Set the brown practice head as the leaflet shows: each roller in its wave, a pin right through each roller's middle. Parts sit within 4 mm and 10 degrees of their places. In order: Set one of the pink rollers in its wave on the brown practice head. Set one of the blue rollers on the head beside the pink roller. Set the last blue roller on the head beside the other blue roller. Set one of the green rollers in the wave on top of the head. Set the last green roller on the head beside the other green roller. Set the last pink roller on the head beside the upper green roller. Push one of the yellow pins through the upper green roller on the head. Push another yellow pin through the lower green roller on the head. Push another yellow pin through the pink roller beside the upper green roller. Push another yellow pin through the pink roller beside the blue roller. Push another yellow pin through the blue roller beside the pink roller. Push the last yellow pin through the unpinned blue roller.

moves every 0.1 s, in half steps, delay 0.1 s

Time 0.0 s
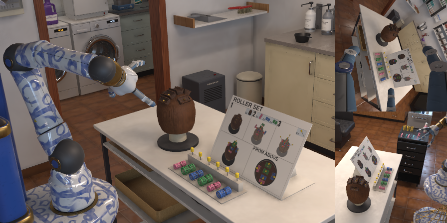C522 R467616586524550583595469491142t500418647i571541647m429541647e382584575

hold
R500494500
R500482500e500482500
R500466500e500464500
R500452500e500454500
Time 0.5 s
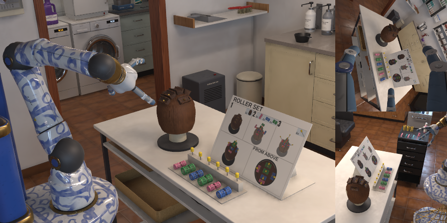C522 R467613586524550583595469491142t500418647i571541647m429541647e382583575

R500444500e500456500
R500448500e500458500
R500458500e500458498
R502462500e500458498
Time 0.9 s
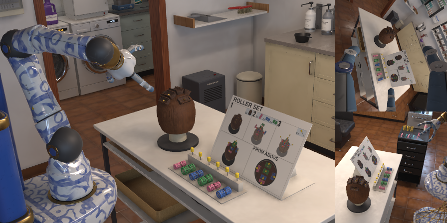C522 R467602586524550583595469491142t500418647i571541647m429541647e382573575

R500460500e500458500
R500468500e500458502
R500484500e500470502
hold
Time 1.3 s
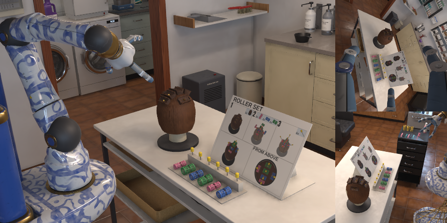C522 R467595586524550583595469491142t500418647i571541647m429541647e382565575

hold
R500498500
hold
hold
Re505500508
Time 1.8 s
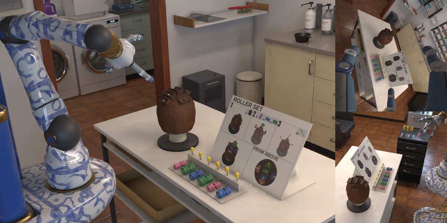C522 R467595586524550583595469491142t500418647i571541647m429541647e382563575

Re510500515
hold
hold
hold
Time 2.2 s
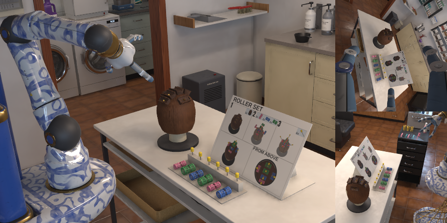C522 R467595586524550583595469491142t500418647i571541647m429541647e383563577

B501500499
B507502493
B518504483
B529506472
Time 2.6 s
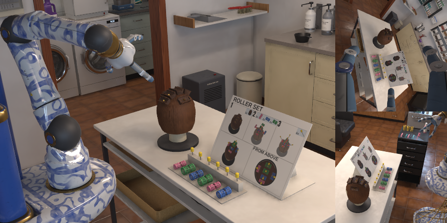C522 R467594586525550583595469490142t500418647i571541647m429541647e384563578

B537507464
B540508461
B538508463
B531506469
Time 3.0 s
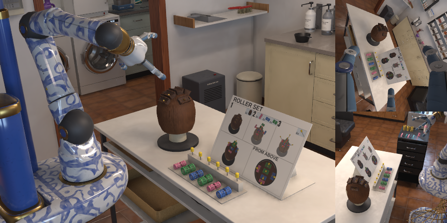C522 R479595591533550580593469481142t500418647i571541647m429541647e395563591

B522504479
B510502490
hold
hold
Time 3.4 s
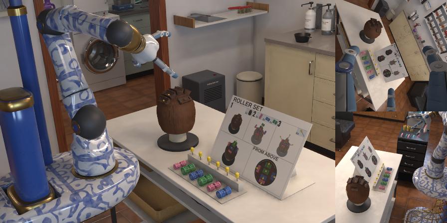C522 R488595595538550578592469475142t500418647i571541647m429541647e404563600

hold
hold
hold
hold
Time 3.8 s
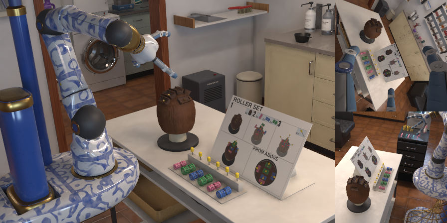C522 R488595594538550578592469475142t500418647i571541647m429541647e403563599

hold
hold
R502504500500500502500
R510514497497502508500e503496488
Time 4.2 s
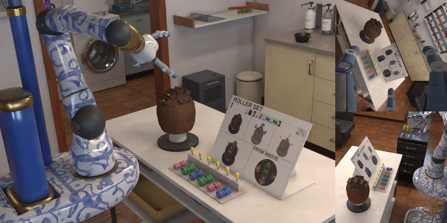C522 R488595594538550578592469475142t500418647i571541647m429541647e403563600

R520530496494506517500e503492475
R529548493491508525500e508488463
R539568492486512534500e517486452
R548582495480514536500e524484445
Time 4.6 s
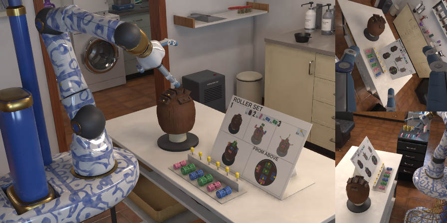C522 R492603593533559574594482472142t500418647i571541647m429541647e405561595

R556596498474516537500e534484442
R563604503465516532500e548484444
R570608512461516526500e559488451
R576606528458514517500e568490462
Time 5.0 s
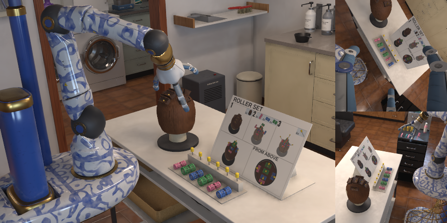C522 R504624593522580556593500464142t500418647i571541647m429541647e413558582

R579600544456512505500e574494476
R579590564461506492500e576498494
R578578584468502481500
R570566605475496475500
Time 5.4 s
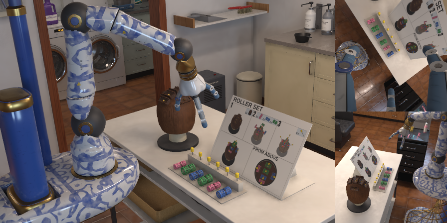C522 R521646603522593530591491460142t500418647i571541647m429541647e430556577

R556554621485492472500
R538544627495488470500e549510541
R522534624501486474500
R508526612504486479500
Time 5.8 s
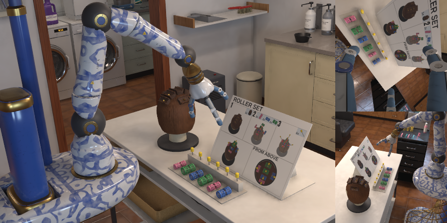C522 R532657627538590523590471467142t500418647i571541647m429541647e444558583

R502518588504488483500
R499510561505492489500
R497504530504496496500
R499500508502498498500
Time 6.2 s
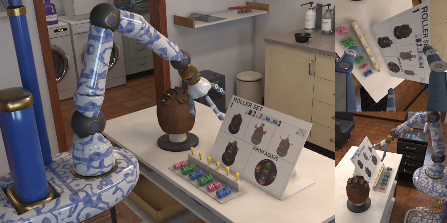C522 R532660644544585528589463473142t500418647i571541647m429541647e448560590

hold
hold
R496502500500502502500t500506500i495497500m505497500
R494504501500504504500t500511500i491495500m510495500
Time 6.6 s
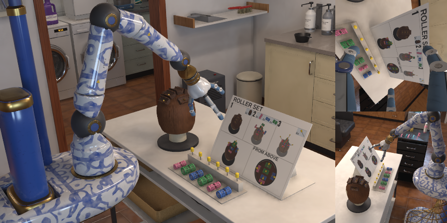C522 R532660645544585528589463473142t500418647i571541647m429541647e448560591

R492504503501504506500t500511500i490494500m510494500
R491506505501506506500t500509500i491495500m509495500
R487510506501508508500t500506500i491495500m509495500
R481514508501512512500t500505500i491495500m509495500
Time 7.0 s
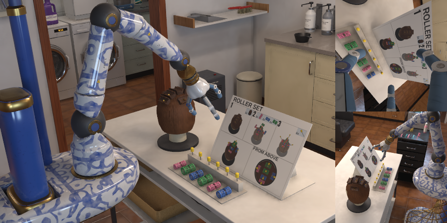C522 R530662645542587527589466469119t500432647i558534647m442534647e449560591

R477516511502514514500t500505500i491495500m509495500
R477518511500514516500t500507500i491495500m509494500
R473522513500516518500t500508500i491495500m509494500
R469528513500518518500t500508500i490494500m510494500
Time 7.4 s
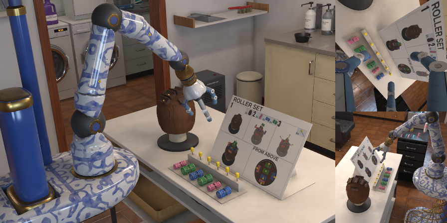C522 R525665647535591524589476460096t500440647i547527647m453527647e449561594

R468532516498520520500t500508500i490494500m510494500
R468532516498522520500t500508500i490494500m510494500
R469538513498520518500t500508500i489494500m511494500
R467544514498520516500t500509500i490494500m510495500
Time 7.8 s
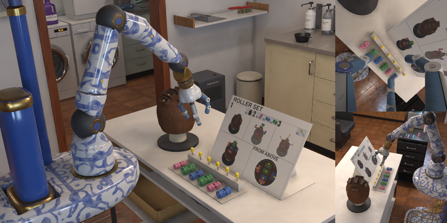C522 R518672650525595518584488447071t500450647i535520647m465520647e452563598

R467548514496520517500t500512499i495497499m505497499
R470548515496518517500t500512500i497498500m503498500
R472550515496518515500t500502499i498499499m503499499
R473552513495516513500t500506498i488493496m511494496
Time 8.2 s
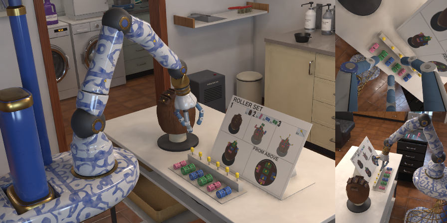C522 R511683653515598512577496436051t500464647i528516647m472516647e455566605

R473552511495516511500t500503500i499500500m501500500
R475552511495516511500i502501501m497501501
R477554511495514509500t500503501
R479554510495512509500
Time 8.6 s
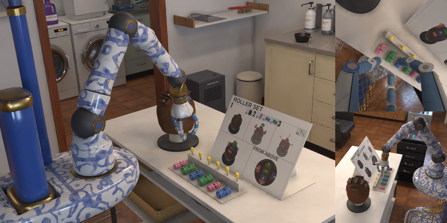C522 R505694655509599507569499427045t500467646i525515646m475515646e459571613

R481554508497510506500
R483554508497510506500
R487550506497510506500
R492544503496508504500
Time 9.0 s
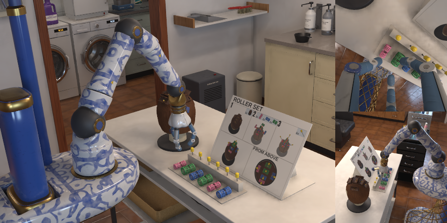C522 R501706657504600503563500422045t500469647i526515646m473515646e462578621

R494540503498506504500
R496538500498504504500
R498528500498504502500
R500518502
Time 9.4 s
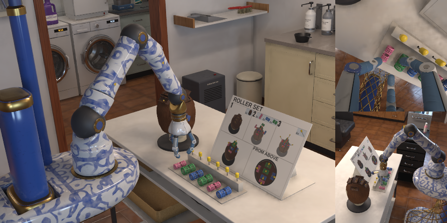C522 R500715657501600501559500419045t500469647i526515646m473515646e466584626

R498514500500502500500
R500512500
hold
R500502500
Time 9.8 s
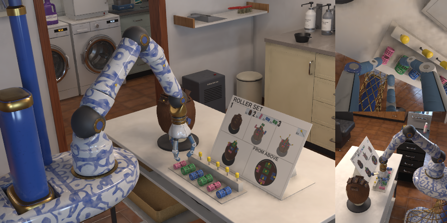C522 R500717658501600500558500418045t500469647i526515646m473515646e467586628

hold
hold
R498510502
R496524504
R494538505498500502500
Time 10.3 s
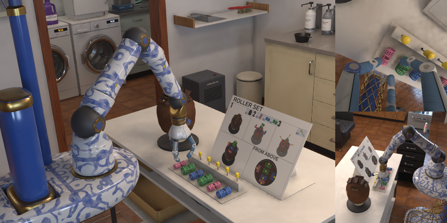C522 R500719658500600500558500418045t500469647i526515646m473515646e467587628

R496546504t500503500i498499500m502499500
R498542502t500508500i493496500m507496500
R498530500t500504500i498499500m503499500
R500514500t500503499i495497499m505498499
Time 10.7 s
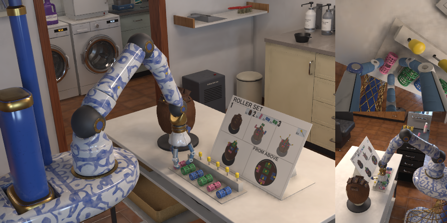C522 R499728659499600499558500418036t500474647i523513647m477513647e470594632

R500506500t500502500i498499500m502499500
R500500500t500504500i496498500m504498500
Rt500499500i497498500
Rt500501500i500499500m500499500
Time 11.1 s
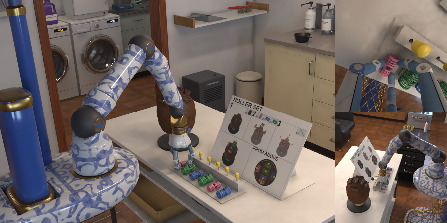C522 R499729659500600500558500418031t500477647i520512647m480512647e471595633

Rt500504498i497498498m503498498
Rt500504499
Rt500504499i497498499m503498499
R500496498
R500484498
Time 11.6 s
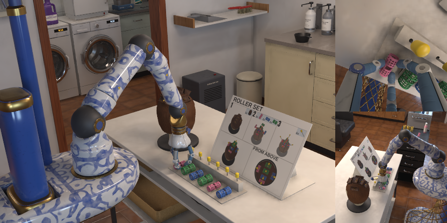C522 R499729659500600500558500418028t500477646i518511645m482512645e471595633

R500466500500500498500
R498440504499496492500
R493418509500490484500
R486410520498480468500
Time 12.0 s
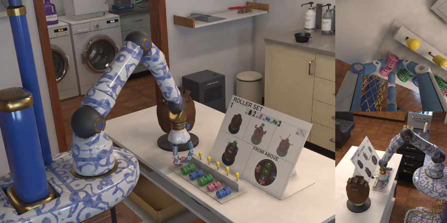C522 R499722659502600500559499419027t500477646i517511646m482512646e467590631

R481414526497472452500
R475418533496466444500
R474420535496464444500
R474418539494462446500
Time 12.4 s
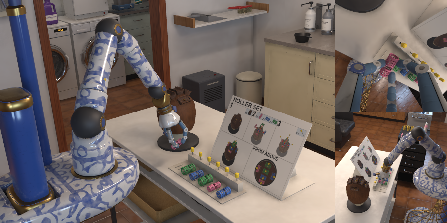C522 R496704664531595502569479431027t500477646i517511646m482512646e439579633

R475414543492458447500
R471408547486454449500
R470404552479452456500e382516469
R468406556474450467500
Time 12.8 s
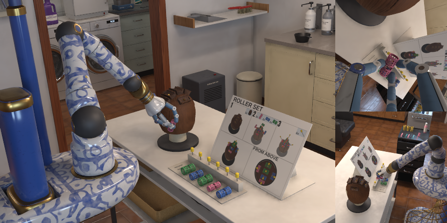C522 R491685672561578512574449455027t500477646i517511646m482512646e405580631

R468408560469446475500
R467416562468444485500
R467426564469442491500
R467436566473442495500
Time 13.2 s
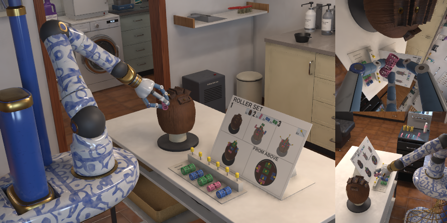C522 R484666685567570523573432497027t500477646i517511646m482512646e399574621

R469448564479444496500
R480476555487452495500
R493502545492462497500
R501520530494474499500
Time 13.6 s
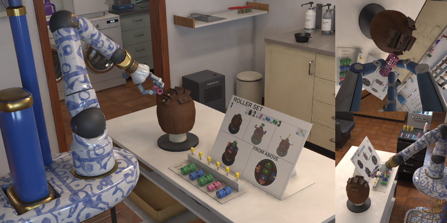C522 R478656698558573537563431535027t500477646i517511646m482512646e410567614

R508524517498482500500
R507516505
hold
hold
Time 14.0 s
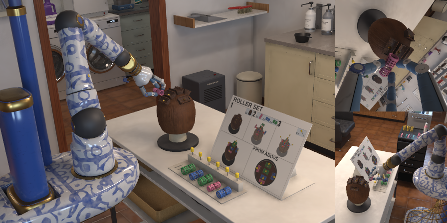C522 R478660703553573543557432546027t500477646i517511646m482512646e413568617

hold
R501510508496504498500
R502522518492508497500
R507538531487514495500
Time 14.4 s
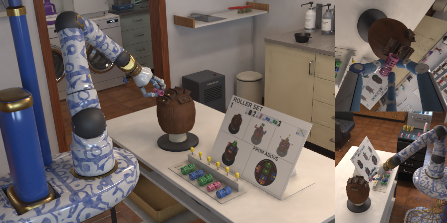C522 R478661704554574540558432546027t500477646i517511646m482512646e413569618

R510546537487516495500
R511542531492512497500
R510530521
R506514513
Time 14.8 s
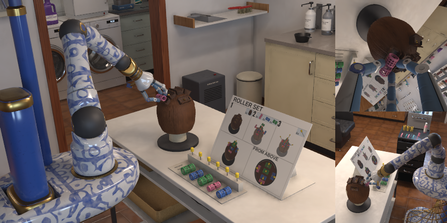C522 R481670710560575529560434545027t500477646i517511646m482512646e412578631

R497506510
R496502504504494504500
R502502500509488507500
R508502497511486509500
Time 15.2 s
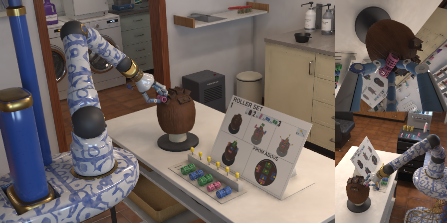C522 R480672712558575533560434546026t500477646i516511646m483511646e413579633

R506502497509488509500
R504502498t500500499i502500500m498500500
R504502500502498502500t500496500i507502501m494502501
R502500500t500493500i509504501m491504501
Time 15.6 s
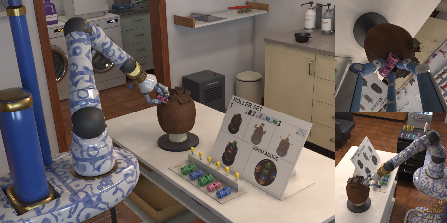C522 R481672712552576540560435546027t500476646i517511645m483511645e417576630

Rt500493500i510505501m491504501
R500500498t500496500i508504501m492504501
R498498498i506504501
R498494498i505503501m495503501
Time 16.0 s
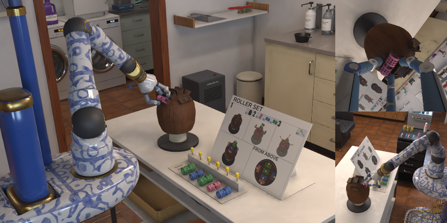C522 R481672711552575541560434546044t500469646i526514646m474514646e416576630

R496490496
R496492496i499500500m501500500
hold
Ri497499500m503499500
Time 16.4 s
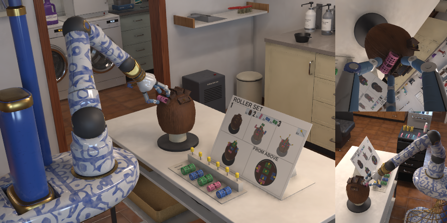C522 R480670711552575541560434546048t500469646i528516647m472516647e416575628

hold
R500498498
R493490495
R487480487t500497500i503501500m497501500
R483472476502504502500i503502500m497502500
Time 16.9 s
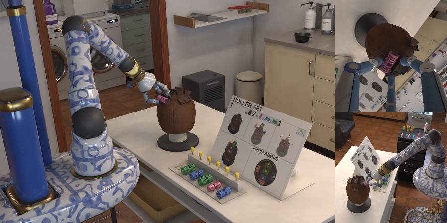C522 R480669710552575541560434546045t500469646i526515647m474515647e416574628

R488468463506508503500t500497500
R509482453513518507500
R530500444517528510500
R549516434523536511500
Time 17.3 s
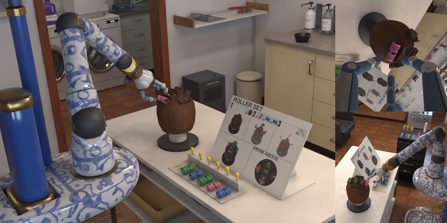C522 R479664702552575541566434535052t500466646i529517647m471517647e413570620

R560524423529542511500
R561532413535546508500
R560538409535550506500
R558544407531552507500
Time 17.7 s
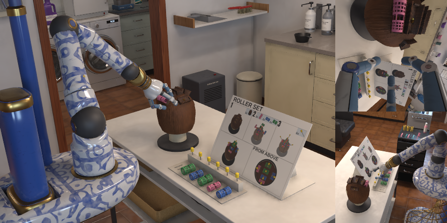C522 R492670685559570540577436498052t500466646i529517647m471517647e407572622

R556552407526552513500
R552556410519550522500
R547556412509548531500
R540552421504542536500
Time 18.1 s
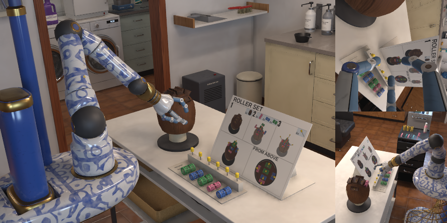C522 R504681665564572528576449459052t500466646i529517647m471517647e409578630

R534548430500536540500
R529544438498532540500
R526542445496530541500
R522542447496526539500
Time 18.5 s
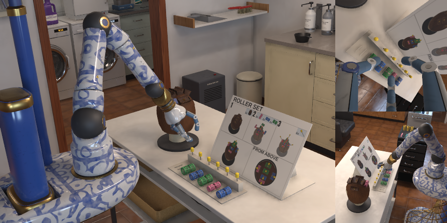C522 R510692651547587513573470438052t500466646i529517647m471517647e435572624

R523542449496526539500
R522552447497526543500e627522444
R521562449497526545500e627538448
R516570462496522541500
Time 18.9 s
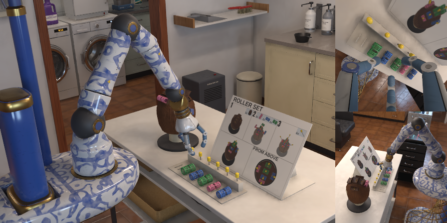C522 R514703640521598503566488426052t500466646i529517647m471517647e461573614

R510570477498518532500
R505556489498512520500
R501538494499508510500
R500518498500504504500
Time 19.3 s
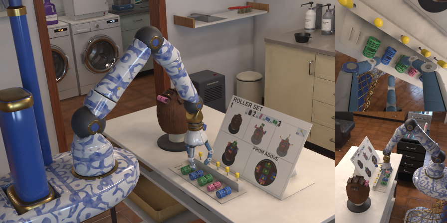C522 R516716635501600500558499419052t500466646i529517647m471517647e479584610

hold
R500500498
hold
R500502500
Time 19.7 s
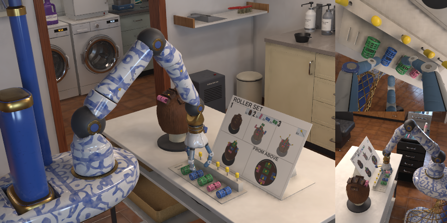C522 R516718635500600500557500418052t500466646i529517647m471517647e481586611

R500510500
R500522500
R500536500500498500500
R500544498t500502500i498498500m503498500
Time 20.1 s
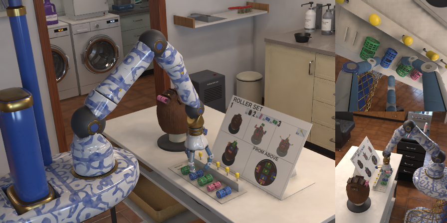C522 R516721635500600500557500418052t500466646i529517647m471517647e482587611

R500538498t500508500i493495500m508495500
R500526500t500504500i498499500m502499499
R500514500t500503499i495497498m505497498
Rt500503499i495497498m505497498
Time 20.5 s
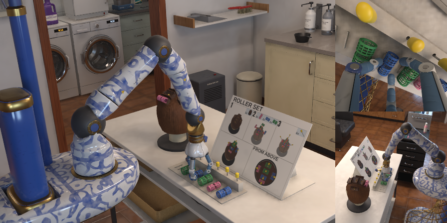C522 R516728635500600500558500418042t500471646i525515647m475515646e486593614

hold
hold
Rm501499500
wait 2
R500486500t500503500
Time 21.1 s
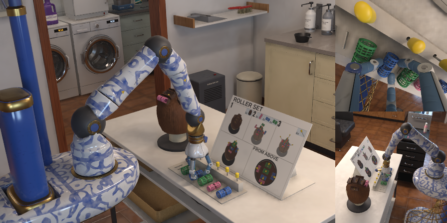C522 R516728635500600500558500418035t500472646i521512645m480512645e486593614

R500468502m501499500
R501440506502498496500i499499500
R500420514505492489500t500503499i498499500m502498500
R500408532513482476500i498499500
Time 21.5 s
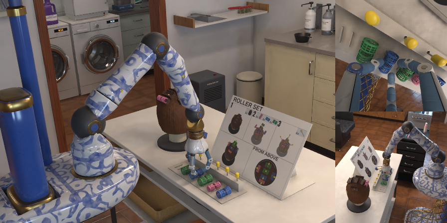C522 R516722636501600501558500419032t500474646i520512645m480512645e482588612

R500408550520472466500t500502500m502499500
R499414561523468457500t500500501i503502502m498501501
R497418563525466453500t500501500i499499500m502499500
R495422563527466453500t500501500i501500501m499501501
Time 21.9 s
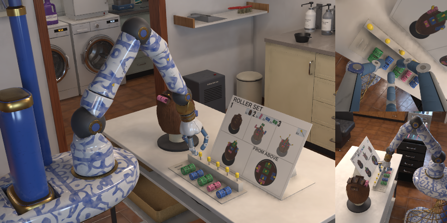C522 R516702645523596516571494430029t500476646i519511645m482511646e468574608

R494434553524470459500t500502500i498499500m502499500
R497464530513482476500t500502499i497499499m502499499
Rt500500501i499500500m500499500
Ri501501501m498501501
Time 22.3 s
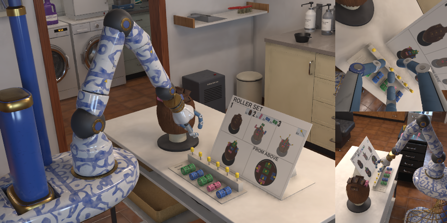C522 R516689656543583537581483444027t500478646i519511646m483510646e456568608

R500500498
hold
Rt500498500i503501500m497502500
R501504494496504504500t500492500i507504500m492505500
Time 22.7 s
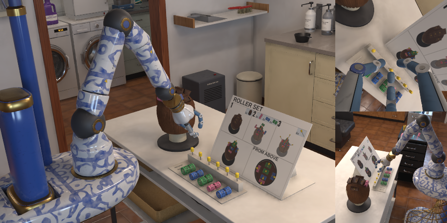C522 R516689656543583537581483444029t500477647i519511647m481511647e456568608

R500506486493508511500t500489500i510505500m490506500
R503514472488514521500
R504522459485522532500
R502534445480528538500
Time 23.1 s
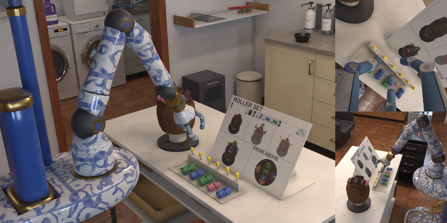C522 R516691653538587530579487440049t500467647i528516647m472516647e458568606

R501544439477530543500
R502556443478528539500
R504566449480526534500
R502574466485520526500
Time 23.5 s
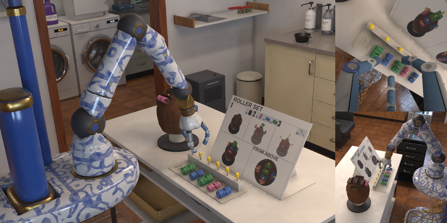C522 R516700641515598510567498426053t500466647i530517647m470517647e469573605

R502574482490514517500
R501558492493508511500
R500538498
R500518500
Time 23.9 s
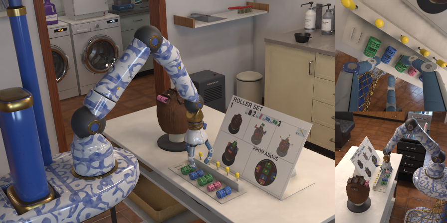C522 R516715636501600501558500419053t500466647i530517647m470517647e479584610

R500506500500500500500
hold
R500498500
hold
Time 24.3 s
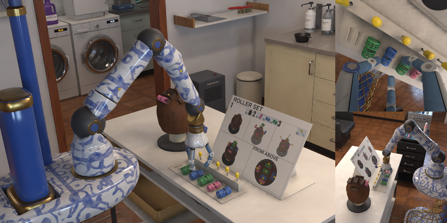C522 R516718636500600500558500419053t500466647i530517647m470517647e481586611

hold
R498508500496500496500
R498520502491502495500
R496534504489502493500
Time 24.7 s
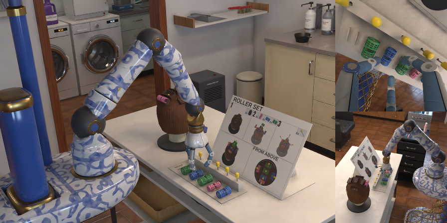C522 R516718635501600499558499419053t500466647i530517647m470517647e480586612

R498544502489502493500t500504500i497499500m502499500
R500540500t500509500i493496500m507496500
R502528500t500502499i498499499m502499499
R502516498t500504499i495497499m506497499
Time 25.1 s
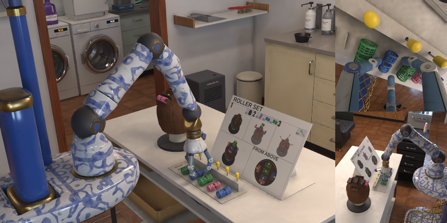C522 R515726636504600492557491418046t500470647i527515647m473516647e480592621

Rt500501500i496498500m503498500
Rt500500501i497498501
R500498500t500499500i497498501m503498501
Rt500503499i498499499m502499499
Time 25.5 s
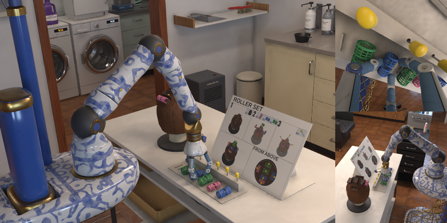C522 R516728636505600493557491418038t500471647i523513646m477513646e481594622

Rt500505498i497499498m503498498
Rt500505499i497498499m503498499
hold
R500498500
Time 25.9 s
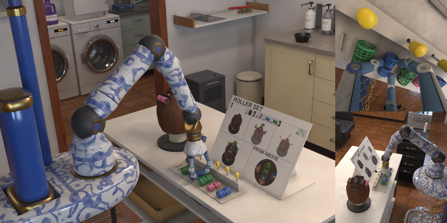C522 R516728636505600493557491418033t500473646i520512646m480512645e480593622

R500486500i499499499
R500472500
R498448504502496496500e479460478
R497428510505492491500e465444472
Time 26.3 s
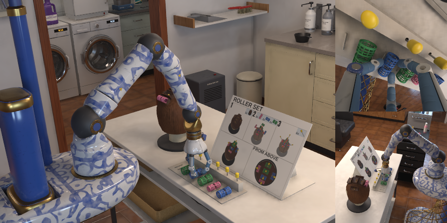C522 R516725636505600493557491418032t500473646i519512646m480512646e479591621

R495414525514484482500
R492414541521474474500
R490416551524468465500
R488422554526466463500
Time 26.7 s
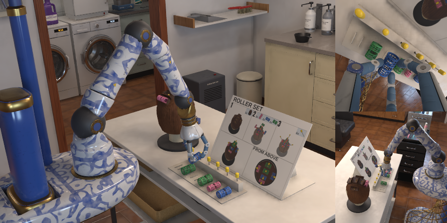C522 R515708641518598503565491425032t500473646i519512645m480512646e469578614

R488426554528466461500
R488428554528466461500
R484428558526464461500
R483426562524464461500
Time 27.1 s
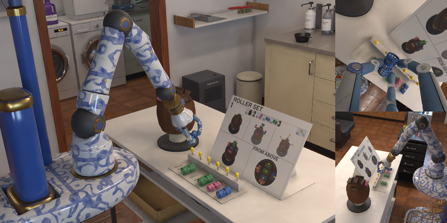C522 R513692653540587530579484440032t500474646i519512645m481512646e453568611

R481424568516462464500
R480422575507460469500
R477422583499458472500
R473424583491456477500
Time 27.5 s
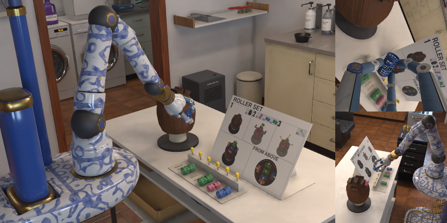C522 R509675668549570552587468461032t500474646i519512645m481512646e443564608

R471430584482458482500
R471438580474460485500
R472446574467464490500
R475452569463468492500
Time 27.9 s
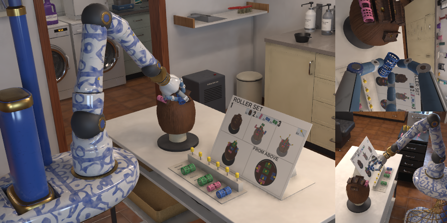C522 R502660686542570558588453494032t500474646i519512645m481512646e440562603

R473458567459470496500
R467466568456470499500
R463474568458472499500
R465482564460472498500
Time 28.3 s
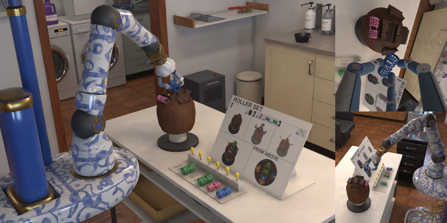C522 R496651700533584543583453528032t500474646i519512645m481512646e447564606

R474500553466476498500
R486518540474480499500
R495526525484486498500
R501524512490492499500
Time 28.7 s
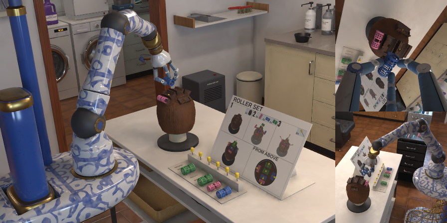C522 R490651711528593526575462554032t500474646i519512645m481512646e452573619

R502516504496496498500
hold
hold
hold
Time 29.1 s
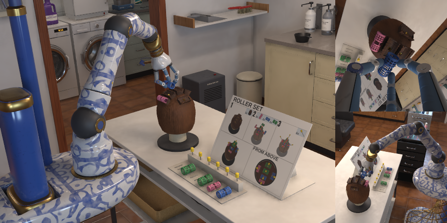C522 R491655713528593522573464559032t500474646i519512645m481512646e453575623

R496506504496502498500
R491514511489506495500
R488528519483510492500
R487536524481510490500
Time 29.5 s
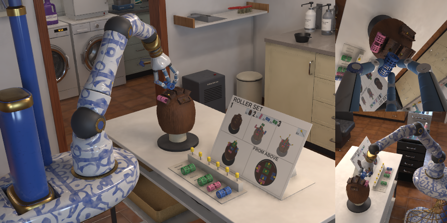C522 R490656714530594519573465559032t500474646i519512645m481512646e453577626

R494536519485508494500
R499528512
R501516508
R495506509
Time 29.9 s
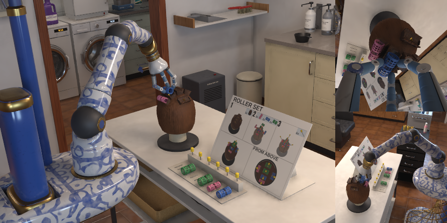C522 R489663717535594507575468558032t500474646i519512645m481512646e451585635

R496502504506496503500
R502502500513494509500
R506502495515494512500
R506504495513494511500t500503499i499498500
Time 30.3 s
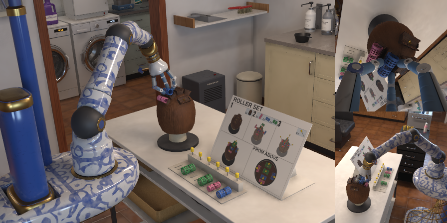C522 R488665719532594512575467558032t500474646i519512645m481512646e452584634

Rt500501500i502500501m499500500
R502502498t500496500i507503501m494503500
R502500498t500493500i510505501m491505501
R502498498t500493500m492504501
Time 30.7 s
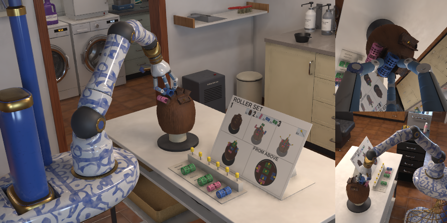C522 R489665718527594518574467558035t500473646i521513646m479513646e454582631

R500496498i506503500
R498496500m497501500
R498492498i501501500
R498488498
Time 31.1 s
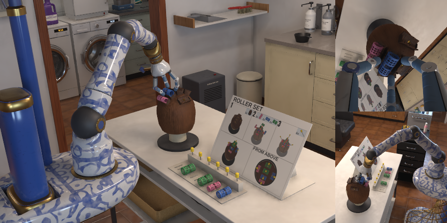C522 R489665718527595518575467558051t500466646i529517646m472517647e454582631

R498490498
hold
hold
hold
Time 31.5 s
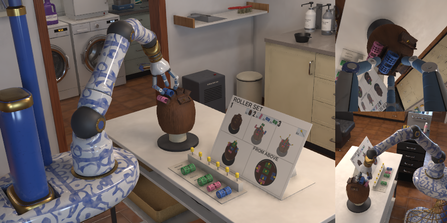C522 R488663718527594518574467558052t500466646i530517646m471517647e454581630

R496486496
R493472491
R492460479502504498500
R496458466504510496500
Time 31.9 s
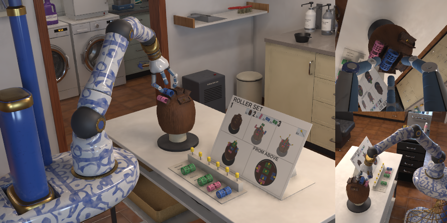C522 R487659716527594519575467558052t500466646i530517646m471517647e453580629

R510474445507518487500
R526496427510528481500
R535510414511534475500
R540518407513538468500
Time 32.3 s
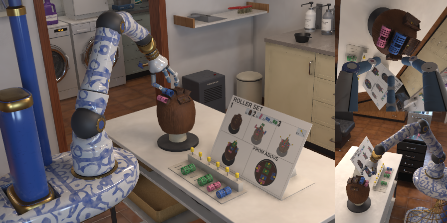C522 R491655704540590519579456543052t500466646i529517646m471517647e447571620

R540522407514538466500
R540524407515536468500
R542528407513536472500
R544532405511536477500
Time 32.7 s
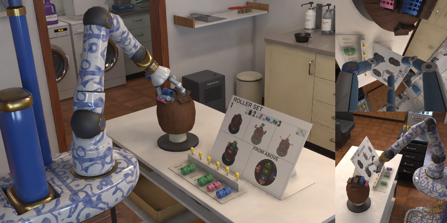C522 R501660684563576514574435516052t500466646i529517646m471517647e438566613

R545538400512538483500
R549542396513540489500
R552546392512540497500
R552548392510540503500
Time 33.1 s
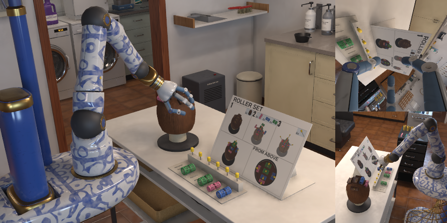C522 R511668662573568502568427490052t500466646i529517646m471517647e437566614

R552552392511542511500
R551554394514540519500
R551554398515538527500
R548552402516536532500
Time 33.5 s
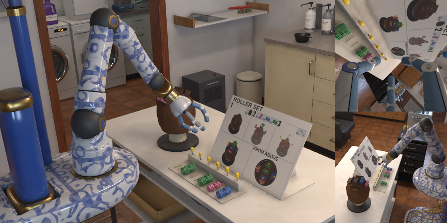C522 R522680639564576488568436463052t500466646i529517646m471517647e443567615

R544552411516534538500
R541552417519532542500
R543554417521530542500
R543558413523530542500
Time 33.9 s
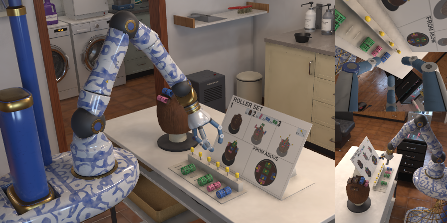C522 R531692620537592485570462439052t500466646i529517646m471517647e460570608

R541562417523528540500
R538568423522526534500e600556402
R526578443517520528500
R516580464512516521500
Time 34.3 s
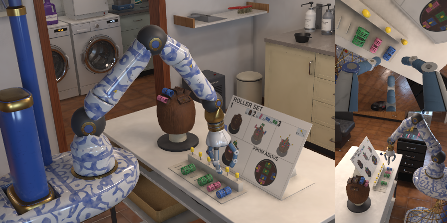C522 R539706604509599495562491422052t500466646i529517646m471517647e483579589

R506564485508510513500
R501542494505506508500
R500518496
hold
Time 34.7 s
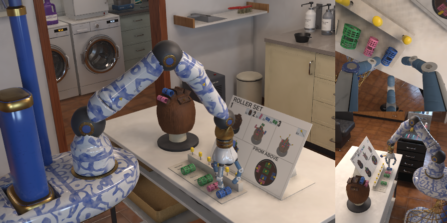C522 R540718601499600500558500418052t500466646i529517646m471517647e494590582

R500500500
hold
R500502500
R500510500
R500522502
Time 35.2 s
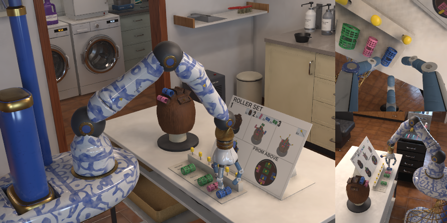C522 R540718601499600500558500418052t500466646i529517646m471517647e495591582

R500534502500502498500
R500540500t500502500i498499500m503499500
R500536498t500508500i493496500m508496500
R500526500t500504500i498499500m502499500
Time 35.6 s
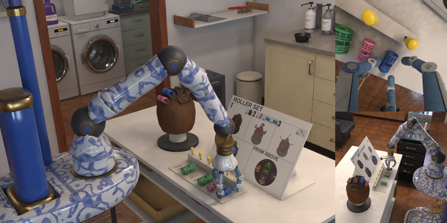C522 R540726601500600500557500418050t500467646i528517646m472516647e498595584

R500514500t500503499i496497499m505497498
Rt500502500i499499500m502499500
Rt500504500i497498500m504498500
Rt500499501i497498501m503498501
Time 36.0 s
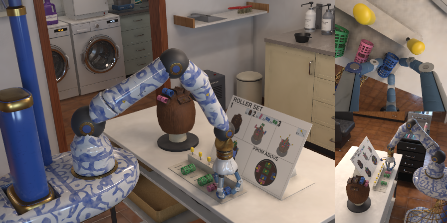C522 R540728601500600500557500418040t500472646i524514646m477514646e499598584

Rt500498500i497498500
Rt500502499i499500499m501499499
Rt500505498i497499498m503498498
Rt500505499i498499499
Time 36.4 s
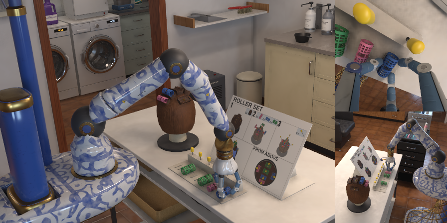C522 R540728601500600500557500418036t500472646i521513646m479512646e499597584

R500496500
R500484500
R500468502
R497442508500500496500
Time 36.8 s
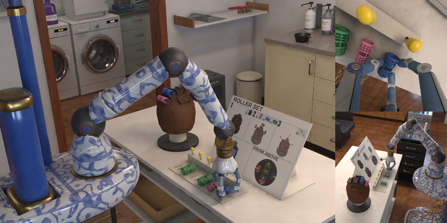C522 R540726601500600500557500418034t500473646i521513645m480513646e499597584

R494422519497500488500
R486416540493498477500e433426546
R480422559488498465500e414430582
R479434563488498461500e403444607
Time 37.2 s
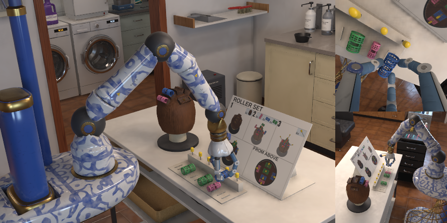C522 R538711607513599497557490418034t500473646i520513645m480513646e489584589

R479442561488500461500e396462616
R482448556488500463500
R484452554488500463500
R482454556488498463500
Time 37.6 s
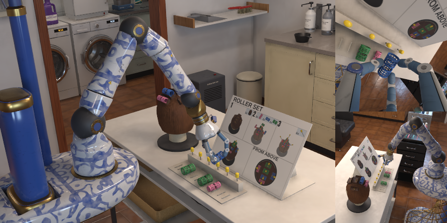C522 R535698619540591489551468420034t500473646i520513645m480513646e467575611

R481452561488498461500
R481448566490498461500
R480444575492498463500
R477440585499496470500
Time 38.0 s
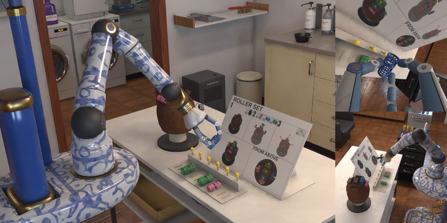C522 R531688632562577485542451423034t500473646i520513645m480513646e440580633

R474436593504494477500
R473438600511494489500
R473440604516492502500e495456454
R477450597522490520500e548434424
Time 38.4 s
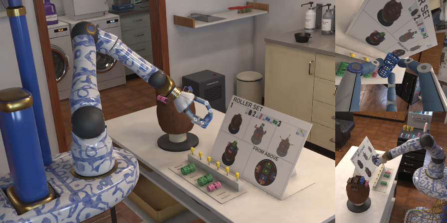C522 R525674652571570491539451422034t500473646i520513645m480513646e421581636

R479456587528488533500
R486464572529488545500
R490470559530486553500
R492476551530486555500
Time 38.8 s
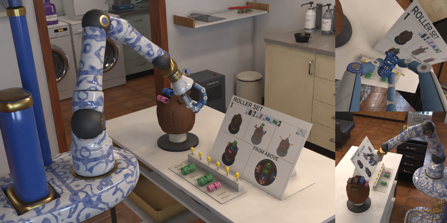C522 R520666670551585511554478419034t500473646i520513645m480513646e436569620

R492480551530486557500
R490484553531486559500
R492486555531486561500
R492490557529486561500
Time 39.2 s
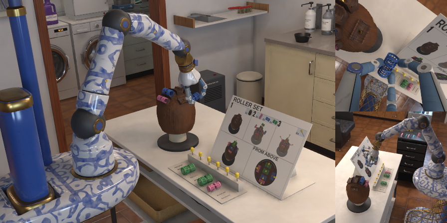C522 R516662682512594532562518424034t500473646i520513645m480513646e454568610

R490498557529486561500
R490512551526488557500
R489526542526490549500
R491528527520492536500
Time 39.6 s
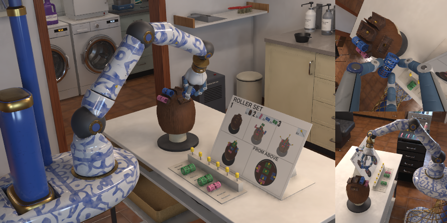C522 R513662694472583548553555436034t500473646i520513645m480513646e472579612

R494524515513496523500
R497514506505498511500
hold
R502502500502500502500
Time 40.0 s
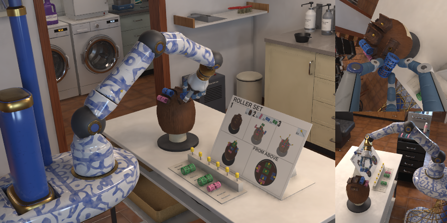C522 R511666697459575552547566441034t500473646i520513645m480513646e481588613

hold
hold
R501502510498496502500
R500508520495494507500
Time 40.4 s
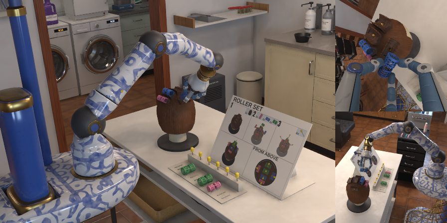C522 R511666697458574553546567442034t500473646i520513645m480513646e482588613

R500518532493490513500
R498526540494488515500
R496526535497492510500
R492522523
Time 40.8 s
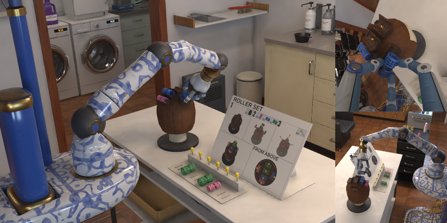C522 R511670704448572545545568442034t500473646i520513645m480513646e486600621

R497510512500500502500
R505504509502502500500
R505502506506506495500
R496502500509510491500
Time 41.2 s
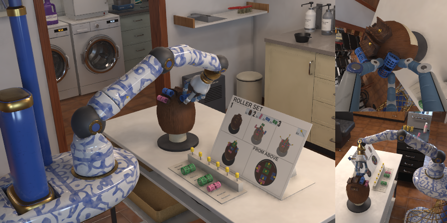C522 R511673707448572546544569443033t500473646i519513645m481512645e488605624

R494502499509512489500
R494502499507512491500
R496502498503506494500t500501499i502500500m498500500
Rt500496500i506502501m494502501
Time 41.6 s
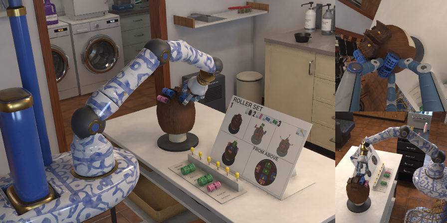C522 R510673707457572554544569443033t500473646i520513645m481512645e485597620

Rt500493500i509504501m490504501
Ri508504501m490505501
R498498498m491504501
R500496498m496502501
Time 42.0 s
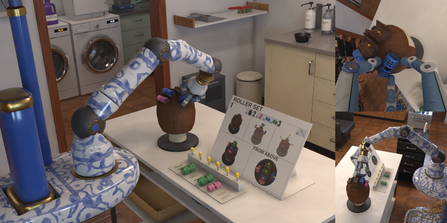C522 R510673707457572554545569443049t500467646i528516646m472516646e484596619

R503492494i501500500m499500500
R507492493m501500500
R506494495
hold
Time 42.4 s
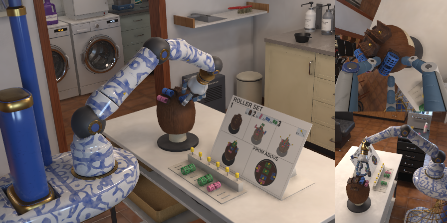C522 R511672706457572554545569443052t500466646i529517646m470517646e484595619

hold
R505488491
R512474479502502500500t500497500i503502500m497501500
R519454456503504494500t500496500
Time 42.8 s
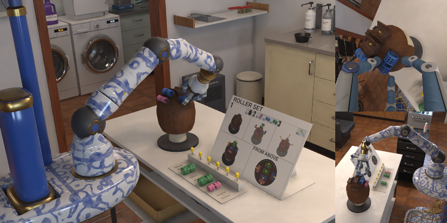C522 R511670705457572554545569443052t500466646i529517646m471517646e484595618

R521438433506508483500m497501500
R514432410513514468500
R506434389517518456500
R502440375518522448500
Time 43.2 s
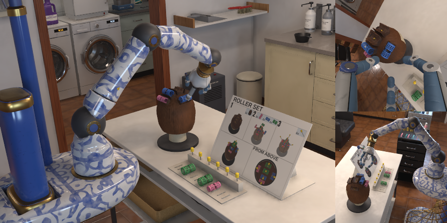C522 R516658689475573563551565444059t500462646i532519646m467518646e478580606

R500450377516522446500
R500462391511520451500
R498474412508518459500
R499486440505512471500
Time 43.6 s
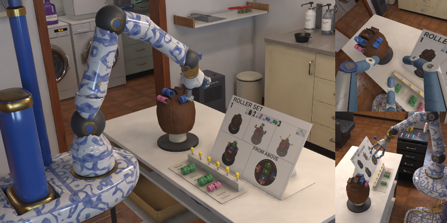C522 R517648665513568572564550442059t500462646i532519646m467518646e454561586

R500492462502506484500
R500498484501502494500
R502500496
R500500500500500500500
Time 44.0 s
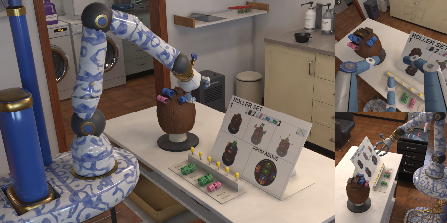C522 R518646658524564573566544439059t500462646i532519646m467518646e444559582

hold
hold
hold
B502505500
B506514500
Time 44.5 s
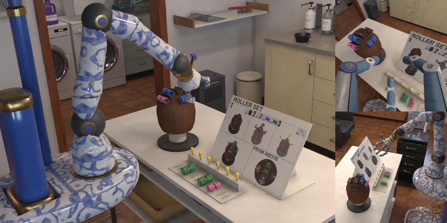C522 R518646658524564573566544439059t500462646i532519646m467518646e444559582

B511524500
B515533500
B519542500
B522550500
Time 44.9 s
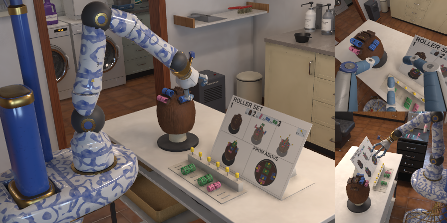C522 R516646667524564573566544440059t500462646i532519646m467518646e442559592

B525555500
B526559500
B527561500
B528562500
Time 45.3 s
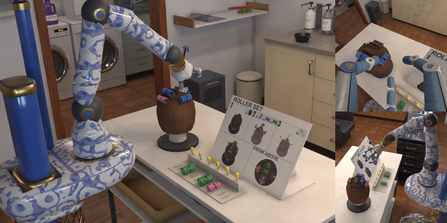C522 R511646692524564573566544440059t500462646i532519646m467518646e437559617

B528562500
B527560500
B525556500
B522550500
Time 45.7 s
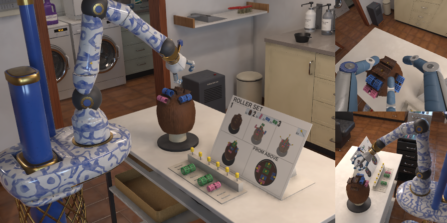C522 R505646721524564573566544439059t500462646i532519646m467518646e432559645

B519543500
B516535500
B511525500
B507516500
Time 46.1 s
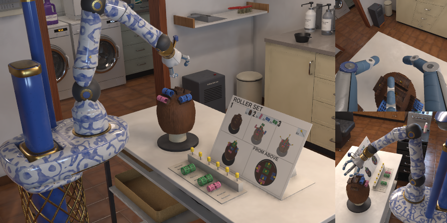C522 R501646741524564573566544439059t500462646i532519646m467518646e427559665

hold
hold
hold
hold
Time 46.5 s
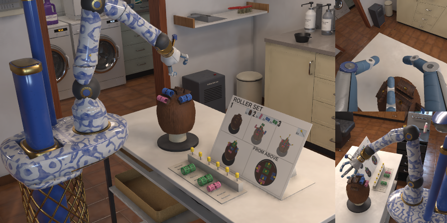C522 R500646745524564573566544439059t500462646i532519646m467518646e427559669

hold
hold
R500500498
R503498488498500500500
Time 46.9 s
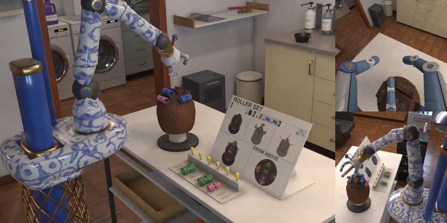C522 R500646745524564573566544439059t500462646i532519646m467518646e427559669

R507498473496500502500
R512496448492500503500
R520496423488500503500
R523502399490502503500
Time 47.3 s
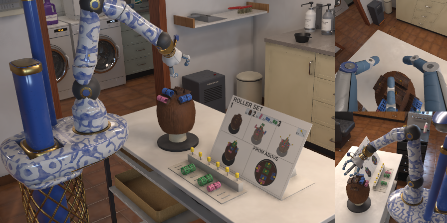C522 R502646737523567570566542438059t500462646i532519646m467518646e426558668

R523510385492502503500
R521522379496502496500
R517536379497504492500
R511548384497506488500
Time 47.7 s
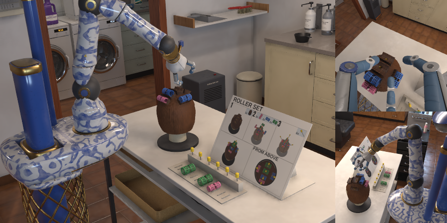C522 R507649713525570567565539435059t500462646i532519646m467518646e425558665

R510554388492508485500
R506562393486510485500
R503568397483510488500
R501574403473508495500
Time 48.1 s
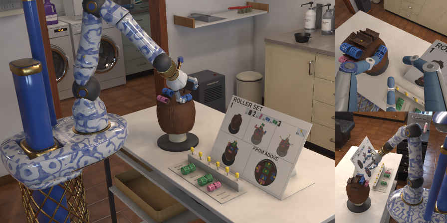C522 R509661689536571561565528429059t500462646i532519646m467518646e430559661

R500578407464506506500
R500582411457506515500
R501584415454506521500
R499588418455504527500
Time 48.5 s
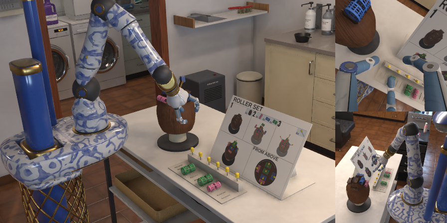C522 R509679668534585540560512421059t500462646i532519646m467518646e438562658

R499592420457502533500
R500598428462502534500
R499600438465502532500
R500594460473500525500
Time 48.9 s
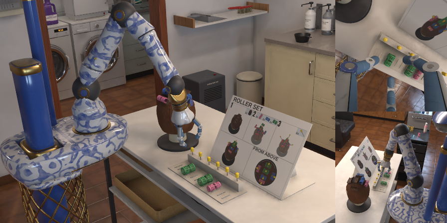C522 R508699651513598514558503418059t500462646i532519646m467518646e455570661

R500584478480500518500
R501562492487500511500
R502538498493500507500
R500516500496500502500
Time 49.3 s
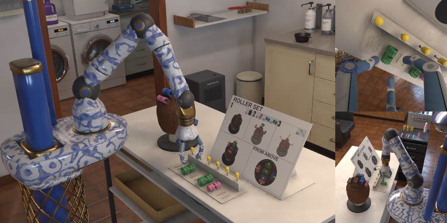C522 R508715646501600501558501418059t500462646i532519646m467518646e470582667

R500504502
hold
hold
R502512500
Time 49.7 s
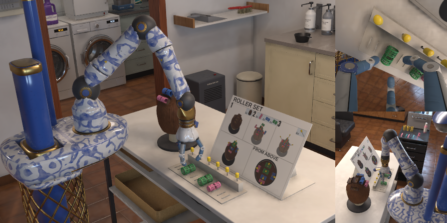C522 R508716647500600500558500418059t500462646i532519646m467518646e472584668

R504524500500500502500
R506538499
R506546499t500502500i498499500m502499500
R502542500502500500500t500508500i493496500m507496500
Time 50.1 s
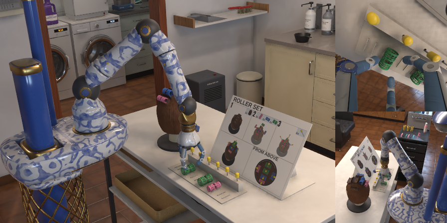C522 R509722646499600500558501418059t500462646i532519646m467518646e475588668

R500530500t500503500i499499500m502499500
R500516500t500503499i496497499m505498499
Rt500502500i498499500m502499500
Rt500504500i496498500m504498500
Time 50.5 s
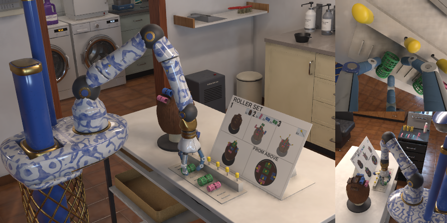C522 R509728646499600501558502418049t500467646i528516646m472516646e479593665

Rt500499501m503498501
R500498500t500498500i496498500m504498500
Rt500503499i498499499m502499499
Rt500506499i497498499m503498499
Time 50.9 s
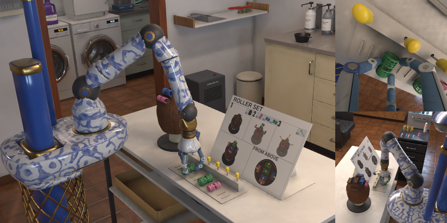C522 R509728646499600501558502418043t500467647i524514646m476514647e479593665

Rm502499499
R500496498
R500484498
R500468502
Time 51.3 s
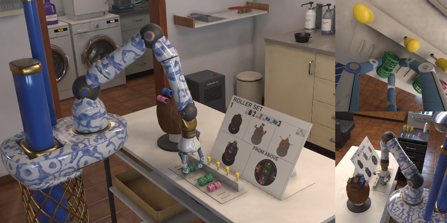C522 R509727646499600501558502418040t500470646i523514646m477514646e479592665

R505438508499496494500
R514412517496492486500
R530398533493482473500
R544396551492472461500
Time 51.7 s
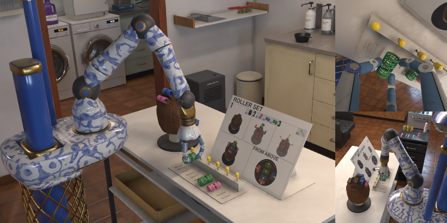C522 R511712649507600500561496421040t500470646i523514646m477514646e471583668

R551394563491466453500
R552394567490464449500
R548396569488462447500
R544398570488462447500
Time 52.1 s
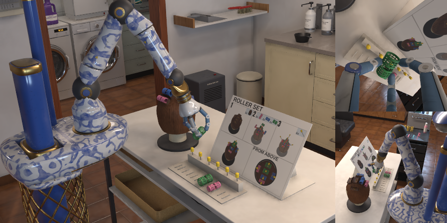C522 R523690662541591499572467439040t500470646i523514646m477514646e452568669

R536400572488460449500
R529402577487458453500
R521412578486460465500
R512426575486462479500
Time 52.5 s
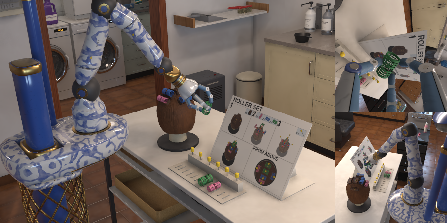C522 R530668678569572507569437465040t500470646i523514646m477514646e437561662

R503442564485468492500
R498456553486474498500
R496468539490480503500
R497478528492484505500
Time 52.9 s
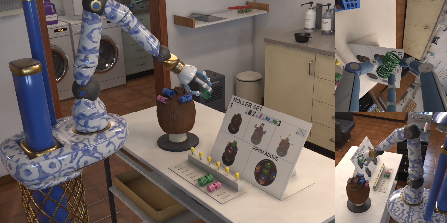C522 R530657690571569515570430488040t500470646i523514646m477514646e429559665

R497482525492486505500
R495482529493486507500e485498528
R493480529491486509500
R492476533489486511500
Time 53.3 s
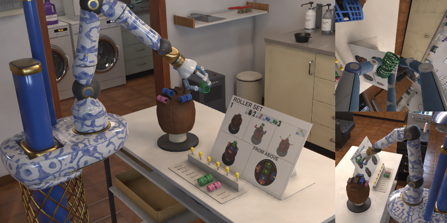C522 R529653696566573518574433499040t500470646i523514646m477514646e426558668

R488476536486482516500
R483476542483478524500
R470476554477472533500
R457478563472468541500
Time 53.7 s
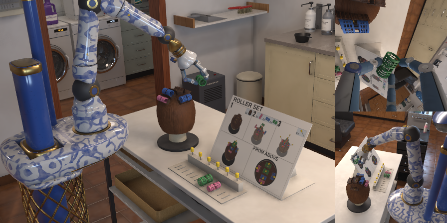C522 R525648704552583519582445518040t500470646i523514646m477514646e424558672

R445484570471466547500
R438492575471464549500
R441506567473466549500
R452526554475470545500e551534575
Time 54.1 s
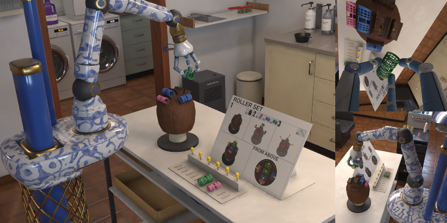C522 R513646718519598508586480547040t500470646i523514646m477514646e429560680

R470536538480476536500
R486536522489484525500
R494526505496492515500
R498512500499496506500
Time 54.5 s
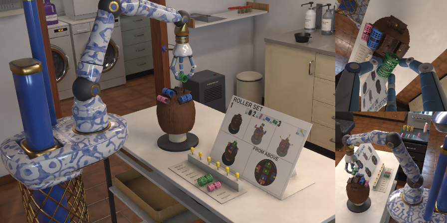C522 R506652724495600496579506561040t500470646i523514646m477514646e438567693

hold
R500500500
hold
hold
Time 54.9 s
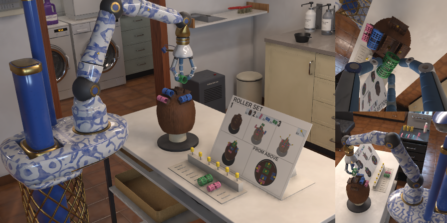C522 R506653724494600496578507562040t500470646i523514646m477514646e439568694

R492506503496500496500
R485514508489500493500
R475526513483498490500
R469538511481498488500
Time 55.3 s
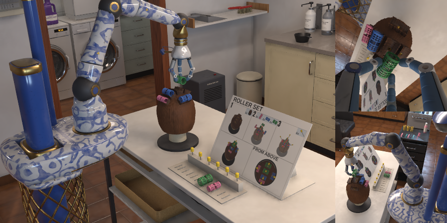C522 R504655725497600490579508561040t500470646i523514646m477514646e438568695

R477538509487500491500
R489530505494500497500
R495518507
R495506509500500502500
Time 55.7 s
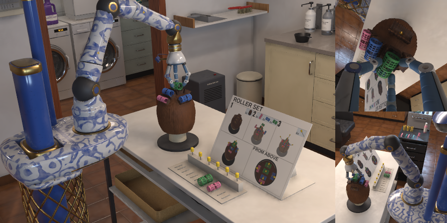C522 R500663727502598482579510561040t500470646i523514646m477514646e435569699

R496502502507500505500
R502504498513502511500
R503504494515502512500
R504502496513502511500
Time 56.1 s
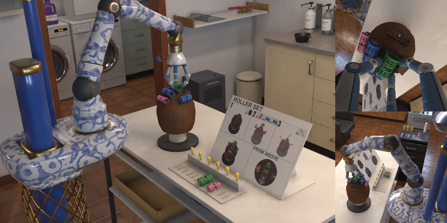C522 R500664727497599488579510561039t500470646i523514646m478514646e437569699

R502502496509500507500t500501499i501500500m499500500
Rt500496500i506502501m494502501
R502500500500500500500t500493500i509504501m491504501
R500498500i509504501m492504501
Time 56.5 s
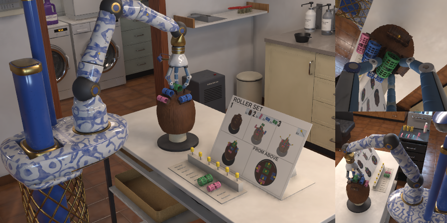C522 R500664727493599493578510562045t500468646i525515646m474515646e439569697

R500496500i507503500
Ri503501500
R502492500
R502488500i499500500
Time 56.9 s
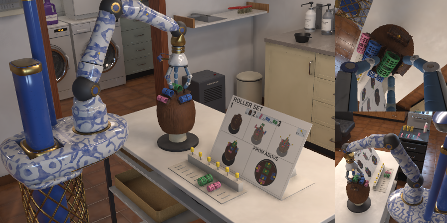C522 R500663727493599492578510561058t500463646i533518646m468518647e439569697

R500490500
hold
hold
hold
R500484500
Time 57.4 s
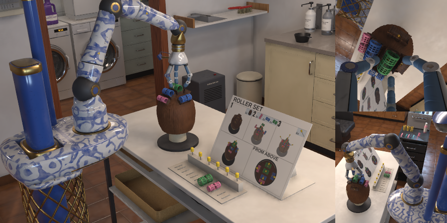C522 R500662727493599492578510561058t500463646i532518646m468518647e438569696

R504470500i501500500m499500500
R511460493503504494500
R520458482509510487500
R532472464515518476500
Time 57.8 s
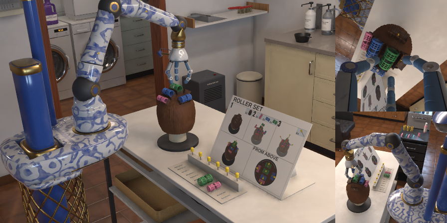C522 R501657726495600493579508561058t500463646i532518646m468518647e437567694

R545494449522524465500
R552508440527528457500
R551512436527530455500
R544514439525528457500
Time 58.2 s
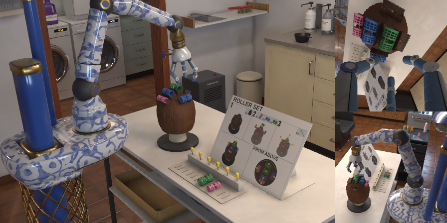C522 R511654717518598508587481546059t500463646i533518646m468518647e431562684

R536516448522524461500
R529516455520522466500
R526514459517520470500
R520514464513516474500
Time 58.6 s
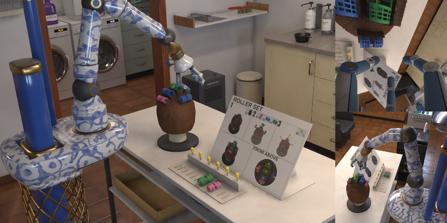C522 R520657706546587518584451524059t500463646i533518646m468518647e426559675

R515512468510514481500
R511510475507510487500
R510508483505508491500
R508510485505506493500
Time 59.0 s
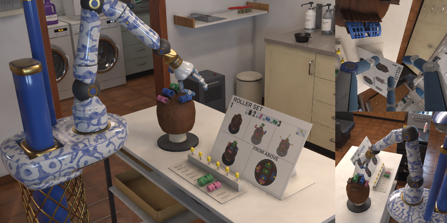C522 R524659699560578519577437511059t500463646i533518646m468518647e426559672

R508508483505506491500
R509510473507510491500
R512512466509514491500
R518516460511518491500e526508463
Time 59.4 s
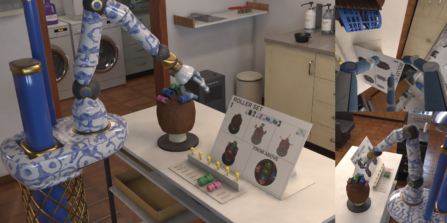C522 R526661695566573517574433504059t500463646i533518646m468518647e429559667

R522526445513524491500
R526536425513530492500
R524548405516536498500
R518556393517542506500
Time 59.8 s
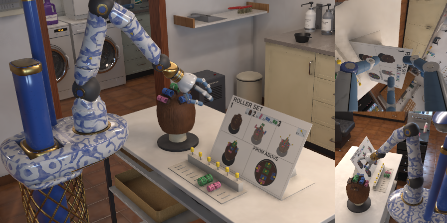C522 R531667683573568511569429485059t500463646i533518646m468518647e437561659

R510558392514542517500
R503556403511538527500
R497550418510532533500
R494544428510528535500
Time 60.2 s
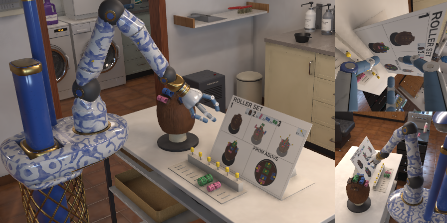C522 R534679661566575499568440458059t500463646i533518646m468518647e446566653

R495540436510524537500
R493540436510524537500
R488546427508526539500
R480558414509530543500
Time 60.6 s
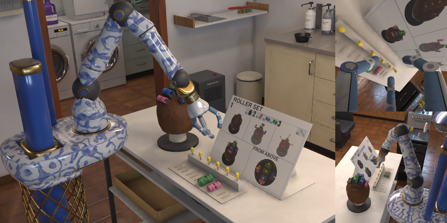C522 R532689646543590495571463441059t500463646i533518646m468518647e455570663

R476568410511530543500
R475576416510528539500
R481582440507524531500
R488580465507518523500
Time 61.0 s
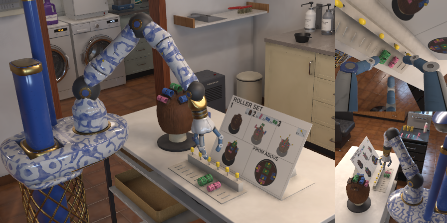C522 R527703628514599497565489425059t500463646i533518646m468518647e472584664

R494562485504512516500
R497538494503506508500
R500518500
hold
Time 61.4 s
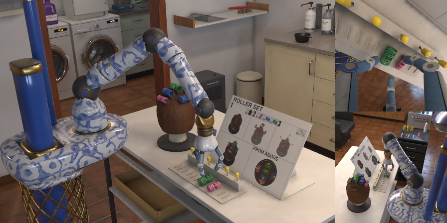C522 R525716624500600500558500418059t500463646i533518646m468518647e481596661

hold
R500500500500500500500
R500510500
R500522498500500502500
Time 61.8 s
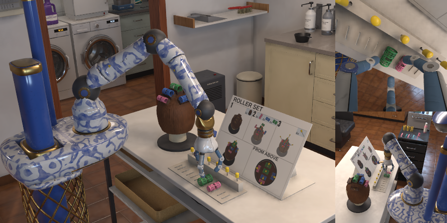C522 R525717624500600500558500418059t500463646i533518646m468518647e482597661

R500536500
R500542500502500502500t500502500i498499500m503499500
R500538500t500508500i493496500m508496500
R500526498t500503500i498499500m502499499
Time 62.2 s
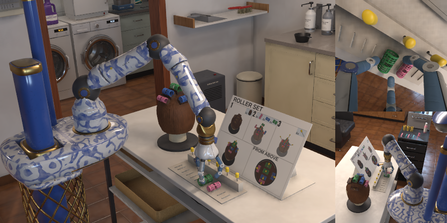C522 R525725624498600501558502418056t500464646i532518646m469518647e484602659

R500514500t500503499i495498499m505497498
Rt500503499i495498499m505497498
Rm505497499
R500498500
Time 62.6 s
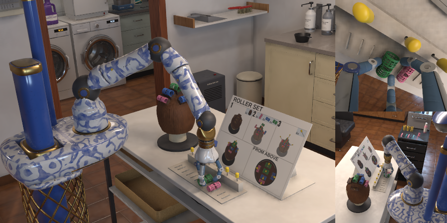C522 R525728624499600501558502418044t500469646i526515646m475514645e486604658

Rt500503500
Ri499499500
hold
Rt500503499i498499500m502499500
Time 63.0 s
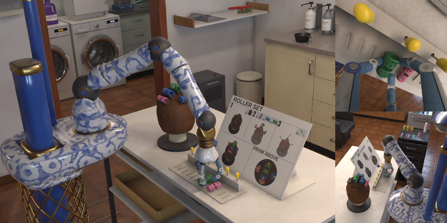C522 R525727624499600501558502418041t500470646i524514646m477514645e485604658

R500498500
R500486500
R500468502t500503500
R499442508502498496500
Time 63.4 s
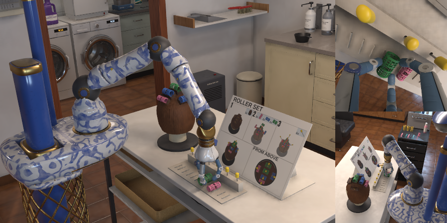C522 R525726623499600501558502418040t500470646i523514646m477514646e485603659

R498418518503492490500m502498500
R494404539510482479500
R493402561517474470500t500504499i498498499e420400485
R492404573522470463500e406406472
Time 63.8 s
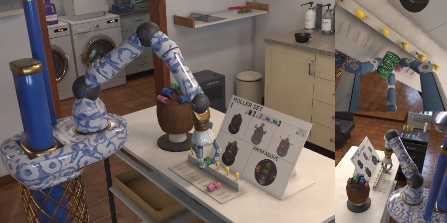C522 R525708630510599506565498424039t500470647i523514646m478514646e476589659

R492410577523468457500e403418458
R492418573523468457500
R492424571524470459500
R492430575524468459500
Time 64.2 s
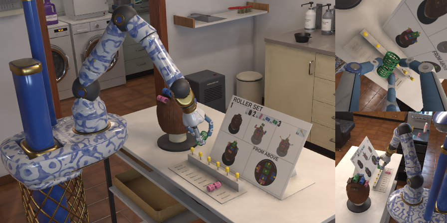C522 R523689646535590526578487439039t500471647i523514645m478514646e457572652

R493430581522466461500
R494428589516464466500
R495426599513462470500
R496428605508460477500
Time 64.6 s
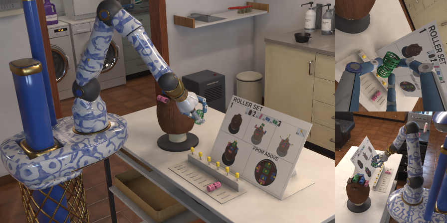C522 R522674665547575547586472458039t500471647i523514645m478514646e444565650

R496432609500458484500
R496438613491454493500
R494444613482454500500
R496454609474456505500
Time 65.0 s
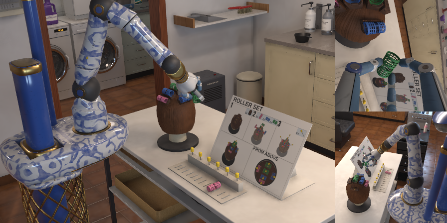C522 R520660688537572558592463487039t500471647i523514645m478514646e437561657

R497462603467460510500
R500472591460464517500
R499482581456466519500
R500488576454468519500
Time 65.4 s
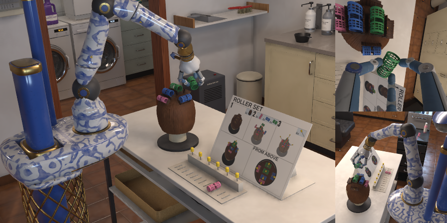C522 R519653709514588545594473523039t500471647i523514645m478514646e437561665

R500492576452470519500
R501498582450470520500
R501506584452470519500
R504522574460472519500
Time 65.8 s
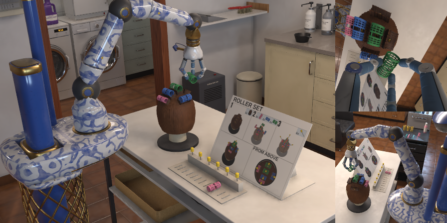C522 R518652725494599512587500549039t500471647i523514645m478514646e451568677

R506534558468476516500
R508534533477484509500
R508528515487492506500
R504516504496496502500
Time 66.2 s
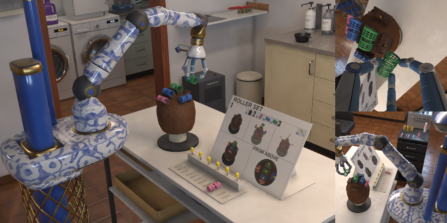C522 R519658735484598488578520560039t500471647i523514645m478514646e463583694

R502506500500498500500
hold
hold
R496502500496500500500
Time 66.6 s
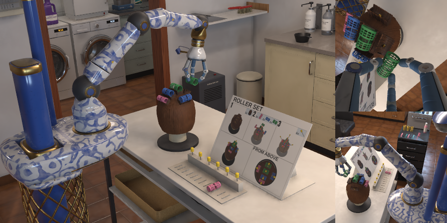C522 R519660735484598487577521561039t500471647i523514645m478514646e465585696

R490504501488498501500
R479510506478494500500
R469516507472490503500
R468524506471492509500
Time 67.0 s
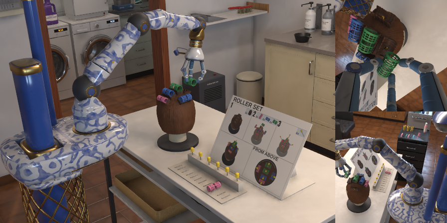C522 R516661736484596476575528560039t500471647i523514645m478514646e464587699

R476530501473496513500
R486526498481500512500
R492518497489502509500
R492510501495502507500
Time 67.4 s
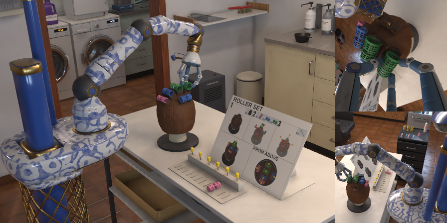C522 R511666735477589460571543556039t500471647i523514645m478514646e466594707

R493504507498502504500
R496502504505504508500
R500502496509508511500
R501504494513508511500
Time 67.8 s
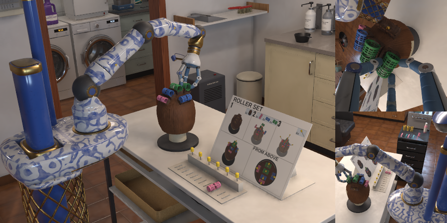C522 R510667736471588461570547554038t500471647i522514645m478514646e467598708

R501504494511508509500i499498500
R502502496507506505500t500501499i502499500m499499499
R502502498t500496500i506502501m494502500
Rt500493500i509504501m491504501
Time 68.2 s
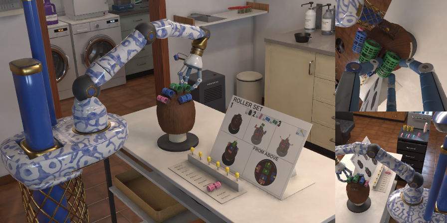C522 R510668735465588468570547554039t500470646i523514646m478514646e470598704

R500498500t500493500i508504501m491504501
R502496500t500496500
R502496500
R502492502i501500500
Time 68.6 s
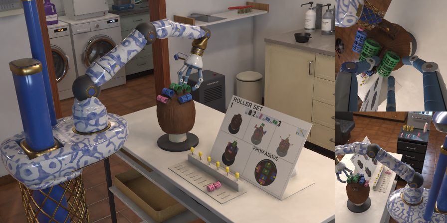C522 R510668735465588468570547554057t500463647i531518647m469518647e470598704

R502488504502500498500
R502490504
hold
hold
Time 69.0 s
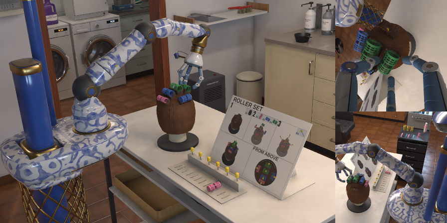C522 R511666735466589469570546554057t500463647i532518647m468518647e470598704

hold
R502492502504500496500
R504482504509500489500
R502472500514500482500
R499466490517500476500t500503500i497499500m502499500
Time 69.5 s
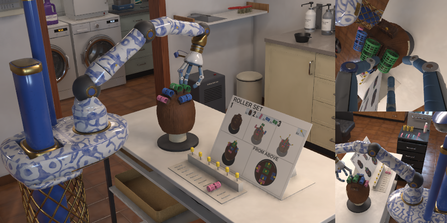C522 R511665736469591472572542556057t500463647i532518647m468518647e469595703

R501462474523506467500t500505500i496497500m504498500
R509464457530514458500t500505500i496497500
R523474437533520454500t500502500
R536486426531526452500t500503499i495498499m505497499
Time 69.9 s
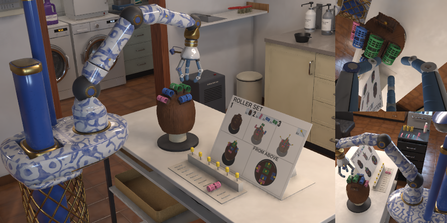C522 R513658732490599488581515556050t500468647i528516647m471517647e456576691

R540494423531528450500t500501500i498499500m502499500
R538498425530528448500i500501500
R532502424529526449500
R530508424529526449500i501501500
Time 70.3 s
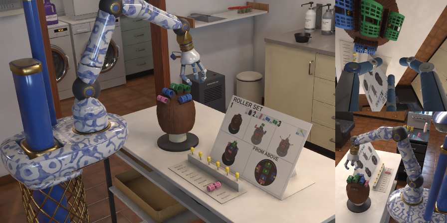C522 R522656716526596510588472538044t500470646i526515646m474515646e440563677

R531514418527530449500
R532520408525534453500
R533528394524538463500
R533534382521540472500
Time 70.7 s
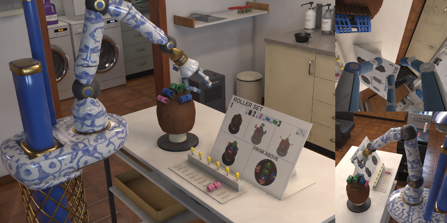C522 R530658699561577517577437510045t500469646i526516646m474515646e430559670

R531542376516542484500
R525548379514542496500
R519554379513542507500
R515558380512540517500
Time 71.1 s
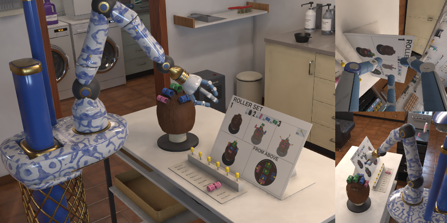C522 R536666673574567506566428479045t500469646i526516646m474515646e438562666

R509560382511540529500
R504562387512538539500
R500562395513536547500
R497562400514534551500
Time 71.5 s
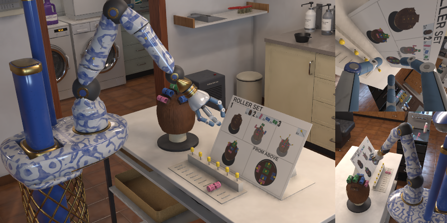C522 R538679648560580493569445453045t500469646i526516646m474515646e449567659

R493566402516534551500
R489574399515532549500
R485580403515530543500
R484584413512526535500
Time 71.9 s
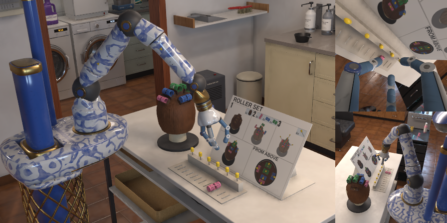C522 R536694627525597493569477432045t500469646i527516646m474515646e464578647

R487588439509522527500
R492586463506516519500
R496566484503510512500
R497542494503506506500
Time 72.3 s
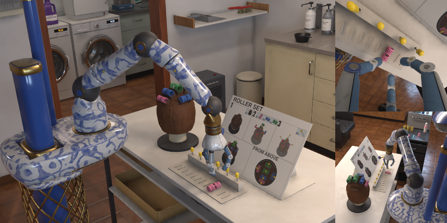C522 R533713613503600499560497420045t500469646i527516646m474515646e476596637

R500518500
R500504500
hold
hold
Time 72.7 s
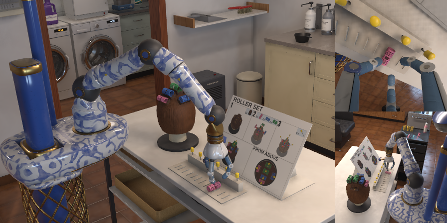C522 R533718613500600500558500418045t500469646i527516646m474515646e478600636

R500500500
R500502500
R498510502
R496522502
R496536502
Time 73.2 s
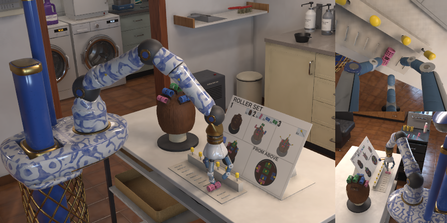C522 R533719613500600500558500418045t500469646i527516646m474515646e479601636

R498544502500502500500t500502500i498498500m502498500
R498540502t500508500i493496500m507496500
R500528500t500504500i498498500m502499500
R500514500t500503499i496497499m505497499
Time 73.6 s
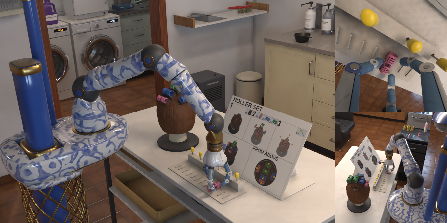C522 R532727613500600500557500418040t500472646i524514647m476514647e481606635

R500504500t500502500i498499500m502499500
Rt500504500i496498500m504498500
Rt500499500m503498500
R500498500t500498500i496498500m503498500
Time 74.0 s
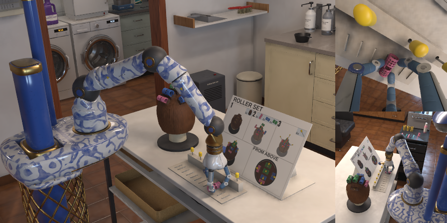C522 R532729613500600500557500418032t500476647i521512646m480512646e482607635

Rt500504499i497498499m503498499
hold
Rt500505499i498499499m502498499
R500498500t500504499i498498499m502498499
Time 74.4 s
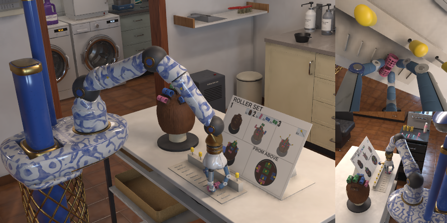C522 R532729613500600500557500418027t500477646i518511646m483511646e482607635

R500486500
R500470500
R503442508498500498500
R506420519497500494500
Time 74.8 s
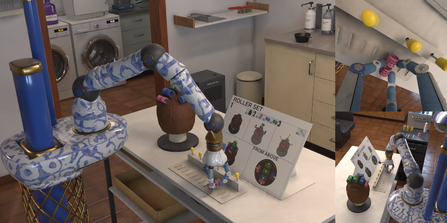C522 R532725613500600500557500418027t500477647i517511646m483511646e481605636

R513408545494498487500
R519404566492498481500
R523404582489500475500
R524406588491500471500
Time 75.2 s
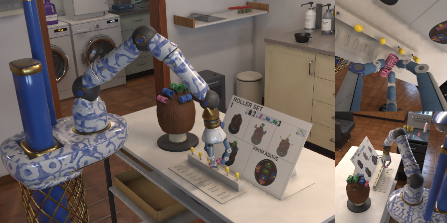C522 R536705624512599495557489419027t500477647i517511646m483511646e474590645

R522408590492498467500
R518410591494498464500
R512414593499496458500
R509414596505496453500
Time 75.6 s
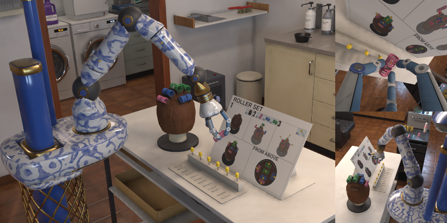C522 R541685643537592490553470420027t500477647i517511646m483511646e461574660

R503416596509494455500
R499420601513494456500
R495424601516492462500
R489426602519490470500
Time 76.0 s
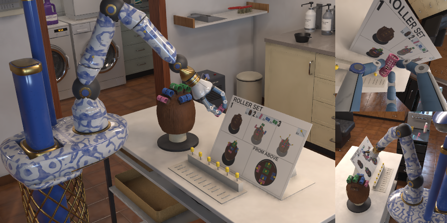C522 R542667664565576498544460419026t500477647i517511646m483511646e444564666

R481428605520490480500
R475434603519490490500
R470448596518492498500
R471462580514492502500
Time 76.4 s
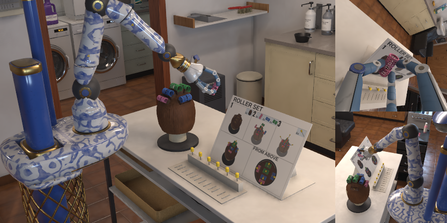C522 R537652686574566512544466417026t500477647i517511646m483511646e431559666

R471470568510494503500
R474474559508494503500
R479482545504496504500e477498513
R487490528502498504500e483500514
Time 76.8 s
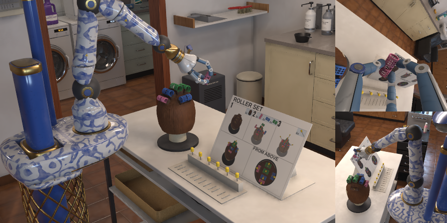C522 R531647699572566521549473417026t500477647i517511646m483511646e423558668

R487492524500498504500e487500511
R484492522500500504500e487498508
R483492524500500504500e488498503
R483492528501498506500
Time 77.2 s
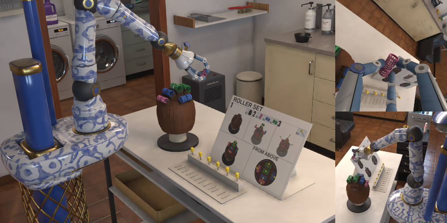C522 R528645704570568522550475417026t500477647i517511646m483511646e420558670

R481492528
R475494533497500508500
R465494544491502513500
R457494551486504520500
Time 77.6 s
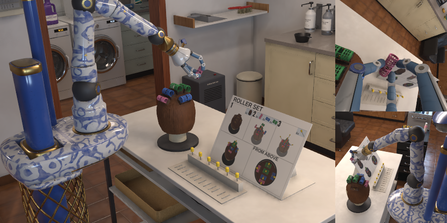C522 R523644711566572521552477418026t500477647i517511646m483511646e418557668

R450494556482504522500
R439500563473506527500
R425506571459510529500e492514591
R410516576451512528500e485524620
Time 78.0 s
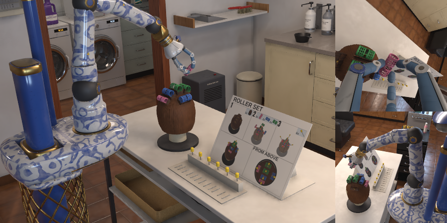C522 R511644722552585505553472420026t500477647i517511646m483511646e418558673

R398526576448514520500
R395536566449512512500
R396544560454510505500
R411552546460508500500
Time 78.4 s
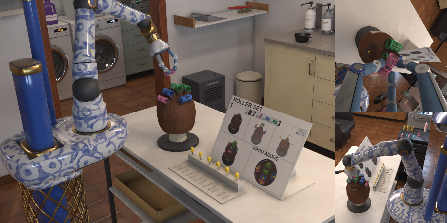C522 R489650736541586469551450430026t500477647i517511646m483511646e413564698

R437556529467506496500
R467552512475504497500
R490540499484502498500
R502526496492502499500
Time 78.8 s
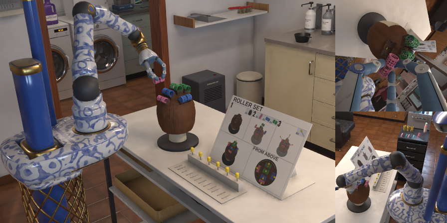C522 R478660741542575449547434441026t500477647i517511646m483511646e407574715

hold
hold
hold
R508506499499504506500
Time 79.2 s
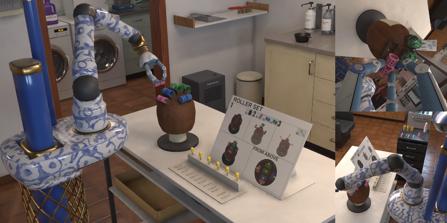C522 R478662740542574447546433442026t500477647i517511646m483511646e406577719

R514516498497508510500
R526528497496512515500
R529536493496514515500
R527534489497510510500
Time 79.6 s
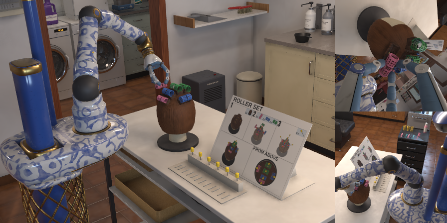C522 R481667740532575443547435441026t500477647i517511646m483511646e411580722

R519524490
R512510497
R510504503
R506502501504494496500
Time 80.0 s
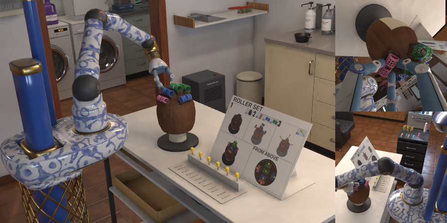C522 R485671738528576441547436440026t500477647i517511646m483511646e416584726

R500502496507490491500
R497502494509488489500
R497502494509488489500
Rt500501499i503500500m499499499
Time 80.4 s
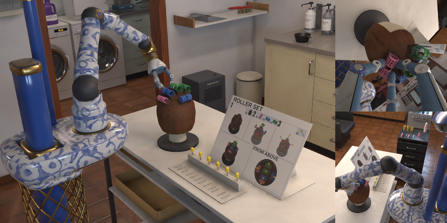C522 R485671738536577447548436440025t500477646i515511645m483511646e413582724

R500502496t500496500i507502501m494502500
Rt500493500i510504501m490504501
R500500500t500493500i510504502m490504502
Rt500496500i510504502m492504501
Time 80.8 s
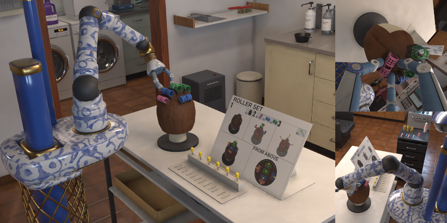C522 R485672738539577449548436440036t500472646i521513645m478513646e411580722

R498498500i504502501
R496492504m499501500
R495490507i499500500m501500500
R496492504
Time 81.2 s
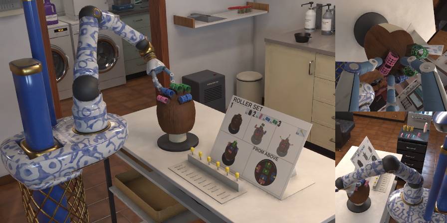C522 R485671738539577449548436440047t500469646i527516647m473516646e411580722

hold
hold
hold
R495490507
R489478513502500500500t500502500i497498500m502499500
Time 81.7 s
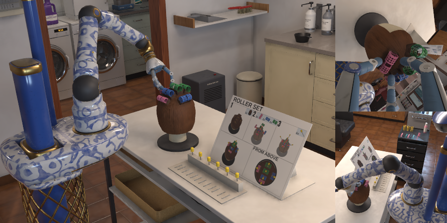C522 R484670739539577449548436440046t500469646i527516647m474515646e411580722

R492460515506498497500t500508500i492495500m507496500
R501442510511494495500t500501500i498499499m501499500
R525428491525488489500t500503499i495497498m505497499
R547420471536484484500t500504500i496498500m503498500
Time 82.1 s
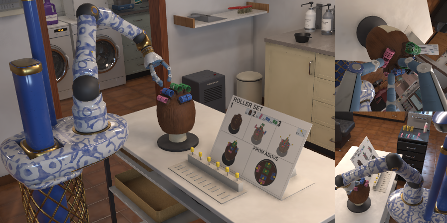C522 R483662742541578453548438438036t500474647i522513647m477513647e409576717

R565414453542482481500t500504500i497498500m504498500
R576416443542480477500t500504501i497498501m503498501
R579426433538480476500t500501500i499499500m502499500
R578440423529482475500t500503499i496498499m504497499
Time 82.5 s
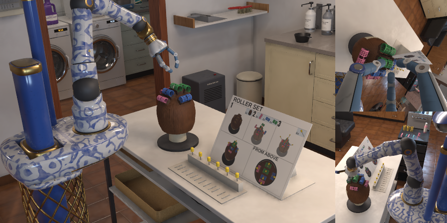C522 R497645734556581483549451428028t500478647i518511646m481511647e411561690

R571468412514488478500t500502499i498499499m502499499
R562496407500492484500t500503499i496498498m504498498
R548526406490496497500t500499500i500500501m501500500
R534550408483500512500t500501499i498499499m503498499
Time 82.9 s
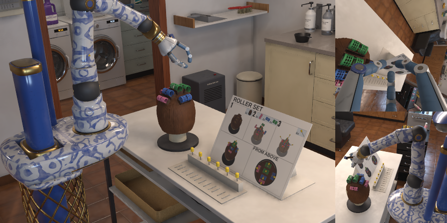C522 R512637717568573500550453427021t500480646i515509645m484509646e418557665

R519564417484502520500t500501500
R510566428489502523500i498499499
R505570435493500525500
R501574437495500527500t500499501i503502502m496502502
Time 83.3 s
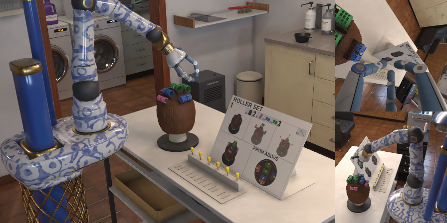C522 R517650699559580492555453431018t500481645i514508645m486508645e417558673

R497580438499498530500i504502502
R495586438502498532500
R493594436504498534500
R489600437506498536500
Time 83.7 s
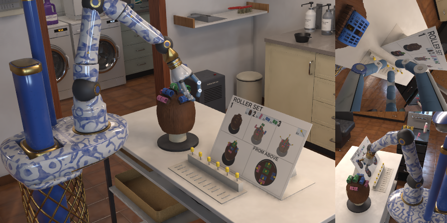C522 R516667685541591491564464433023t500480646i517510646m483509647e427561683

R489604437510498537500
R492608443510496537500
R493602458510496533500
R495588474507498527500
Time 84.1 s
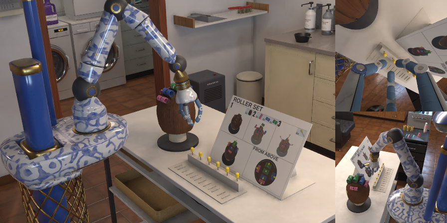C522 R514690673516599496573485433024t500480646i517510647m483510647e449569683

R498564486504500520500
R499540492503500512500
R500518498
hold
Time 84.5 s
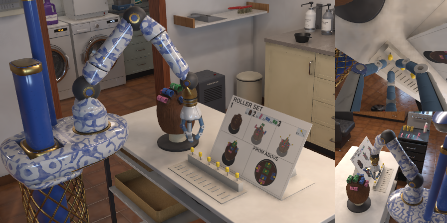C522 R513704670501600500574500433024t500480646i517510647m483510647e463578681

R500498500500500500500
hold
hold
R498510500502500500500
R498524498504500500500
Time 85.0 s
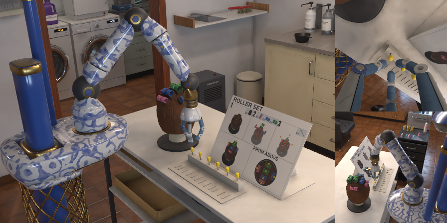C522 R513705670500600500574500433024t500480646i517510647m483510647e464579680

R500538498504500502500
R500546498504500502500
R500540500
R500528500t500502500i498499500m503499500
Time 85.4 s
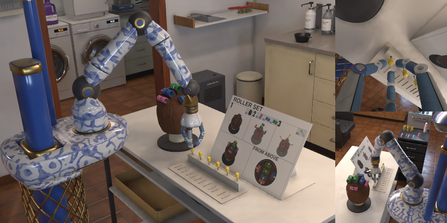C522 R513712669499600503574503433024t500480646i517510647m483510647e469583678

R498514500t500505500i496498500m505498500
R500506500i496498500m505497500
Rt500505500i496497500m505497500
Rt500505500i496497500m505497500
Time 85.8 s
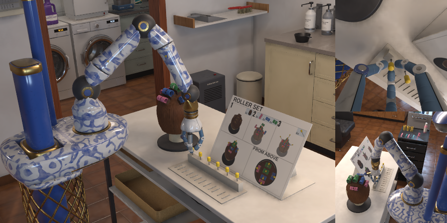C522 R513716669499600503574503433016t500484646i514508647m487508647e471585678

Rt500505500i495497500
Rt500502499i496498498m504498498
R500498500t500505497i492496495m508495495
R500486500t500507495i489494493m511493492
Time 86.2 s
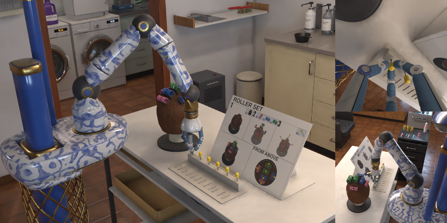C522 R513716669499600503574503433010t500487647i512507648m489507648e471585678

R500468498m510494493
R500444498
R500426500502498498500
R496410504505496493500m510495495
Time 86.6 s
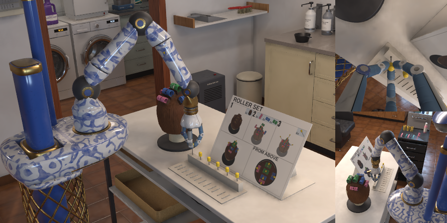C522 R513710669500600503574503433009t500487646i511506646m490505646e467581678

R494398515515492488500
R489386529528484477500
R487380542536478466500
R483378550542474461500
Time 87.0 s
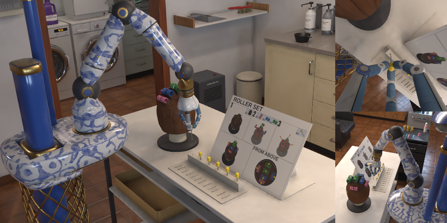C522 R512688673509598515579502439009t500487646i511506646m490506646e451568671

R482378556546472461500
R485382560544470461500
R485386566540468463500
R484388574529464471500
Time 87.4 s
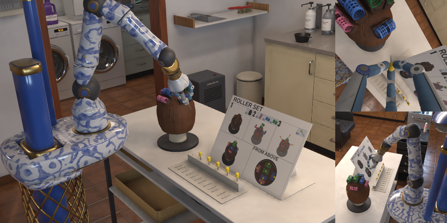C522 R509662685530583546589493455009t500487646i511506646m490506646e428559663

R485394580514462480500
R483408586491460493500
R484424588468460506500
R487446582453464511500
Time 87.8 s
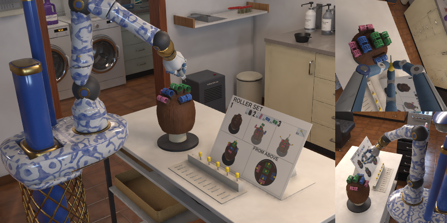C522 R505640702526575561596483479009t500487646i511506646m490506646e416557664

R490464572445468514500
R489480568443472516500
R491492565443476514500
R494514555447478512500
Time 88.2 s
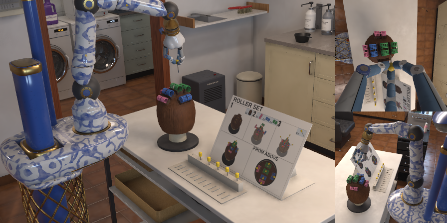C522 R501632717505594532599491509009t500487646i511506646m490506646e423558668

R497532543453480511500
R499536524467486510500
R499530510480492504500
R498518502492496501500
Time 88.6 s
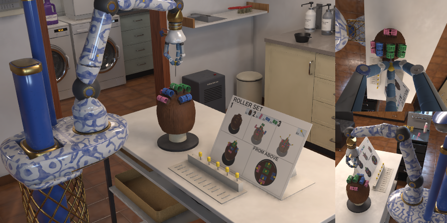C522 R499637726495600499597505524009t500487646i511506646m490506646e438563678

hold
hold
hold
R500510500502500496500
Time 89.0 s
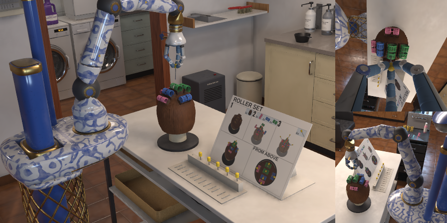C522 R499639726495600495597506525009t500487646i511506646m490506646e439564679

R500524500501500494500
R498536498
R498542498500500498500
R498544498
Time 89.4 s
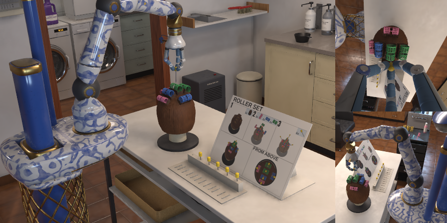C522 R499644726497600496597504525009t500487646i511506646m490506646e439563679

R496542498
R498538498
R500534498
R498530498
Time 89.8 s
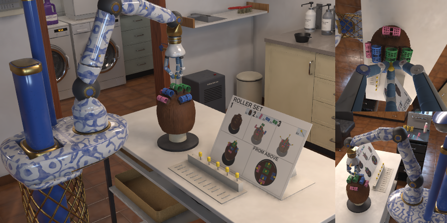C522 R499653726498600496597503525009t500487646i511506646m490506646e440564680

R498524498t500505498i493495496m507496496
R500514498t500502499i497498499m502499499
R500506500t500499500i500501500m499500500
R500500500t500499500i501501500m499501500
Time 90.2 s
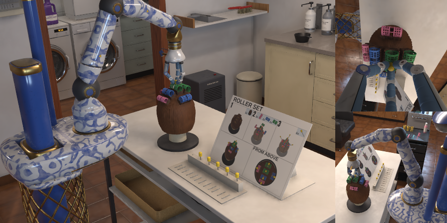C522 R498658725498600496597503525010t500487646i512506646m490506646e441565681

Rt500498500i502501500m499501500
R500498500t500498500i502501500m498501500
Rt500496500i504502500m495503500
hold
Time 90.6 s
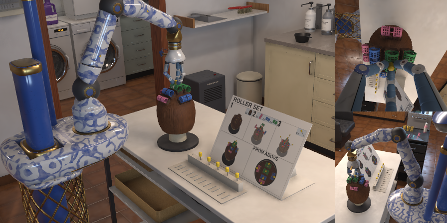C522 R498658725498600496597503525014t500484646i514507647m488507646e441565681

Rt500497500i503502500
R500498500
R502486500m499501500
R502474500
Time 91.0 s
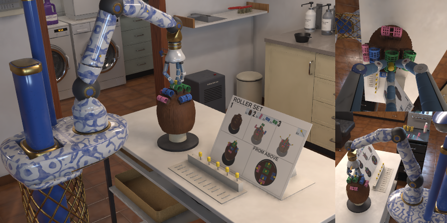C522 R498658725498600496597503525023t500481646i517510647m483509647e441565681

R508460497504500496500
R517454492507502487500
R530468481515508474500
R543490469522512461500
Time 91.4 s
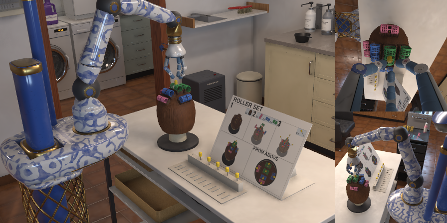C522 R501650725502600498597498525024t500480646i518510647m483510647e438563679

R554506458527512453500
R557516453529514449500
R561524447530516446500
R562532439529518449500
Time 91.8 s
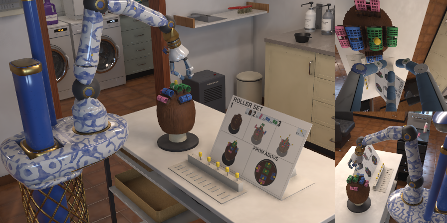C522 R512651717533593515593465512024t500480646i518510647m483510647e427559672

R560542423523522455500
R554554409518526464500
R540562403508528483500
R527568396500528504500
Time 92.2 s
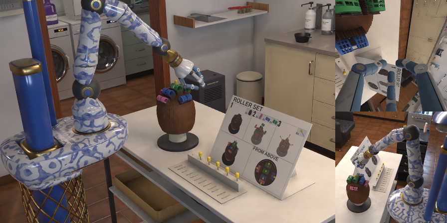C522 R526659702564574521577437490024t500480646i518510647m483510647e428559669

R511574396497526525500
R498576396494524539500
R485574399495522549500e561524449
R477574404496518555500
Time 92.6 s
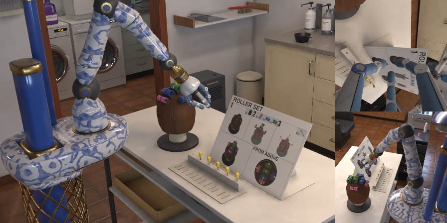C522 R529674680556583509582448476024t500480646i518510647m483510647e440562666

R476578412496516557500
R476584426496514555500
R483584452497512547500
R491576471498510534500
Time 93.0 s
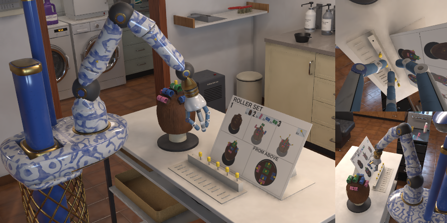C522 R523691662519598502592482466024t500480646i518510647m483510647e456571656

R497556488498506522500
R498536496497504512500
R498516500
R500504500
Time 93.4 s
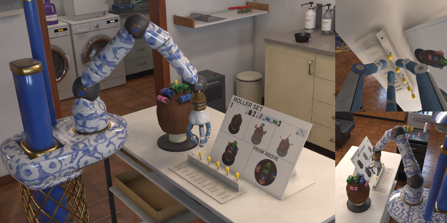C522 R521704658500600500592500461024t500480646i518510647m483510647e468580654

hold
hold
R500510500504500500500
R500524500506500501500
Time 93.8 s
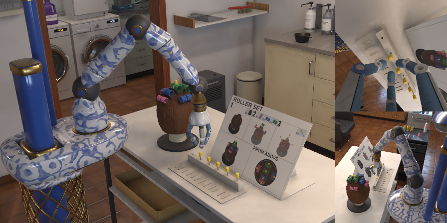C522 R521705658500600500592500461024t500480646i518510647m483510647e468581654

R500538498508500501500
R500546500508500499500
R500542500
R498530502t500502500i497499500m502499500
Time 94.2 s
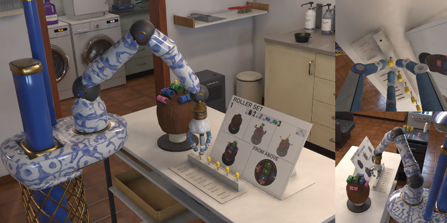C522 R521713658500600505592502461024t500480646i518510647m483510647e472585651

R500514502t500504500i495498500m504497500
R500506500i495497500
Rt500504501i495497500m504497500
Rt500504501i495497500m505498500
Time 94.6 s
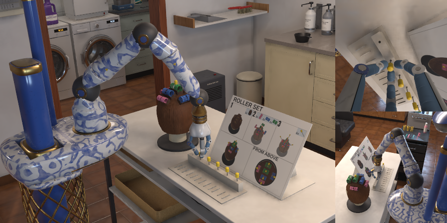C522 R521716658500600505592502461015t500484646i513508647m486508647e474588650

Rt500505500m505498500
Rt500502498i497498498m503499498
R500498500t500505497i493495495m506496496
R500486498t500508495i489493492m510494493
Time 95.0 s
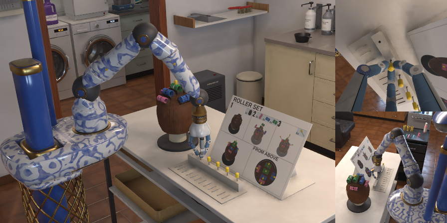C522 R521716658500600505592502461011t500486647i511507647m489507647e474588650

R500472498
R500452498i490494495
R500434498m509495495
R503420506499498494500
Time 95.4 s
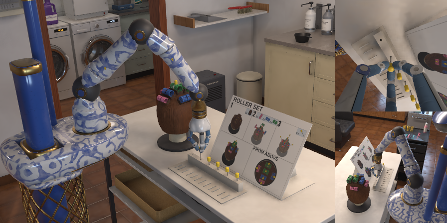C522 R521709658500600505592502461009t500487646i510506646m489506646e471584650

R508414517498496484500i490494494
R514412539499492470500
R521412558499488456500
R524414572498486446500
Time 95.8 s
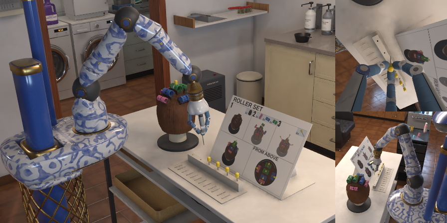C522 R524691663516599505593486465009t500487646i510506646m489506646e459573654

R525414578500484442500
R521416582502482441500
R515418585504482443500
R510420589505480451500
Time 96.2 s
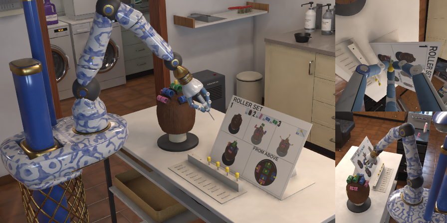C522 R530672680555583509582449475009t500487646i510506646m489506646e441563663

R504420592504478463500
R498424593502478482500
R490428594498478498500
R486438590492478515500
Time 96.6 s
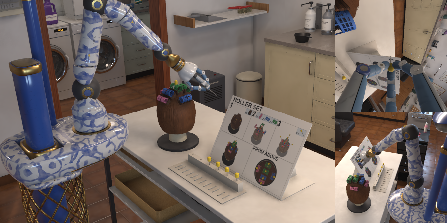C522 R530655700569570521573433486009t500487646i510506646m489506646e429559669

R481446585487480530500
R478456577484482538500
R476462571481484544500
R471468568477486549500
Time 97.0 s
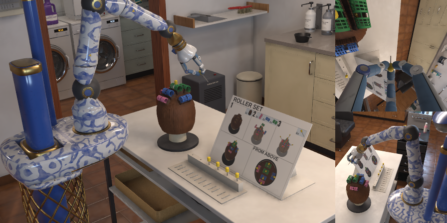C522 R525644717549585521586449503009t500487646i510506646m489506646e427559670

R467474566475486549500
R465482564473486549500
R465488562471488549500
R476506553473490545500
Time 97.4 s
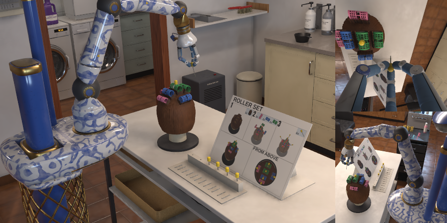C522 R517639731515599507597484520009t500487646i510506646m489506646e440564678

R489522542476492541500
R499530524483494530500
R505528511490496517500
R504516504495498509500
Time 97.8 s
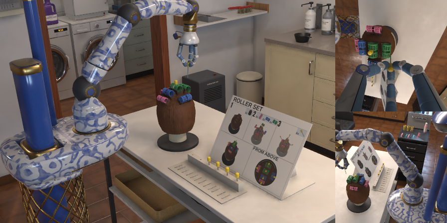C522 R514643738490599492596512525009t500487646i510506646m489506646e456576691

hold
Ri491493494m508494495
hold
R500502500
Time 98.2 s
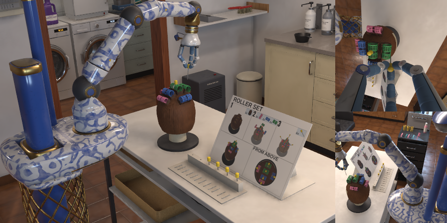C522 R514644738488599490596514526009t500487646i510506646m489505646e459579693

R500508498496500504500
R498514496491500509500
R498524496487498513500
R496534496486498516500
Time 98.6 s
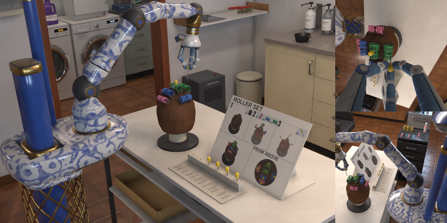C522 R514646737483598486595520525009t500486646i510505646m489505646e460581694

R494538497485500514500
R494538497487500511500
R493538495489500511500
R493536495491500509500
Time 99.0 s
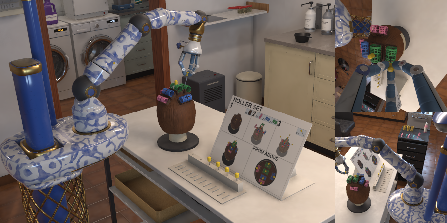C522 R512654736474594477592531523009t500486646i510505646m489505646e465588699

R494534497493500507500
R494530497493498507500
R496526496495498507500
R498520498496500504500t500506497i494495496m506496497
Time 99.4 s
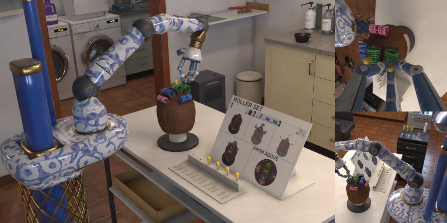C522 R511661735469591471590538522009t500486646i510505646m489505646e468593702

R498512498t500502499i498498499m502499499
Rt500499500i501500500m499500500
R500500500500500500500t500499500i501501500m499501500
R500500500t500498500i501501500m498501500
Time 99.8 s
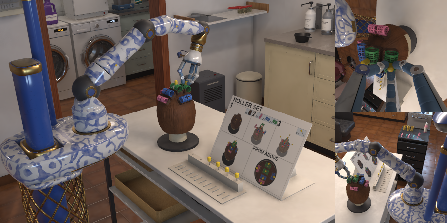C522 R510663735468590470589539521012t500485646i511506646m488506646e469595702

Rt500498500i502501500m498501500
Rt500496500i503502500m496502500
Rt500498500m496502500
Rm498501500
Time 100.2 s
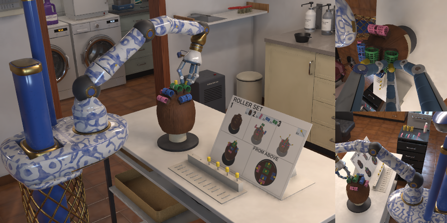C522 R510663735467590470589540521018t500482646i513508646m485507646e469595702

Ri502501500
R500498500t500498500i504502500m498502500
Rm498502501
Rt500498500m498502501
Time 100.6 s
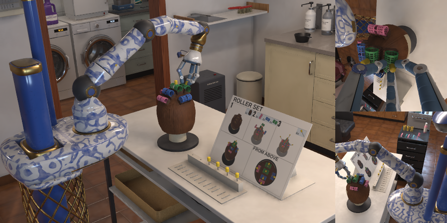C522 R510663735467590470589539521022t500480646i516509646m483509646e469595702

hold
hold
R502490502504500496500
R504480504507500491500
R502470502512500485500
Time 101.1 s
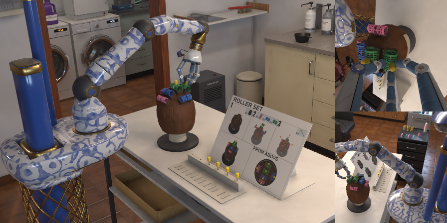C522 R511662736469591472590537522026t500479646i518510646m482510647e469594702

R500466496516500478500m501500500
R494454481516502466500t500503499i496498498m505498498
R492444465515504454500t500501500i499500500m501500500
R496442446508506445500t500502499i497498499m503498498
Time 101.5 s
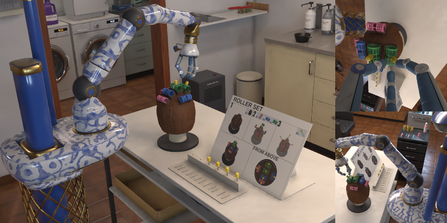C522 R511654734488598482596516524022t500480646i516509645m484509646e460581695

R505444435501510439500t500499501i501501501m498501501
R510450428495512438500
R510456424491514439500
R511468418489516439500
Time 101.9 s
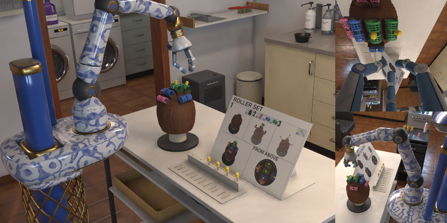C522 R513643719530594482595473517023t500480647i517510646m483510646e437563683

R514480412487518439500
R519498399486522449500
R522516389486526461500
R525538384492528483500
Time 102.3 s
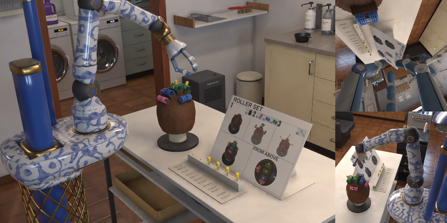C522 R518640699560574469579439507024t500480647i517510646m483510647e423558674

R526554386502528502500
R526570390514528521500
R525582399522526532500
R522592407528524535500
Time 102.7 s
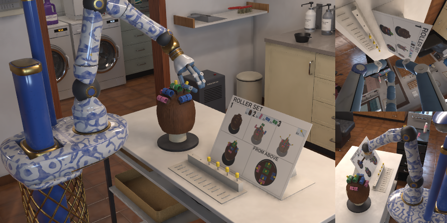C522 R523653675548578461582444488024t500480647i517510646m483510647e428559674

R521598413532520535500e588528478
R519602419534516532500e594534461
R518606424534514530500e599544449
R515610432531514527500e598554437
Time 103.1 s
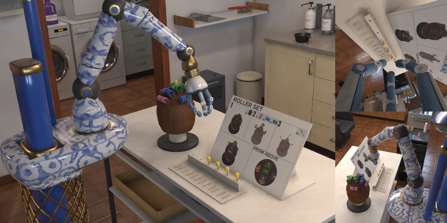C522 R527674658522595476590471466024t500480647i517510646m483510647e446565670

R513612440531512525500e593564427
R509606457526510519500
R505592473522508514500
R501564490515506508500
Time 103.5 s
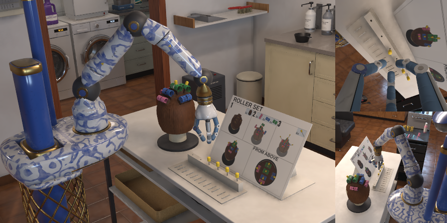C522 R529698647504600494589494455024t500480647i517510646m483510647e466578657

R500540496509504505500
R500518500
hold
R498500500
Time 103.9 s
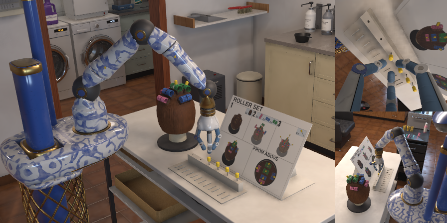C522 R529705646500600500588500452024t500480647i517510646m483510647e472585651

hold
R500502500
R500510500504500500500
R500522498506500501500
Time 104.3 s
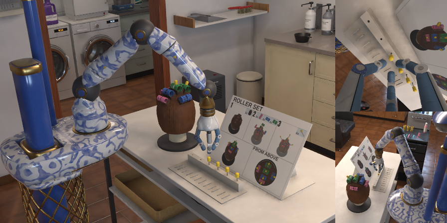C522 R529706646500600500588500453024t500480647i517510646m483510647e472585651

R502536498508500501500
R502546500508500499500
R500540500
R498528500t500503500i498499500m503498500
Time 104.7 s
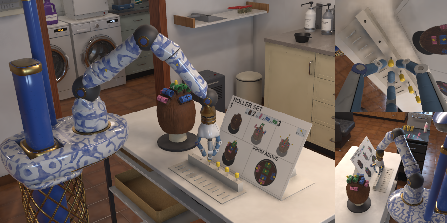C522 R529714646500600506588503453024t500480647i517510646m483510647e475590648

R498514500t500506500i496497500m504497500
R500508500m505497500
Rt500506500i496497500m505497500
Rt500505500i496498500m505497500
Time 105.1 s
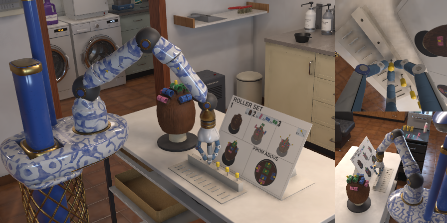C522 R529717646500600506588503453015t500485647i514508646m487507647e477592647

Rt500502500i496498500
Rt500503498i496498498m504498498
R500498500t500506496i492495495m508496495
R500486500
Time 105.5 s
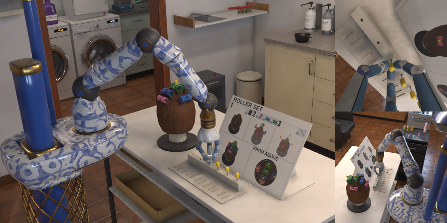C522 R529717646500600506588503453010t500487647i512507647m489506647e477592647

R500470500
R500448498
R500430496
R496414504496498498500
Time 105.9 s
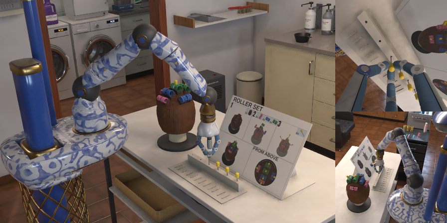C522 R529709646500600506588502453009t500488646i512507646m490506646e474588647

R494404515489496495500t500507497i492495495
R488394536481492490500i491494495m509496495
R482388554472488487500t500508496i490493494m510495494e419428569
R477386565466486482500e407434571
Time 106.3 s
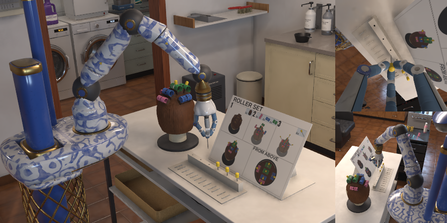C522 R527688651506600496590493457009t500488646i512507646m490506646e463576655

R475388567465486478500
R472388572465486476500m509495495
R470392574467486471500
R468396578468484467500
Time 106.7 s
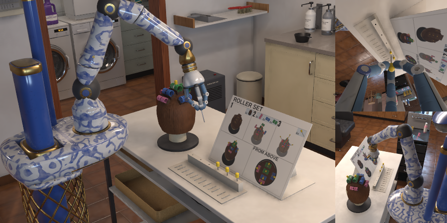C522 R522664665525593473590468471009t500488646i512507646m490506646e441563668

R467400580470482465500
R463404583476480466500
R459410587483478472500
R456418591492476479500
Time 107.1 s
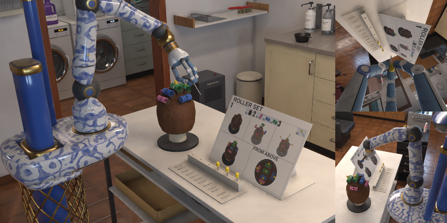C522 R515642681551577462581442492009t500488646i512507646m490506646e421558670

R454424596496474484500
R451436600501474490500
R445450605502472498500
R442468609503472506500
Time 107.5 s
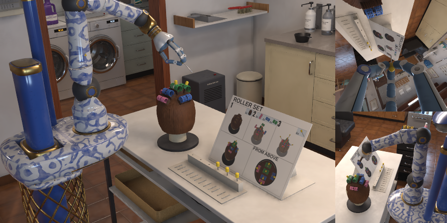C522 R504627702566570472574434508009t500488646i512507646m490506646e410557666

R438486612500474514500
R438508612489480525500
R438528612479484532500
R440550609470488536500
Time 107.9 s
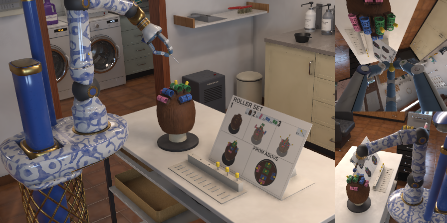C522 R491625725561577479579444524009t500488646i512507646m490506646e411557669

R441566601464492534500
R444580593461494528500
R447588582464496520500
R462588559467496514500t500507497i491494495m507496496
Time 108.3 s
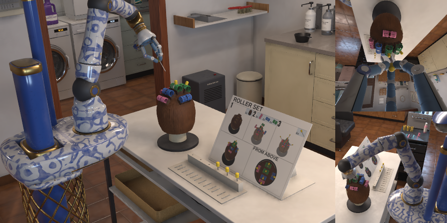C522 R478639746545580461587471540009t500488646i512507646m490506646e428564691

R480582536473496509500t500506497i492495495m506497497
R498560514483496506500t500505498m505497497
R506538501490498503500i493495496e521522522
R506518495m506497497
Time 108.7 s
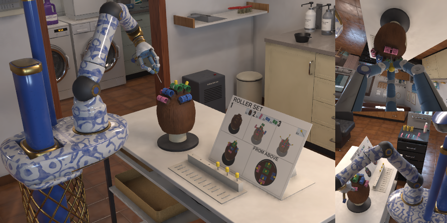C522 R474654752542575448587483546009t500488646i512507646m490506646e436575710

hold
hold
hold
hold
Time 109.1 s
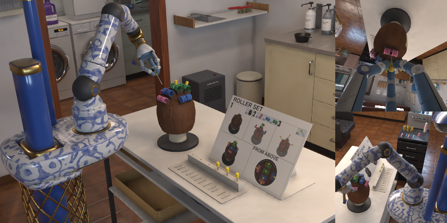C522 R474655752542574448587484546009t500488647i512507646m490506646e438576711

R505510491498500498500
R510520483496500496500
R516528478
R519532476498500500500
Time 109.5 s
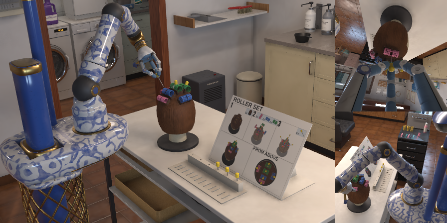C522 R476658749543573446587483547009t500488647i512507646m490506646e438577711

R519532476
R517530476
R516528478
R516528480
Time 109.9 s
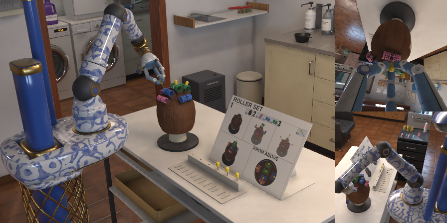C522 R480665744543572446587484547009t500488647i512507646m490506646e440577710

R514524482
R511518487t500505498i494496497m504498498
R505510491t500502499i498499499m501499499
R502504496t500499500i501500500m499500500
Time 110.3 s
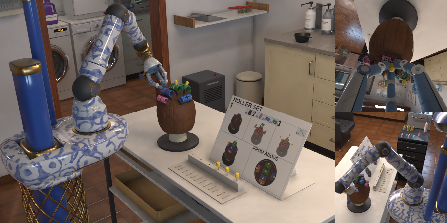C522 R482670741543572446587484547010t500487647i512507646m489506646e442578710

Rt500498500i501500500m499501500
R500500500t500497500i502500500m499501500
Rt500497500i502501500m498501500
Rt500494500i504503500m495503500
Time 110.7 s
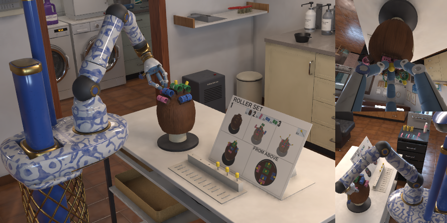C522 R482670741543573446587484547014t500485646i514508646m488507646e442578710

R500498500t500494500i503502500
Rt500496500
Rt500499500
hold
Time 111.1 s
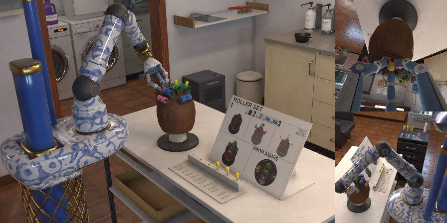C522 R482670741543573446587484547024t500479646i517510646m483509646e442578710

R498494504
R493486509
R488472515502500500500
R486458522506500497500
R500446516515498492500
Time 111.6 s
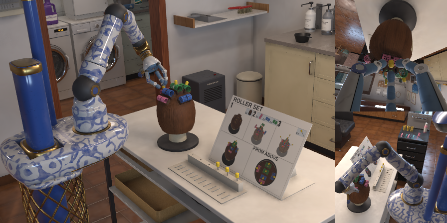C522 R481667743543573446587483547024t500480646i517510646m483510646e441577709

R522440500527494487500
R542440481538492482500
R555442474548492477500
R563446471551490474500
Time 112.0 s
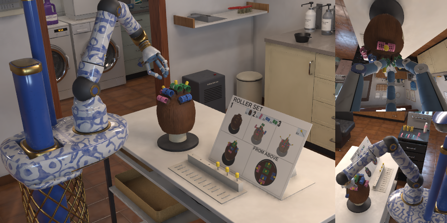C522 R485655744551577462583467545024t500480646i517510646m483510646e435568698

R565450469551490470500
R561458469547490471500
R553468474541490473500
R540480481532492478500
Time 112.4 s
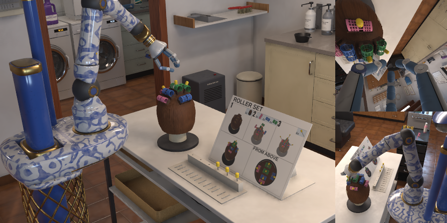C522 R499644739568573494571437532024t500480646i517510646m483510646e423559680

R527488487521496486500
R515494494511498491500
hold
hold
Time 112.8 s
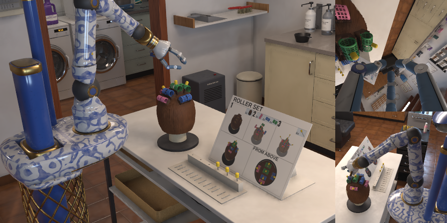C522 R506641736576565509562425523024t500480646i517510646m483510646e419558674

hold
B499499500
B498495500
B496489500
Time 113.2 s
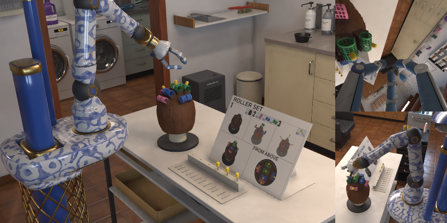C522 R506641736576564509561424523024t500480646i517510646m483510646e419558674

B493483500
B491478500
B489473501
B487469501
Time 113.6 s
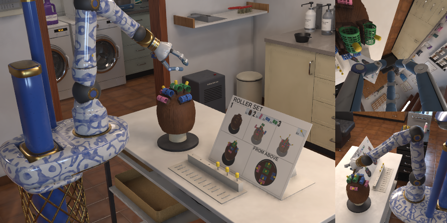C522 R508641728576564509561424523024t500480646i517510646m483510646e420558667

B485465500
B484461500
R500500498 B482457501
B481454501
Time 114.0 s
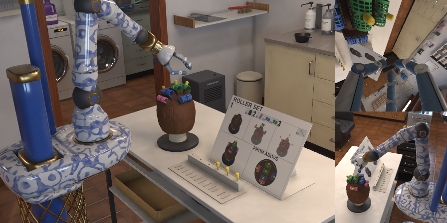C522 R511641712576564509561424523024t500480646i517510646m483510646e424558652

B480453500
B480451500
B480451501
B480451501
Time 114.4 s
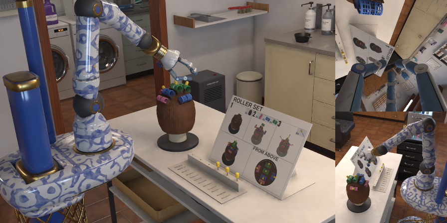C522 R516641690576564509561424523024t500480646i517510646m483510646e428558631

B480451501
B480453500
B481454500
B482457501
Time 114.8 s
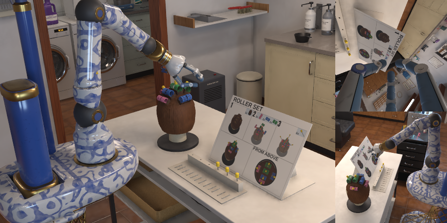C522 R521641668576564509561424523024t500480646i517510646m483510646e434558609

B483460501
B485465500
B487468500
B489473501
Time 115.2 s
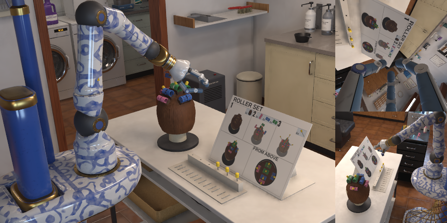C522 R525641651576564509561424523024t500480646i517510646m483510646e438558591

B491478501
B493483500
B495489500
B498495500
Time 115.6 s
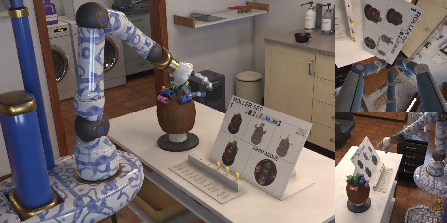C522 R527641642576564509561424523024t500480646i517510646m483510646e440558580

hold
hold
hold
hold
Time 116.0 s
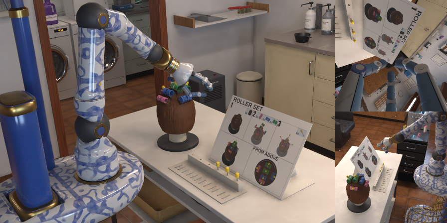C522 R527641642576564509561424523024t500480646i517510646m483510646e440558579

hold
R504506500499500508500
R509518495498502518500
R517536490496504533500
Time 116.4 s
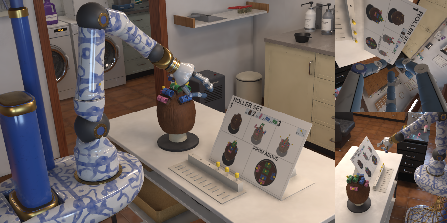C522 R528642641574567509564427524024t500480646i517510646m483510646e441558579

R523554489495504547500
R527580489494504557500
R529604489495504561500
R529620489496502557500
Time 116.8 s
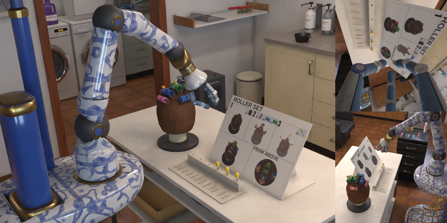C522 R532656639546589503586454524024t500480646i517510646m483510646e452560584

R525630489497502549500
R521634490498502540500
R517630492500502534500e608578514
R511620493499502526500e590576510
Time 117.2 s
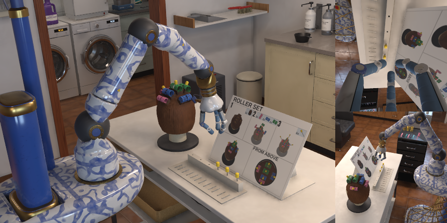C522 R536684637514599500596487523024t500480646i517510646m483510646e477573591

R508604495500502518500
R502574498501500510500
R500544500501500506500
R500520500
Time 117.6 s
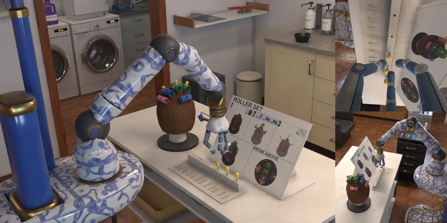C522 R537704636501600500598499522024t500480646i517510646m483510646e492587593

hold
hold
hold
hold
R498510496504500500500
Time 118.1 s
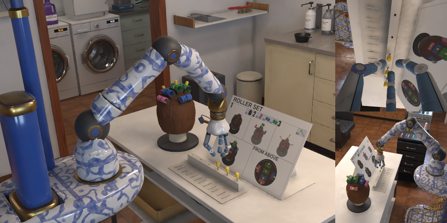C522 R537705636500600500598500522024t500480646i517510646m483510646e493589594

R495522492508502501500
R497536490508502501500
R497544492508500499500
R498540496
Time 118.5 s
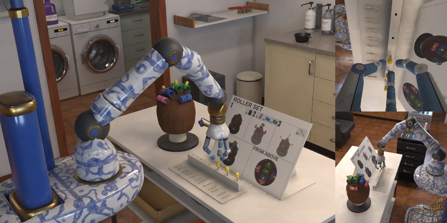C522 R537710635500600504598499521024t500480646i517510646m483510646e495591592

R498528498t500502500i498499500m502499500
R500516500t500504500i496498500m504498500
Rt500504500
Rt500504500i496498500m504498500
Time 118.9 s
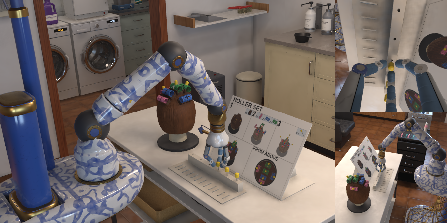C522 R536716635500600506598498521020t500482646i516509646m485509646e498594592

Rt500504500i496498500m504498500
R500500500t500504500i496498500m504498500
Rt500505500i496498500m503498500
R500498500t500502499i496498498m504498498
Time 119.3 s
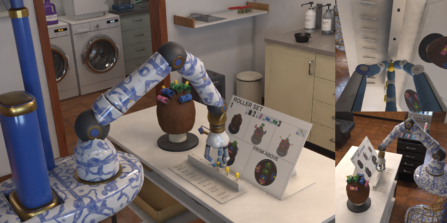C522 R537717635500600506598498521011t500486647i512507647m489507647e498594592

R500486500t500505497i492495495m508495495
R500472498t500508495i489493493m511493493
R500452496m510494494
R500434496i490494494
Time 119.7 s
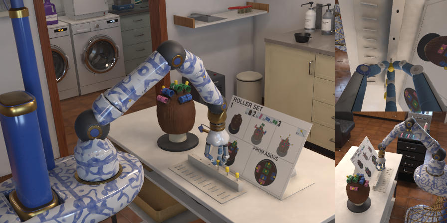C522 R536714635500600506598498521009t500487646i511506646m490506646e497592592

R492424503499498494500
R485420510496498486500
R469426526493494471500
R456434539489490457500
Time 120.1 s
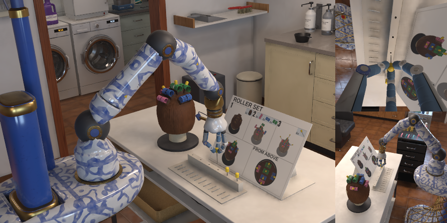C522 R535699635506600505597493522009t500487646i511506646m490506646e488582590

R449442546489488453500
R447446546491490453500e389458551
R447448546493490453500e392470544
R445448550493488453500e399480537
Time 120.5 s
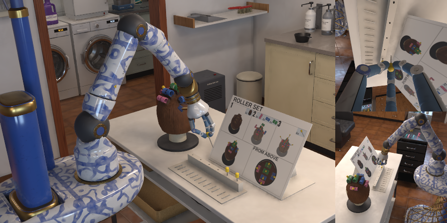C522 R526686643537593500589465530009t500487646i511506646m490506646e465570600

R440448557495486452500e410488526
R436446559497484456500e427492516
R431444564500482466500e442490504
R425442569501480476500
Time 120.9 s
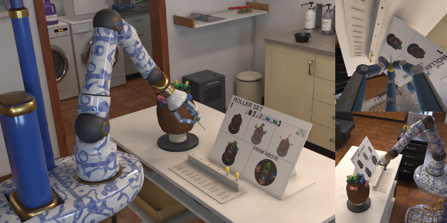C522 R514674655565576503569439540009t500487646i511506646m490506646e446567605

R422442575502478486500
R420444575504478496500
R418450577502476504500
R416452580503474508500
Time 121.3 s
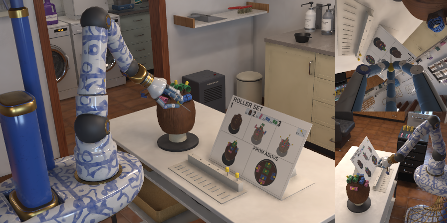C522 R498662670572568515554431548009t500487646i511506646m490506646e438564603

R416458580504474514500
R416464580504472516500
R422472575506474513500
R431482568507478509500
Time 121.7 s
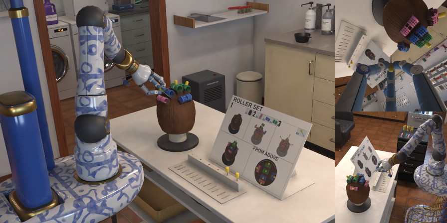C522 R479653687562573530550434557009t500487646i511506646m490506646e435563601

R452500558506484503500
R473518545504486502500
R493526529504490502500
R504524516i491493494
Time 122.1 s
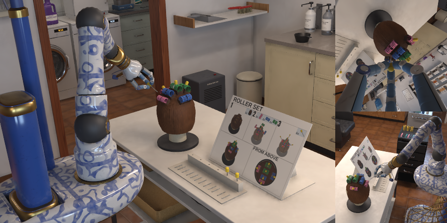C522 R468652700555574540544434561009t500487646i511506646m490506646e434565605

R507516505502498500500
R502506502
R500500500500498500500
hold
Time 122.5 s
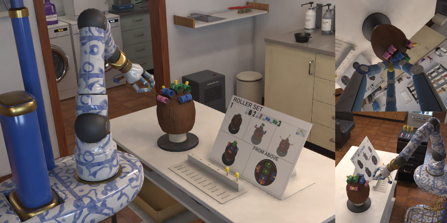C522 R468656702554573542543433561009t500487646i511506646m490506646e435566608

hold
R508510501500502498500
R514520502499504494500
R519528510
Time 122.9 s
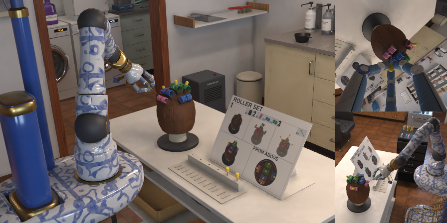C522 R469656702554573542543433561009t500487646i511506646m490506646e435566608

R522532514
R522532514
R520530514
R520528514
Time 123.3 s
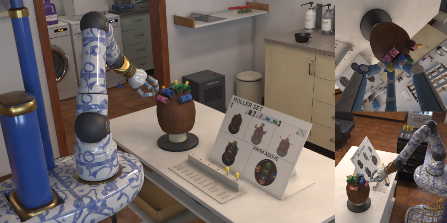C522 R473663705556572541542433561009t500487646i511506646m490506646e435570614

R520526516
R518524514
R513518511t500506497i493495496m507496496
R509510505t500502499i498498499m502499499
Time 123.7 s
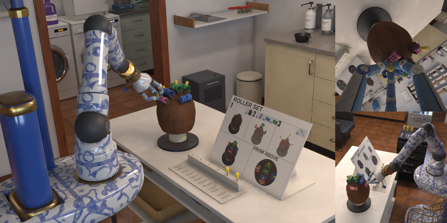C522 R477669708556572541542433561009t500487646i511506646m490506646e437573619

Rt500499500i501500500m499500500
Rt500499500i501501500m499501500
R500500502t500498500i502501500m499501500
Rt500498500i503501500m498501500
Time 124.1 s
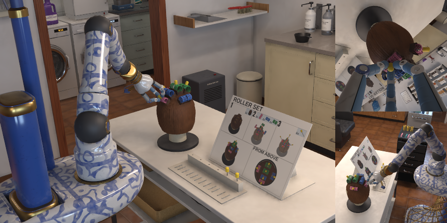C522 R478670709556572541542433560012t500485647i512506646m488506646e437574620

Rt500495500i505503501m495503500
Rt500496500i506504501
Rt500498500i506504501
R500498498i505503501
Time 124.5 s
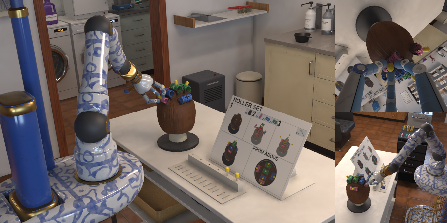C522 R478670709556572541542433560020t500480647i515508646m485509646e437574620

R493490495i504502501
R487480487i501501500
R481470476500502500500i499499500
R484464466498504500500i498499500
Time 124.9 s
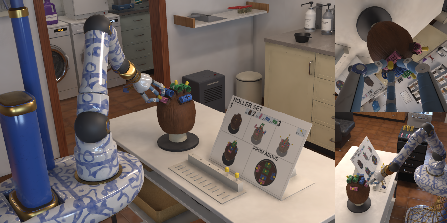C522 R477668708556572541542432560025t500480647i519511647m483509647e437573618

R505474455496510500500
R532490444496516498500
R557504431494522497500
R572512420493526493500
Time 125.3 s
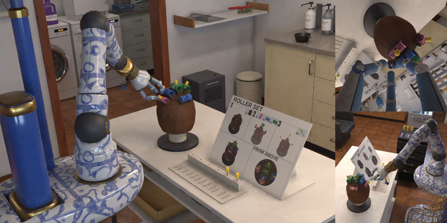C522 R478663698559572536546433559024t500480647i518510647m483510647e436568611

R579518411495528489500
R579522411496528486500
R581524411497530488500
R581528411497528492500
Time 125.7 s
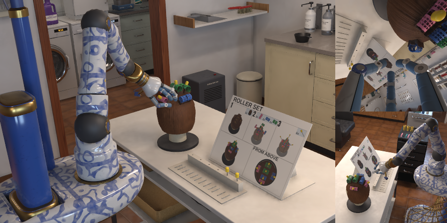C522 R494667680569569522552432552024t500480647i518510647m483510647e437567610

R581532411496526498500
R581534411496526502500
R577534415497526510500
R574534419498524518500
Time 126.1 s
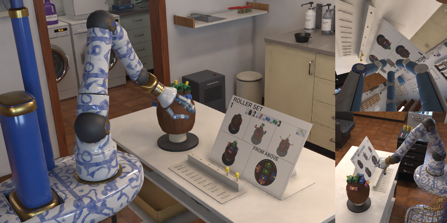C522 R512673661573568506560432542024t500480647i518510647m483510647e442569611

R568532426501520528500
R563532433504518536500
R559530437504518540500
R556530440505516544500
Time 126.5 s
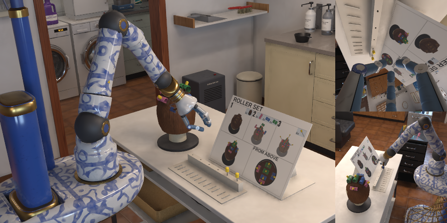C522 R526681645559580495577445531024t500480647i518510647m483510647e453569608

R556532440507514546500
R556536440509512545500
R552542444511512543500
R547548451511512541500
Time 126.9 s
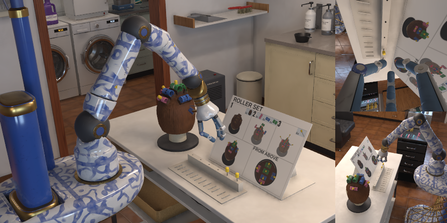C522 R538688632531595494594471520024t500480647i518510647m483510647e473573597

R534560464510508535500
R522568477507506527500
R511556489504504518500
R504536496503504510500
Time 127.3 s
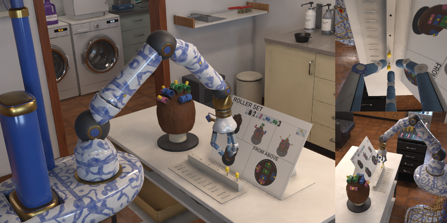C522 R545701625505600499599496512024t500480647i518510647m483510647e492585589

R500518498
hold
hold
hold
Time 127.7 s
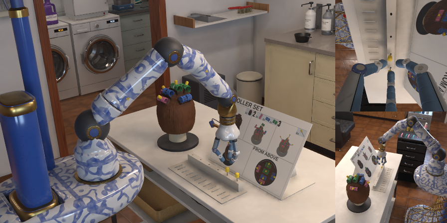C522 R545706624500600500599500510024t500480647i518510647m483510647e495589589

R498510496504500500500
R497522494506500499500
R497536494508498501500
R500544496508498501500
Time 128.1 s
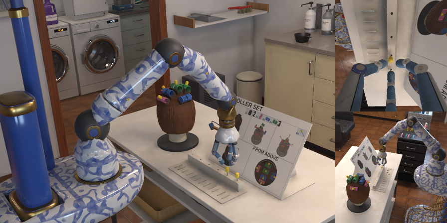C522 R545709624500600503599499510024t500480647i518510647m483510647e496590588

R500540498506500499500
R500528500t500503500i497498500m502499500
R498516500t500505500i495497500m504498500
Rt500505500m504498500
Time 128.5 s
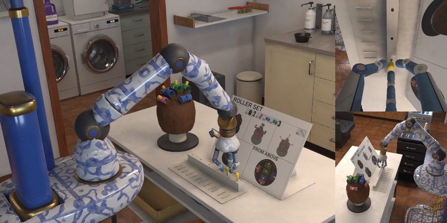C522 R545716623500600506599499511021t500482647i516509647m484509647e500594587

R500502500t500505500i495497500m504498500
Rt500505500i495497500m504498500
Rt500502500i499499500m504498500
Rt500503498i495497497m504498498
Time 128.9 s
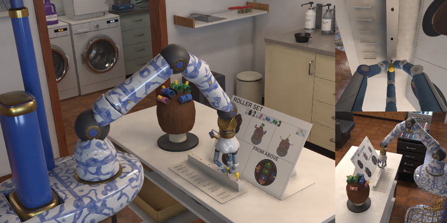C522 R545717623500600507599499511011t500487647i512507648m488507647e500595587

R500498500t500506496i491495494m507496495
R500486500
R500470498e492484487
R500452496i493495496m506497497
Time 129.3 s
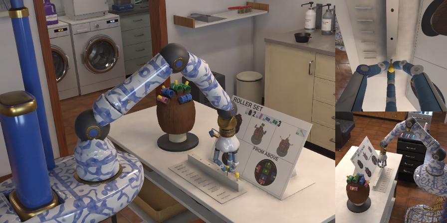C522 R545715623500600506599499511009t500488646i511507646m489506646e499594587

R500436496t500505498
R494422503502498496500
R487418511505496489500
R471416531510492477500
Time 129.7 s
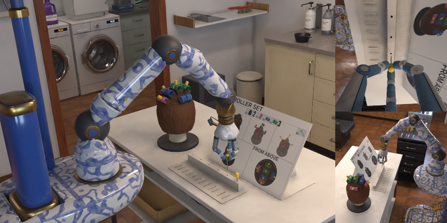C522 R544701623503600507599496512010t500487646i511507646m489506646e494586583

R457418551516488464500
R447420562521486455500
R445424564525486455500t500506497
R447432564525484457500t500507497i492494495m507496496
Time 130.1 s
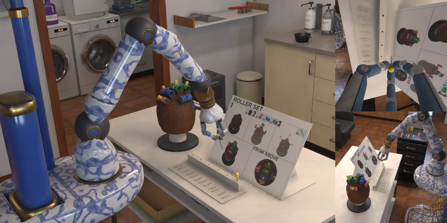C522 R535683635529593521593468517009t500487646i511507646m489506646e476570583

R451440562526484461500t500505497i493495496m506497497
R449440566525484467500
R445436570525482473500
R442434575522480477500
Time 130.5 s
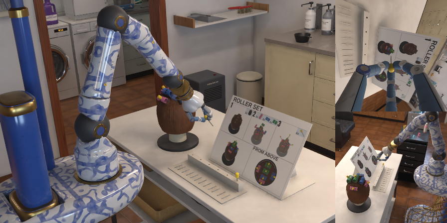C522 R525669649548577542579441519009t500487646i511507646m489506646e454562587

R440436579516480484500
R437438585509478491500
R437438589504478498500
R435442590496478502500
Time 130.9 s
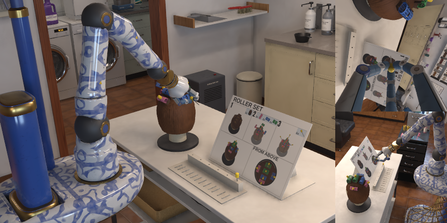C522 R512656666548567557569432523009t500487646i511507646m489506646e443559586

R434446592491478505500
R434452592481480506500
R436456592471482507500
R436460592463484508500i494494496m505497497e517518559
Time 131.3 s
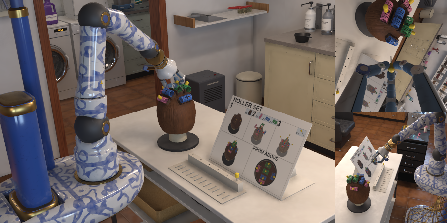C522 R498645685537575555567438541009t500487646i511507646m489506646e440559587

R439466587459486509500e523528576
R447476580462488504500
R446484576466488502500i493495496
R460500561474492499500t500507497i492495495m506497497
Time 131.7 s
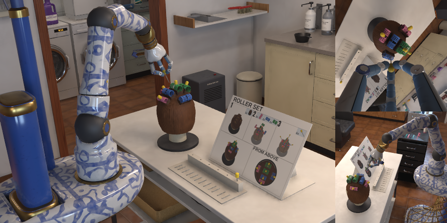C522 R485639703528589535564455563009t500487646i511506646m489506645e444564602

R477518545480494498500t500506498i493495496m505497498
R491526527486496498500
R498528516492496499500
R503518506
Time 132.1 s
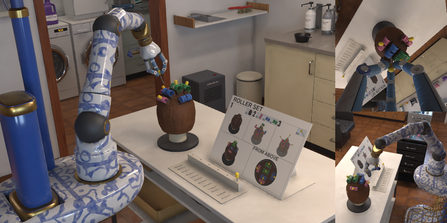C522 R480643711528593522561465571009t500487646i511506646m489506646e445573617

hold
hold
hold
R506512503498502496500
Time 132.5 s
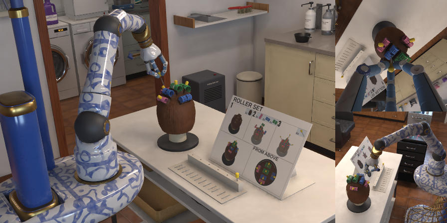C522 R480644711528593522560465572009t500487646i511506646m489506646e445574619

R511524507497502494500
R511534511498502496500
R511540511
R513542509500500498500
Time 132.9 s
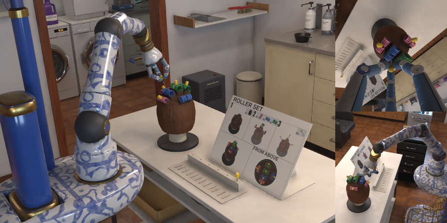C522 R482650713530593520560465572009t500487646i511506646m489506646e445577622

R513540509
R511536509
R511534509500500500500
R511530507
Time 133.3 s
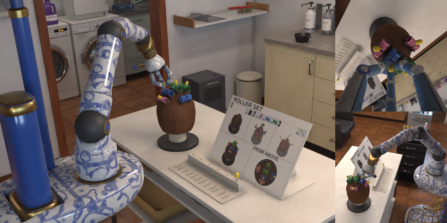C522 R485658715531593520560464572009t500487646i511506646m489506646e447580625

R509522505t500504498i495496497m504498498
R504514502t500501499i498499499m501499499
Rt500499500i501500500m499500500
Rt500499500i501501500m499501500
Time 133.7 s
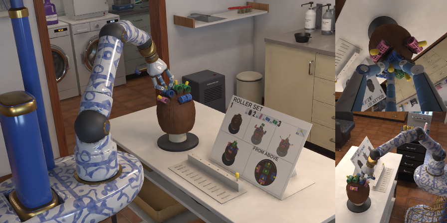C522 R486662716531593520560464572011t500486646i511507646m488506646e448582627

Rt500498500i502501500m499501500
R500500500t500498500i503501501m498502500
Rt500495500i506503501m496503500
Rt500496500i507503501
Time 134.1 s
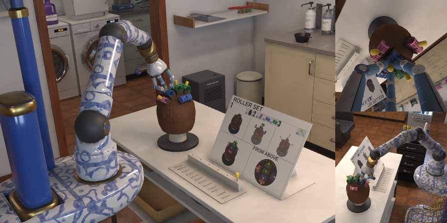C522 R486662716531593520560464572015t500484646i512507645m486507646e448582627

Ri507504501
Ri506503501
Ri505503502
hold
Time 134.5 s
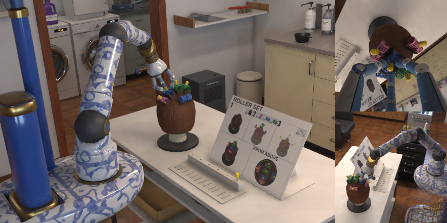C522 R486662716531593520560464572024t500480646i518510646m483509646e448582627

hold
hold
hold
hold
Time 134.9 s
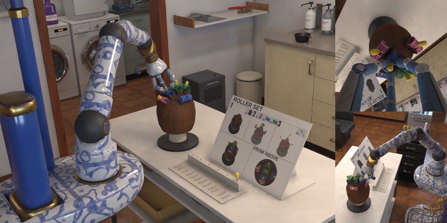C522 R486662716531593520560464572024t500480646i519510646m483509646e448582627

R498490498i502502501
R493476495i501501502
R492460485500502498500i499500500
R495456472502504496500i497498499
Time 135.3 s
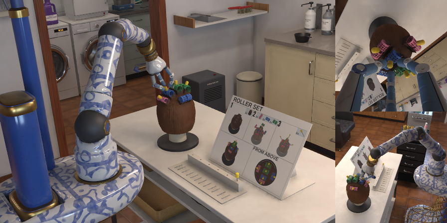C522 R485659715531593520560464572026t500480646i520512648m483509646e447581626

R510468459503508490500
R526486445504512485500
R544502427508518477500
R555510413509522469500
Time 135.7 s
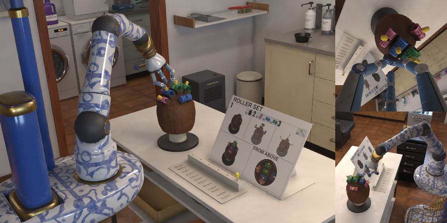C522 R489653705541589521561457566024t500480646i518510647m483510646e444574619

R560518405508524463500
R564522402508526463500
R566526402504526467500
R566530402503526473500
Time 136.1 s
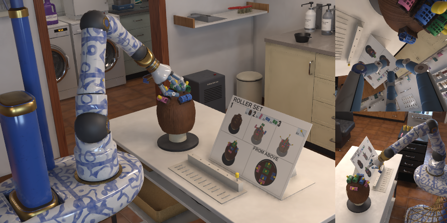C522 R503657685565575517559438552024t500480646i517510647m483510646e436568611

R566534402500526482500
R568536402499526490500
R568536404498526498500
R568540404498526504500
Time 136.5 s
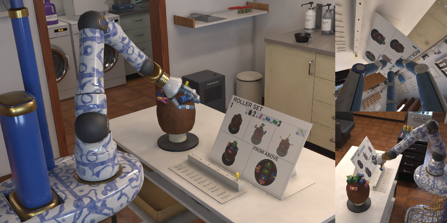C522 R517665664574567504560431540024t500480646i517510647m483510646e434569612

R566542406500524514500
R564542408500522522500
R561540415503522530500
R558540421504520538500
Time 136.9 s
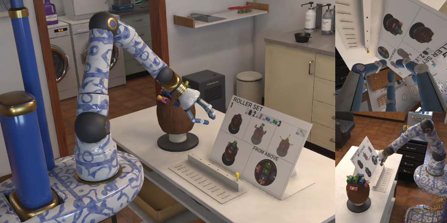C522 R531674644565575492574439529024t500480646i517510647m483510646e443570613

R554538426507518544500
R552538426511516545500
R554544424513516547500
R556550423515516547500
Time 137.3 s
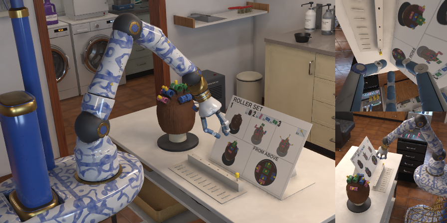C522 R542683628538592490592464515024t500480646i517510647m483510646e463571604

R552554428515514543500
R543558437514512537500
R529566455511510529500
R519570472508508521500
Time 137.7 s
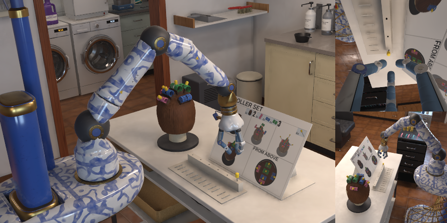C522 R551695615509600497600491503024t500480646i517510647m483510646e485580592

R509558487505504511500
R504538496503502506500
R500518500
R500506500
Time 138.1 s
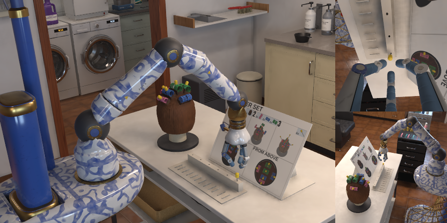C522 R553705612500600500600500500024t500480646i517510647m483510646e496590589

R500500500500500500500
hold
hold
R498508496504502500500
R497520494508502501500
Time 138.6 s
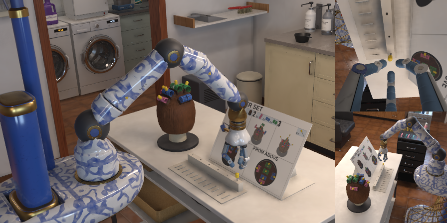C522 R553706613500600500600500500024t500480646i517510647m483510646e496590589

R497536494510500501500
R500544498510500501500
R500540498
R500528500504500500500t500502500i498499500m502499500
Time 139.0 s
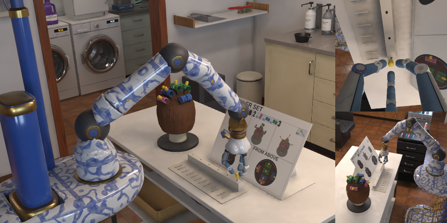C522 R553714612499600507600501499024t500480646i517510647m483510646e499593586

R500516502t500505500i496498500m503498500
Ri496498500m504498500
Rt500505500i496497500m504498500
Rt500505500i496497500m504498500
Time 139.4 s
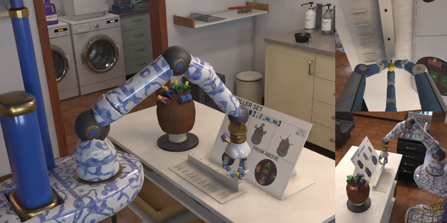C522 R553717612499600508600501499016t500485646i514508647m486508646e501596586

Ri496497500m504498500
Rt500501500i498499499m501500500
Rt500504497i494497496m504497497
R500488498t500507496i490495494m508495495
R500472498t500508496i489494494m510494494
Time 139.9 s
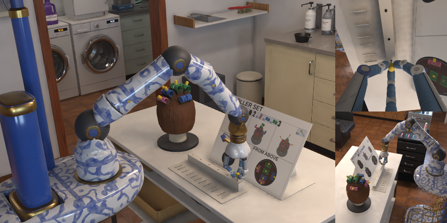C522 R553717612499600508600501499011t500487647i512507647m488507646e501596586

R500452496
R498436496500500498500t500506497i492495496m508496496
R496424502497498494500t500505498i493496497m506497497
R491418513494496487500
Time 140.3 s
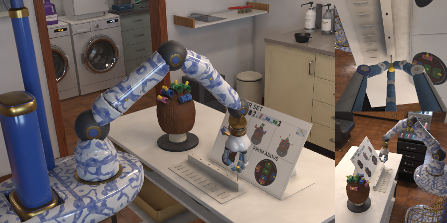C522 R553707611500600508600500499009t500488646i511507646m489506646e497590584

R484420534489492473500i492495496m507497497
R476424555481488460500t500506497i491494495m508496496
R471430568479486452500t500507496i490494494m509495495
R470434572478486450500t500508496
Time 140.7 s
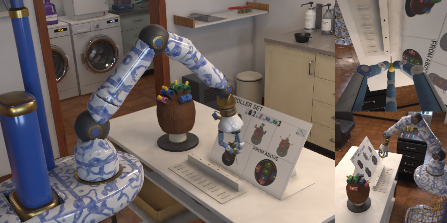C522 R550691618519598501598481506009t500488646i511507647m489506646e482577591

R470438572478486450500i490494494e390474579
R470440572478486450500
R468440576479484454500
R467440584481484458500
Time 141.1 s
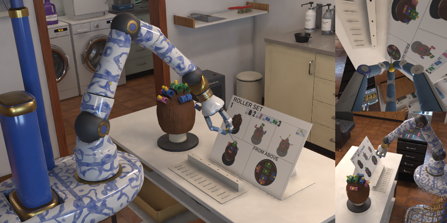C522 R544677632552585491584450520009t500488646i511506646m489506646e459571607

R466438590484482466500
R464438595489478477500
R466442590497476494500
R469450586506474513500
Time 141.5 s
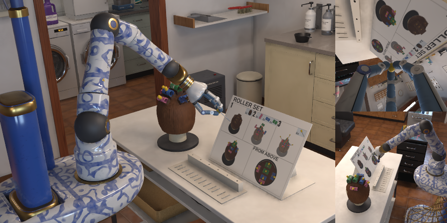C522 R537664650572569492567435537009t500488646i511506646m489506646e442571615

R476458575511476529500t500506497i492494495m508496496
R479466567516476538500t500507496i490493494m510495495
R482472558519476544500
R484476552521476548500
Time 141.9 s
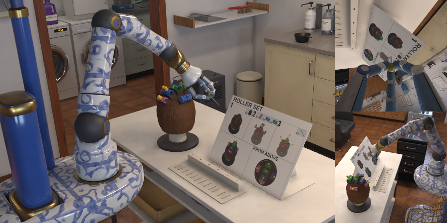C522 R531655667559580508570444545009t500488646i511506646m489506646e447567607

R485480550522476550500i490494494m509496495
R488484552524476552500
R488486552526476553500
R487490550526478555500
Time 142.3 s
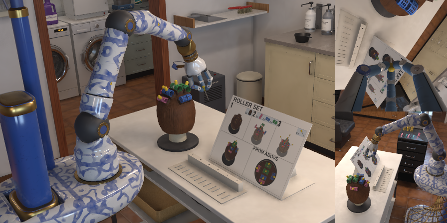C522 R526651679526592528578463550009t500488646i511506646m490506646e460569602

R487494548526478555500
R487502548526478553500
R489516542526480549500
R490526533523482546500
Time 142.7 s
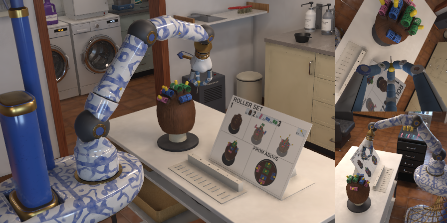C522 R521649690485588545580484558009t500488646i511506646m490506646e477578603

R492528521518486534500
R495522513510492521500
R494510505505498509500t500506497i492495495m507496496
R500504500502500504500t500505498i493496496m505497497
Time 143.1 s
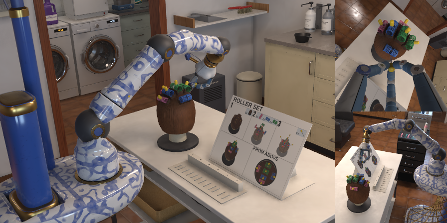C522 R519653695459575552576496565009t500488646i511506646m490506646e489591605

hold
hold
R493510507502502498500m506497497
R485520512502504496500
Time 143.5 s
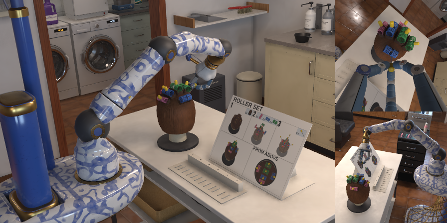C522 R519654695458574553576497565009t500488646i512506646m489506646e490592605

R482528518
R480532522
R481534524500500498500
R482530522
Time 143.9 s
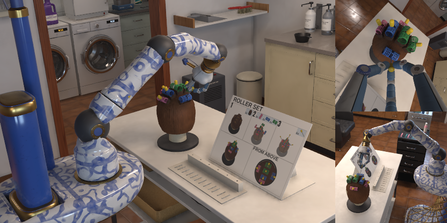C522 R515659699460574554577495564009t500488646i512506646m489506646e489591606

R484528520
R484528520
R486524518
R489518513t500504498i495497498m504498498
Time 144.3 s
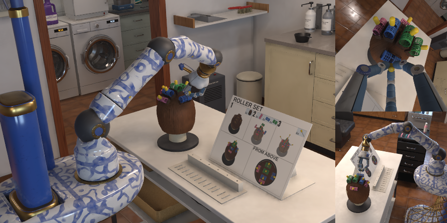C522 R512666704461575554577494564009t500488646i512506646m489506646e489594609

R495510507t500501499i498499499m502499499
Rt500499500i501500500m499500500
Rt500498500i501500500m499501500
R500500500i501501500m498501500
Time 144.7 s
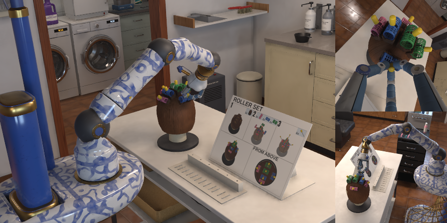C522 R511668705461575554577494564011t500487646i512507646m488506646e489595610

Rt500497501i502501500m498501500
Rt500495501i504502500m497502500
Rt500494501i503501500m498501500
hold
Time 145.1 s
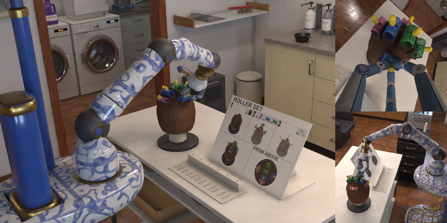C522 R511668705461575554577494564016t500485646i515508646m486508646e489595610

Rt500496501
hold
R502494496
R507484489t500497500i500501500m499500500
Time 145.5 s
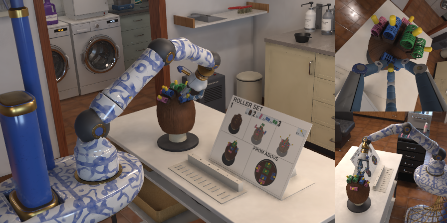C522 R511668705461575554577494564020t500481646i516509647m485508646e489595610

R513464474500502496500t500493500i506504500m494504500
R516446460501502492500t500489500i511507500m488507501
R496428446502506480500t500486500i515509500m485509501
R473416435502512466500t500484500i516509500m484510500
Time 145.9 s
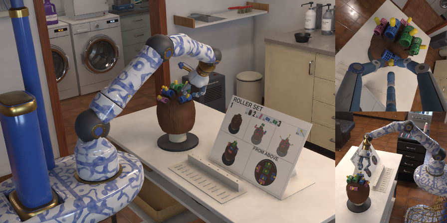C522 R513662700464576554577492563034t500473647i521512646m480512646e487589606

R451414423503514453500t500483500i516509500m484510500
R445420418502516447500t500483500i515509500m484509500
R443428418502518445500t500489500m489506500
R441436420504518445500
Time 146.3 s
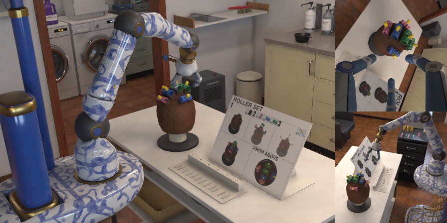C522 R506645685495581559577466554078t500452647i540523647m460523647e462565589

R448450429503514451500
R457464440502512460500
R471476459501510472500
R481484474502506482500
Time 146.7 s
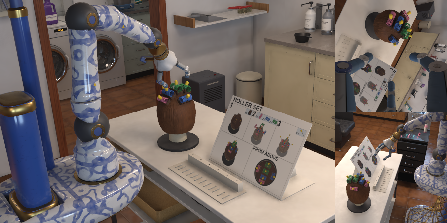C522 R496634669530574560565438544089t500447647i546526647m454526647e431557572

R491492487501502490500
hold
hold
hold
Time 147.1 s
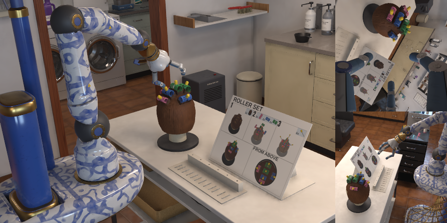C522 R494631666538570560560432542090t500447647i546526647m454526647e424557568

hold
hold
hold
hold
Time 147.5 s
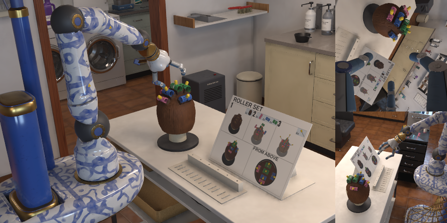C522 R494631666538570560560432542090t500447647i546526647m454526647e424557568

hold
hold
hold
hold
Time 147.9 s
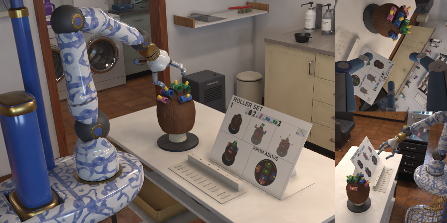C522 R494631666538570560560432542090t500447647i546526647m454526647e424557568

done
